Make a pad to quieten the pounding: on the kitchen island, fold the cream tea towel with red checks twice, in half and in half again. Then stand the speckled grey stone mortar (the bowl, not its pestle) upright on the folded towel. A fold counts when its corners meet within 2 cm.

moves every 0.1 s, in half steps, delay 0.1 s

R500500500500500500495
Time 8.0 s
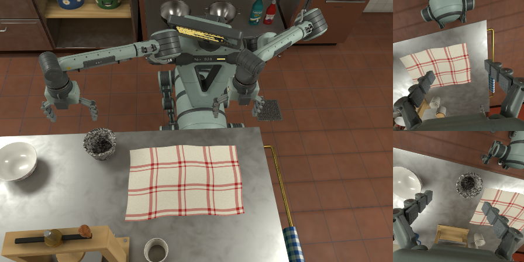C557 R422716401500600500600500507116e496670441 L553708403500600500600500507116e612663463

R492496516506502501500
R482488541513502506488
R472480565521504508500
R467476583526504511480e497500501
R462474592531504514500
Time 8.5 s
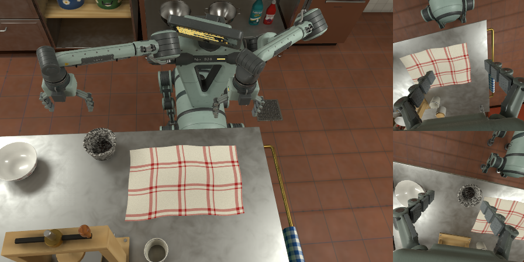C557 R418713411495599512600504505104e495671441 L553708403500600500600500507116e612663463

R464468597533506515490e500502496
R468466598536506515500e503502495
R470464599536506515489e504506493
R475462597536506515500e507510493
R482460597537506513500e510510492
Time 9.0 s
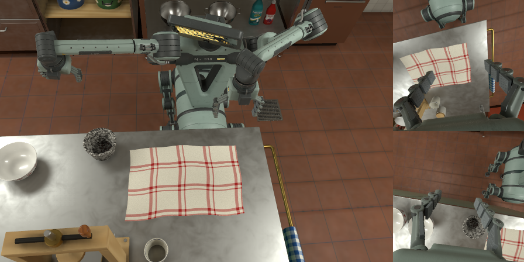C557 R409704438484589542599516503080e496671441 L553708403500600500600500507116e612663463

R493456595538508511500e512510491
R502454593536510510500e515512491
R513450590535512508500e515514491
R525446586537512504500e517512492
R541442579536514499500e519512493
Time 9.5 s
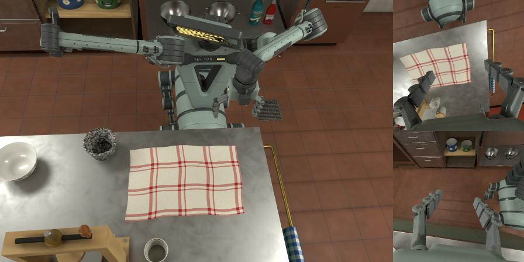C557 R409691464482569570597524501080e499674439 L553708403500600500600500507116e612663463

R554440573534518495500e518510494
R561438566533520492500e515510495
R568438558532522489500e515510495
R574440548529524487500e509522482
R576442540526526485500e497540463
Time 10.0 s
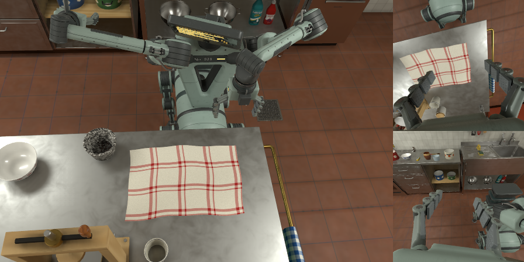C557 R425675482500546589598518491080e504676438 L553708403500600500600500507116e612663463

R575444530524528484500e484554450
R575448520519530484500e473558448
R576452507517530484500e466558453
R573456496515532483500e460554459
R567462483512534484500e453552462
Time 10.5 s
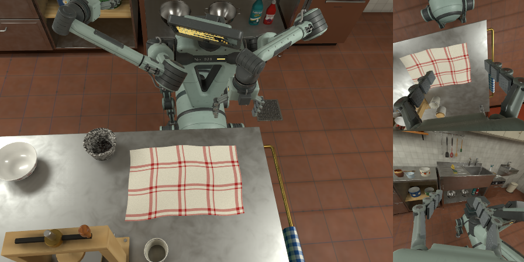C557 R446660488529527592594508468080e500689427 L553708403500600500600500507116e612663463

R564468472509536485500e448550466
R563474459508536486500e446552469
R560480448506536490500e440554472
R555486438504538490500e430558476
R553492429502538492500e423562481
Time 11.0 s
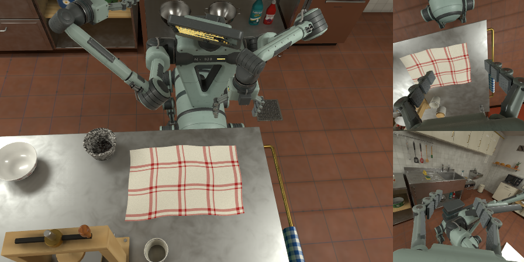C557 R463653478560516578579501439080e486702418 L553708403500600500600500507116e612662463

R554498420500538496500e417566486
R553504413498538499500e414562494
R549514408498538503500e419558502
R547522405496536507500e419554509 L500500500500500500496
R544528402495534511500e414550518 L501510494500490500500
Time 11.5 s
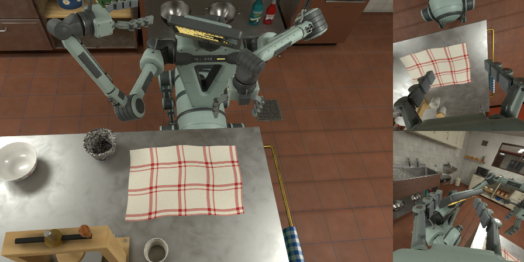C557 R476653457582516556556499417080e465719415 L553708403500600500600500507116e612663463

R538536404496530514500e418540522 L503524483500476500492
R534546406497526517500e418534530 L505532477500468500500
R531554408495524520500e423522533 L504534474500464500496
R524560411494522525500e429514536 L505536477500464500500e498510485
R519564415495520527500e434502539 L505536477500464500496e507516476
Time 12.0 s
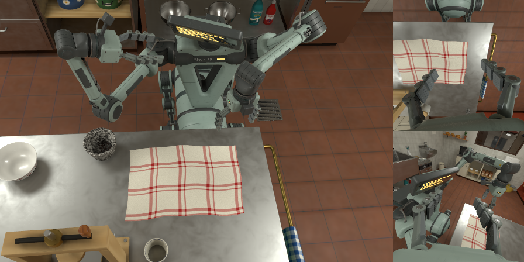C557 R488666429589533530532501405080e444729422 L554715398500600500594500533104e611663461

R515572418497518528500e437496541 L506536475500464500500
R509576424496514530500e444488541 L504534474500464500496
R502580428494512532500e453480539 L505536477500464500500e499512483
R498584431495510535500e462474535 L505536477498464499496e507520476
R493588435494508536500e469472531 L505538477500464500500e504516482
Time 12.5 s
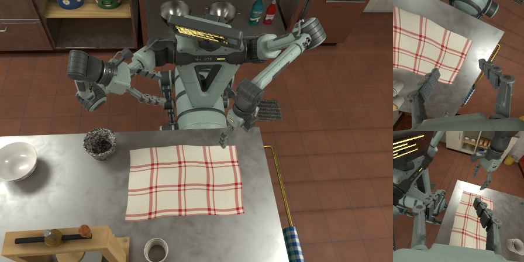C557 R491685409580556518519504402080e429727432 L555724392500600501580500561097e611667456

R488590439494508536500e478476524 L505536477500464500496
R484590443494506536500e483476520 L505536477500464500500e501514484
R481590446496504537500e492480514 L505536477498464499496e506522478
R478590449497504536500e495486509 L505538477499464502500
R477592450494504536500e495490509 L504538479499464502496
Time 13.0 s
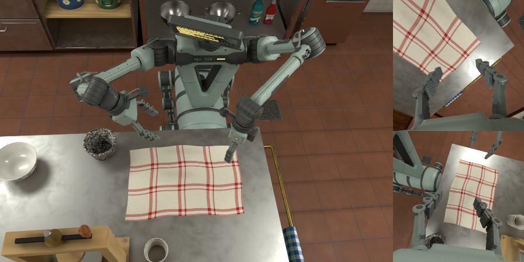C557 R487712391554583512512506401080e423721437 L557736385500600500551500586085e611672450

R473592453494504536500e496482510 L503538480500464500500e499516483
R471592456494504536500e495476511 L503538480500464500500e509528475
R469592455493504534500e497474512 L503538480500464500500e507528476
R466592456493504534500e501482506 L503538483498464499500
R464588459492504532500 L503540483498466499500e499516486
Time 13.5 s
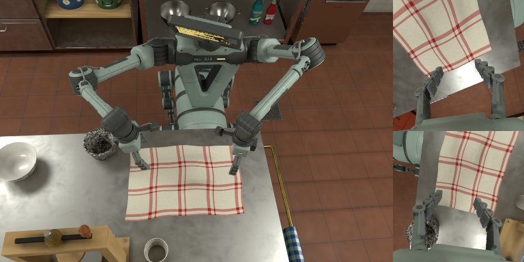C557 R480736380527596507508505400080e423716440 L557745380500600501521499598081e612677445

R466582463491504530500 L503542483500468500500e505522480
R473572467494504525500 L501544487500476500500e507524481
R478558475496502518500 L501544491e504520486
R486536484495502511500 L501532494
R494512494 L501514498
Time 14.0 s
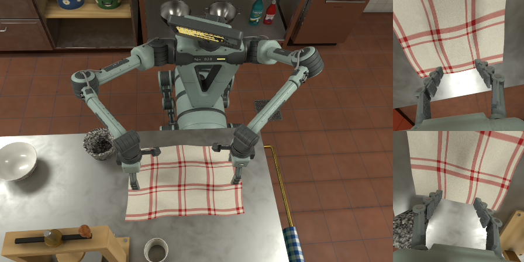C557 R471757370502600501504501400080e424718438 L558757376500600500497500600081e612682440

L500500500499500502500
hold
L500500500
R501512498 L503512499
R502530497 L506530494
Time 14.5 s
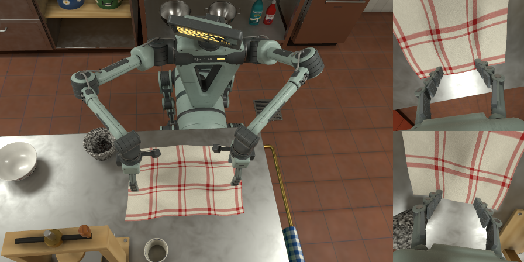C557 R470759369500600500503500400080e424718438 L558759376500600500497500600081e613683440

R502542497 L507540493
R501542498 L506542494e513530482
R501534498 L504534498e515530483
R500524500 L501526498
R500516500 L500516500
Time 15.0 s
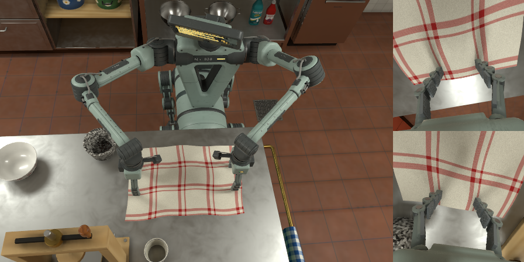C557 R471768369500600500503500400080e423722438 L559768375500600500497500600081e615689437

L501516498500502500497
L499516497501502498508
L499516497501500498500
hold
hold
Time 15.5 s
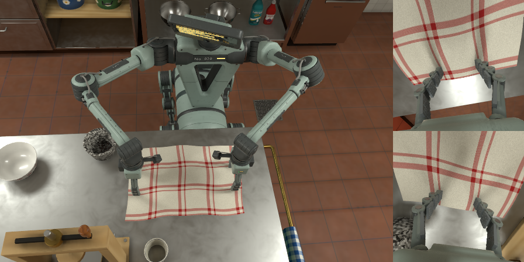C557 R471768369500600500503500400081e423722437 L559768375500600500497500600082e615690436

L501516498500500500510
L500516500500500500497
L500512500500500500490
L501508498500500500490
L501510498500500500490
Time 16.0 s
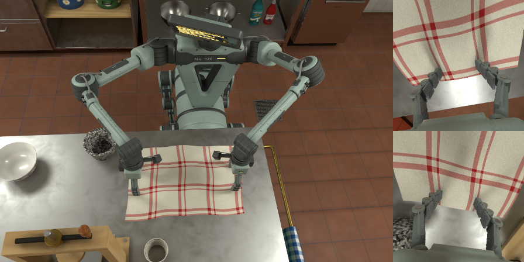C557 R471768369500600500503500400081e423722437 L559769375500600500497500600090e615690436

L499514497503500499493
hold
L500516500500500500500
hold
hold
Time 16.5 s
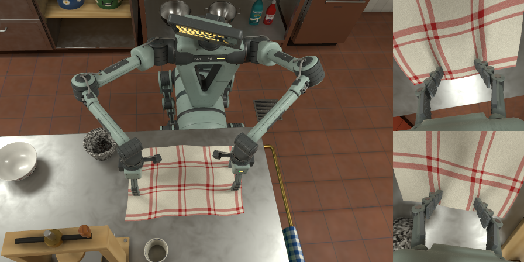C557 R471768369500600500503500400081e423722437 L559768375500600500497500600080e615689436

R499512497500500500490 L501514498501502498490
R499510497500500500490 L501512498501502498490
R499508497500500500490 L501512498500500500490
R499506497 L501512498500500500490
R499506497500500500490 L501510498500500500490
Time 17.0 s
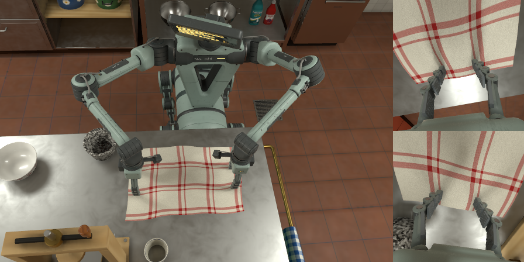C557 R471768369500600500503500400079e423722437 L559767375500600500497500600067e615689436

R499506497500500500490 L499510497500500500490
R499506497500500500490 L499510497500500500490
R499506497500500500490 L501510498500500500490
R499504497500500500490 L501508498500500500490
R498502499500500500490 L501506498500500500490
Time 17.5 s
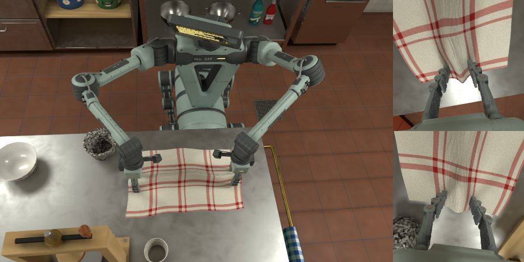C557 R471767369500600500503500400053e423722437 L559767375500600500497500600041e615689436

R498502499500500500490 L501504498500500500490
R500502500500500500490 L501504498500500500490
R500504500500500500490 L500504500500500500490
R498504499500500500490 L500504500500500500490
R498504499500500500490 L500504500500500500490
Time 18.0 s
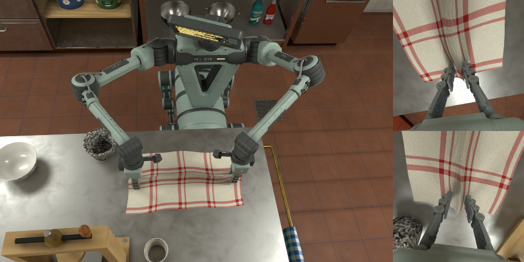C557 R471767369500600500503500400029e423721437 L559767375500600500498500600017e616689437

R498502499500500500490 L501502498501500498492
R500496500500500500490 L501494498501500498495
R500486500500500500491 L500486500
R500476500500500500494 L500478500
R500476500 L500476500
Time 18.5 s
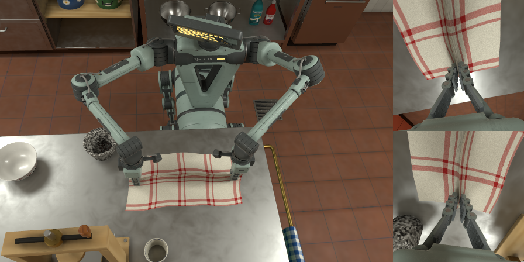C557 R471765369500600500503500400004e423721437 L559765375500600500498500600003e615689437

R500486500500500500495 L500484500
hold
L500500500
hold
hold
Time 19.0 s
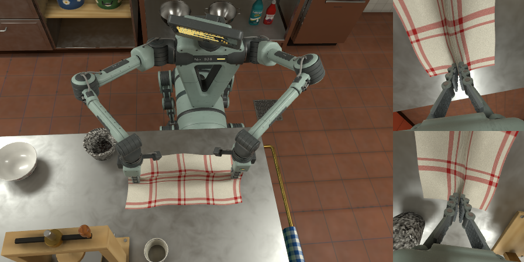C557 R471762369500600500503500400002e424720437 L559762375500600500498500600003e615688437

hold
R498476496 L502474497
R495448490 L505448491497500501500
R496426476498500499500 L506428478
R497420463496500500500 L509422463e471486501
R498428447e551446478 L507426446498500499500
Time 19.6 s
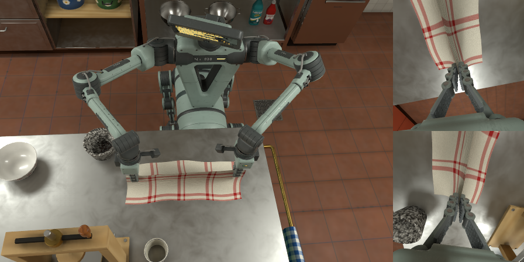C557 R470752366501600500503499400002e427716435 L560752372500600499498501600003e614686439

R499438436496502502500e563446473 L508436437497500498500
R500452439 L509454440497500498500
R499468452496500502500 L507470450
R496486472496500502500 L503486472
hold
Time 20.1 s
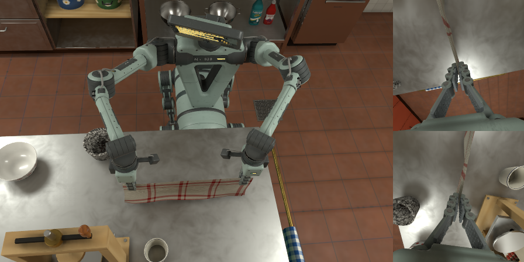C557 R471736351501600498503498400002e443705428 L561736358499600497498503600003e601688434

hold
hold
L506502499
hold
hold
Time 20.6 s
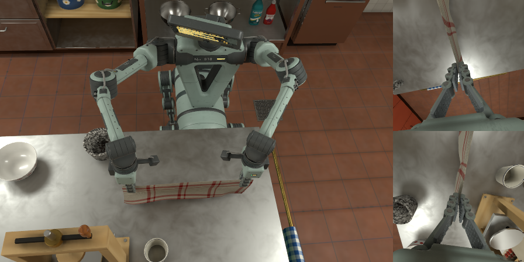C557 R471736350501600497503497400002e444705427 L561736356500600497498503600003e599688433

hold
hold
hold
hold
hold
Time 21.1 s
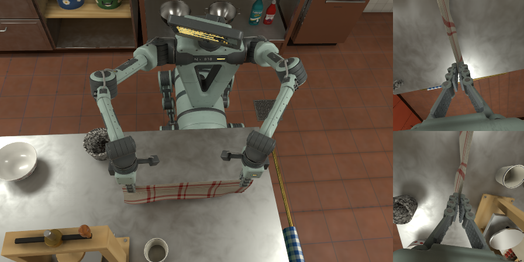C557 R471736350501600497503497400002e444705427 L561736356500600497498503600003e599688433

hold
hold
hold
hold
hold
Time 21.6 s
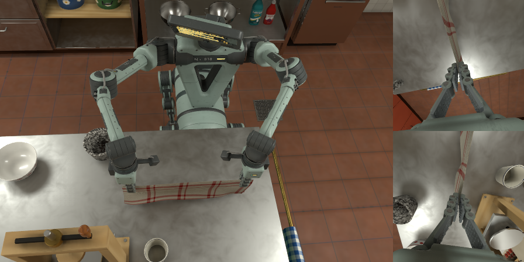C557 R471736350501600497503497400002e444705427 L561736356500600497498503600003e599688433

hold
hold
hold
hold
hold
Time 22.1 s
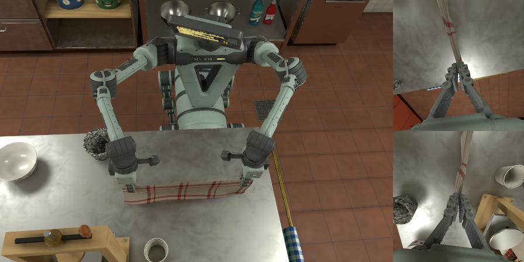C557 R471736350501600497503497400002e444705427 L561736356500600497498503600003e599688433

hold
hold
hold
hold
hold
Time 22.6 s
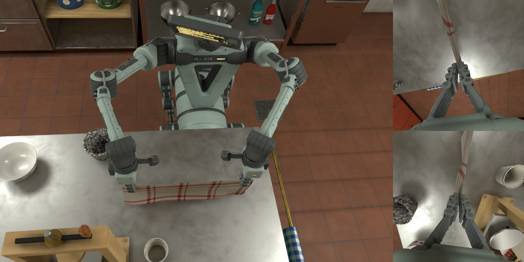C557 R471736350501600497503497400002e444705427 L561736356500600497498503600003e599688433

hold
hold
R496504518494502501500 L503504518494498499500
R494508541487502502500 L502506539487498499500
R490510558481500500500 L501510559482500498500
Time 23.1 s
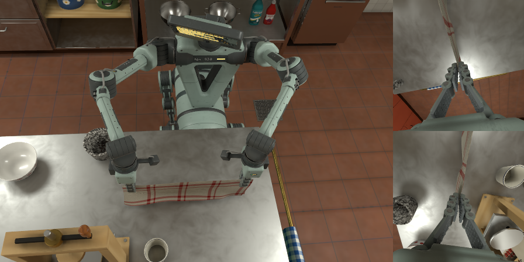C557 R471736351500600495503495400002e441705429 L561736358500600495497505600003e602687435

R491518565480500497500 L500518566480500497500
R491528567480500497500 L499526567480500497500e558458559
R490532569480500497500 L500532568480500497500
R491536567482502498500 L500536568480498497500
R492540566482502498500 L500540566482498498500
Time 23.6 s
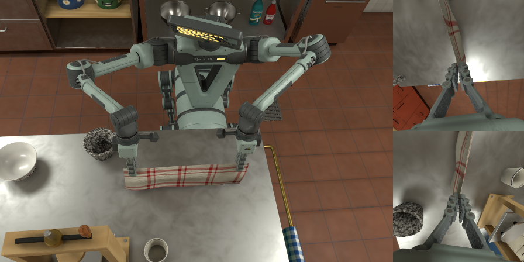C557 R470740367502597478503478403002e419712445 L560741373501598478498522598003e619675450

R492544563484500499500 L499542563482500498500
R493546561484500499500 L499544563482500498500
R494548560482502498500 L500548561485500498500e519490526
R494550560482502498500 L501550559485500498500e514496516
R496548556484500499500 L499548556485500498500e505496510
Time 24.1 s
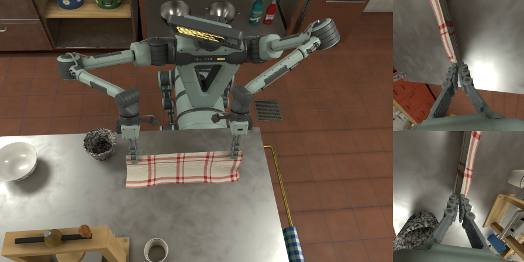C557 R469751384503592461502461408002e405722463 L559751390502592460498540592003e625670460

R496546552486500501500 L495546553487498499500e504504498
R497542543488500500500 L494542543489498498500e497506489
R501532533493500500518 L497534531491500499518e490498494
R502518520 L497518520
R500506507498500499500 L499506509
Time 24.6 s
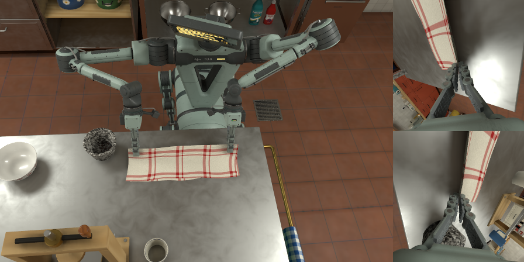C557 R468763397503585448502448415002e399730479 L558763403504585448498552585003e625669460

hold
R502502501
hold
hold
hold
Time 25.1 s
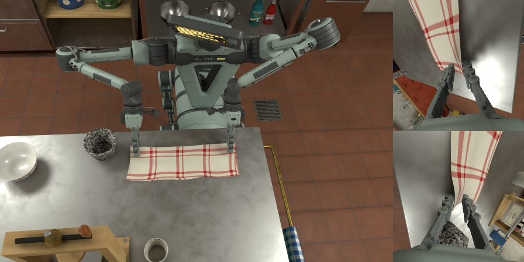C557 R468764399504585447502447415020e399731480 L558764405503585447498553585021e625669460

R500498500502500501505 L500498500500500500505
R498492508 L500492507
R495484516500500500509 L502484515500500500504
R491472525 L504472528
R490462531500500500507 L505464534500500500504e525496527
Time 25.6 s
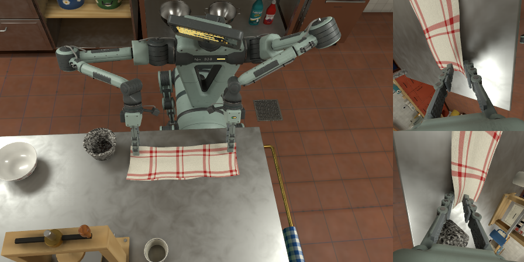C557 R468763400503585447502447415023e398731481 L558763406503585447498553585028e626669462

R490452531 L506452532e529498532
R491450525 L505450526
R495468516 L502468515
L501490503
hold
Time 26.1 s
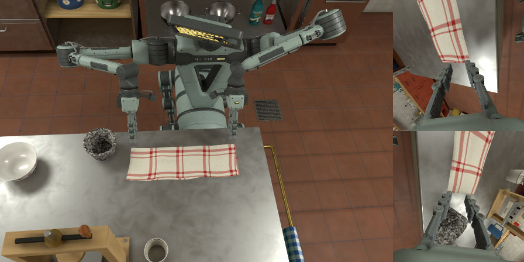C557 R465751408504585447502447415034e398731485 L559751414503585447498553585034e632667470

hold
R498482499500500500512 L485492493505514496508
R494464499 L471486487510528492516
R489460498 L466486483510532492500
R484464499500496500500 L466490483510534492521
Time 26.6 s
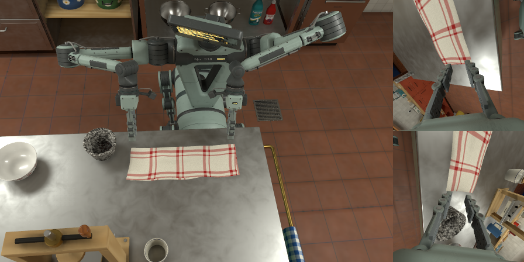C557 R465747407504585447502447415034e398730483 L556750412501587450509549586036e632668467

R478466498503484502500 L466492483510534492500
R473470498504472505500 L464494482510534492508
R471474498504466505500 L465496481510534492500e481510470
R466480498506466506500 L464498482510532492511e477510469
R464484497506466506500 L464500482510532492500
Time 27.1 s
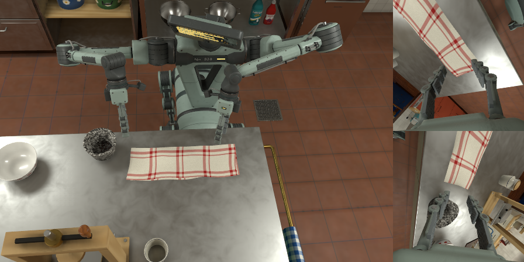C557 R459739407510586450516449415046e398730485 L547748408494591459537540584065e629672459

R464486497505466508500 L464502482510534492510
R462488497505466508500 L466502483510534492500
R462490497506466506500 L466504483510534492510
R462494497506466506500 L465506481508532491500
R462496497505464508500 L467508482510532492511
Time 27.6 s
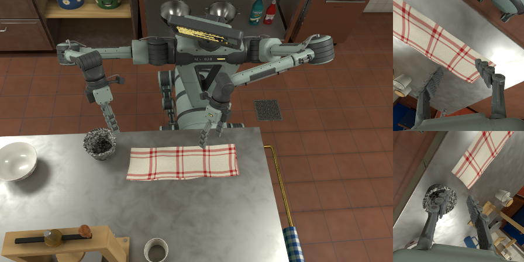C557 R448735406521590461548456424046e397731487 L536748403490596472568527569085e621678448

R459498498505464508500 L466508483510534492500
R459500498506466506500 L466510483510534492511
R459502498506466506500 L466512483510532492500e457518471
R460502496505466508500 L467512485510532492509
R460504496505466508500 L467512485510532492500
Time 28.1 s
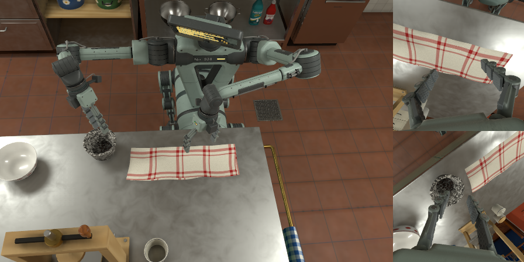C557 R437734406527593474573463443046e398730485 L527751398492599485588514546104e610684439

R460506496506466506500 L468516483508534491500
R459508498506466506500 L468518483508534491500
R461510499505466508500e505488489 L469518486510532492500
R464514497505468508500e504480493 L472520488509526494500
R466514498505470508500e505472496 L475524487506522494500
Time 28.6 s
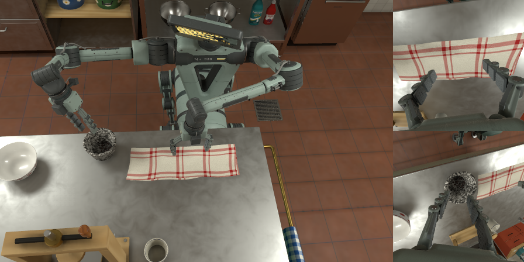C557 R426736405528595488590470469046e399728480 L518755394498600497599503516110e596691431

R471520498504476505500e502482504 L480528487502514497500
R476526497502484504500 L485532491
R487522499501492503500 L490522494
hold
R499502502
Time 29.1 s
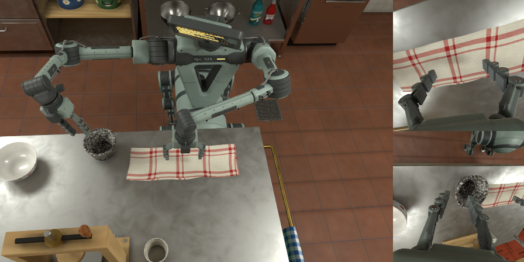C557 R419741404526597497596474486046e399724480 L512762391500600500600500505110e589697428

R500500500
L500500500
L500514500
L501530498
L501536498
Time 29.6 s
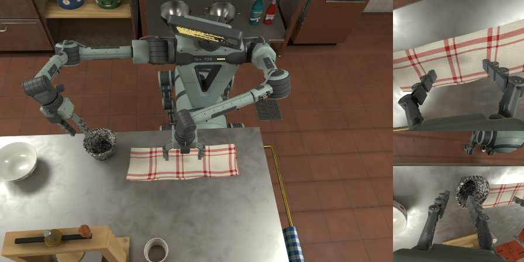C557 R418742404526597496596474487046e399725481 L512762391500600500600500506110e589697428

L501534498
L500528500
L500520500
L500512500
hold
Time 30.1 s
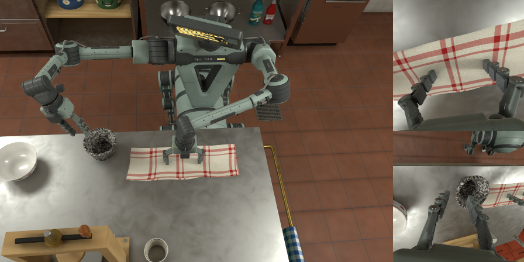C557 R418742404526597496596474486046e399725481 L513771390500600499600500506111e589701426

hold
L500512500502500501490e497498501
L500514500502500501490e497498501
L500512500500500500490e501504498
L500508500e499506497
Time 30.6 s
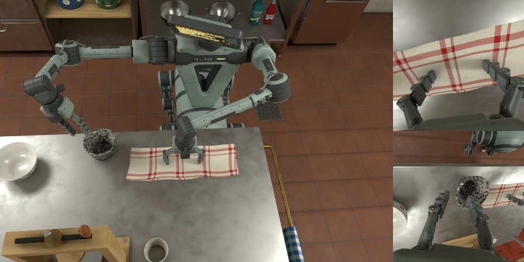C557 R419742405526597496596474487046e399725481 L513771390500600500600500506112e589700427

L500506500e497502498
L500508500503500499490
L500508500502502501490
L500506500500500500490
L500502500500500500490
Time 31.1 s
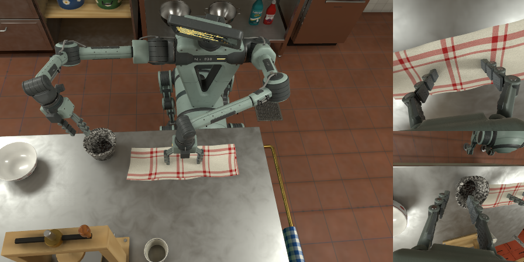C557 R419742405526597496596474487046e399725481 L513770390500600500600500505104e589700427

L498500499
L500500500500500500490
L500502500500500500490
L500502500500500500490
L500502500503500499490
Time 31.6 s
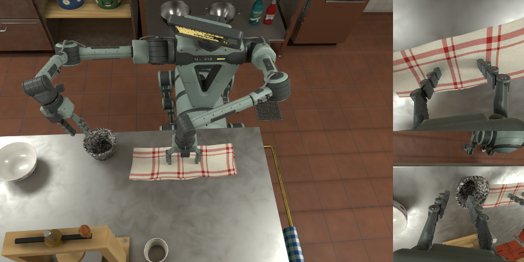C557 R418742405526597496596474486046e399725481 L513768390500600499600500505087e589699427

L500504500503500499490
L500504500500500500490
L502506501500500500490
L500508500500500500490
L500508500501500498490
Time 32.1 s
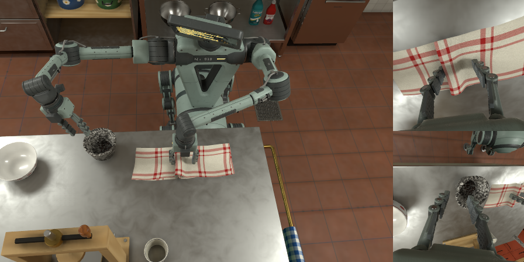C557 R419742405526597496596474487046e399725481 L513767390500600499600500505065e589699427

L500510500501500498490
L500510500502500501490
L502512501502500501490
L502512501501500498490
L499512502501500498490
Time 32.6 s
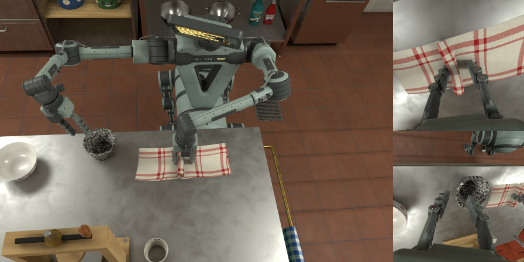C557 R419741405526597496596474487046e399725481 L513767390499600500600501505043e589699427

L499512502500500500490
L502512501500500500490
L502512501503500499490
L503512499503500499490
L503512499501500498490
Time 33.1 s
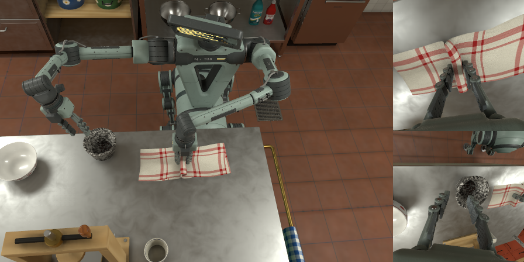C557 R418742405526597496596474486046e399725481 L512767390499600499600501505024e589699427

L504512500501500498490
L503512499501500498491
L503512499501500498491
L503514499501500498491
hold
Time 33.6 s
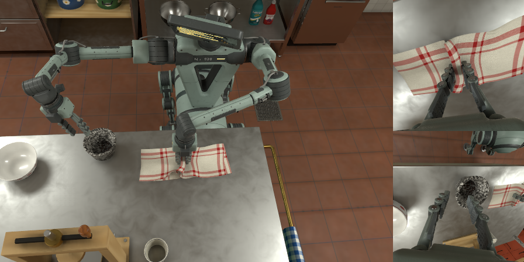C557 R418742405526597496596474487046e399725481 L512767390499600499600501506017e589699427

L503514499501500498492
L503514499501500498492
L504512500501500498492
L504502500
L503490499
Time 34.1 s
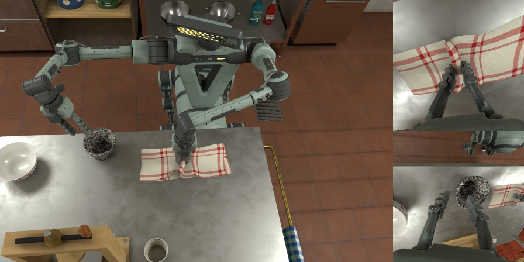C557 R418742405526597496596474487046e399725481 L512767390499600499600501506016e589699427

L500476500
L501470503502500501494
L502478501500500500495
hold
hold
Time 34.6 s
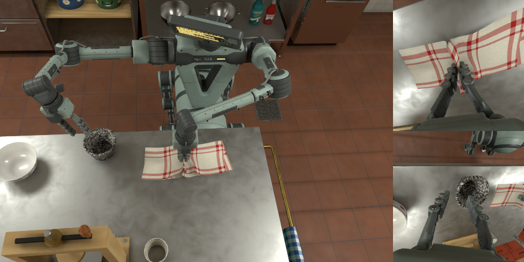C557 R419742405526597496596474486046e399725481 L513761390500600500600500506004e589697428

hold
hold
L500502500502500501490
L500492500
L500472500
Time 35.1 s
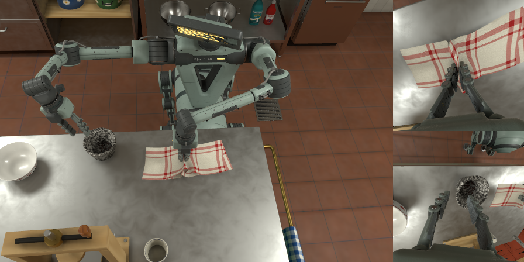C557 R418742404526597496596474486046e399725481 L513761390500600500600500506004e589697428

L500450500
L500436500
L502436501
L503444499e491474515
L501460498
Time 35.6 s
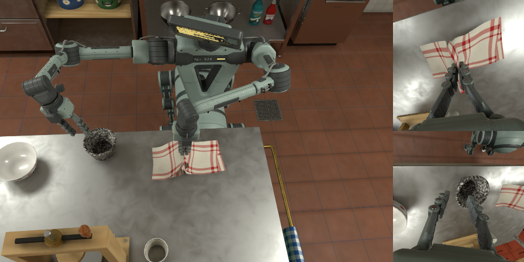C557 R418742404526597496596474486046e399725481 L513748391500600500600500506004e588692431

L500482500
hold
hold
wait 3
L502480501
L504458500
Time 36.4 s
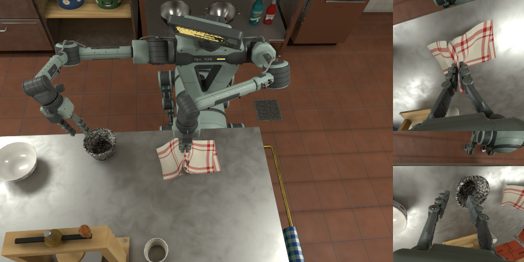C557 R418742404526597496596474486046e399725481 L513743390500600500600500506004e587690432

L506440501
L509432501
L509426501
L509428501
L507430500
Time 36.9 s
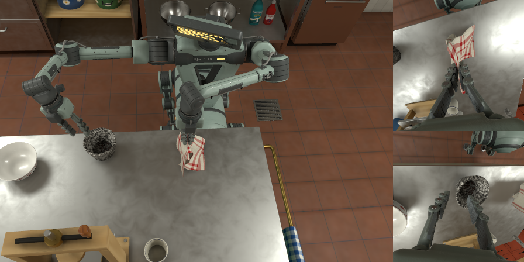C557 R418742404526597496596474486046e399725481 L515726391499600500600501506004e585685436

L506436501
L504448500
L504462500
L503480499
hold
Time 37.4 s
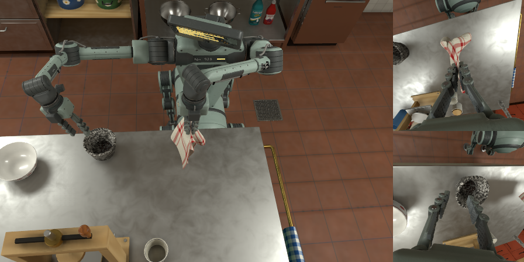C557 R418742404526597496596474486046e399725481 L517711391499600500600501506004e579681439

L500500500
hold
hold
hold
hold
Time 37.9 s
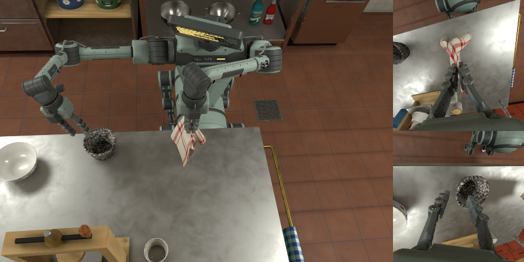C557 R418742404526597496596474486046e399725481 L517710391500600500600500506004e579681440

hold
hold
hold
hold
hold
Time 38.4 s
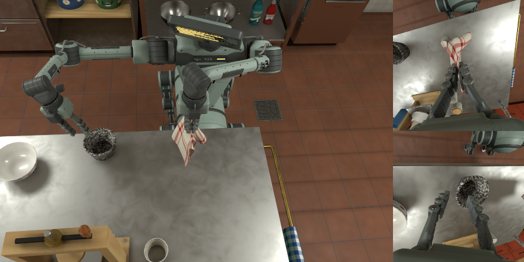C557 R418742404526597496596474486046e399725481 L517710391500600500600500506004e579681440

hold
hold
hold
hold
hold
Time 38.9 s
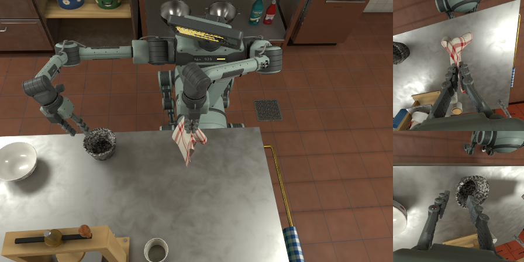C557 R418742404526597496596474486046e399725481 L517710391500600500600500506004e579681440

hold
hold
hold
hold
hold
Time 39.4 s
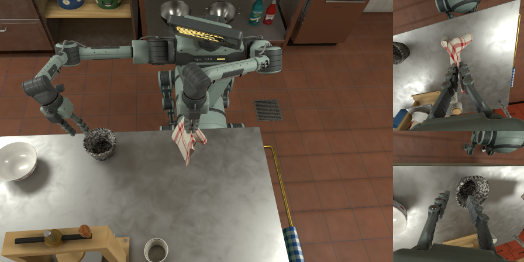C557 R418742404526597496596474486046e399725481 L517710391500600500600500506004e579681440

hold
hold
hold
hold
hold
hold
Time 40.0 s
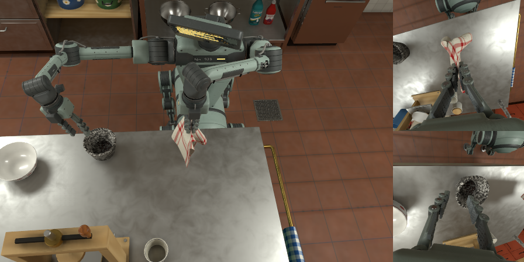C557 R418742404526597496596474486046e399725481 L517710391500600500600500506004e579681440

hold
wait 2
L522500502e526490504
L549500504
L572498505500500500500
L581500505
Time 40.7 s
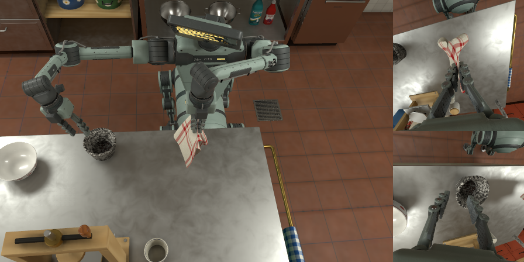C557 R418742404526597496596474486046e399725481 L524710391500600500600500506004e585679440

L586500506
L587498507
L587498507e575494520
L581500505e566484531
L567500506e551488527
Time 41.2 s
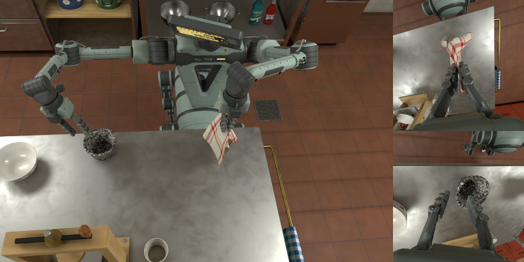C557 R419742404526597496596474486046e399725481 L545710393499600500600501505004e608678443

L546500505e534498517
L507510500e506502501
L467520496
L439532496
L430542495
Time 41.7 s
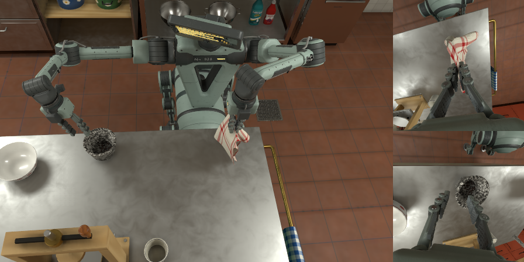C557 R419742404526597496596474486046e399724481 L552712393500600500600500505004e614677446

L429548494
L429552494e456512480
L428554495e455512482
L429556496e453516481
L433558494
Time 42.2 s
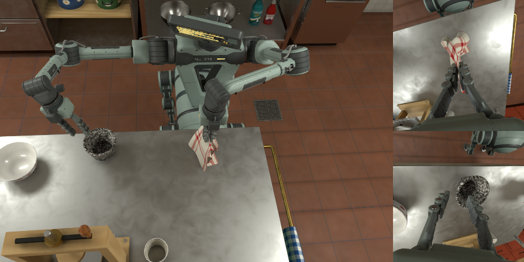C557 R418742404526597496596474486046e399724481 L531727392500600500600500505004e601680439

L433560494
L434560497
L435560495
L435560495
L435562495
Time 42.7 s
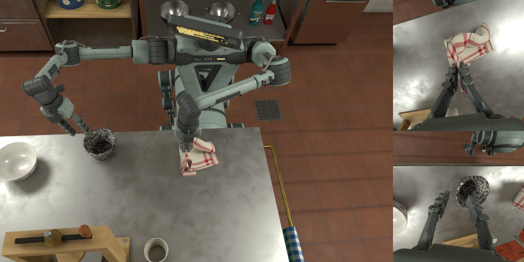C557 R418742404526597496596474486046e399725481 L514742390500600500600499506004e587687434

L439562496
L444558496
L453548497
L463536496499500502516
L478526498
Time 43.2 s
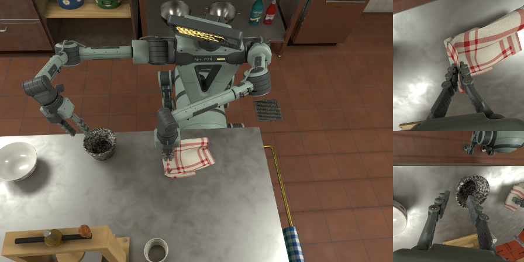C557 R418742404526597496596474486046e399725481 L497759389500600501600500506004e572697430

L488520500
L493520500
L496524500
hold
hold
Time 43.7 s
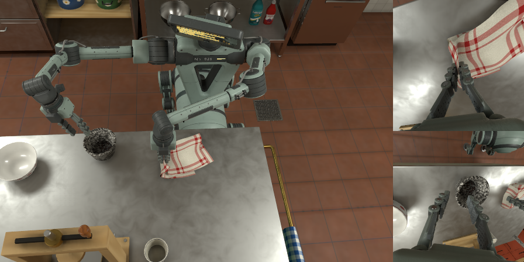C557 R419742405526597496596474486046e399725481 L494762389500600499600500506005e569700430

hold
L502498501
hold
hold
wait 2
L500488500
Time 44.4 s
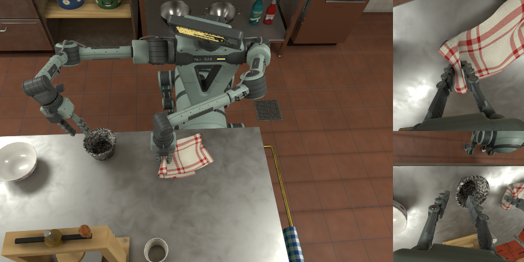C557 R419742404526597496596474486046e399725481 L494764389500600500600500506020e569700430

L500476500
L500462500
L499456502498500499514
L494464510487500499500
L486478519473500498500
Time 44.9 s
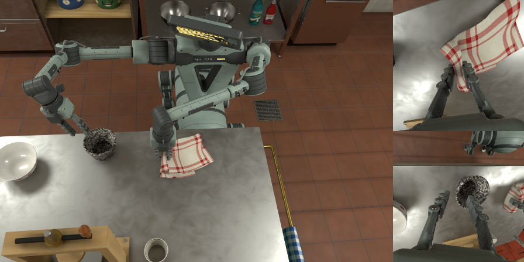C557 R418742404526597496596474486046e399725481 L494755389500600498600500506020e569698431

L485488524468500499500
L484496526468502499500
L485500524471500498500
L485500524471500498500
L484500526471500498500e486458538
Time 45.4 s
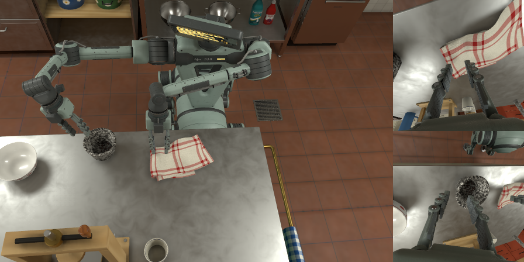C557 R419742404526597496596474486046e399725481 L491753395502596472600500505034e570686438

L485500524471500498500
L492500514482500498500
hold
hold
hold
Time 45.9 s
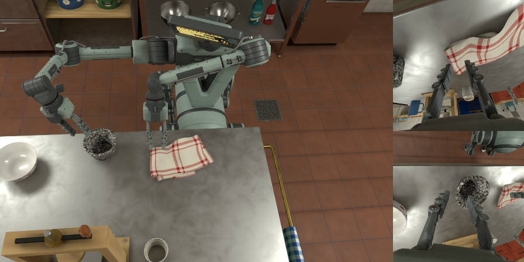C557 R419742404526597496596474486046e399725481 L488753400503588453600500505034e567678445

hold
hold
L521492508512494503514
L542486516525486506529
L551486517529482506500
L550490519532482506540
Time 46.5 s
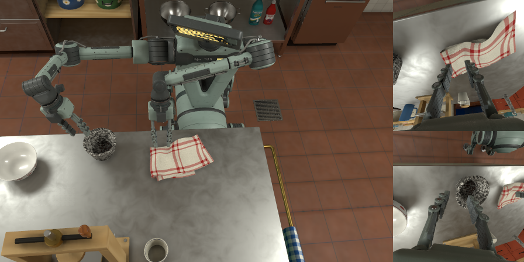C557 R419742404526597496596474486046e399725481 L494751402503593464599502512036e572679443

L551492520532482506537
L552500518532482506533
L546514517532482506500
L538530514530484504500
L525548509520488503500e523524481
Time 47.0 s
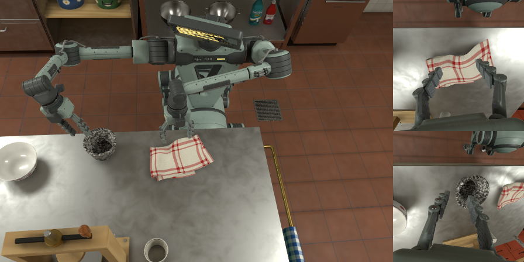C557 R418742404526597496596474486046e399725481 L507752407500600494596501529085e586683437

L514558504e510518487
L503552502e502516489
L500538500500500500485e498514492
L500518500e498506496
L499502502500500500490
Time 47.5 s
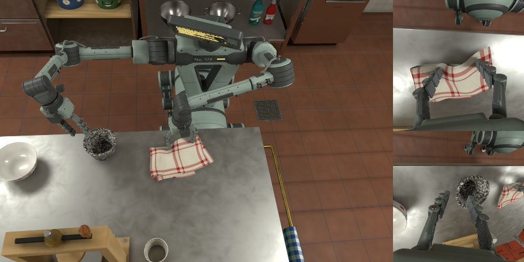C557 R419742404526597496596474486046e399725481 L510764408500600500594500533085e590688433

L498492499500500500490
L497490498500500500490
L495490497500500500490
L496492500500500500460
L496492500500500500460
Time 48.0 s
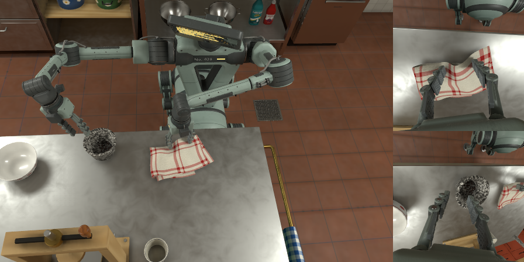C557 R418742404526597496596474486046e399725481 L509763407500600500594500533063e589688433

L497494498500500500460
L497496498500500500490
L497496498500500500490
L497498498500500500491
L497498498500500500491
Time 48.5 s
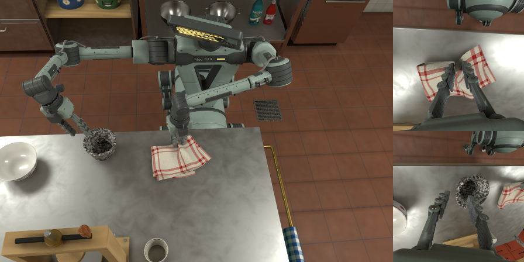C557 R418742404526597496596474486046e399725481 L508761407500600500594500533018e588688433

L498500499500500500490
L498500499500500500492
L500494500500500500495
L500484500500500500495
L500476500500500500495
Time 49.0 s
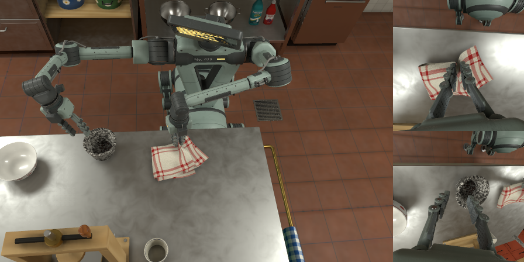C557 R418742404526597496596474486046e399725481 L507760407500600500594500533009e587688433

L500472500
L500482500
hold
L500500500
L500500500500500500490
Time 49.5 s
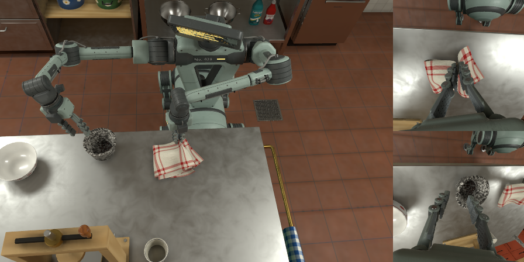C557 R418742404526597496596474486046e399725481 L507756407500600500594500533004e588687434

hold
hold
hold
R509480501507506497504e505476491 L500484500
R519458500511514493500e510452492 L500466500
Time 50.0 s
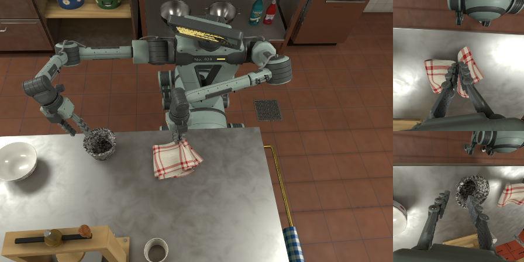C557 R419741404526596497595474486046e399725481 L507756407500600500594500533004e588687434

R531442500514522492500e515438488 L503452499
R541438502518526490500e519434488 L502444501
R551440501519528488500e521438489 L503440499
R559444499519530488500e521448485 L506440499500498500500
R565452498519528488500 L506442499502490501500
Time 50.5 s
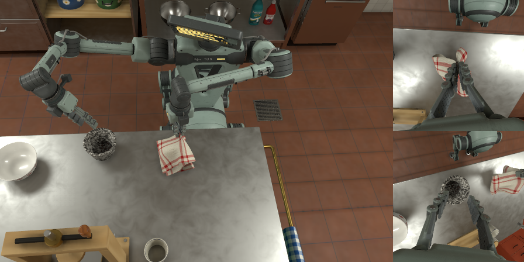C557 R430725405535593505586469460050e403709477 L508741407500600500594500533004e587682437

R567458499519526488500 L506442499501480503500
R568462497519528488500e513488475 L508442498502470504500e504476521
R569464498519528488500 L510444499504464505500e504476521
R570468496520526487500 L509446496503464507500e506478518
R570470496520526487500 L511446497503464507500
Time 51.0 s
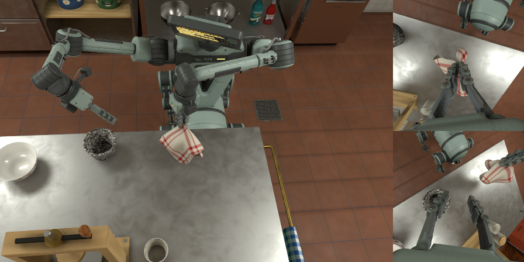C557 R447715404546588511571471436050e408701472 L510726407497600502585502552004e588677442

R572474497519528488500 L513446498504462505500
R573474496517528487500 L515446498504464505500
R575474497517526487500e507498488 L517446496502464504500
R575478497517526487500e506500487 L519446495502464504500
R573480496519528488500 L519448495504464505500
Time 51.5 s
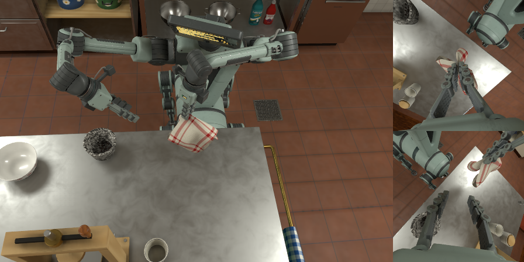C557 R469707403559579513547479414050e411698468 L514710406490599503559504581004e590672447

R573480496519528488500 L522448495503464507500
R576480495517528487500 L525450494503462507500
R576482495517528487500 L528452493504462505500
R574484494519526488500 L529452495504464505500e508482521
R574486494519526488500e507496488 L532454494502464504500
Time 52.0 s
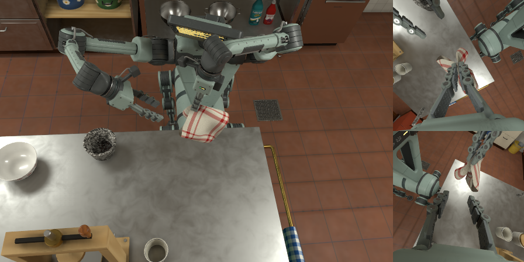C557 R490702402570570509520492402050e413695466 L521696404484599502527503596004e593668451

R573486496512520491500e510494487 L535456493502464504500
R570486496506512494500e517484487 L533460492504466505500
R561490496502506497500e520480487 L530466493502470504500
R549492497 L525474494501476503500
R524496499 L511486497502488501500
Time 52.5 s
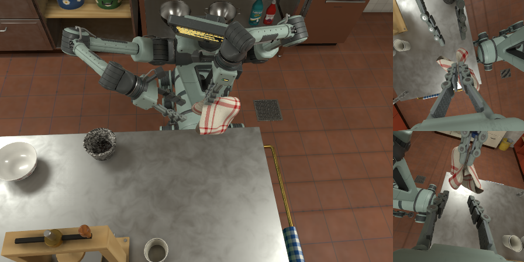C557 R509698401575566506507500400050e418691462 L530685402479598499496501600004e596664456

L503496499
R498500499
hold
hold
L500500500
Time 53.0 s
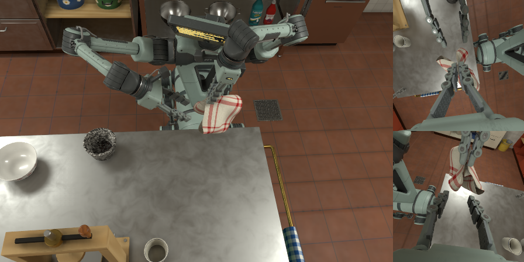C557 R511698400575566505507500400050e419690461 L531684402479598499493500600004e596664456

L500500500500498500500
hold
hold
hold
hold
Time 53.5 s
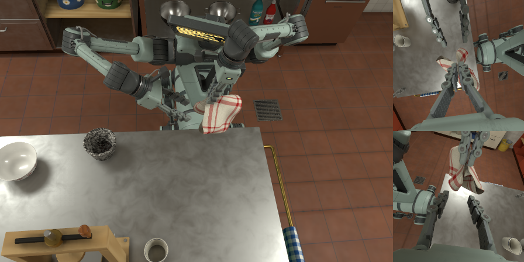C557 R511698400575566505507500400050e419690461 L531684402479598499492500600004e596664456

hold
hold
hold
hold
hold
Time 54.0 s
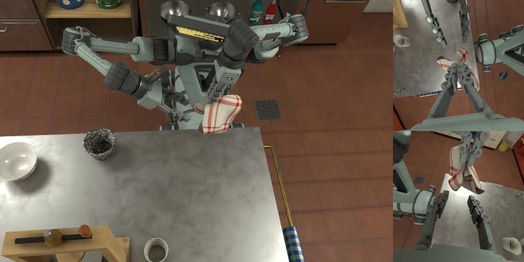C557 R511698400575566505507500400050e419690461 L531684402479598499492500600004e596664456

hold
hold
R502496497488494500484
R504492490474488500500
R505490489467488501500
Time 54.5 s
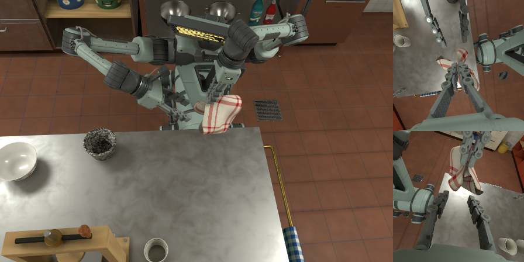C557 R511697400575566504511493401050e419690461 L531684402479598499492500600004e596664456

R504490490467488501500
R504492490469486500500
R506492490469486500500e498500503
R506492490469488500500e499498506
R505490491469488500500 L500500500
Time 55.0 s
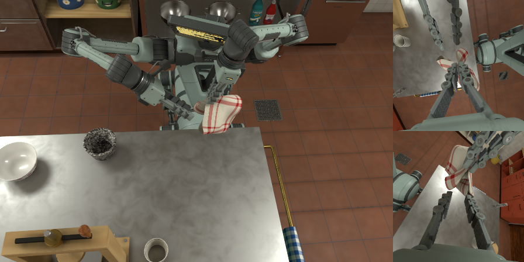C557 R512695397575566493523464410034e418691461 L531684402479598499492500600004e596664456

R505492489468486502500
R505492489467486501500
R506492490468488499500
R506492490469488500500
R507494488469486500500
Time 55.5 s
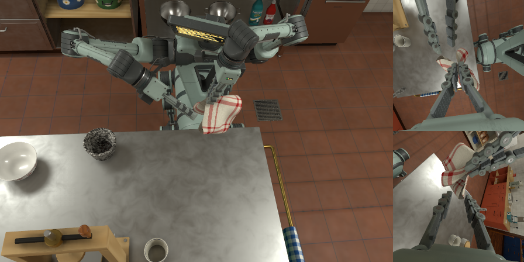C557 R514692394576562482533439428034e417693462 L531684402479598499492500600004e596664456

R509496489469486500500e494506501
R510496492469488500500
R510496492469488500500
R512502491476490501500
R512504491483494501500
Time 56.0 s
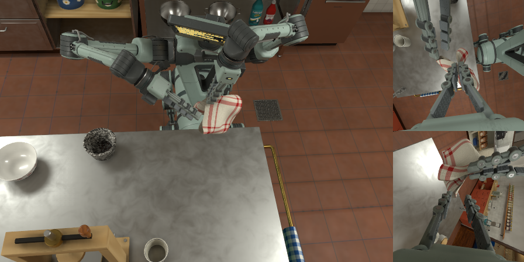C557 R516691391579557475540423451034e416695461 L531684402479598499492500600004e596664456

R510502495491496499500
hold
hold
hold
hold
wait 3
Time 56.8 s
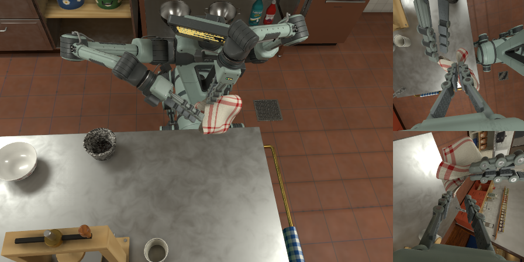C557 R518692390579555474542419459034e416696461 L531684402479598499492500600004e596664456

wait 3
R503504488500496507500
R507508476501492517500
R510510473502492520500
R509510477501492517500
R512510488
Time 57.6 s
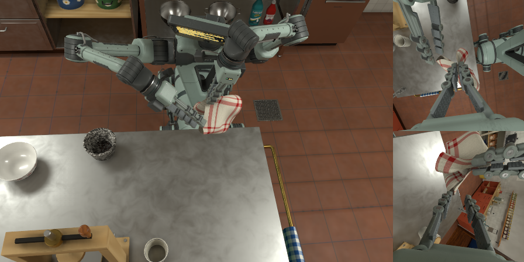C557 R519693386575563478552424460034e421692456 L531684402479598499492500600004e596664456

R516510501e508490498
R516508508499500502500
R518508509
R518510509
R516510508
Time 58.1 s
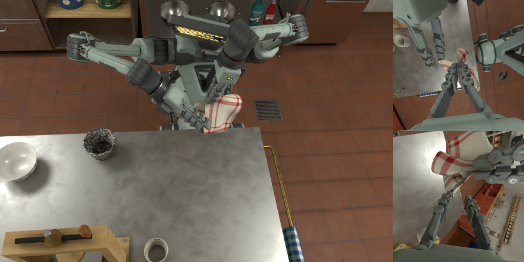C557 R524696386572566479556427462034e424689454 L531684402479598499492500600004e596664456

R514506504
R513508501
R512510500
R512508500
hold
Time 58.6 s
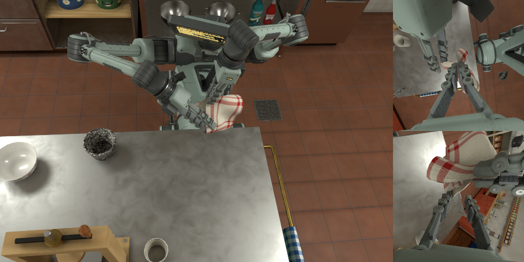C557 R528698387572566479556427462034e425689453 L531684402479598499492500600004e596664456

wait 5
R500500500500500500488
hold
hold
hold
hold
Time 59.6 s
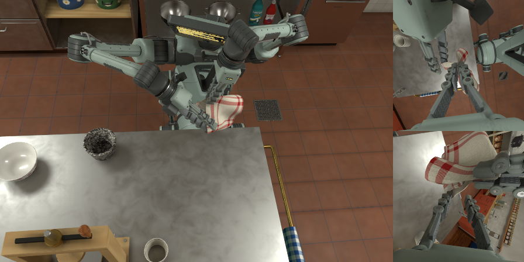C557 R528699387572566479556427462033e425689453 L531684402479598499492500600004e596664456

hold
R501500498500500500491
R503498499
R503496499
hold
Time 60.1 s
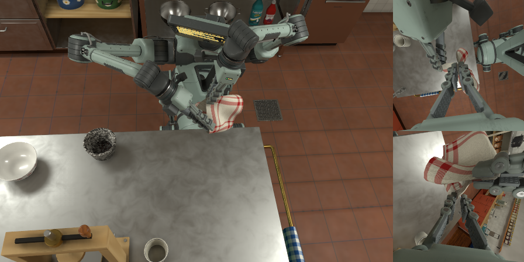C557 R529698387572566479556427462012e426689453 L531684402479598499492500600004e596664456

R501498498
hold
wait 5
R500502500500500500487
R503502499
hold
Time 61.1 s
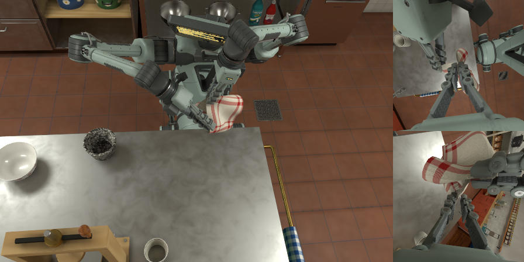C557 R529698387572566479556427462012e426689452 L531684402479598499492500600004e596664456

hold
hold
hold
R493498496
R488496493
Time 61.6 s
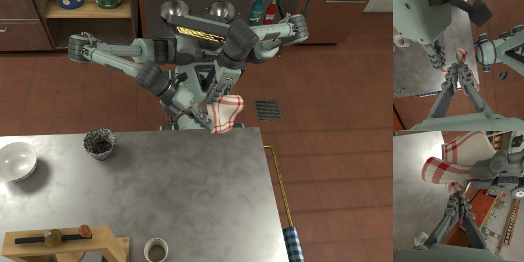C557 R529698386572566479556427462002e426689452 L531684402479598499492500600004e596664456

R484494488
R484494488
hold
R497500498
hold
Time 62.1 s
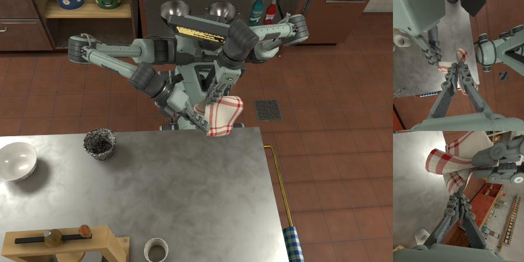C557 R526697384572566480556427462002e426690452 L531684402479598499492500600004e596664456

hold
hold
hold
hold
hold
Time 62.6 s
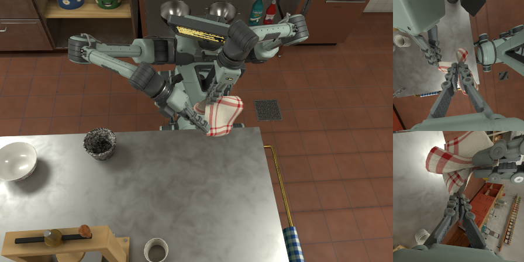C557 R526697384572566479556427462002e426690452 L531684402479598498492500600004e596664456

hold
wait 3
L501500498500500500526
L500500496
hold
L504496498500500500527
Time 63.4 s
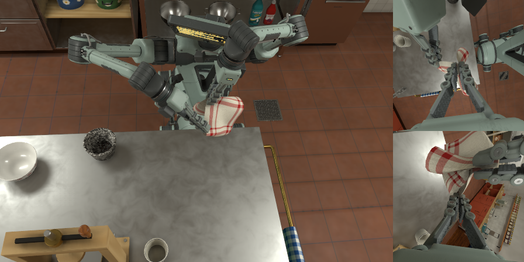C557 R526697384572566479556427462002e426690452 L531684401479598498493500600006e596664456

L521480501
L540466504499500502512
L558464505493502507500
L572472505485502512503
L578482503479502520500
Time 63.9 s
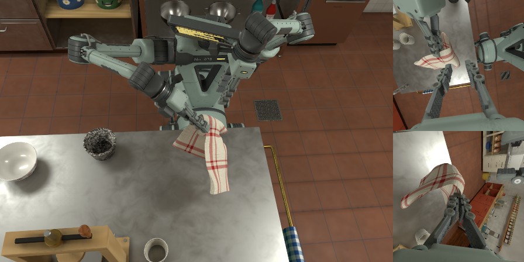C557 R526697384572566479556427462002e426690452 L541677402475597495493504600037e602663458

L575492504475504525503e629514549
L576502502474504526500e630528552
L576508502474504526503
R500500500500504500500 L573514503474504526500
R502500501499508502500 L570522501473504525503
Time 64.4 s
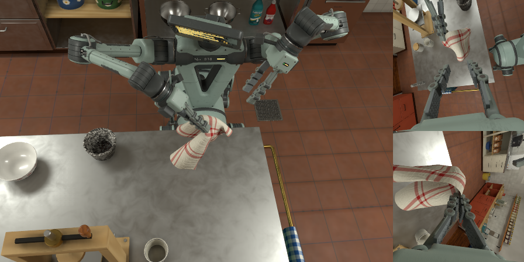C557 R526697384572566479556427462002e426690452 L560677403455586476493524597045e636669471

R502502504498514503500e498484518 L567528501473504525500
R503504502500520504500 L566534503474504526500
R502504504499524506500 L562542503474506526500
R504504505498526508500 L554550500474506526500
R504504505498530508500 L540558499474504526500e561600554
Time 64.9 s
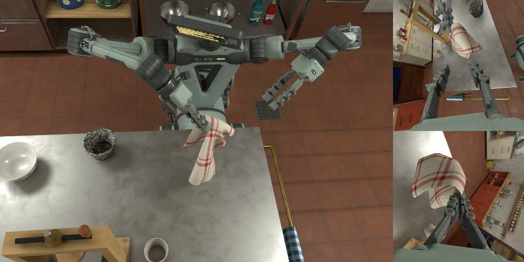C557 R526698385565568466551428453002e425686456 L580687403433560457487548587048e664693483

R504506505498530508500 L528564501475504525503
R503506507498530508500 L512562500477504521500
R503504507499528506500e515478514 L501550498482502517500
R504504505499526506500e513488501 L497528501489502510500
R502504504497522505500e512492496 L497508501498502503503
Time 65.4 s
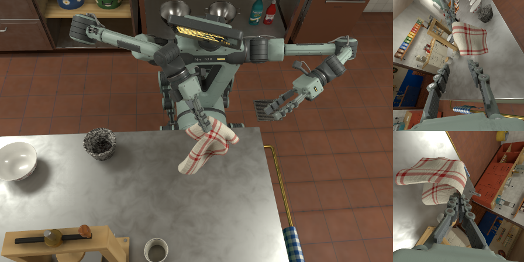C557 R528699386549571450543430443002e429678463 L584701403422536449478561576048e676718496

R501502503498516503500 L498500499500500500500
R501502503501510503500
hold
hold
hold
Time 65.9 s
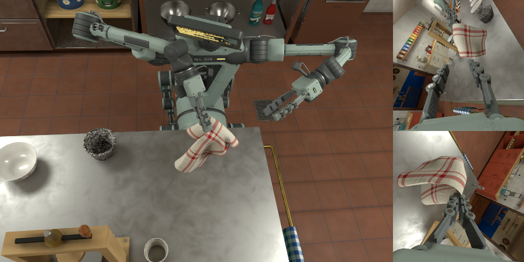C557 R528700387540572443537431438002e432675463 L584702403421534448478562575051e677719497

hold
hold
hold
hold
hold
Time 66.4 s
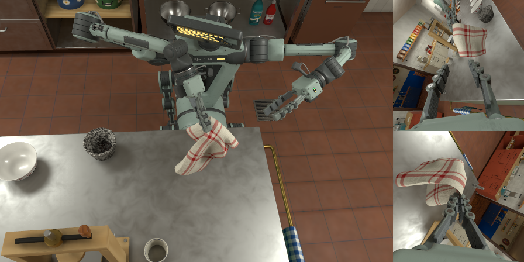C557 R528700387540572443537431438002e432675463 L584702403421534449478562575051e677719497

hold
hold
hold
hold
hold
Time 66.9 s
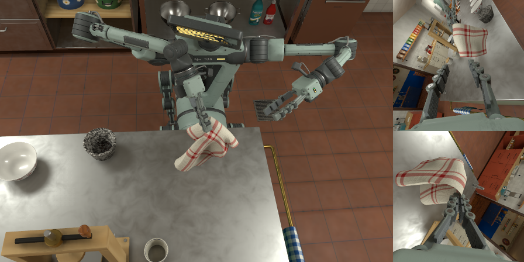C557 R528700387540572443537431438002e432675463 L584702403421534449478562575051e677719497

hold
hold
hold
hold
hold
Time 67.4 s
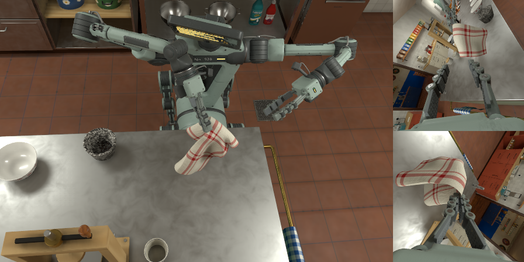C557 R528700387540572443537431438002e432675463 L584702403421534449478562575051e677719497

hold
hold
hold
hold
hold
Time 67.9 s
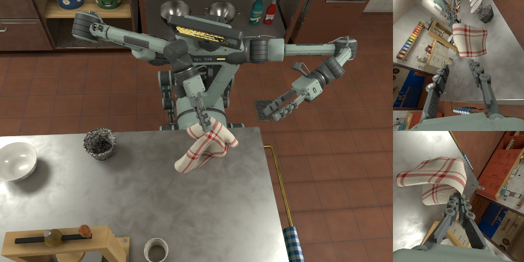C557 R528700387540572443537431438002e432675463 L584702403421534449478562575051e677719497

hold
hold
hold
hold
hold
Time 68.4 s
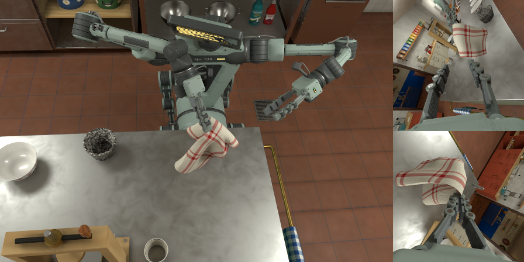C557 R528700387540572443537431438002e432675463 L584702403421534449478562575051e677719497

hold
hold
hold
hold
hold
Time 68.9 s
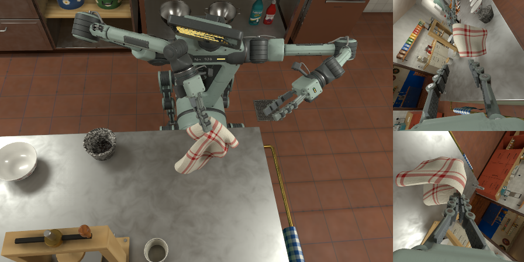C557 R528700387540572443537431438002e432675463 L584702403421534449478562575051e677719497

hold
hold
hold
hold
hold
L499518490505506510489
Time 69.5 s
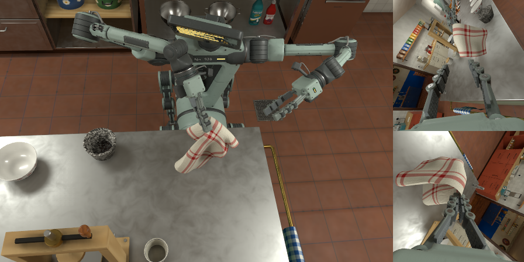C557 R528700387540572443537431438002e432675463 L584702403421534449478562575051e677719497

L498536477511512521500
L498546468514514527500
L496548469514514527500
L496548469514516527500
L494546468514516527500
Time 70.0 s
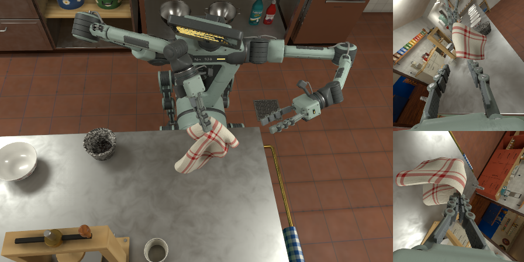C557 R528700387540572443537431438002e431675463 L583713396410521462475549584043e677722493

L491546469514514527500
L488546469514514527500e491512457
L485544467515514528500e488514450
L480542467514514527500e484518443
L474538470514514527500
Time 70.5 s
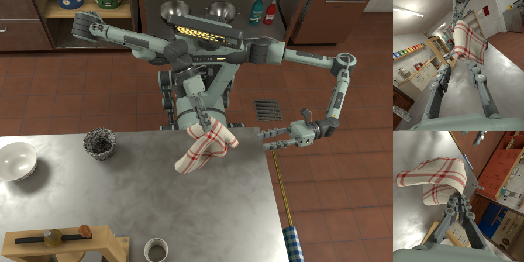C557 R528700387540572443537431438002e431675463 L580725387403499477478530593040e674726481

L467532473513514525500
R500498500 L464520478508510517500
L464510485
L478502494
hold
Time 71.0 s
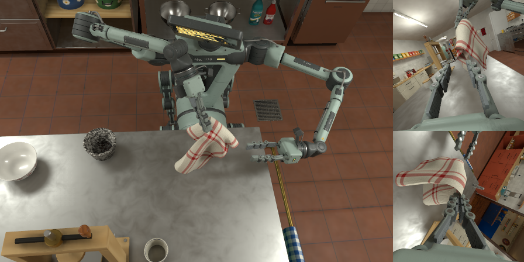C557 R528700387540572443537431438002e432675463 L571731381402486485483520597040e669732467

L500500500
hold
hold
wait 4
R502478497496504500500
R502454492493510500500 L499496502502500501510
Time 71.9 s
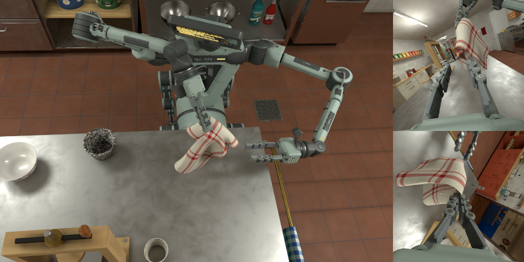C557 R528700387540572443537431438002e432675463 L571731381402486485482520596040e669732466

R505434491489514503500e525482494 L492476514506504509500
R505420489486516503500e531482488 L482456526512508515500
R504412486486518503500e540472496 L475442536518510520500
R505406484483518504500e545472495 L474432543519512526500
R507404485483518504500 L474432543519514526500
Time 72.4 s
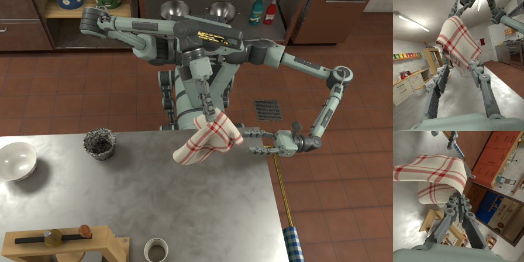C557 R529679383529566430530425441002e439670462 L566721387404475489487507599050e669731467

R505404484485518502500e552472499 L474434538521514527500
R506402487482520503500e554474496 L477436537521514527500e499500497
R505404484482520503500e559472503 L480440537521514527500e498500496
R505406484483518504500 L480442532521514527500
R504406486483518504500 L482446529521514527500
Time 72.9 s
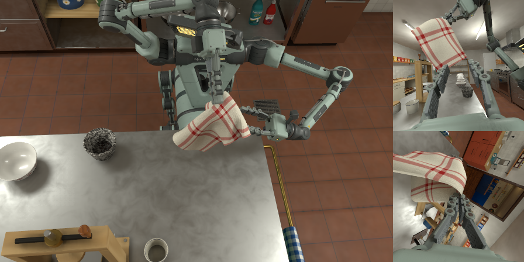C557 R531652379513555418523418448002e454662461 L560703398412453494501485599050e669732467

R504412486485516502500 L485450528521514527500
R505420489487512502500 L486452527521514527500
R504436490492508502500 L487456520521514527500
R502454492 L490458517521512527500e490510482
R501476494e521496504 L491462515521512527500e488508481
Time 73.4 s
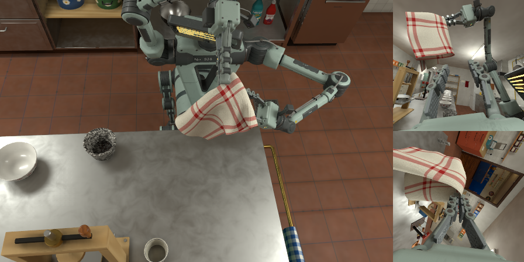C557 R532631376502548412520414454002e473656463 L556689405426433493520468593050e667735464

R499492497 L489466514521514527500
L492468509521514527500
L494470506521514527500
L494476506519514526500
L494480501519512523500
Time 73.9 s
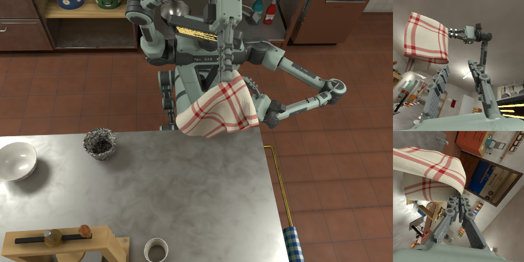C557 R532629376502547412520413454002e476655464 L554681408442420487539458582050e663739457

L497488501512508515500
hold
hold
L500500500
hold
Le498494499
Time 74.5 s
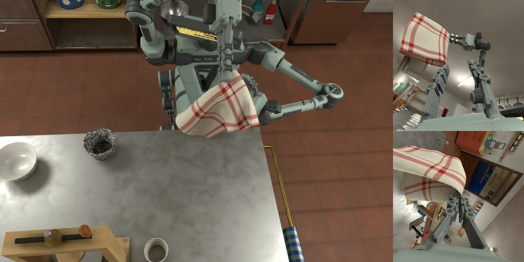C557 R532629376502547412520413454002e476655464 L553678408450415483549456576050e660742453

Le500476500
Le504454500
Le503450502
Re500502500 Le501450503
Le498444503
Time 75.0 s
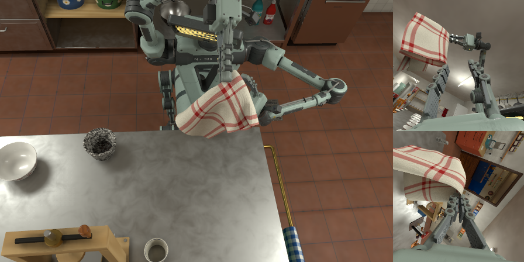C557 R532629376502547412520413454002e475655464 L553678408451415483549456576050e661734454

Le496452502
Le493448503
Le493452503
hold
Le497486501
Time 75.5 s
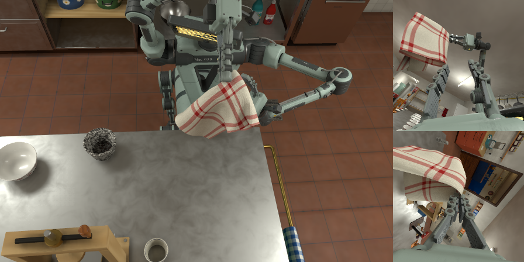C557 R532629376502547412520413454002e476656464 L553678408450415483549456576050e660720455

hold
hold
hold
hold
hold
L497494498509506512500
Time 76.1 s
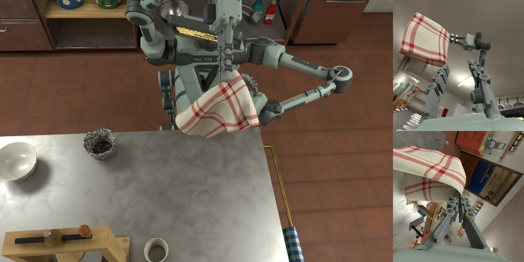C557 R532629376502547412520413454002e476656464 L553678408450415483549456576050e660719455

L495488497519512523500
L493488493522514525500
L495492490521512527500
L494496487523512528500
L491498485523514528500
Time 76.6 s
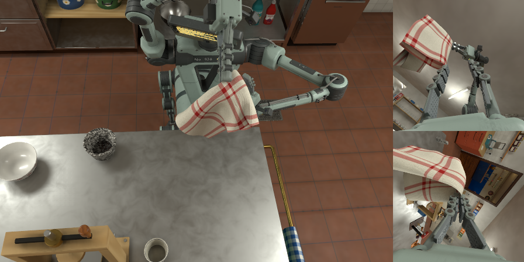C557 R532629376502547412520413454002e476656464 L552675406467410472565457562050e654721448

L490500482521514527500e460510461
L489506479521514527500e464510464
L488508478520514524500
L487510475522512525500
L484514473521512527500
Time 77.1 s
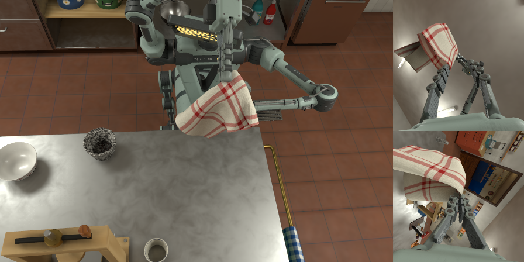C557 R532629376502547412520413454002e475655464 L549676401483411458581464545050e643725437

L480518471521514527500
L479518469521514527500
L483516471519512523500
L488510481510506513500
L497504493e493500496
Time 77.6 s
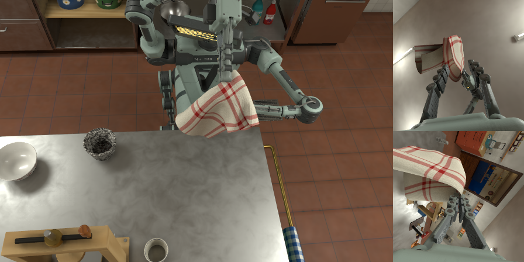C557 R532629376502547412520413454002e476655464 L544681393499418442593478529050e630733428

Le502490501
hold
hold
L500500500
hold
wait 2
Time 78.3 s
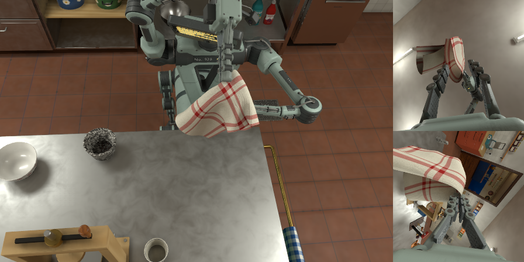C557 R532629376502547412520413454002e476656464 L543681392500419441594480528050e629732428

hold
L495500492493500500500
L489502484484500499500
L487504480479500499500
L488502481478498501500
L488502481480498502500
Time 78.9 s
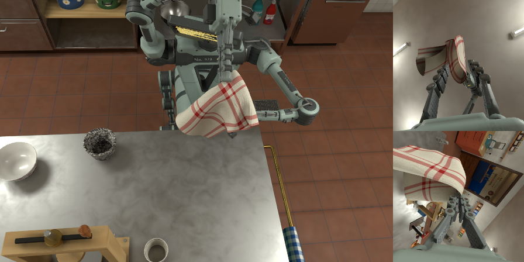C557 R532629376502547412520413454002e476656464 L541682389500413451594483530050e627733427

L488500481483498501500
L493488484488498500500
L499476486
L500470488e502478501
L500472488
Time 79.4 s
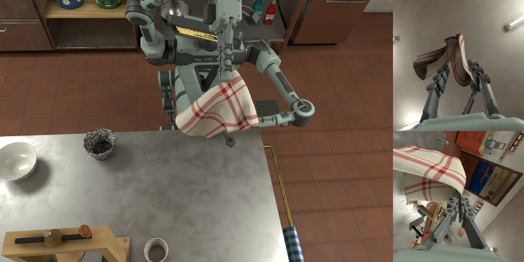C557 R532629376502547412520413454002e476656464 L540679384502408462593488534050e622733425

L501478491
L501486494
L502492497
hold
L500500500
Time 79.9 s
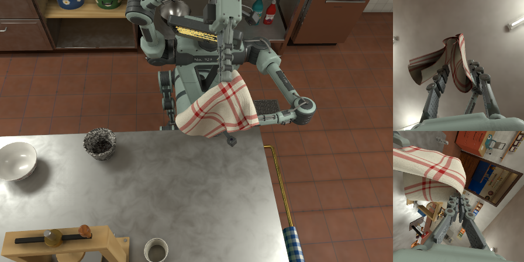C557 R532629376502547412520413454002e476656464 L540674382502408461593488533050e622730425

L499500502500500500460
L499500502500500500460
L500500500500500500460
hold
hold
L500500500500500500460
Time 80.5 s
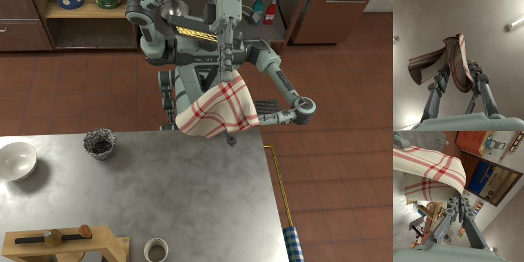C557 R532629376502547412520413454002e476656464 L540674382502408461593488533041e622730425

L500500500500500500465
hold
hold
hold
hold
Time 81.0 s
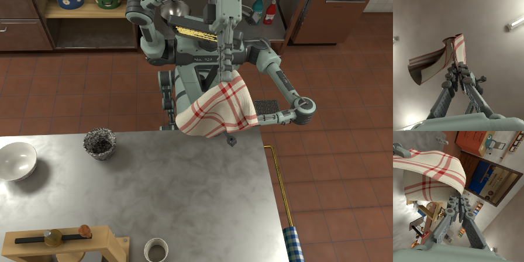C557 R532629376502547412520413454002e476656464 L540674382502408461593488533003e622730425

hold
hold
hold
hold
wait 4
R488514500500498500500 L509494501501506487500
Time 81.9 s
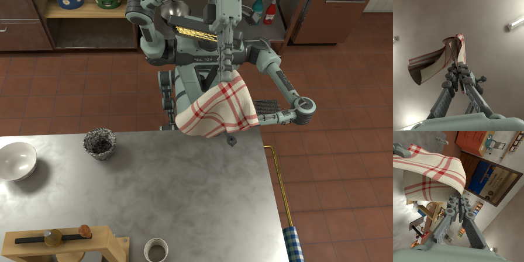C557 R532629376502547412520413454002e476656464 L540674382502408461593488533003e622730425

R477528500500496500500 L519488500501510472500
R474534500 L525486501500512465500
R476536501501496498500 L526486504502512466500e584460554
R480540502500496500500 L526486504502512466500e576458559
R482540503500496500500e453518492 L524488503500512465500
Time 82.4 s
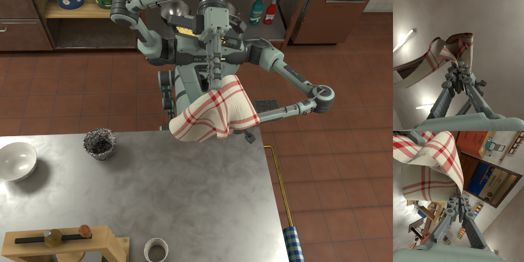C557 R526637376505547412521413455002e464658464 L545671383474412461590463524002e639723434

R485542505502496501500e457524483 L526490504500512465500
R488542504503496499500 L527488505502512466500
R491542506501496498500 L527488505502512466500
R495542509502496501500 L527488505501512468500
R499544509502496501500 L526492504502512466500
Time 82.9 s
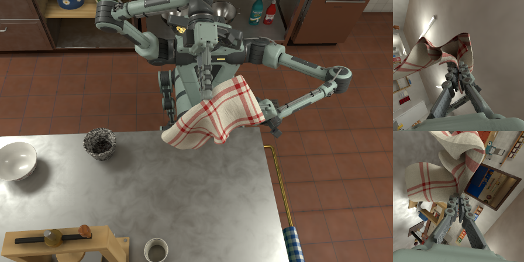C557 R523649377509547412522413456002e452663462 L552667384443426466575435514002e656715452

R502544508 L525494506500512465500
R505542510500496500500 L526492507500512465500
R507542511500496500500 L526494507502512466500e512458545
R509542512500496500500 L525494506502512466500e506450544
R510540511502496501500 L524496507502512466500e499448537
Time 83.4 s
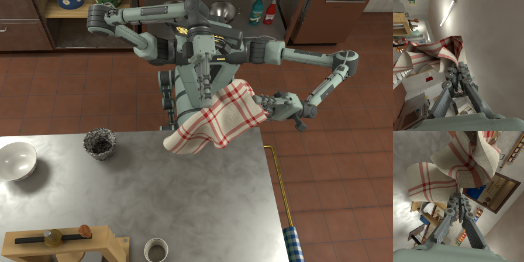C557 R524661380512547412524413457002e445667461 L560666386418449473551415507002e664708466

R512540512503496499500 L522498506502512466500e491448530
R513540513501496498500 L521498508502512466500
R516540512500496500500 L521498508502512466500
R518538513500496500500 L521500508502512466500
R519536514500496500500 L521500508500512465500e482470498
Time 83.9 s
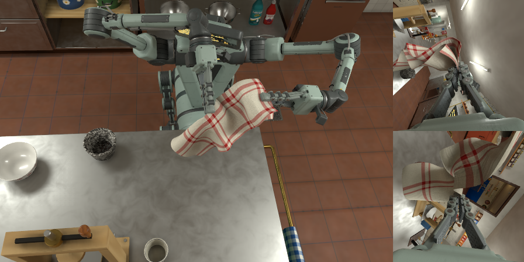C557 R528672384515547413526413457002e441669461 L566665388404478482522402501002e661695474

R518536513500496500500 L518500509500512465500e482480491
R519536512500496500500 L519502507501512468500e480480487
R517532510500496500524 L516502508502510471500e477478488
R510518506 L510502504502506482500e485484493
hold
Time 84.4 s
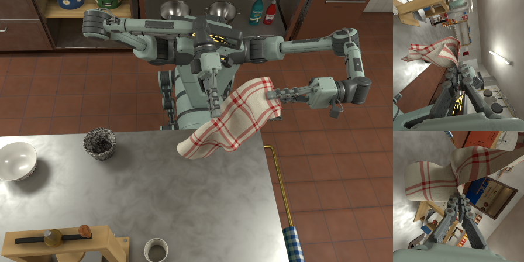C557 R533681387518547413527413459002e441670460 L572665390401508492492400499002e656688472

R502500501
L500500500
hold
R497500501
R488502504
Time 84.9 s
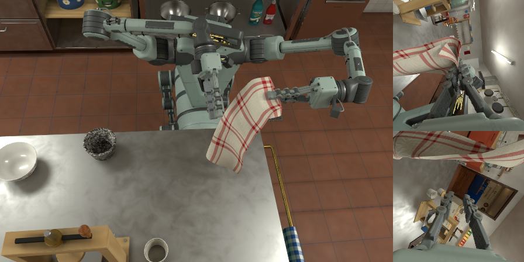C557 R533681387518547414527413458026e441670459 L572665390401509493491400499002e655687472

R476506509
R463506510e468514518
R454508509503500499506e461518521
R445508509509500494500
R440510510516502489509
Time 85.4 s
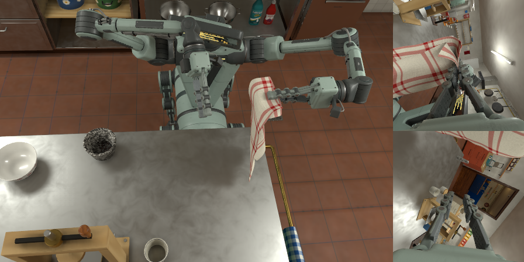C557 R524683390519548414527414457026e434673463 L572665390401508493492400499002e655687472

R440512510524502484500
R444512508528502482509
R445512506529502480500
R445512506530502478500
R443512505530500478503
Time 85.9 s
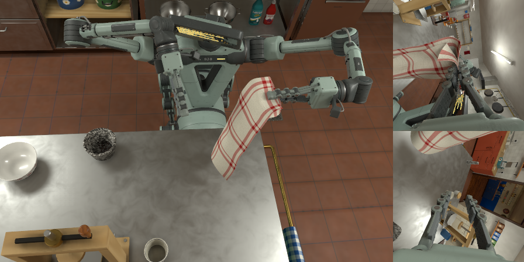C557 R508686392527563427512423438038e421684465 L572665390401508493492400499002e655687472

R443512505530500478506e471534513
R445514506529502480500
R445512506529502480500
R446512504529502480500
R444512503529502480500
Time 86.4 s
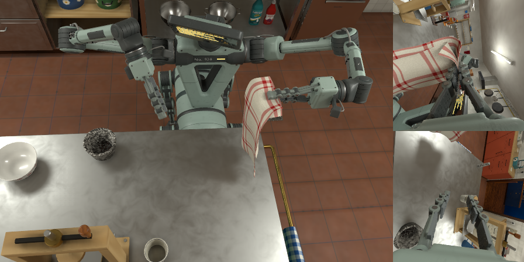C557 R492690393541574447497442418044e413694468 L572665390401508493492400499002e655687472

R444512503530502478500
R444512503529502480500
R449512504528502482500
R456510503524502484500e491514506
R476506501513500490500
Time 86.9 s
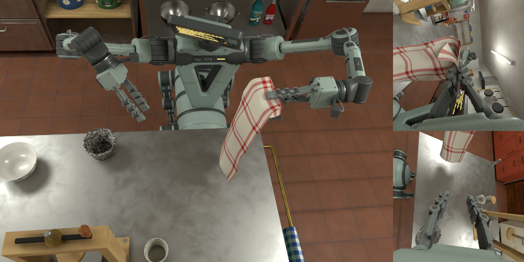C557 R477693394555576466487468406044e409702468 L572665390401509493492400499002e655687472

R493502500504500498500
hold
hold
hold
hold
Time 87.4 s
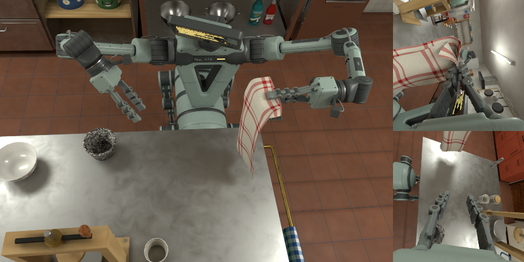C557 R475693395557576469486472405044e408703469 L572665390401508493492400499002e655687472

hold
hold
hold
hold
hold
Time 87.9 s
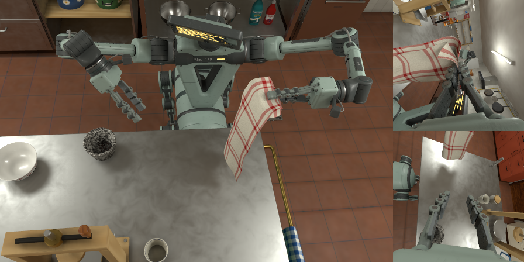C557 R475693395557576469486472405044e408703469 L572665390401509493492400499002e655687472

hold
hold
hold
hold
hold
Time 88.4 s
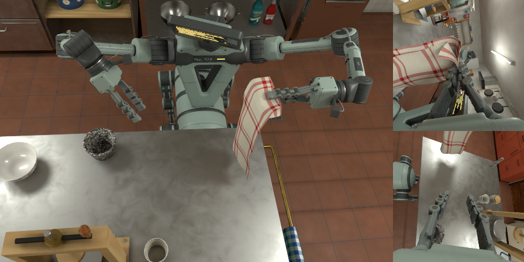C557 R475693395557576469486472405044e408703469 L572665390401509493492400499002e655687472

hold
hold
hold
hold
hold
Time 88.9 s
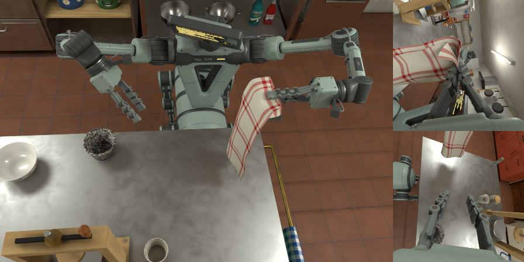C557 R475693395557576469486472405044e408703469 L572665390401509493492400499002e655687472

hold
hold
hold
hold
hold
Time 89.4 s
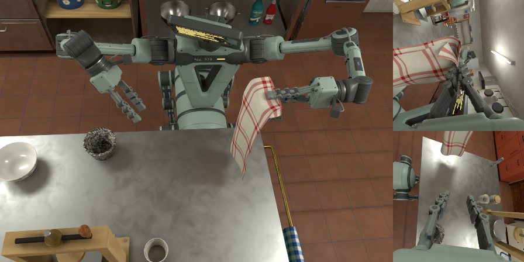C557 R475693395557576469486472405044e408703469 L572665390401509493492400499002e655687472

hold
hold
hold
hold
hold
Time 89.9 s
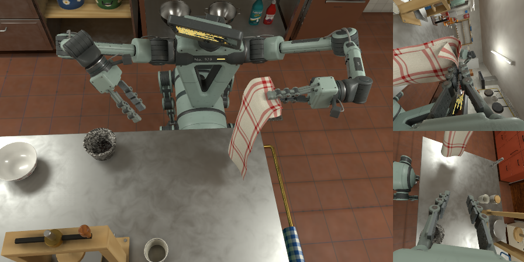C557 R475693395557576469486472405044e408703469 L572665390401509493492400499002e655687472

hold
hold
hold
hold
hold
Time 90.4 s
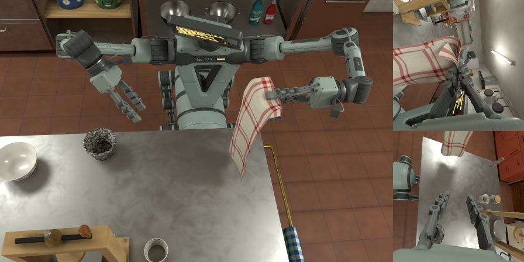C557 R475693395557576469486472405044e408703469 L572665390401509493492400499002e655687472

hold
hold
hold
hold
hold
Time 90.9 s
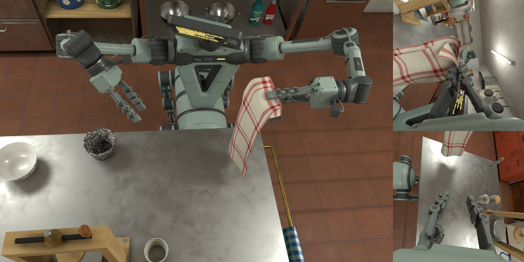C557 R475693395557576469486472405044e408703469 L572665390401509493492400499002e655687472

hold
hold
hold
hold
hold
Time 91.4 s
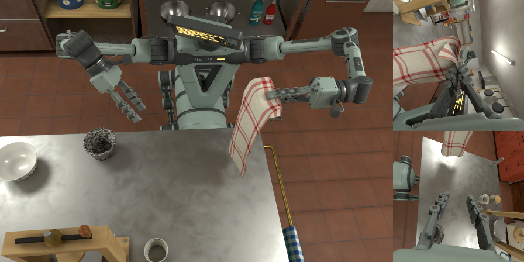C557 R475693395557576469486472405044e408703469 L572665390401509493492400499002e655687472

hold
hold
hold
hold
L489512498501502498500
L479526496499506497500
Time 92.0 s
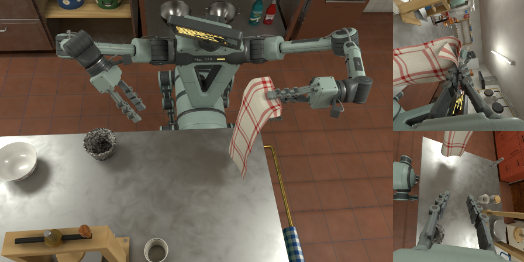C557 R475693395557576469486472405044e408703469 L572665390401509493491400499002e655687472

L470534496499506497500
L467534496500506496500
L460534496500504496500
L453536497500504496500e486494484
L445540494500502493500e482490484
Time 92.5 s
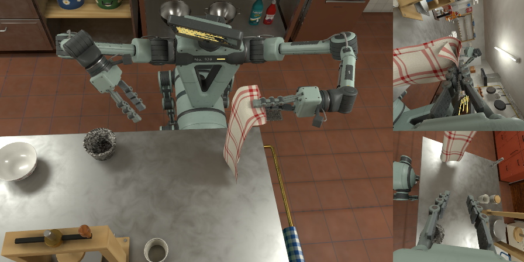C557 R475693395557576469486472405044e408703469 L562675389401512498488401500002e653688467

L438542494500502493500e478490479
L430546495500502493500
L429552494501500491500
L426560494501500491500
L422566494501500491500
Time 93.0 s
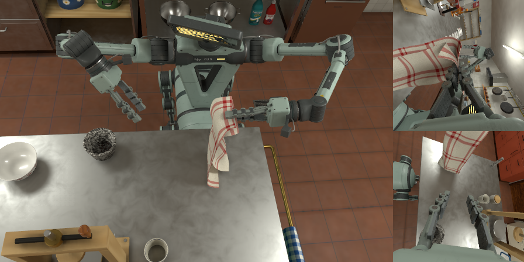C557 R475693395557576469486472405044e408703469 L543688387402519500481402500002e647686461

L422570494499498490500e465494469
L423570495499498490500e462492470
L428568495501500491500e460496466
L430566495501500491500e457500467
L432564496499500490500e456502468
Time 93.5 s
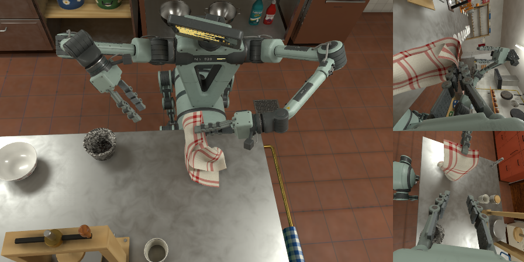C557 R475693395557576469486472405044e408703469 L522707386404528500472404499002e637685451

L437560496499498490500e456502468
L447550495500498493500e460500473
L455544496500500493500
L464536497500500493500
L473530498500500493500
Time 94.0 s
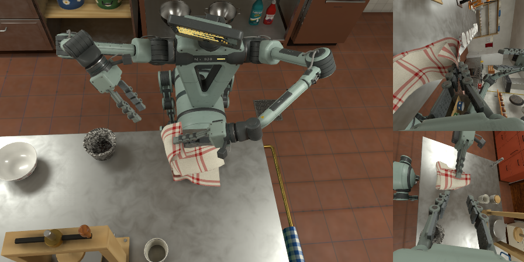C557 R475693395557576469486472405044e408703469 L508721385406535500465406500002e625686443

L487516499
L497504501
hold
hold
hold
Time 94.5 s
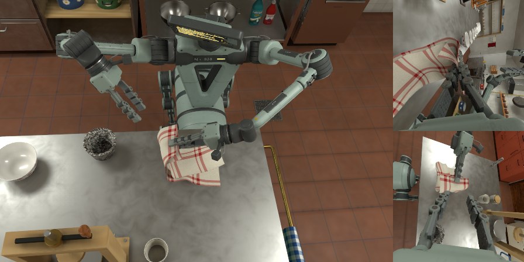C557 R475693395557576469486472405044e408703469 L504725384407537500463407500002e622686441

hold
L500500500
hold
hold
hold
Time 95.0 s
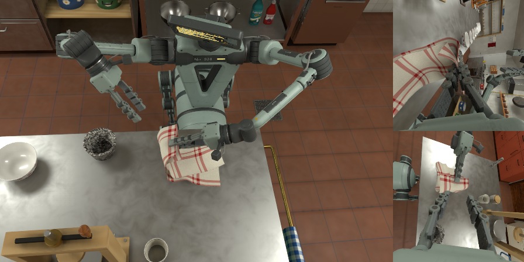C557 R475693395557576469486472405044e408703469 L504725384407537500463407500002e622686441

hold
hold
hold
hold
hold
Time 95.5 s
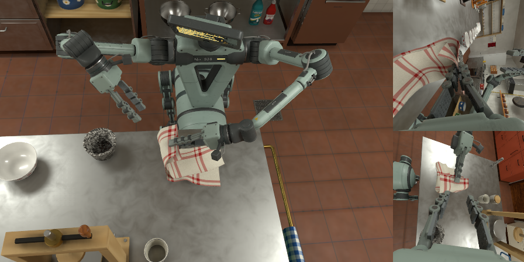C557 R475693395557576469486472405044e408703469 L504725384407537500463407500002e622686441

hold
hold
R501502503499498502497
R498518518496490507500 L500498500499500494500
R500534535490480513493 L498496499500500488500
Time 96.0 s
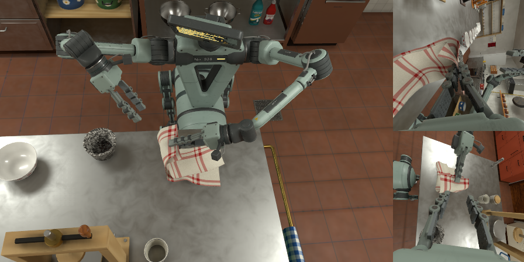C557 R475694395557576469487472405044e408703469 L504725384407537500463407500002e622686441

R502544543487476518500 L496496500501500484500
R506548544487474520489 L497494501501498484500
R513550541487472520500 L497496501499498486500
R518548539487472520495 L498496499498500485500
R522548537487472520500 L496496500501500484500
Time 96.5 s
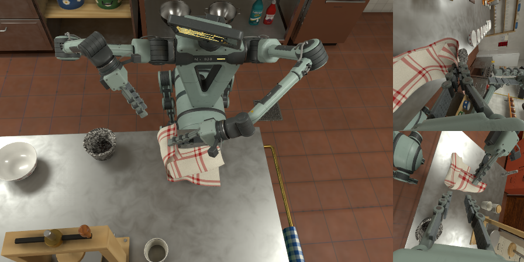C557 R477707407550582472517460410032e404710473 L503724384413550500450413500002e615678445

R526548535486472519496 L496494500501500484500
R529548532486472519500 L496496500501500484500
R533548530487474520495e500498504 L496496500499500486500
R538546526488474519500 L496496500499500486500e475488506
R539544524488472519495 L497494501501500484500
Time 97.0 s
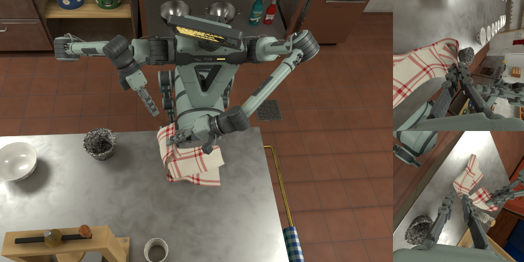C557 R485720416540587472547454424019e403713475 L502722384422562500438422500002e606672448

R543542522487472520500 L494496501501500484500e475492503
R545542518486474519496 L494498501501500484500
R550540514487472518500 L496496500499500486500e473496502
R549538512488472519500 L494496499498500485500
R552534506487474520500 L496496500499500486500e474498500
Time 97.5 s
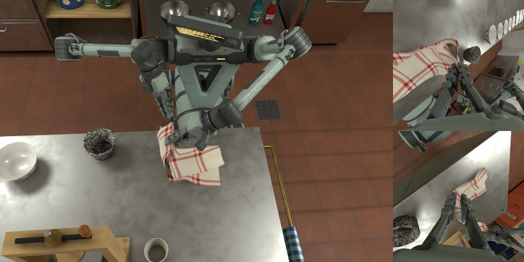C557 R498732421531590470573458446011e405708471 L501721384432573500427432500002e599670449

R556532504486474519500 L494496501501500484500
R557532500487472518500 L496498500501500484500e473500498
R557528495487472518503 L493498500499500486500
R558526489486472519500e553454455 L494498499499500486500
R557524484486472519500 L496498500501500484500
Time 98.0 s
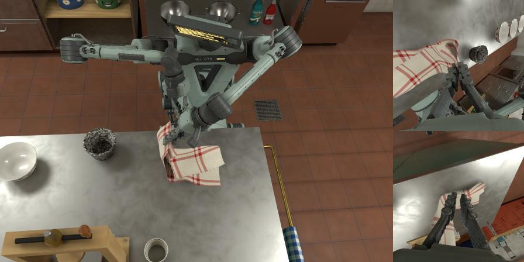C557 R514741421521591465591468472011e416697459 L499721384444583500417444500002e591670449

R556520478487474518500 L496498500501500484500e469504497
R555518473487474518495 L494498499499500486500
R552518466486472519500 L494498499499500486500e470508496
R547518461486472519500 L494498501499500486500
R544518455485474517500 L494498501499500486500e475510494
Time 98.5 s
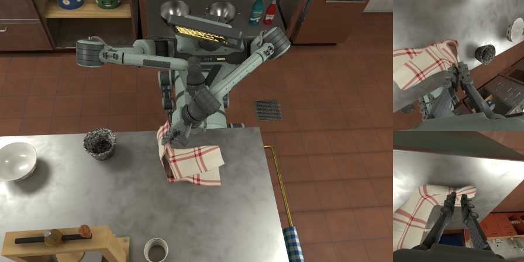C557 R527746414514590459599483498014e434687446 L498720384455589500411455500002e581671448

R539518449485474517500 L497498501500500488500
R534522441489478514500 L498500499
R529528433491486511500e539508470
R520534433494492506500e528514473
R512540439e517522476
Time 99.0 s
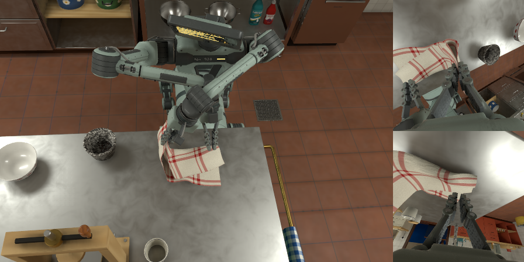C557 R539753397510587451598500521007e448687436 L497720384462593500407462500002e577673447

R505538454
R503532469
R501518484
hold
R498500499
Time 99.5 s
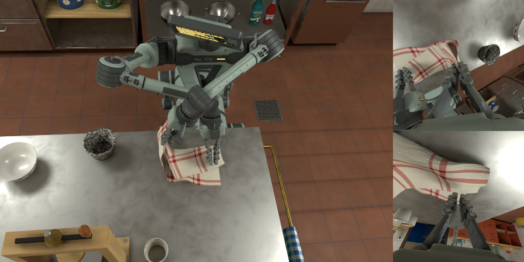C557 R540761388510587451598500522007e451692431 L497720384462593500407462500002e577673447

hold
R498502499
R500512500
R500522500
R500524500
R500518500
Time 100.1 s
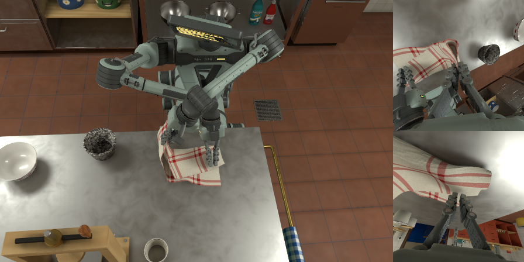C557 R540765388510587451598500521007e451693430 L497720384462593500407462500002e577673447

R499510502
R500504500
R500504493500504500500
R498504485500508500500
R496504479497512501500
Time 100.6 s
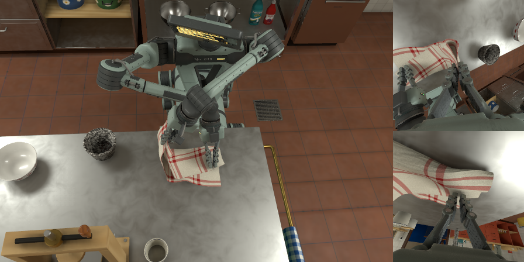C557 R540766387510586450598500519007e452694429 L497720384462593500407462500002e577673447

R495504474496516500500
R492504467496518500500
R490504466496518500500
R489504465496520500500
R489504465496520500500
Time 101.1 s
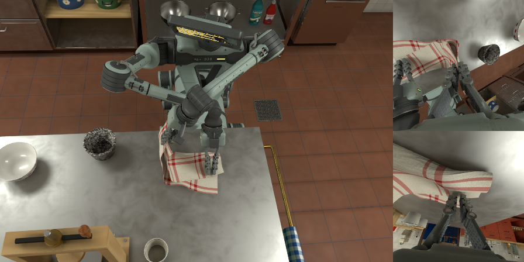C557 R539766380502584446600500504007e455694427 L497720384462593500407462500002e577673447

R489504468494518501500
R487504471494518501500e518494497
R488504474497516501500
R490504478497512501500
R492504486
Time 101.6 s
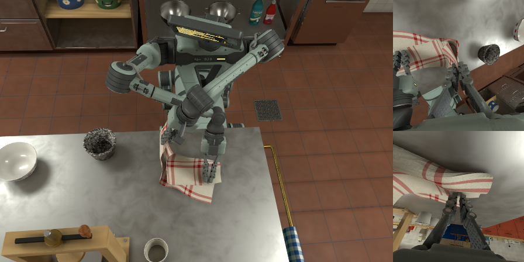C557 R536766372494582443599500489007e460693426 L497719384462593500407462500002e577673447

R496504495500504500500
hold
hold
R502504504503492499500 L503500495498496499500
R507504511504486500500 L505500491499490497500e507500497
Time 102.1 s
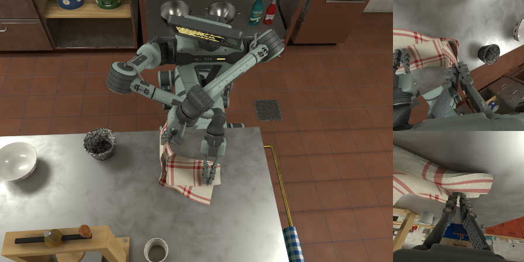C557 R535766371493582443599500487007e460693426 L497720384462593500407462499002e577673447

R510504518509482501500 L507500488501486498500e509504494
R514504523512478500500 L508500486500484500500e507502497
R514504527512474500500 L508500484500482500500e504500500
R514504530512472500500 L509500485501482498500e504500498
R513504532513470501500 L510500483501480498500e506502494
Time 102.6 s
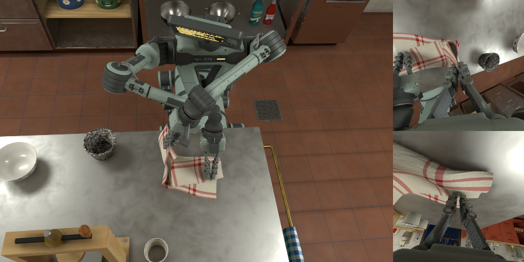C557 R538766377503586449600500507007e456694427 L499719381463593495408463486002e579673446

R513506532513470501500 L510500483499480497500e504502498
R513506532512472503500 L508500484499480497500e498500503
R512504533512472503500 L508500484501480498500
R510506534514470504500 L510500483501480498500
R508506533513470506500 L510500483500480500500e503504495
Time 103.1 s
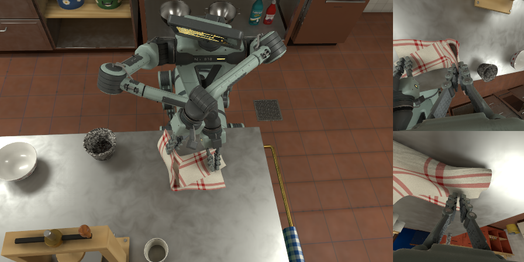C557 R542766384513591460595500531007e452696427 L502720377466594489411465470002e579673446

R507504530511474505500 L508500484500482500500e504506493
R507506528511476505500 L508500484500484500500
R504506524510480504500 L506500487501486498500
R504502521507484504500 L505500491501490498500
R502494513505490503500 L503500495500494500500
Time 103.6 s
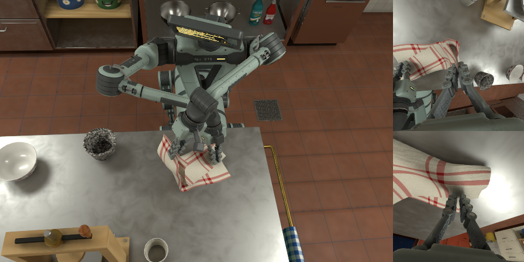C557 R544766392518595473584500554007e450698427 L504719372470594484417466455002e578674445

R500484504502498501500 L501500498
R500480500503514499500
R500484500504530500506
R500490500504536500500e521476504
R501490498506536499517e521476504
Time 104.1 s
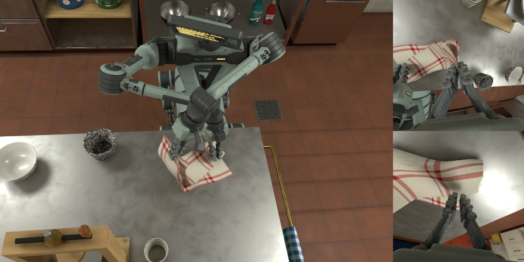C557 R544763394513596474590499543007e452696427 L504719372470594483418465454002e578674446

R499490497506536499500
R499492497504536500517
R502492497504536500500
R502492497504536500516
R503492495506536499500
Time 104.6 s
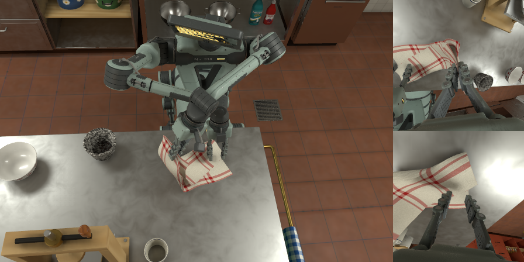C557 R544760393505597476600497510036e458691428 L504719372470594483418465454002e578674446

R503494495506536499516
R504496493503536499500
R505498491503536499516e528488501
R505500491506534499500e526490500
R505500491506534499516
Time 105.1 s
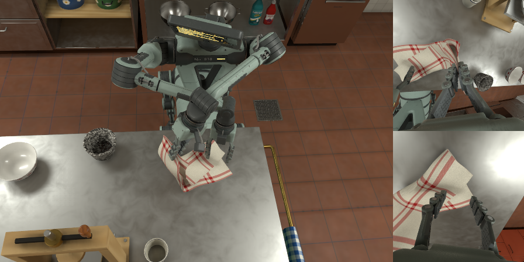C557 R545759391498598479597497475066e465689427 L504719372470594483418466454002e578674446

R504502493504536500500
R504504493504536500516
R504504493504536500500
R504504493506536499500
R504504493506534499500
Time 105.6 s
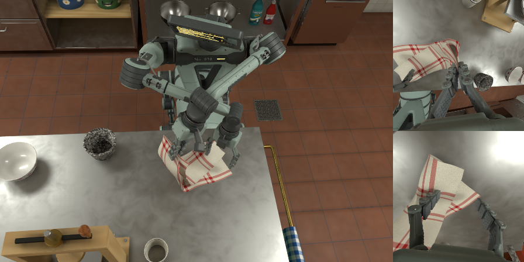C557 R546759389492599486582499443088e471688426 L504719372470594483418465454002e578674446

R504504493503532499500
R503502495502520501500
R501500498500506500500
hold
hold
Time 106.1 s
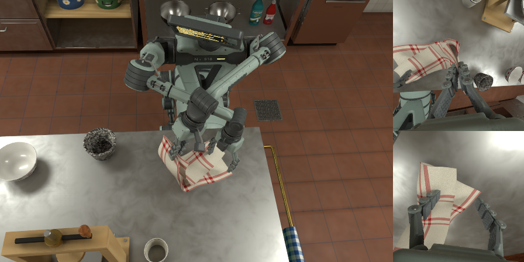C557 R547760388490599490570500428088e475689425 L504719372470594483418465454002e578674446

R504502500499514502496
R508506502498528503500e526490504
R511508502498532503500e530490504
R508510502498532503500
R504512500498532503500
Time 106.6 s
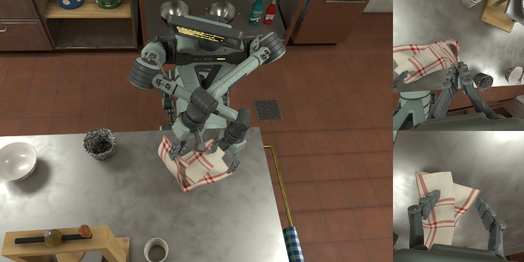C557 R549761388487599491557500418088e479687426 L505719372470594483418465454002e578674446

R504512500498532503500
R503512502499532502500
R503512502499530502500
R502514501498526503500
R502518501498522503500
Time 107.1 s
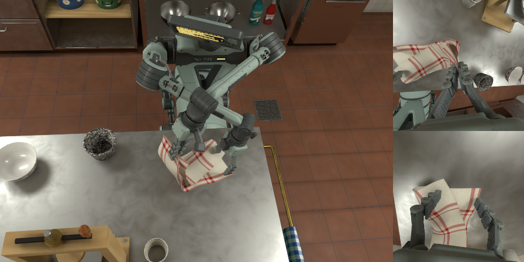C557 R550765388481598495527500404084e485687426 L504719372470594483418466454002e578674446

R500518500499514502500
R500516500
hold
hold
R501504498
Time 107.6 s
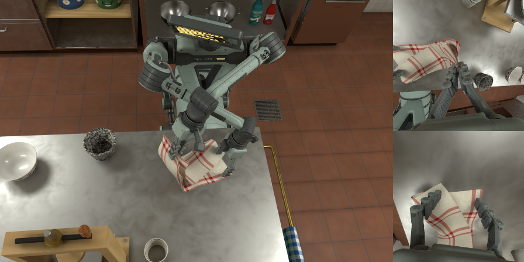C557 R550768389479598496518500402084e487689425 L504719372470594483418465454002e578674446

R501504498500500500490
R501504498500500500490
R500504500500498500490
R500504500
hold
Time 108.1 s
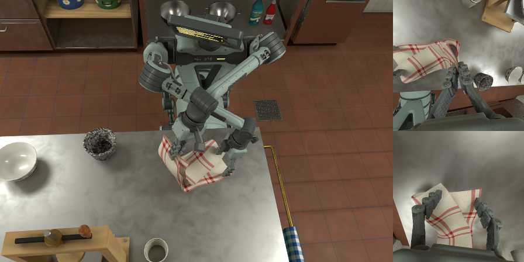C557 R550768389479598496519500402078e487689425 L504719372470594483418465454002e578674446

hold
R499506497498500499490
R500504496
R501504494500500500490
R501504494500500500490
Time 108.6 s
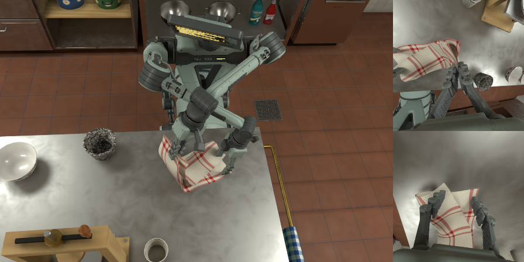C557 R550767388480598496518500402066e487689425 L504719372470594483418465454002e578674446

R500504496500500500490
R500504496499498502490
R501504494499498502490
R501502494498500499490
R501502494498500499490
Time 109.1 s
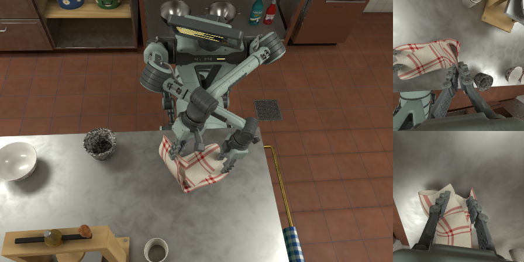C557 R551766387479598497518501402042e488689425 L504719372470594483418465454002e578674446

R500502493500498500490
R501504494500498500490
R501504494500500500490
R500504496499500502490
R499504497499500502490
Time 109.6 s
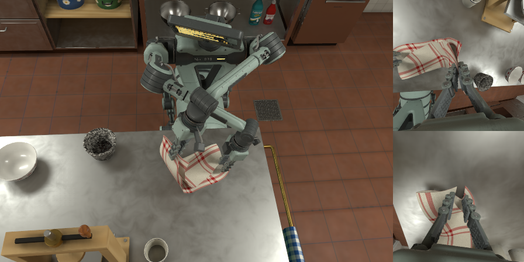C557 R551766385480598497518501402018e488690424 L504719372470594483418465454002e578674446

R499502497498500499496
R500504496
hold
hold
hold
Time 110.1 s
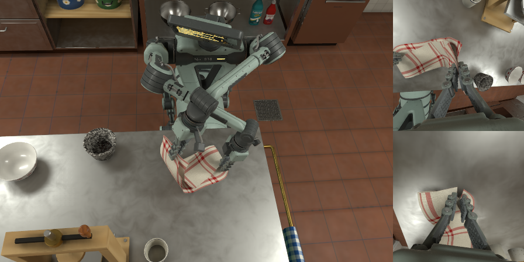C557 R551767385480598496518500402011e489690424 L504719372470594483418465454002e578674446

hold
hold
hold
hold
hold
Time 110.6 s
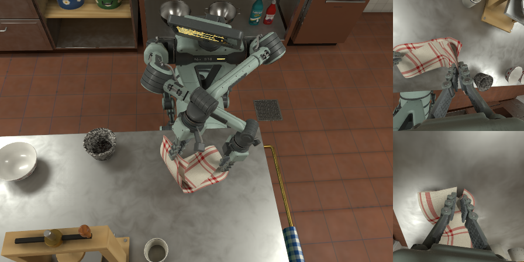C557 R551767385480598496518500402012e489690424 L504719372470594483418465454002e578674446

hold
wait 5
R499490502e503490507 L500492500
R500478504 L500478500
R501462514 L503460502e493504496
R500454531 L507446500e494506494
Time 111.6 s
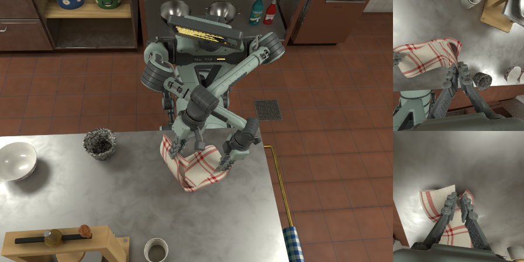C557 R551764385480598496518500402012e489688425 L505717372470594483418465454002e578674446

R495458551499502494500 L513436498499500502500
R485466563498506487506 L517432499498500503500
R475476564498512477500 L516438501496500507500
R470484557495516471511 L515448498494500510500
R464488551494518468500 L518454497493500512500
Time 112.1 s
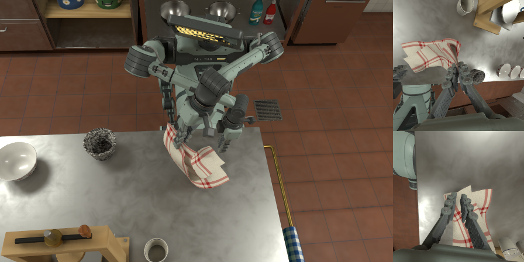C557 R547754400492600494512495401012e476680432 L508699372466592481419461455002e577674446

R460488546495516466513e384496544 L520456498495500511500
R453490542495516466500 L520458498495500511500
R447490536495518466507 L519464495495500509500
R447488529497518467500 L521466496495500509500
R444488522496516469507 L521466496495500509500
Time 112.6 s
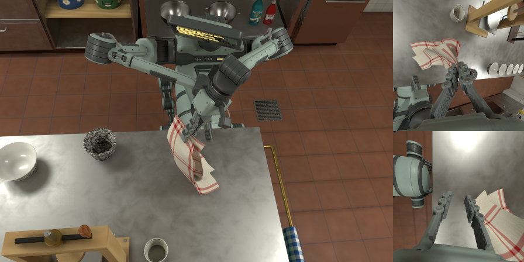C557 R535751412523596486492487401035e443680444 L514688371457587477424451458002e584671448

R440490517494516468500 L524466496494500510500
R439488512494516468506 L526464495494498510500
R439488504497516467500e404580575 L531464496495500511500
R440488498497518467506 L534464495495500511500
R441488489494518468500 L534466495494500510500
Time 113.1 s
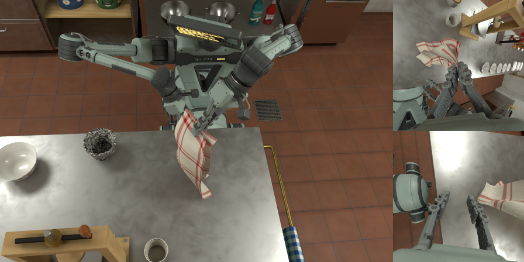C557 R518747415549584475473488405047e413699463 L521678370449581472429442460002e592669450

R439486484493516470506 L536466494494500510500
R442488476493516470500 L541466495493500512500
R446488466494518468504 L544466494493500512500
R454490457494518468500 L546466493494500513500
R462494451494516468500 L546468493494500513500e539498512
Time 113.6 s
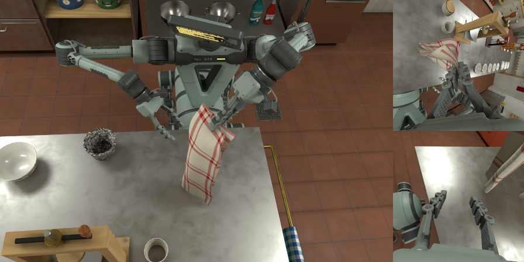C557 R502744409567563460454493411060e398726483 L532669368441574467436432464002e602668452

R478500449495514471500 L545474492493500512500e537498513
R491502454496512476500 L538478495494500510500
R498502473498508487500 L521490496
hold
hold
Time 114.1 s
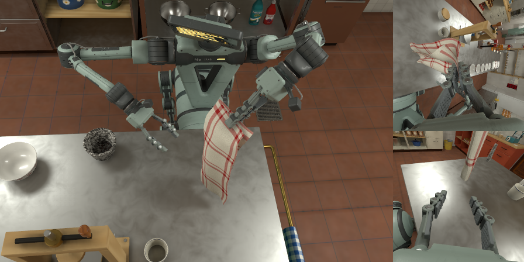C557 R498744398574547451445501417060e397735489 L542663367435567464442426467002e611668454

hold
hold
hold
L500500500
hold
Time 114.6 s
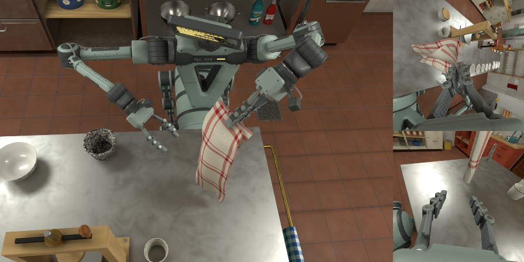C557 R498744398574547451445500417060e397735489 L541663367435567464442426467002e611668454

hold
hold
hold
hold
hold
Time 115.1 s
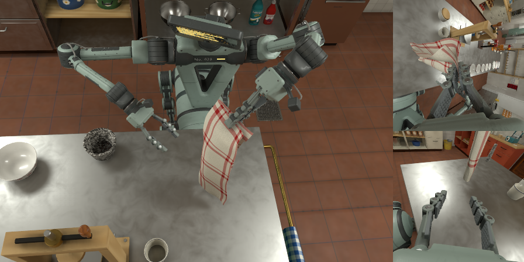C557 R498744398574547451445500417060e397735489 L541663367435567464442426467002e611668454

hold
hold
hold
hold
hold
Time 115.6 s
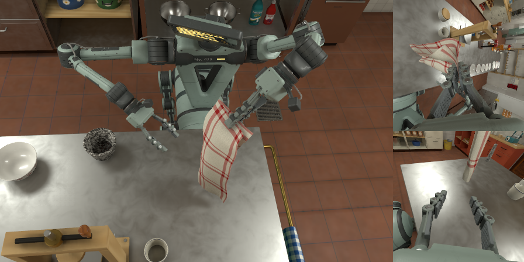C557 R498744398574547451445500417060e397735489 L541663367435567464442426467002e611668454

hold
hold
hold
hold
hold
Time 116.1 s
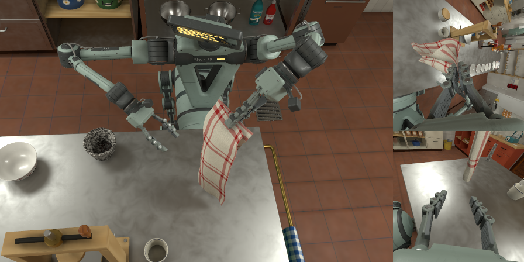C557 R498744398574547451445500417060e397735489 L541663367435567464442426467002e611668454

hold
hold
hold
hold
hold
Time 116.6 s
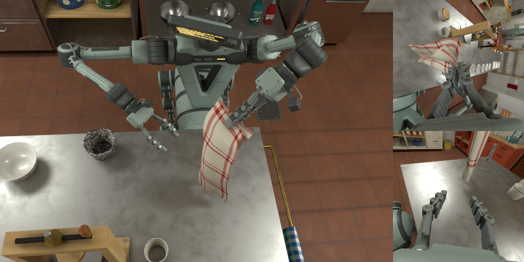C557 R498744398574547451445500417060e397735489 L541663367435567464442426467002e611668454

hold
hold
hold
hold
hold
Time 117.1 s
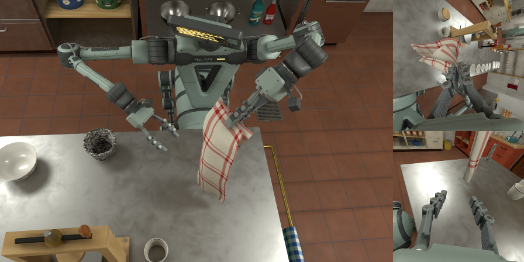C557 R498744398574547451445500417060e397735489 L541663367435567464442426467002e611668454

hold
hold
hold
hold
hold
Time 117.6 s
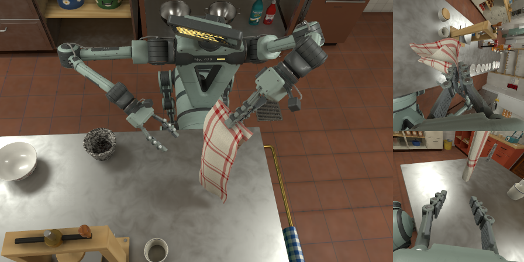C557 R498744398574547451445500417060e397735489 L541663367435567464442426467002e611668454

hold
hold
hold
hold
R500494500
R500472500497506498500
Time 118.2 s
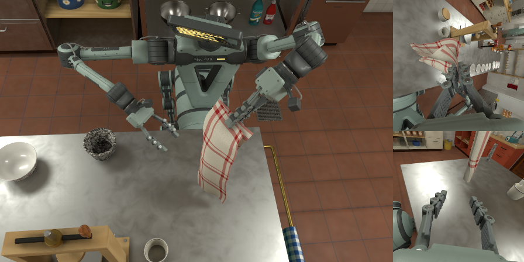C557 R498744398574547451445500417060e397735489 L541663367435567464442426467002e611668454

R501446498494510494500
R503424499493512493500
R504410500493516493500
R507402500491518492500
R508400498490516489500
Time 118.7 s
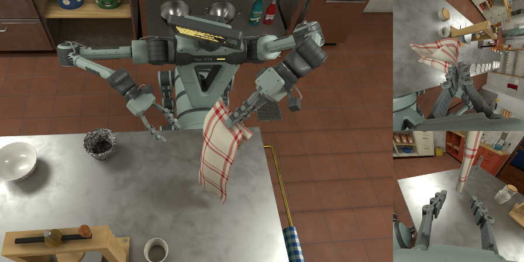C557 R499725398569540440435499424060e397732488 L541663367435567464442426467002e611668454

R511400497490516489500e508456484
R515400495492518490500e508446479
R520400494489518491500e514442473
R522406490490518489500
R527406486490518489500
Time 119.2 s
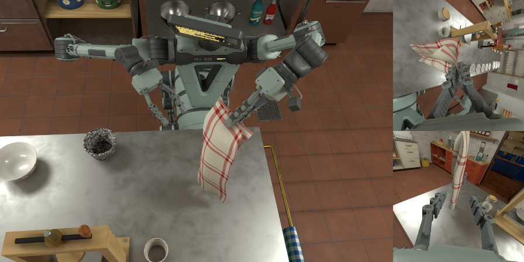C557 R503697397561528426423499436060e399719482 L541663367435567464442426467002e611668454

R535410477491516492500e532428459
R546424463494510494500e540430450
R554444446e546432448
R558470432e549440448
R558494425498500499500
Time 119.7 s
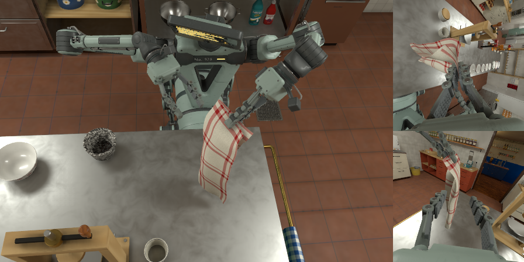C557 R515677387555522419417500444060e409700470 L541663367435567464441426467002e610668454

R551510428
R543516437
R532514452
R522512464
R510508480
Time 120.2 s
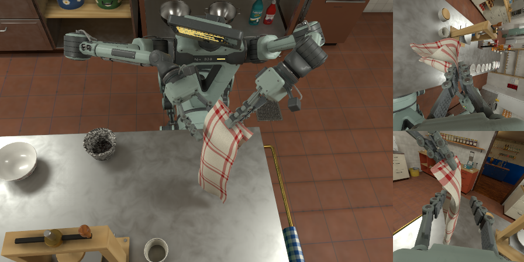C557 R527678370555521419417500444060e421691457 L541663367435567464442426467002e611668454

hold
hold
R499500502500500500480
R500500500e501494506
hold
hold
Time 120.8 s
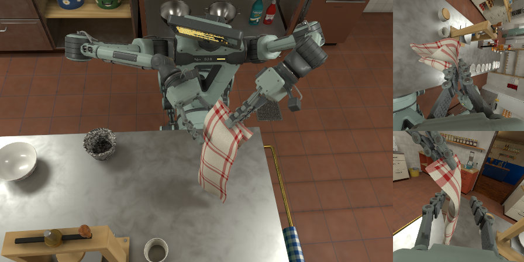C557 R528679368555521419417500444059e422691456 L541663367435567464442426467002e611668454

hold
hold
R500502500500500500482
R501500498
hold
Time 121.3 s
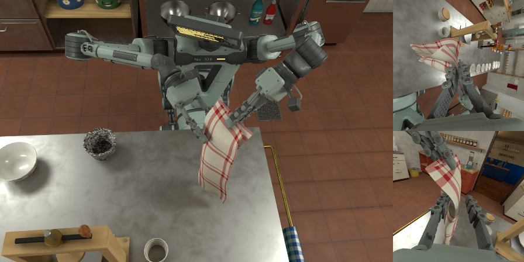C557 R528679368555521419417500444035e422690456 L541663367435567464442426467002e611668454

hold
R500500500500500500490
hold
hold
hold
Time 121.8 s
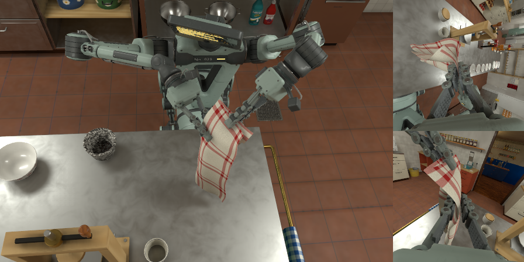C557 R528679368555521419417500444013e422690456 L541663367435567464442426467002e611668454

hold
hold
hold
hold
hold
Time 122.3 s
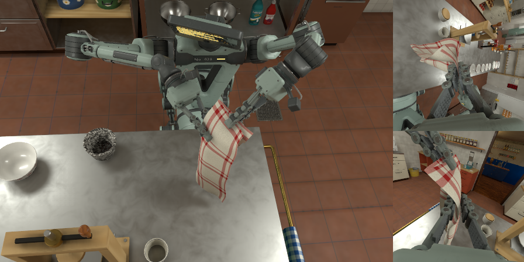C557 R528679368555521419417500444012e422690456 L541663367435567464442426467002e611668454

hold
hold
hold
hold
hold
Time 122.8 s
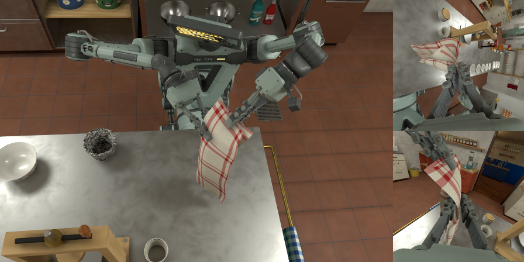C557 R528679368555521419417500444012e422690456 L541663367435567464442426467002e611668454

hold
hold
hold
hold
hold
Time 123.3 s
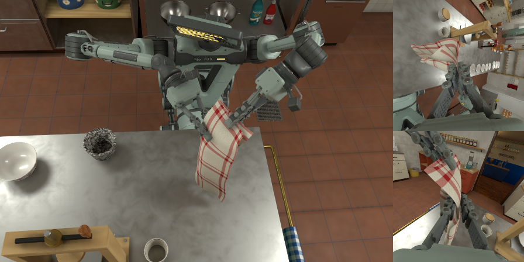C557 R528679368555521419417500444012e422690456 L541663367435567464442426467002e611668454

hold
hold
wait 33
R500510500
R500520500
R498530499502498501500
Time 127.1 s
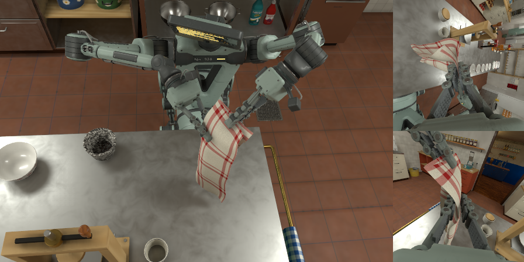C557 R528681368555521419417500444012e422691456 L541663367435567464442426467002e611668454

R498538499503498502500
R498544499503498502500
R501548498503496502500
R501550498503496502500e491512499
R500554500502498504500
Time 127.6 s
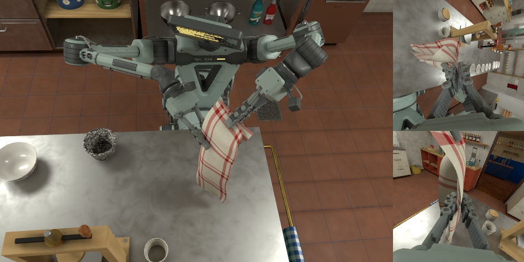C557 R528692368557524421419500442012e420695455 L541663367435567464442426467002e611668454

R499552502502498504500
R500554500505496503500
R499552497
R498548499503498502500
R500544500503498502500e496510500
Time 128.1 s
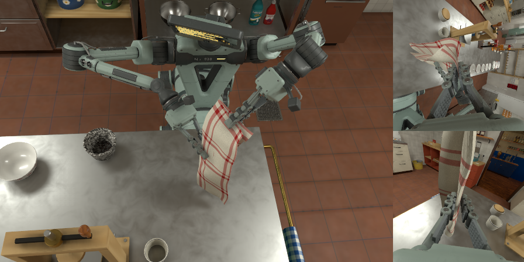C557 R528705368558527423420500440012e418700454 L541663367435567464442426467002e611668454

R500542500503498502500
R500532500503498502500
R500524500
R500512500
hold
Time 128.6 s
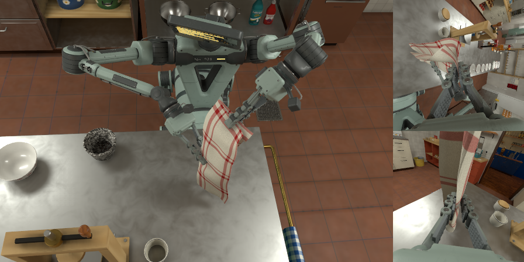C557 R528716368559530425421500438012e417703453 L541663367435567464442426467002e611668454

R500500500
hold
hold
hold
hold
hold
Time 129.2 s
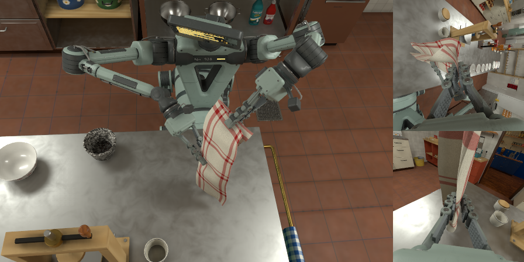C557 R528716368559530425421500439012e417703453 L541663367435567464442426467002e611668454

hold
hold
hold
hold
R500510500
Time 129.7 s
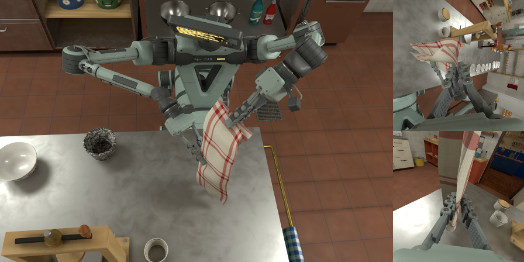C557 R528716368559530425421500439012e417703453 L541663367435567464442426467002e611668454

R500520500502498501500
R498530499
R498538499502498504500
R501544498502498504500e498508496
R501546498503498502500e498510496
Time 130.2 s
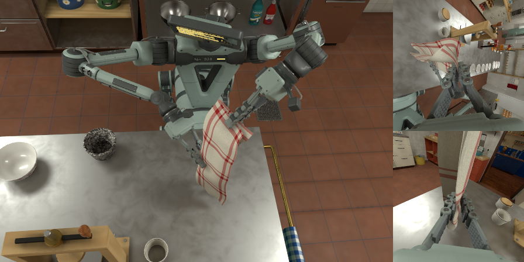C557 R528722367559532426422500438012e416706452 L541663367435567464442426467002e611668454

R500550500503496502500e496518495
R498552499503496502500e496518495
R500552500503498502500 L500500500
R500550500502498504500
R500550500502498504500
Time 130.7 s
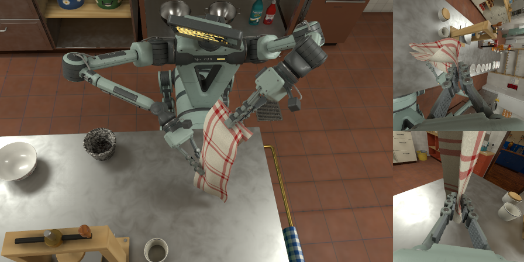C557 R528736367560536429424500435012e416710450 L541663367435567464441426467002e611668454

R498548499503498502500
R500546500503498502500e501512494
R501542498503498502500
R501538498503498502500
R498532499502498501500
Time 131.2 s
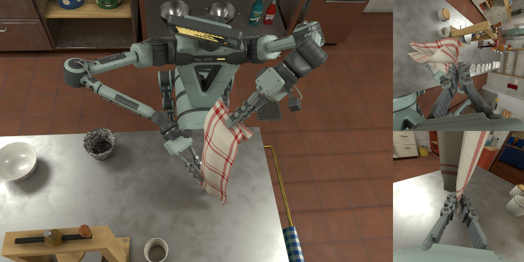C557 R528748367561539431425500434012e416715448 L541663367435567464442426467002e611668454

R500524500502498501500
R500516500
hold
hold
R500500500
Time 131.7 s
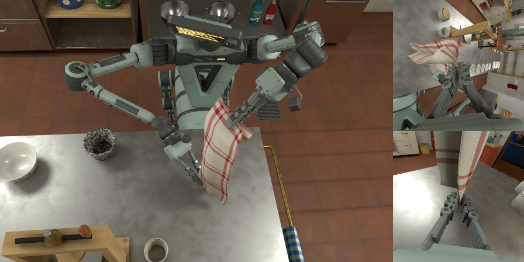C557 R528755367561540432426500433012e415718447 L541663367435567464442426467002e611668454

hold
hold
hold
hold
hold
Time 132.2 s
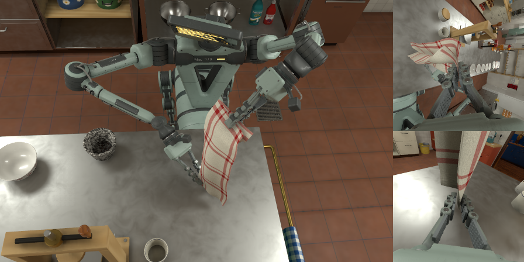C557 R528755367561540432426500433012e415718447 L541663367435567464442426467002e611668454

hold
hold
hold
hold
hold
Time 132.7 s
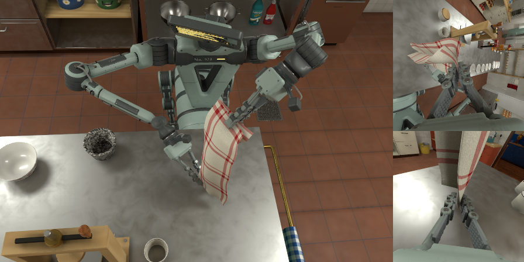C557 R528755367561540432426500433012e415718447 L541663367435567464442426467002e611668454

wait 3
R500500500500500500494
R500500500500500500494
R500500500500500500494
hold
hold
R500500500500500500495
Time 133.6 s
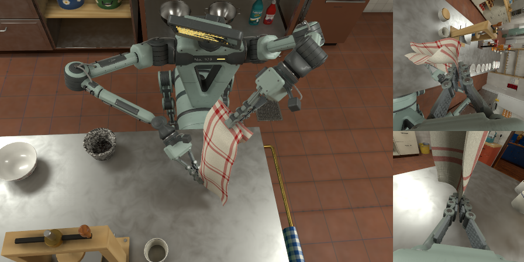C557 R528755367561540432426500433003e415718447 L541663367435567464442426467002e611668454

hold
hold
hold
hold
hold
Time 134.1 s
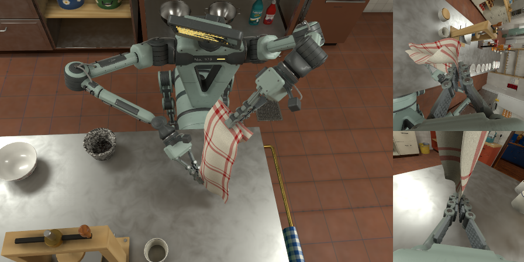C557 R528755367561540432426500433003e415718447 L541663367435567464442426467002e611668454

hold
hold
hold
hold
hold
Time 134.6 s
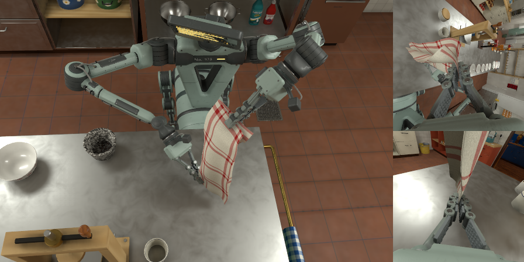C557 R528755367561540432426500433002e415718447 L541663367435567464442426467002e611668454

R509494505510508495500 L486502492
R517486510522516490500 L473506483
R520482513526518488500e522470483 L466510479501498503500
R523482512527518486500 L468510480501496506500
R523482512527520486500 L469512481503494507500
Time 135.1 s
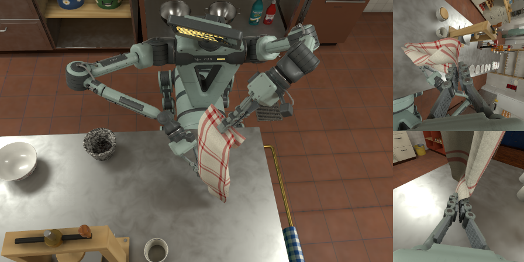C557 R531752369557546433420516443002e418714445 L536665363435567464443425466002e606669451

R523484509527520486500 L469514478505494508500
R523482509527520486500 L469514478505494508500
R523482509527520486500 L471516478505494508500
R523482509527520486500 L473518479505494508500
R524482507526518485500e526474488 L474518477504494509500
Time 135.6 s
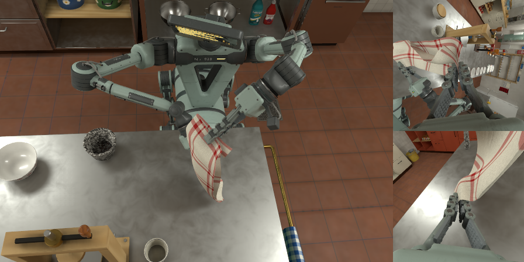C557 R537747371552556435414537464002e425708440 L528669358433564464449424460002e601672447

R525482509526518485500 L474520477505494508500
R524482507526520488500 L476520478505494508500
R524482507527520486500 L476522478505494508500
R526482507527518486500 L479524477505494508500
R525482506527518486500 L479526477505494508500
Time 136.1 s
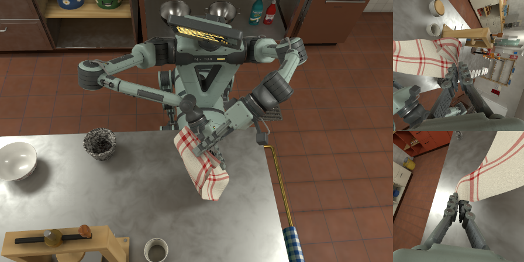C557 R544742374548566443417556495002e433702436 L521675351430561463457422453002e597675443

R525484506527520486500 L481526477505494508500
R525482506526520485500 L483526478503494507500
R525482506527520486500 L483526478505492508500
R526482504526518488500 L483528478505494508500
R527484502526518488500 L485530479505494508500
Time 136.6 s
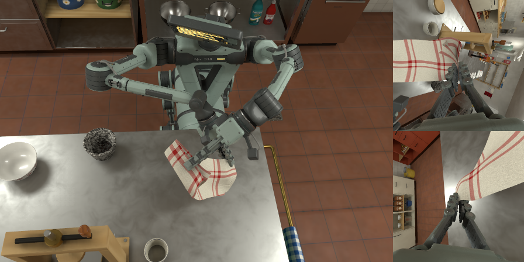C557 R551737376547574452427563526002e441699432 L515682345428558461466422447002e595680439

R526484504527520486500e526486492 L486530477505494508500
R526482504526520485500 L488530478505494508500
R525482501526520485500 L488530478505494508500
R525484501527520486500 L490532478505494508500
R525484501527518486500 L492530479505494508500
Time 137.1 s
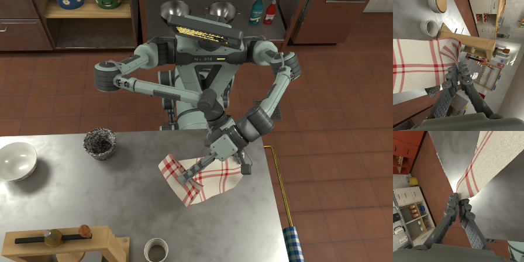C557 R558732376549579463443561554002e449696429 L512691339426555460474423442002e593684436

R523484500523516489500 L492528483503494507500
R514490499514510492500 L495516490502496504500
R504498500
hold
hold
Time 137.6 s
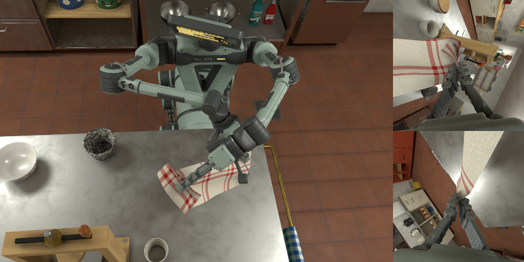C557 R562730376552580469453556568002e453696427 L510696336426553459479423440002e593687433

hold
hold
hold
hold
hold
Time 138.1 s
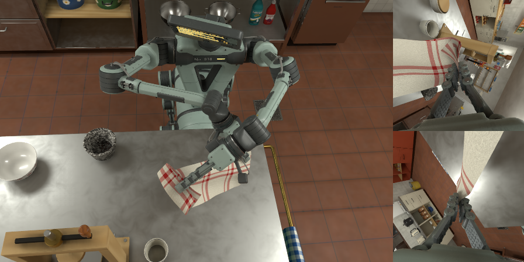C557 R562730376552580469453557568002e453696427 L510696336426553459478423440002e593687434

hold
hold
hold
R498516503498500499500 L497514501
R497534505498500496500 L495530504
R493546507497500493500 L494542506499500497500
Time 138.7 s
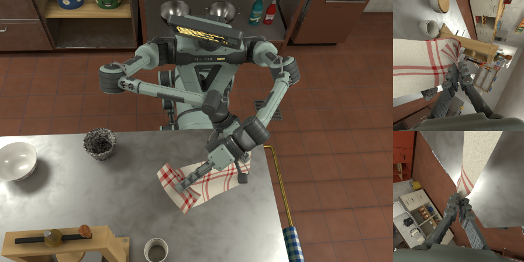C557 R562731377552580469453557567002e453696427 L510697336426553459478423440002e594687433

R491550511497500493500 L490544508499502494500
R486550515494498491500 L487542513499504494500
R484550518492498490500 L485538517498504492500e501492506
R483546520490498489500 L486536519496504491500
R481544523488498488500 L484532523496506488500
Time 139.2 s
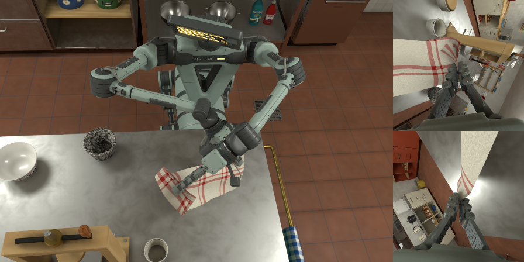C557 R559745380558574465457564564002e443703428 L507708339428556460473424441002e598687434

R480544528488498485500e451526522 L485530524495508485500
R478542529486498484500 L482528526493510484500
R476540528484498483500 L486524531493512481500
R478540529483500482500 L492520532495514478500
R478538529483500482500 L503516537495518474500
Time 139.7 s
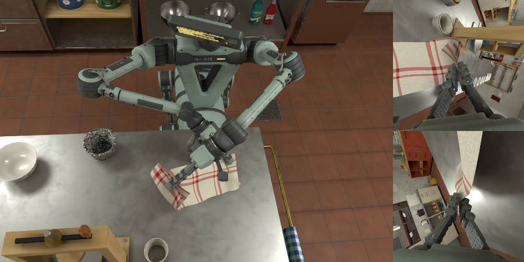C557 R553756387568560457466577553002e430712434 L503716346433564462458425449002e597684436

R479532527484498483500 L514514542497518470500
R484524518487498487500e465566523 L529510541499516471500
R488516512491500492500e482554515 L536506536502514473500
R494510506495500497500e490536508 L537504528504510479500
R496504502496500500500e498522503 L530502521504506486500
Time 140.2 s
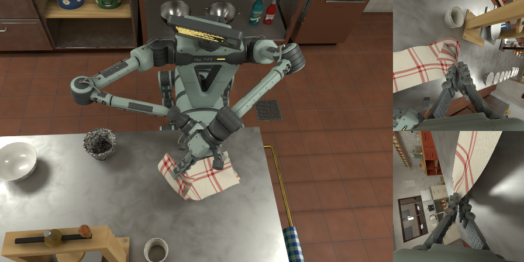C557 R548764393575544450477587543002e419730440 L508720357446579470433438458002e596678440

L517502510502504492500
hold
L500500500501500498500
L500500500
hold
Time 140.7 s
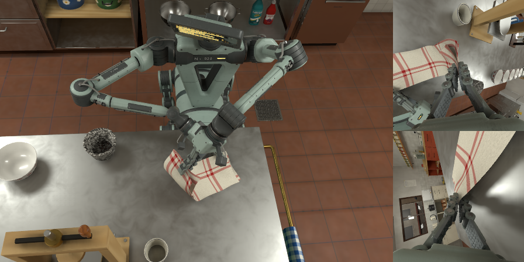C557 R548765394575543450477588541002e419733441 L512720359451583473428444460002e597677441

hold
hold
hold
hold
hold
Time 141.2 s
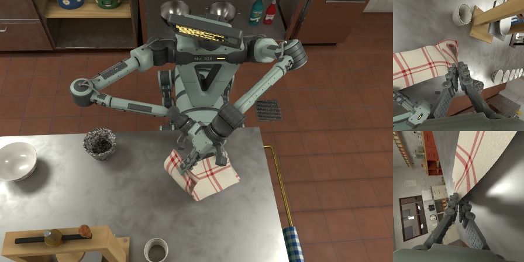C557 R548765394575543450477588541002e419733441 L512720359451583473428444459002e597676441

hold
hold
hold
R500498500500500500513
Re503510499
R500498500
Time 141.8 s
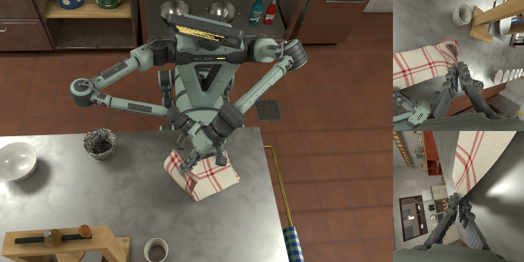C557 R548765394575543450477588541002e419733441 L512720359451583473428444459002e597676441

Re497514501
R500498500
hold
R502498508503500502500
R502498520508500502500
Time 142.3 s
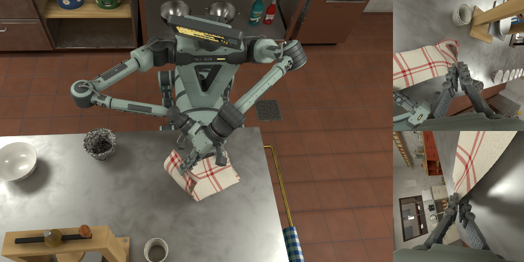C557 R548764394575543450477588541002e419735441 L512720359451583473428444459002e596677441

R501496529511500505500
R500494535514500508500
R499490544517500510500
R494484543516500512514e506460499
R489474533502492515500e500454507
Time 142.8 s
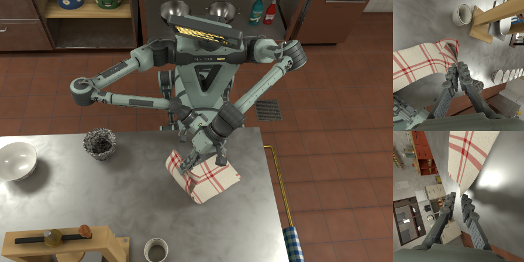C557 R548763402572553455472581551015e419730440 L512720359451583473428444459002e596677441

R485464521486484519500
R480458513477480521500
R478458510475480522500
R475458506476480520500
R475460503477480521500
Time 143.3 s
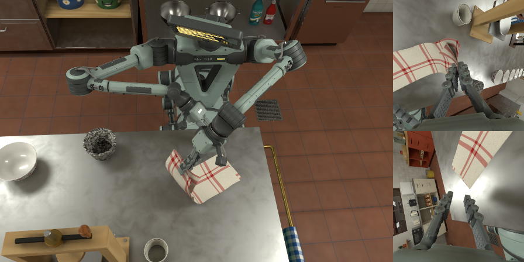C557 R544754408568560458454580539030e418719444 L512720359451583473428444459002e596677441

R471460501477480521500
R471460501476480520500
R471460498476480520500
R469462497477480521500e487484525
R470464496477480521500
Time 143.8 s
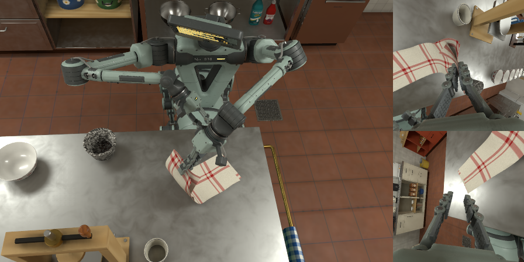C557 R535742409563564456432573507030e414715451 L512720359451583473428444459002e596677441

R468464494476480520500
R468462494476480520500
R467462496475480522500
R468464494476480523500
R468464492477480521500
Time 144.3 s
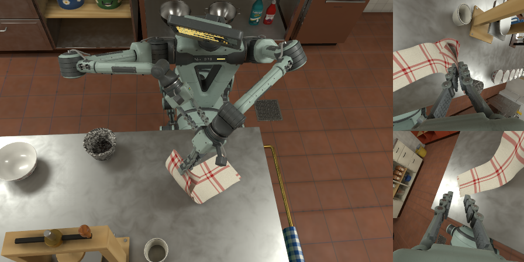C557 R526731408559566453420555478030e411713457 L512720359451583473428444459002e596677441

R468464492476480520500
R466466491476482520500
R466466491476482520500
R466464491477480521500
R468464492477480521500
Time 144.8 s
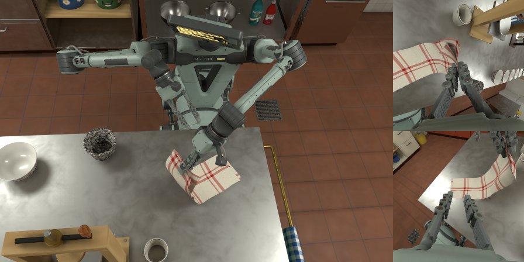C557 R518723406555566449417534455030e408713461 L512720359451583473428444459002e596677441

R468466492476480520500
R466468491476480520500
R469470490479484520500
R484482495488490512500
R496494500
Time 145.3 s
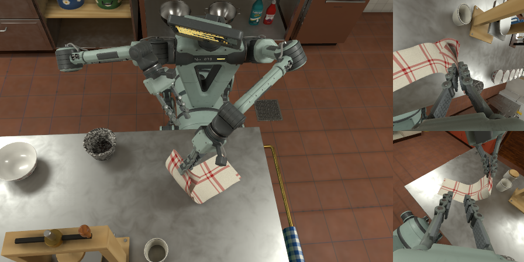C557 R508712403552564444425503434030e406714464 L512720359451583473428444459002e596677441

hold
hold
Re498494508
Re499486513
Re497480520
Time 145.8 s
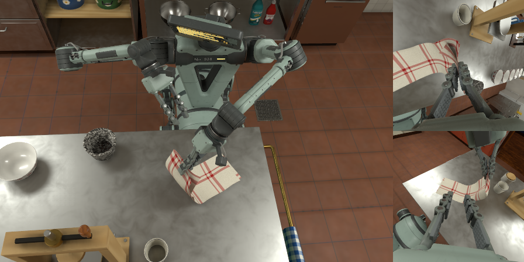C557 R507712403552564444426501433030e406714465 L512720359451583473428444459002e596677441

Re499474525
R500500500e499476525
Re500478523
Re500476523
Re501478522
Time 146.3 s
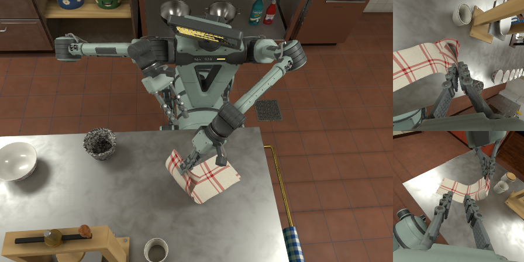C557 R507712403552564444426501433030e406708471 L512720359451583473428444459002e596677441

Re501476524
Re503474525
Re503474525
Re505474526
Re507472528
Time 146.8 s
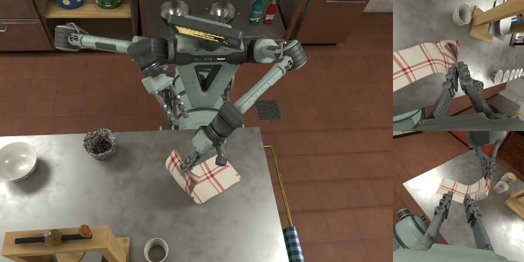C557 R507712403552564444426501433030e406701478 L512720359451583473428444459002e596677441

hold
hold
hold
hold
hold
L514500508501500498500
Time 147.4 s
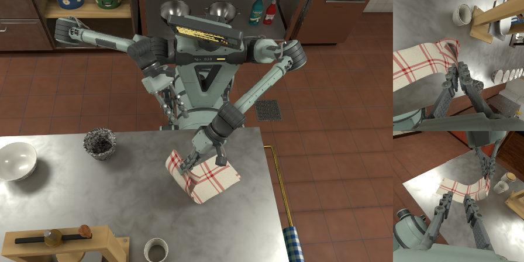C557 R507712403552564444426501433030e407697481 L512720359451583473428444459002e596677441

L529502518503498495500
L539502524504496493500
L544506527505498491500
L546512528505498491500
L548518529506498490500
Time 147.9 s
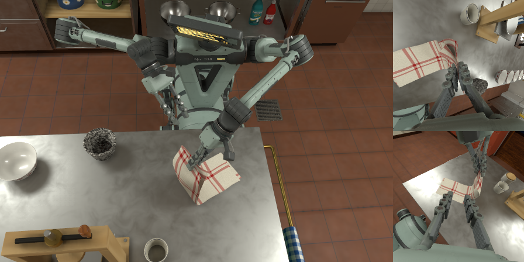C557 R507712403552564444426501433030e407697481 L520721364455586474426448457002e602674445

L546526528506498490500
L541534525505498491500e523490519
Re501494506 L539538521504498493500e523492516
L534540521504500493500e521496511
L529538518504500493500
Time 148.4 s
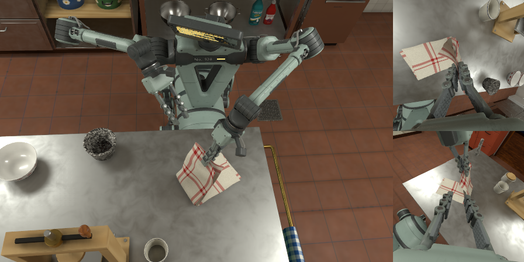C557 R507712403552564444426501433030e407697482 L532729372462590477424456453002e611671451

L524536515504500493500
L517530510
L512522507502500497500
L505512503
hold
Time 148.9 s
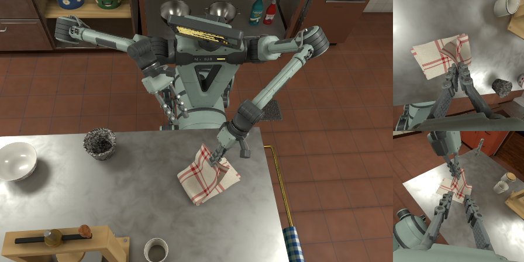C557 R507712403552564444426501433030e407697482 L538738375466592479422460452002e614671452

hold
hold
hold
L500500500
hold
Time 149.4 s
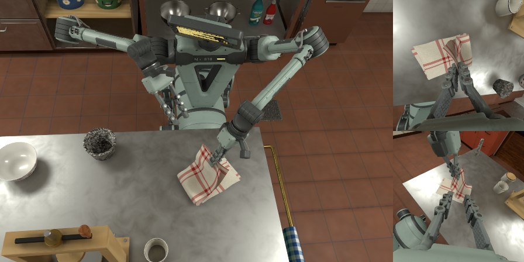C557 R507712403552564444426501433030e407697482 L538738375467592480422461452002e614671452

hold
hold
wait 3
L506512501501500498500
L513524506502500497500e513510494
L517534506e522518490
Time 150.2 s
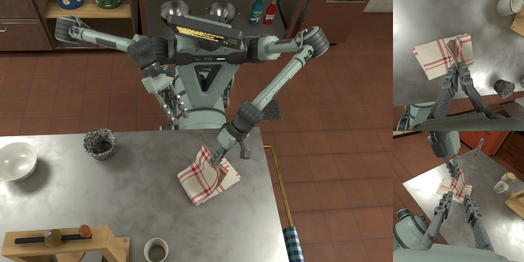C557 R507712403552564444426501433030e407697482 L539739375467592480421461452002e614671451

L519536507502500497500e520516491
L517538506
L516538505502500497500
L516538505
L514534504502500497500e511514493
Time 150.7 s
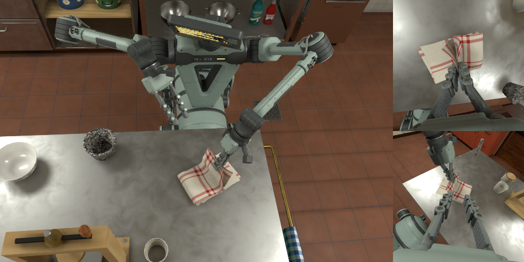C557 R507711403552564444426501433030e407697482 L544750377470593481420464451002e619675450

L512530503e515518491
L508524502e514516492
L503512502e508510495
hold
L500500500
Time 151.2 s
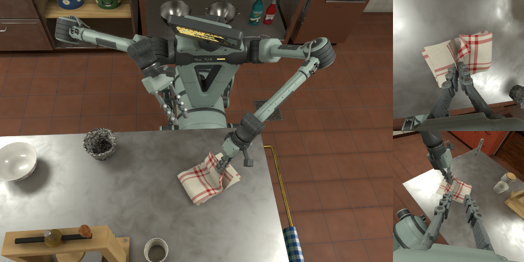C557 R507712403552564444426501433030e407697482 L546756378471594482420466451002e623679448

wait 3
L502500501499500502500
L509504505495500509500
L518506509491500515500
L523508512486500522500
L524512515486500527500
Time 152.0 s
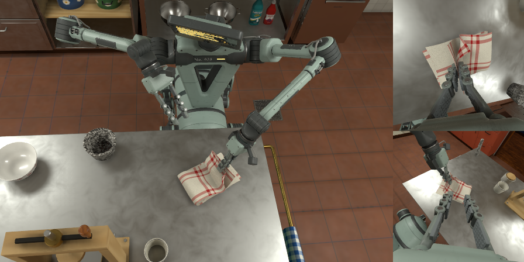C557 R507712403552564444426501433030e407697482 L549757379463590477423456453002e628680450

L521514515486500527500e581542529
L520516513483500527500e582556527
L519516512481500531500
L518516513480500532500
L515514509480500532500
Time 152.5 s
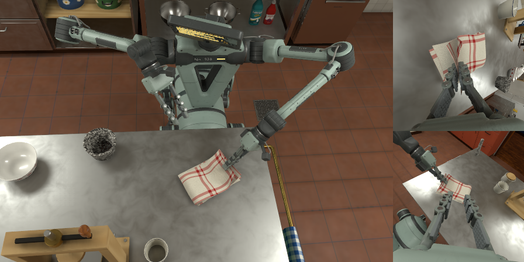C557 R507712403552564444426501433030e407697482 L554761383441572463439430462002e650692459

L514514508481500531500
L510516506483502532500
L509514505482502529500
L508508502488500519500
hold
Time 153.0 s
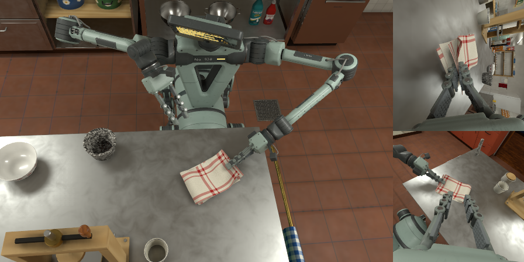C557 R507712403552564444426501433030e407697482 L558765385424545454462411476002e666713466

hold
hold
hold
hold
L497498498499500502500
L495496497498500503500
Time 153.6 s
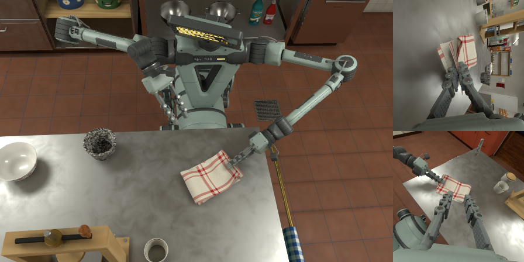C557 R507712403552564444426501433030e407697482 L558765385423544453463410477002e667716467

L493498496497500505500
L493500496497498505500
L497502498498498503500
L498504499496500502500
hold
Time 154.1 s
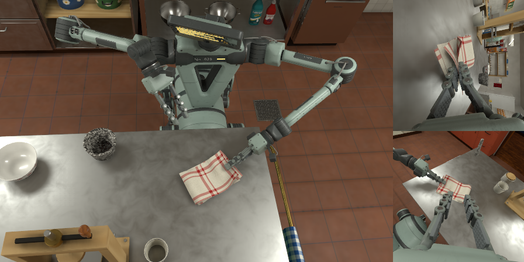C557 R507712403552564444426501433030e407697482 L556765384422540452466408479002e667718466

L500502500499500502500
hold
L500500500
hold
L500500500500500500515
L500498500
L500494500
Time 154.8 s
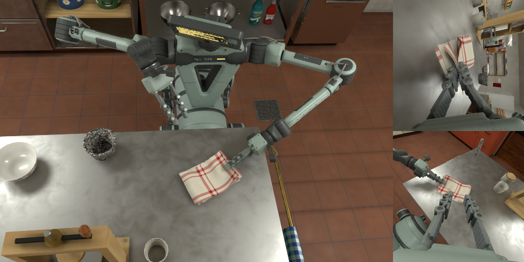C557 R507712403552564444426501433030e407697482 L556765384422539452467408480002e667720466

L500492500
L500492500
L500494500
L502496501
L509498505502500497500
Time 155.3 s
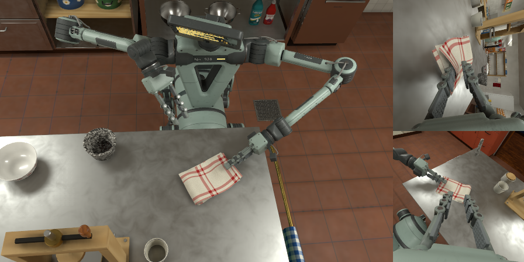C557 R507712403552564444426501433030e407697482 L556763384422539452467408479018e667719467

L515498509504500493500
L524498517506500490500
L533496523507500488500
L539494524508500486500
L543492526508500486500
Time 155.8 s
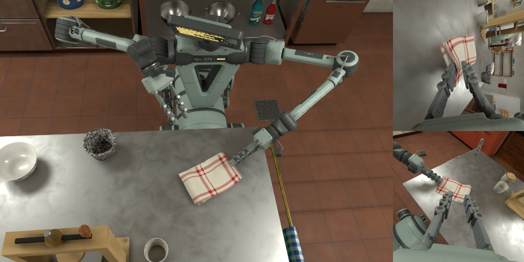C557 R507712403552564444426501433030e407697482 L563762388425548454460412475018e669715472

L548486529508500486500
L553478533508500486500
L556462535508502486500
L554446534511502486500
L550436529511500486500
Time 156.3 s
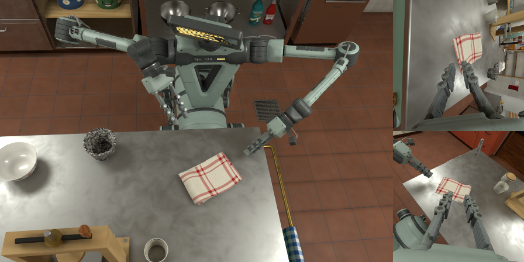C557 R507712403552564444426501433030e407697482 L577755397432560458449420468018e674716486

L544430525509500485500
L536428522509500485500
L529432518508500486500
L520442513506502490500
L515456509505502491500e491472499
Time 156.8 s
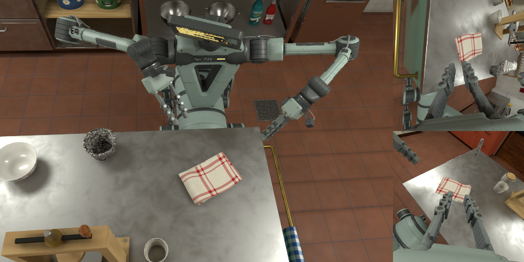C557 R507712403552564444426501433030e407697482 L587739403440571463440430462018e674713492

L507476504503500495500
L502492501
hold
hold
R474506505503498511516e493514496
R446512511508496521500e486532489
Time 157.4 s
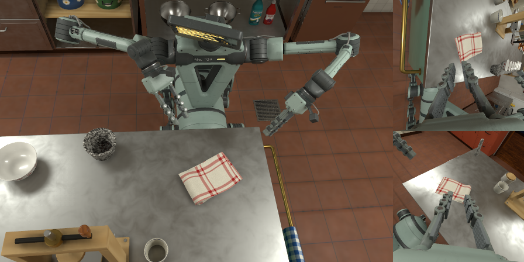C557 R507711403552564444426501433030e407697482 L589733404443574465437433461018e673709492

R426516518512494526500e485540486
R416520521514494530500e488540485
R411524523515494533500e491538485
R409526522514494534500e492534486
R409528522516494536500e494526491
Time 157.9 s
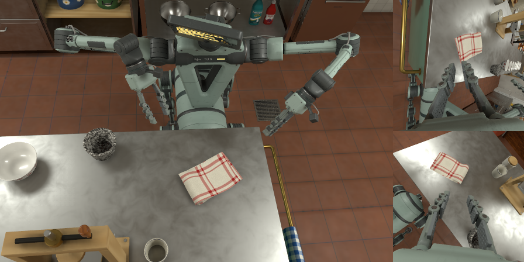C557 R487716408536581454431490428045e403707479 L589733404443574465437433461018e673709492

R411530523516494536500
R411532523516494536500
R412534521516494536500
R415542520516494536500
R418548518516494536500
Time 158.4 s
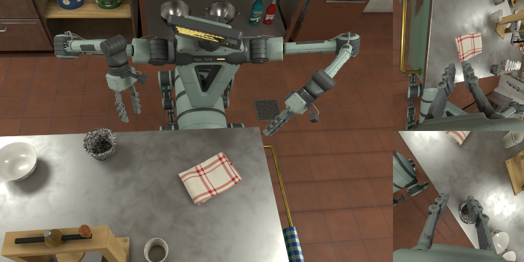C557 R463725414511594467441480422046e401714479 L589732404443574465437433461018e673709492

R426554513513494532500
R436558508511496528500
R457556502507498519500
R477548495
R490528496
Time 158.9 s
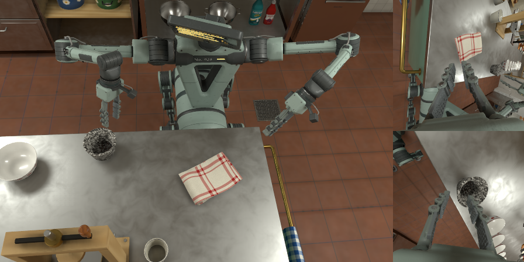C557 R445739417487597478450474417046e399722482 L589732404443574465437433461018e673709492

hold
hold
hold
R498520496
R496544491
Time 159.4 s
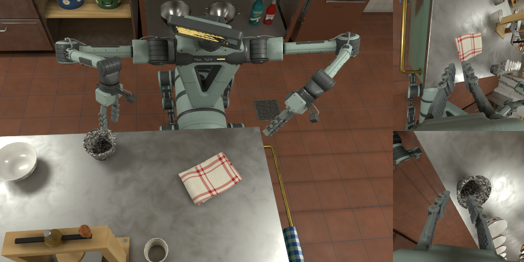C557 R444743416487597478450474417046e399724483 L589732404443574465437433461018e673709492

R494558487
R492558486
R495548490
R497534493
R498516496
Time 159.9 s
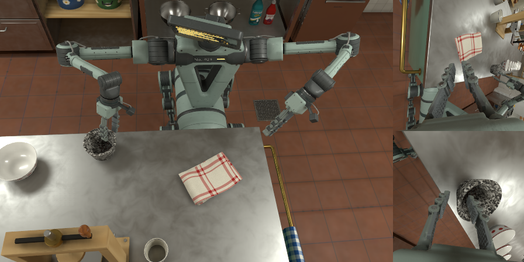C557 R442757413487597478451474417046e398730485 L589732404443574465437433461018e673709492

hold
hold
R500500500500500500460
R500500500500500500460
R500500500500500500460
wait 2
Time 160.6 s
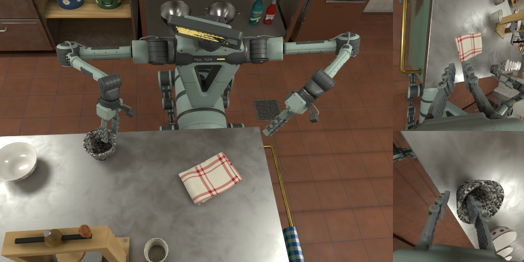C557 R442759413487597478451474417041e397730486 L589732404443574465437433461018e673709492

R500500500500500500464
hold
hold
R501500503
R501494503
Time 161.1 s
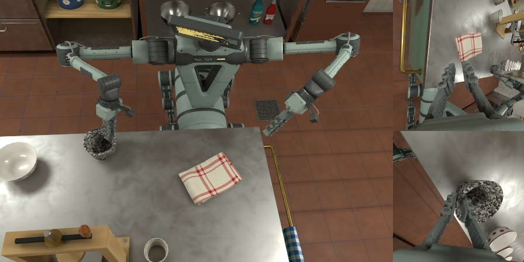C557 R442759413487597478450475417012e397730486 L589733404443574465437433461018e673709492

R501484503
R502468501
R501456498
R501466498
R502476501
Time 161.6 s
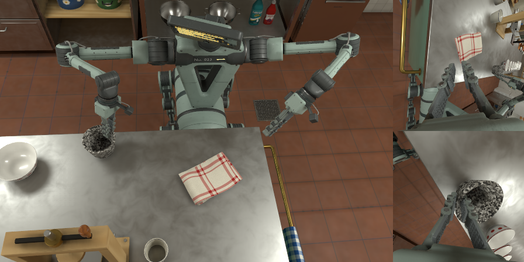C557 R442755413488597480450477417011e398728484 L589733404443574465437433461018e673709492

hold
R502486501493500503500
hold
R503490502
R515480498495500504500e502478497
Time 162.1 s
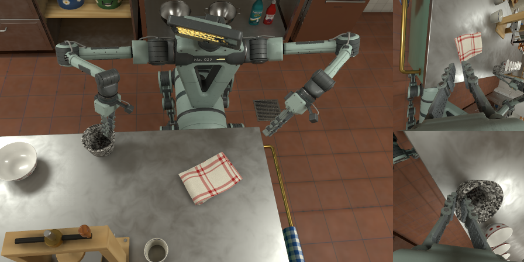C557 R442753413488597479450476417011e398728484 L589732404443574465437433461018e673709492

R532470494
R547462489493494503500
R558466489495488504500
R570468485496486502500
R583470480494484501500
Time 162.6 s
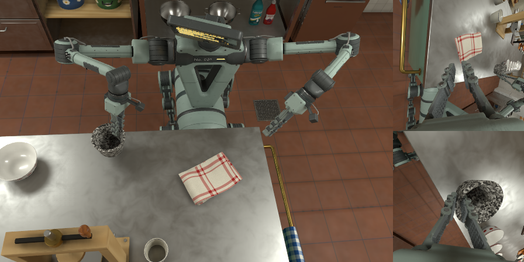C557 R453747410488597478455475414011e401718478 L589733404443574465437433461018e673709492

R591470478494480501500
R595472479494480501500
R598476478494480501500e547440447
R598480478494478501500e552442450
R598480478494478501500e556448450
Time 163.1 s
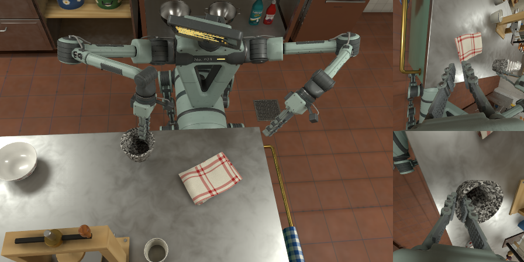C557 R479742404492597476472475407011e411702463 L589732404443574465437433461018e673709492

R598482478494480501500e560454448
R599484476494480501500e564458450
R599486476496480500500e565464451
R599488476494480499500e568470455
R599490476493480500500e569474456
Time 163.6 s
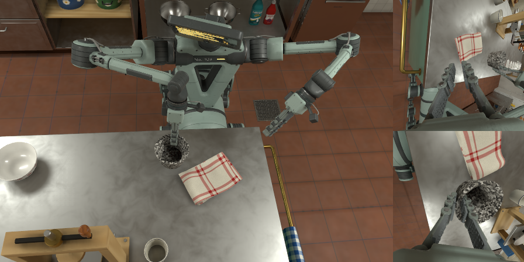C557 R506740397497597476491476403011e429690448 L589733404443574465437433461018e673709492

R599494476493480500500e573480458
R597498475494480499500e572486460
R589508477494486499500e570492463
R580516481e567496468 L499498502
R559530485e551502475
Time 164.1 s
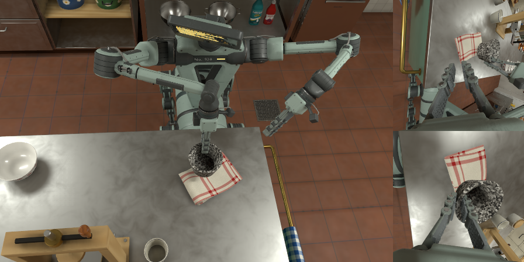C557 R533743391501597475507475403011e450686435 L589733404443574465437433461018e673709492

R539538486494500499500e530508481
R518538494e512510488
R507528497e501508494
R500518500e497504498
R497512501e497500501
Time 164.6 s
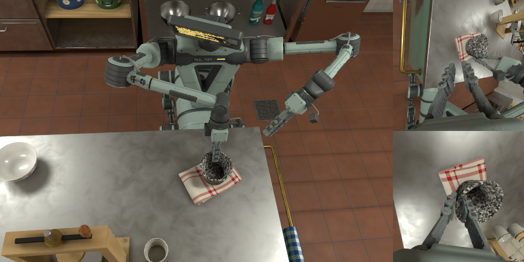C557 R541755389501597475507475404011e459689429 L589733404443574465437433461018e673709492

R497506501e496500502
R500500500e496498502
R500496500e498496503
R499494502e498496503
Re498496503
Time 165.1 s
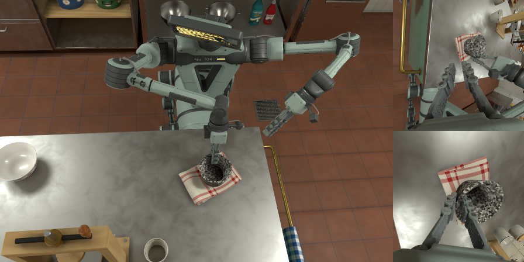C557 R541757389502597474507474404011e459690428 L589733404443574465437433461018e673709492

Re500494504
hold
hold
R500500500500500500528
hold
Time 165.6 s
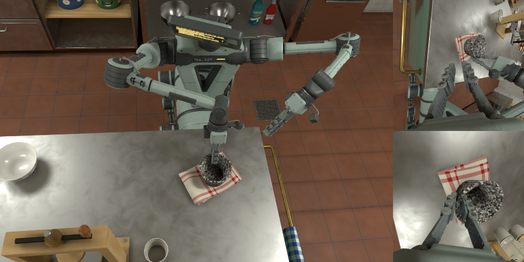C557 R541758389502597475507474404011e458690428 L589733404443574465437433461018e673709492

hold
hold
hold
R499502502500500500500
R499498502500500500510
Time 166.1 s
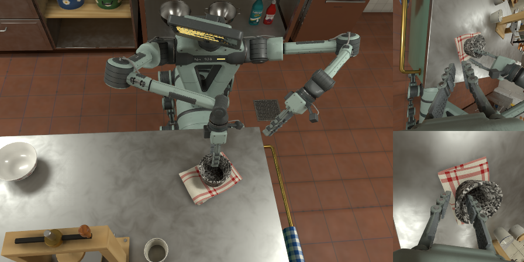C557 R541757389502597474507474404040e458690428 L589732404443574465437433461018e673709492

R499474509
R498446515e496474518
R490424520e490466527
R477412521e480468532
R454416521e459478536
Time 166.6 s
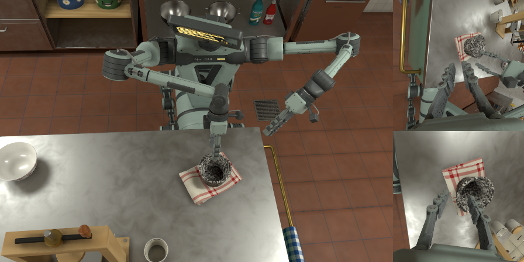C557 R539744392502597474507474404050e457686432 L589732404443574465437433461018e673709492

R429428520e441488539
R413444515e431498540
R411454511e433506541
R422466508e443510535
R440474505
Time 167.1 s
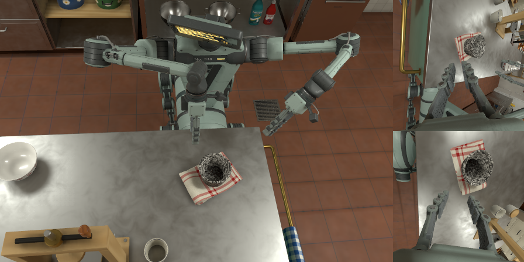C557 R519727397503596474507474404050e441683443 L589733404443574465437433461018e673709492

R466486502
R488496500
hold
hold
hold
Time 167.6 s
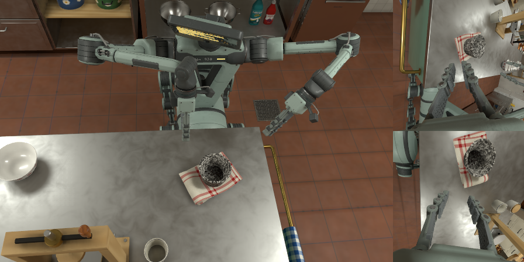C557 R513724397502597474507474404050e435685447 L589732404443574465437433461018e673709492

hold
hold
hold
hold
hold
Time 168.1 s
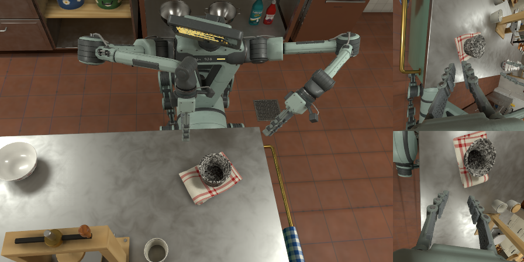C557 R513725397502597474507474404050e435685446 L589732404443574465437433461018e673709492

hold
hold
hold
hold
hold
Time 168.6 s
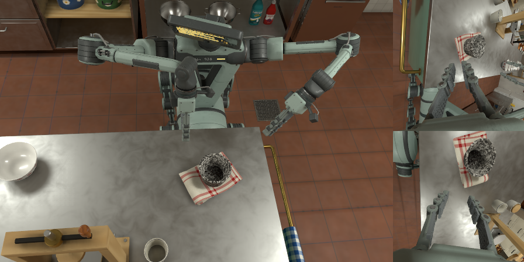C557 R513725397502597474507474404050e436685446 L589732404443574465437433461018e673709492

done
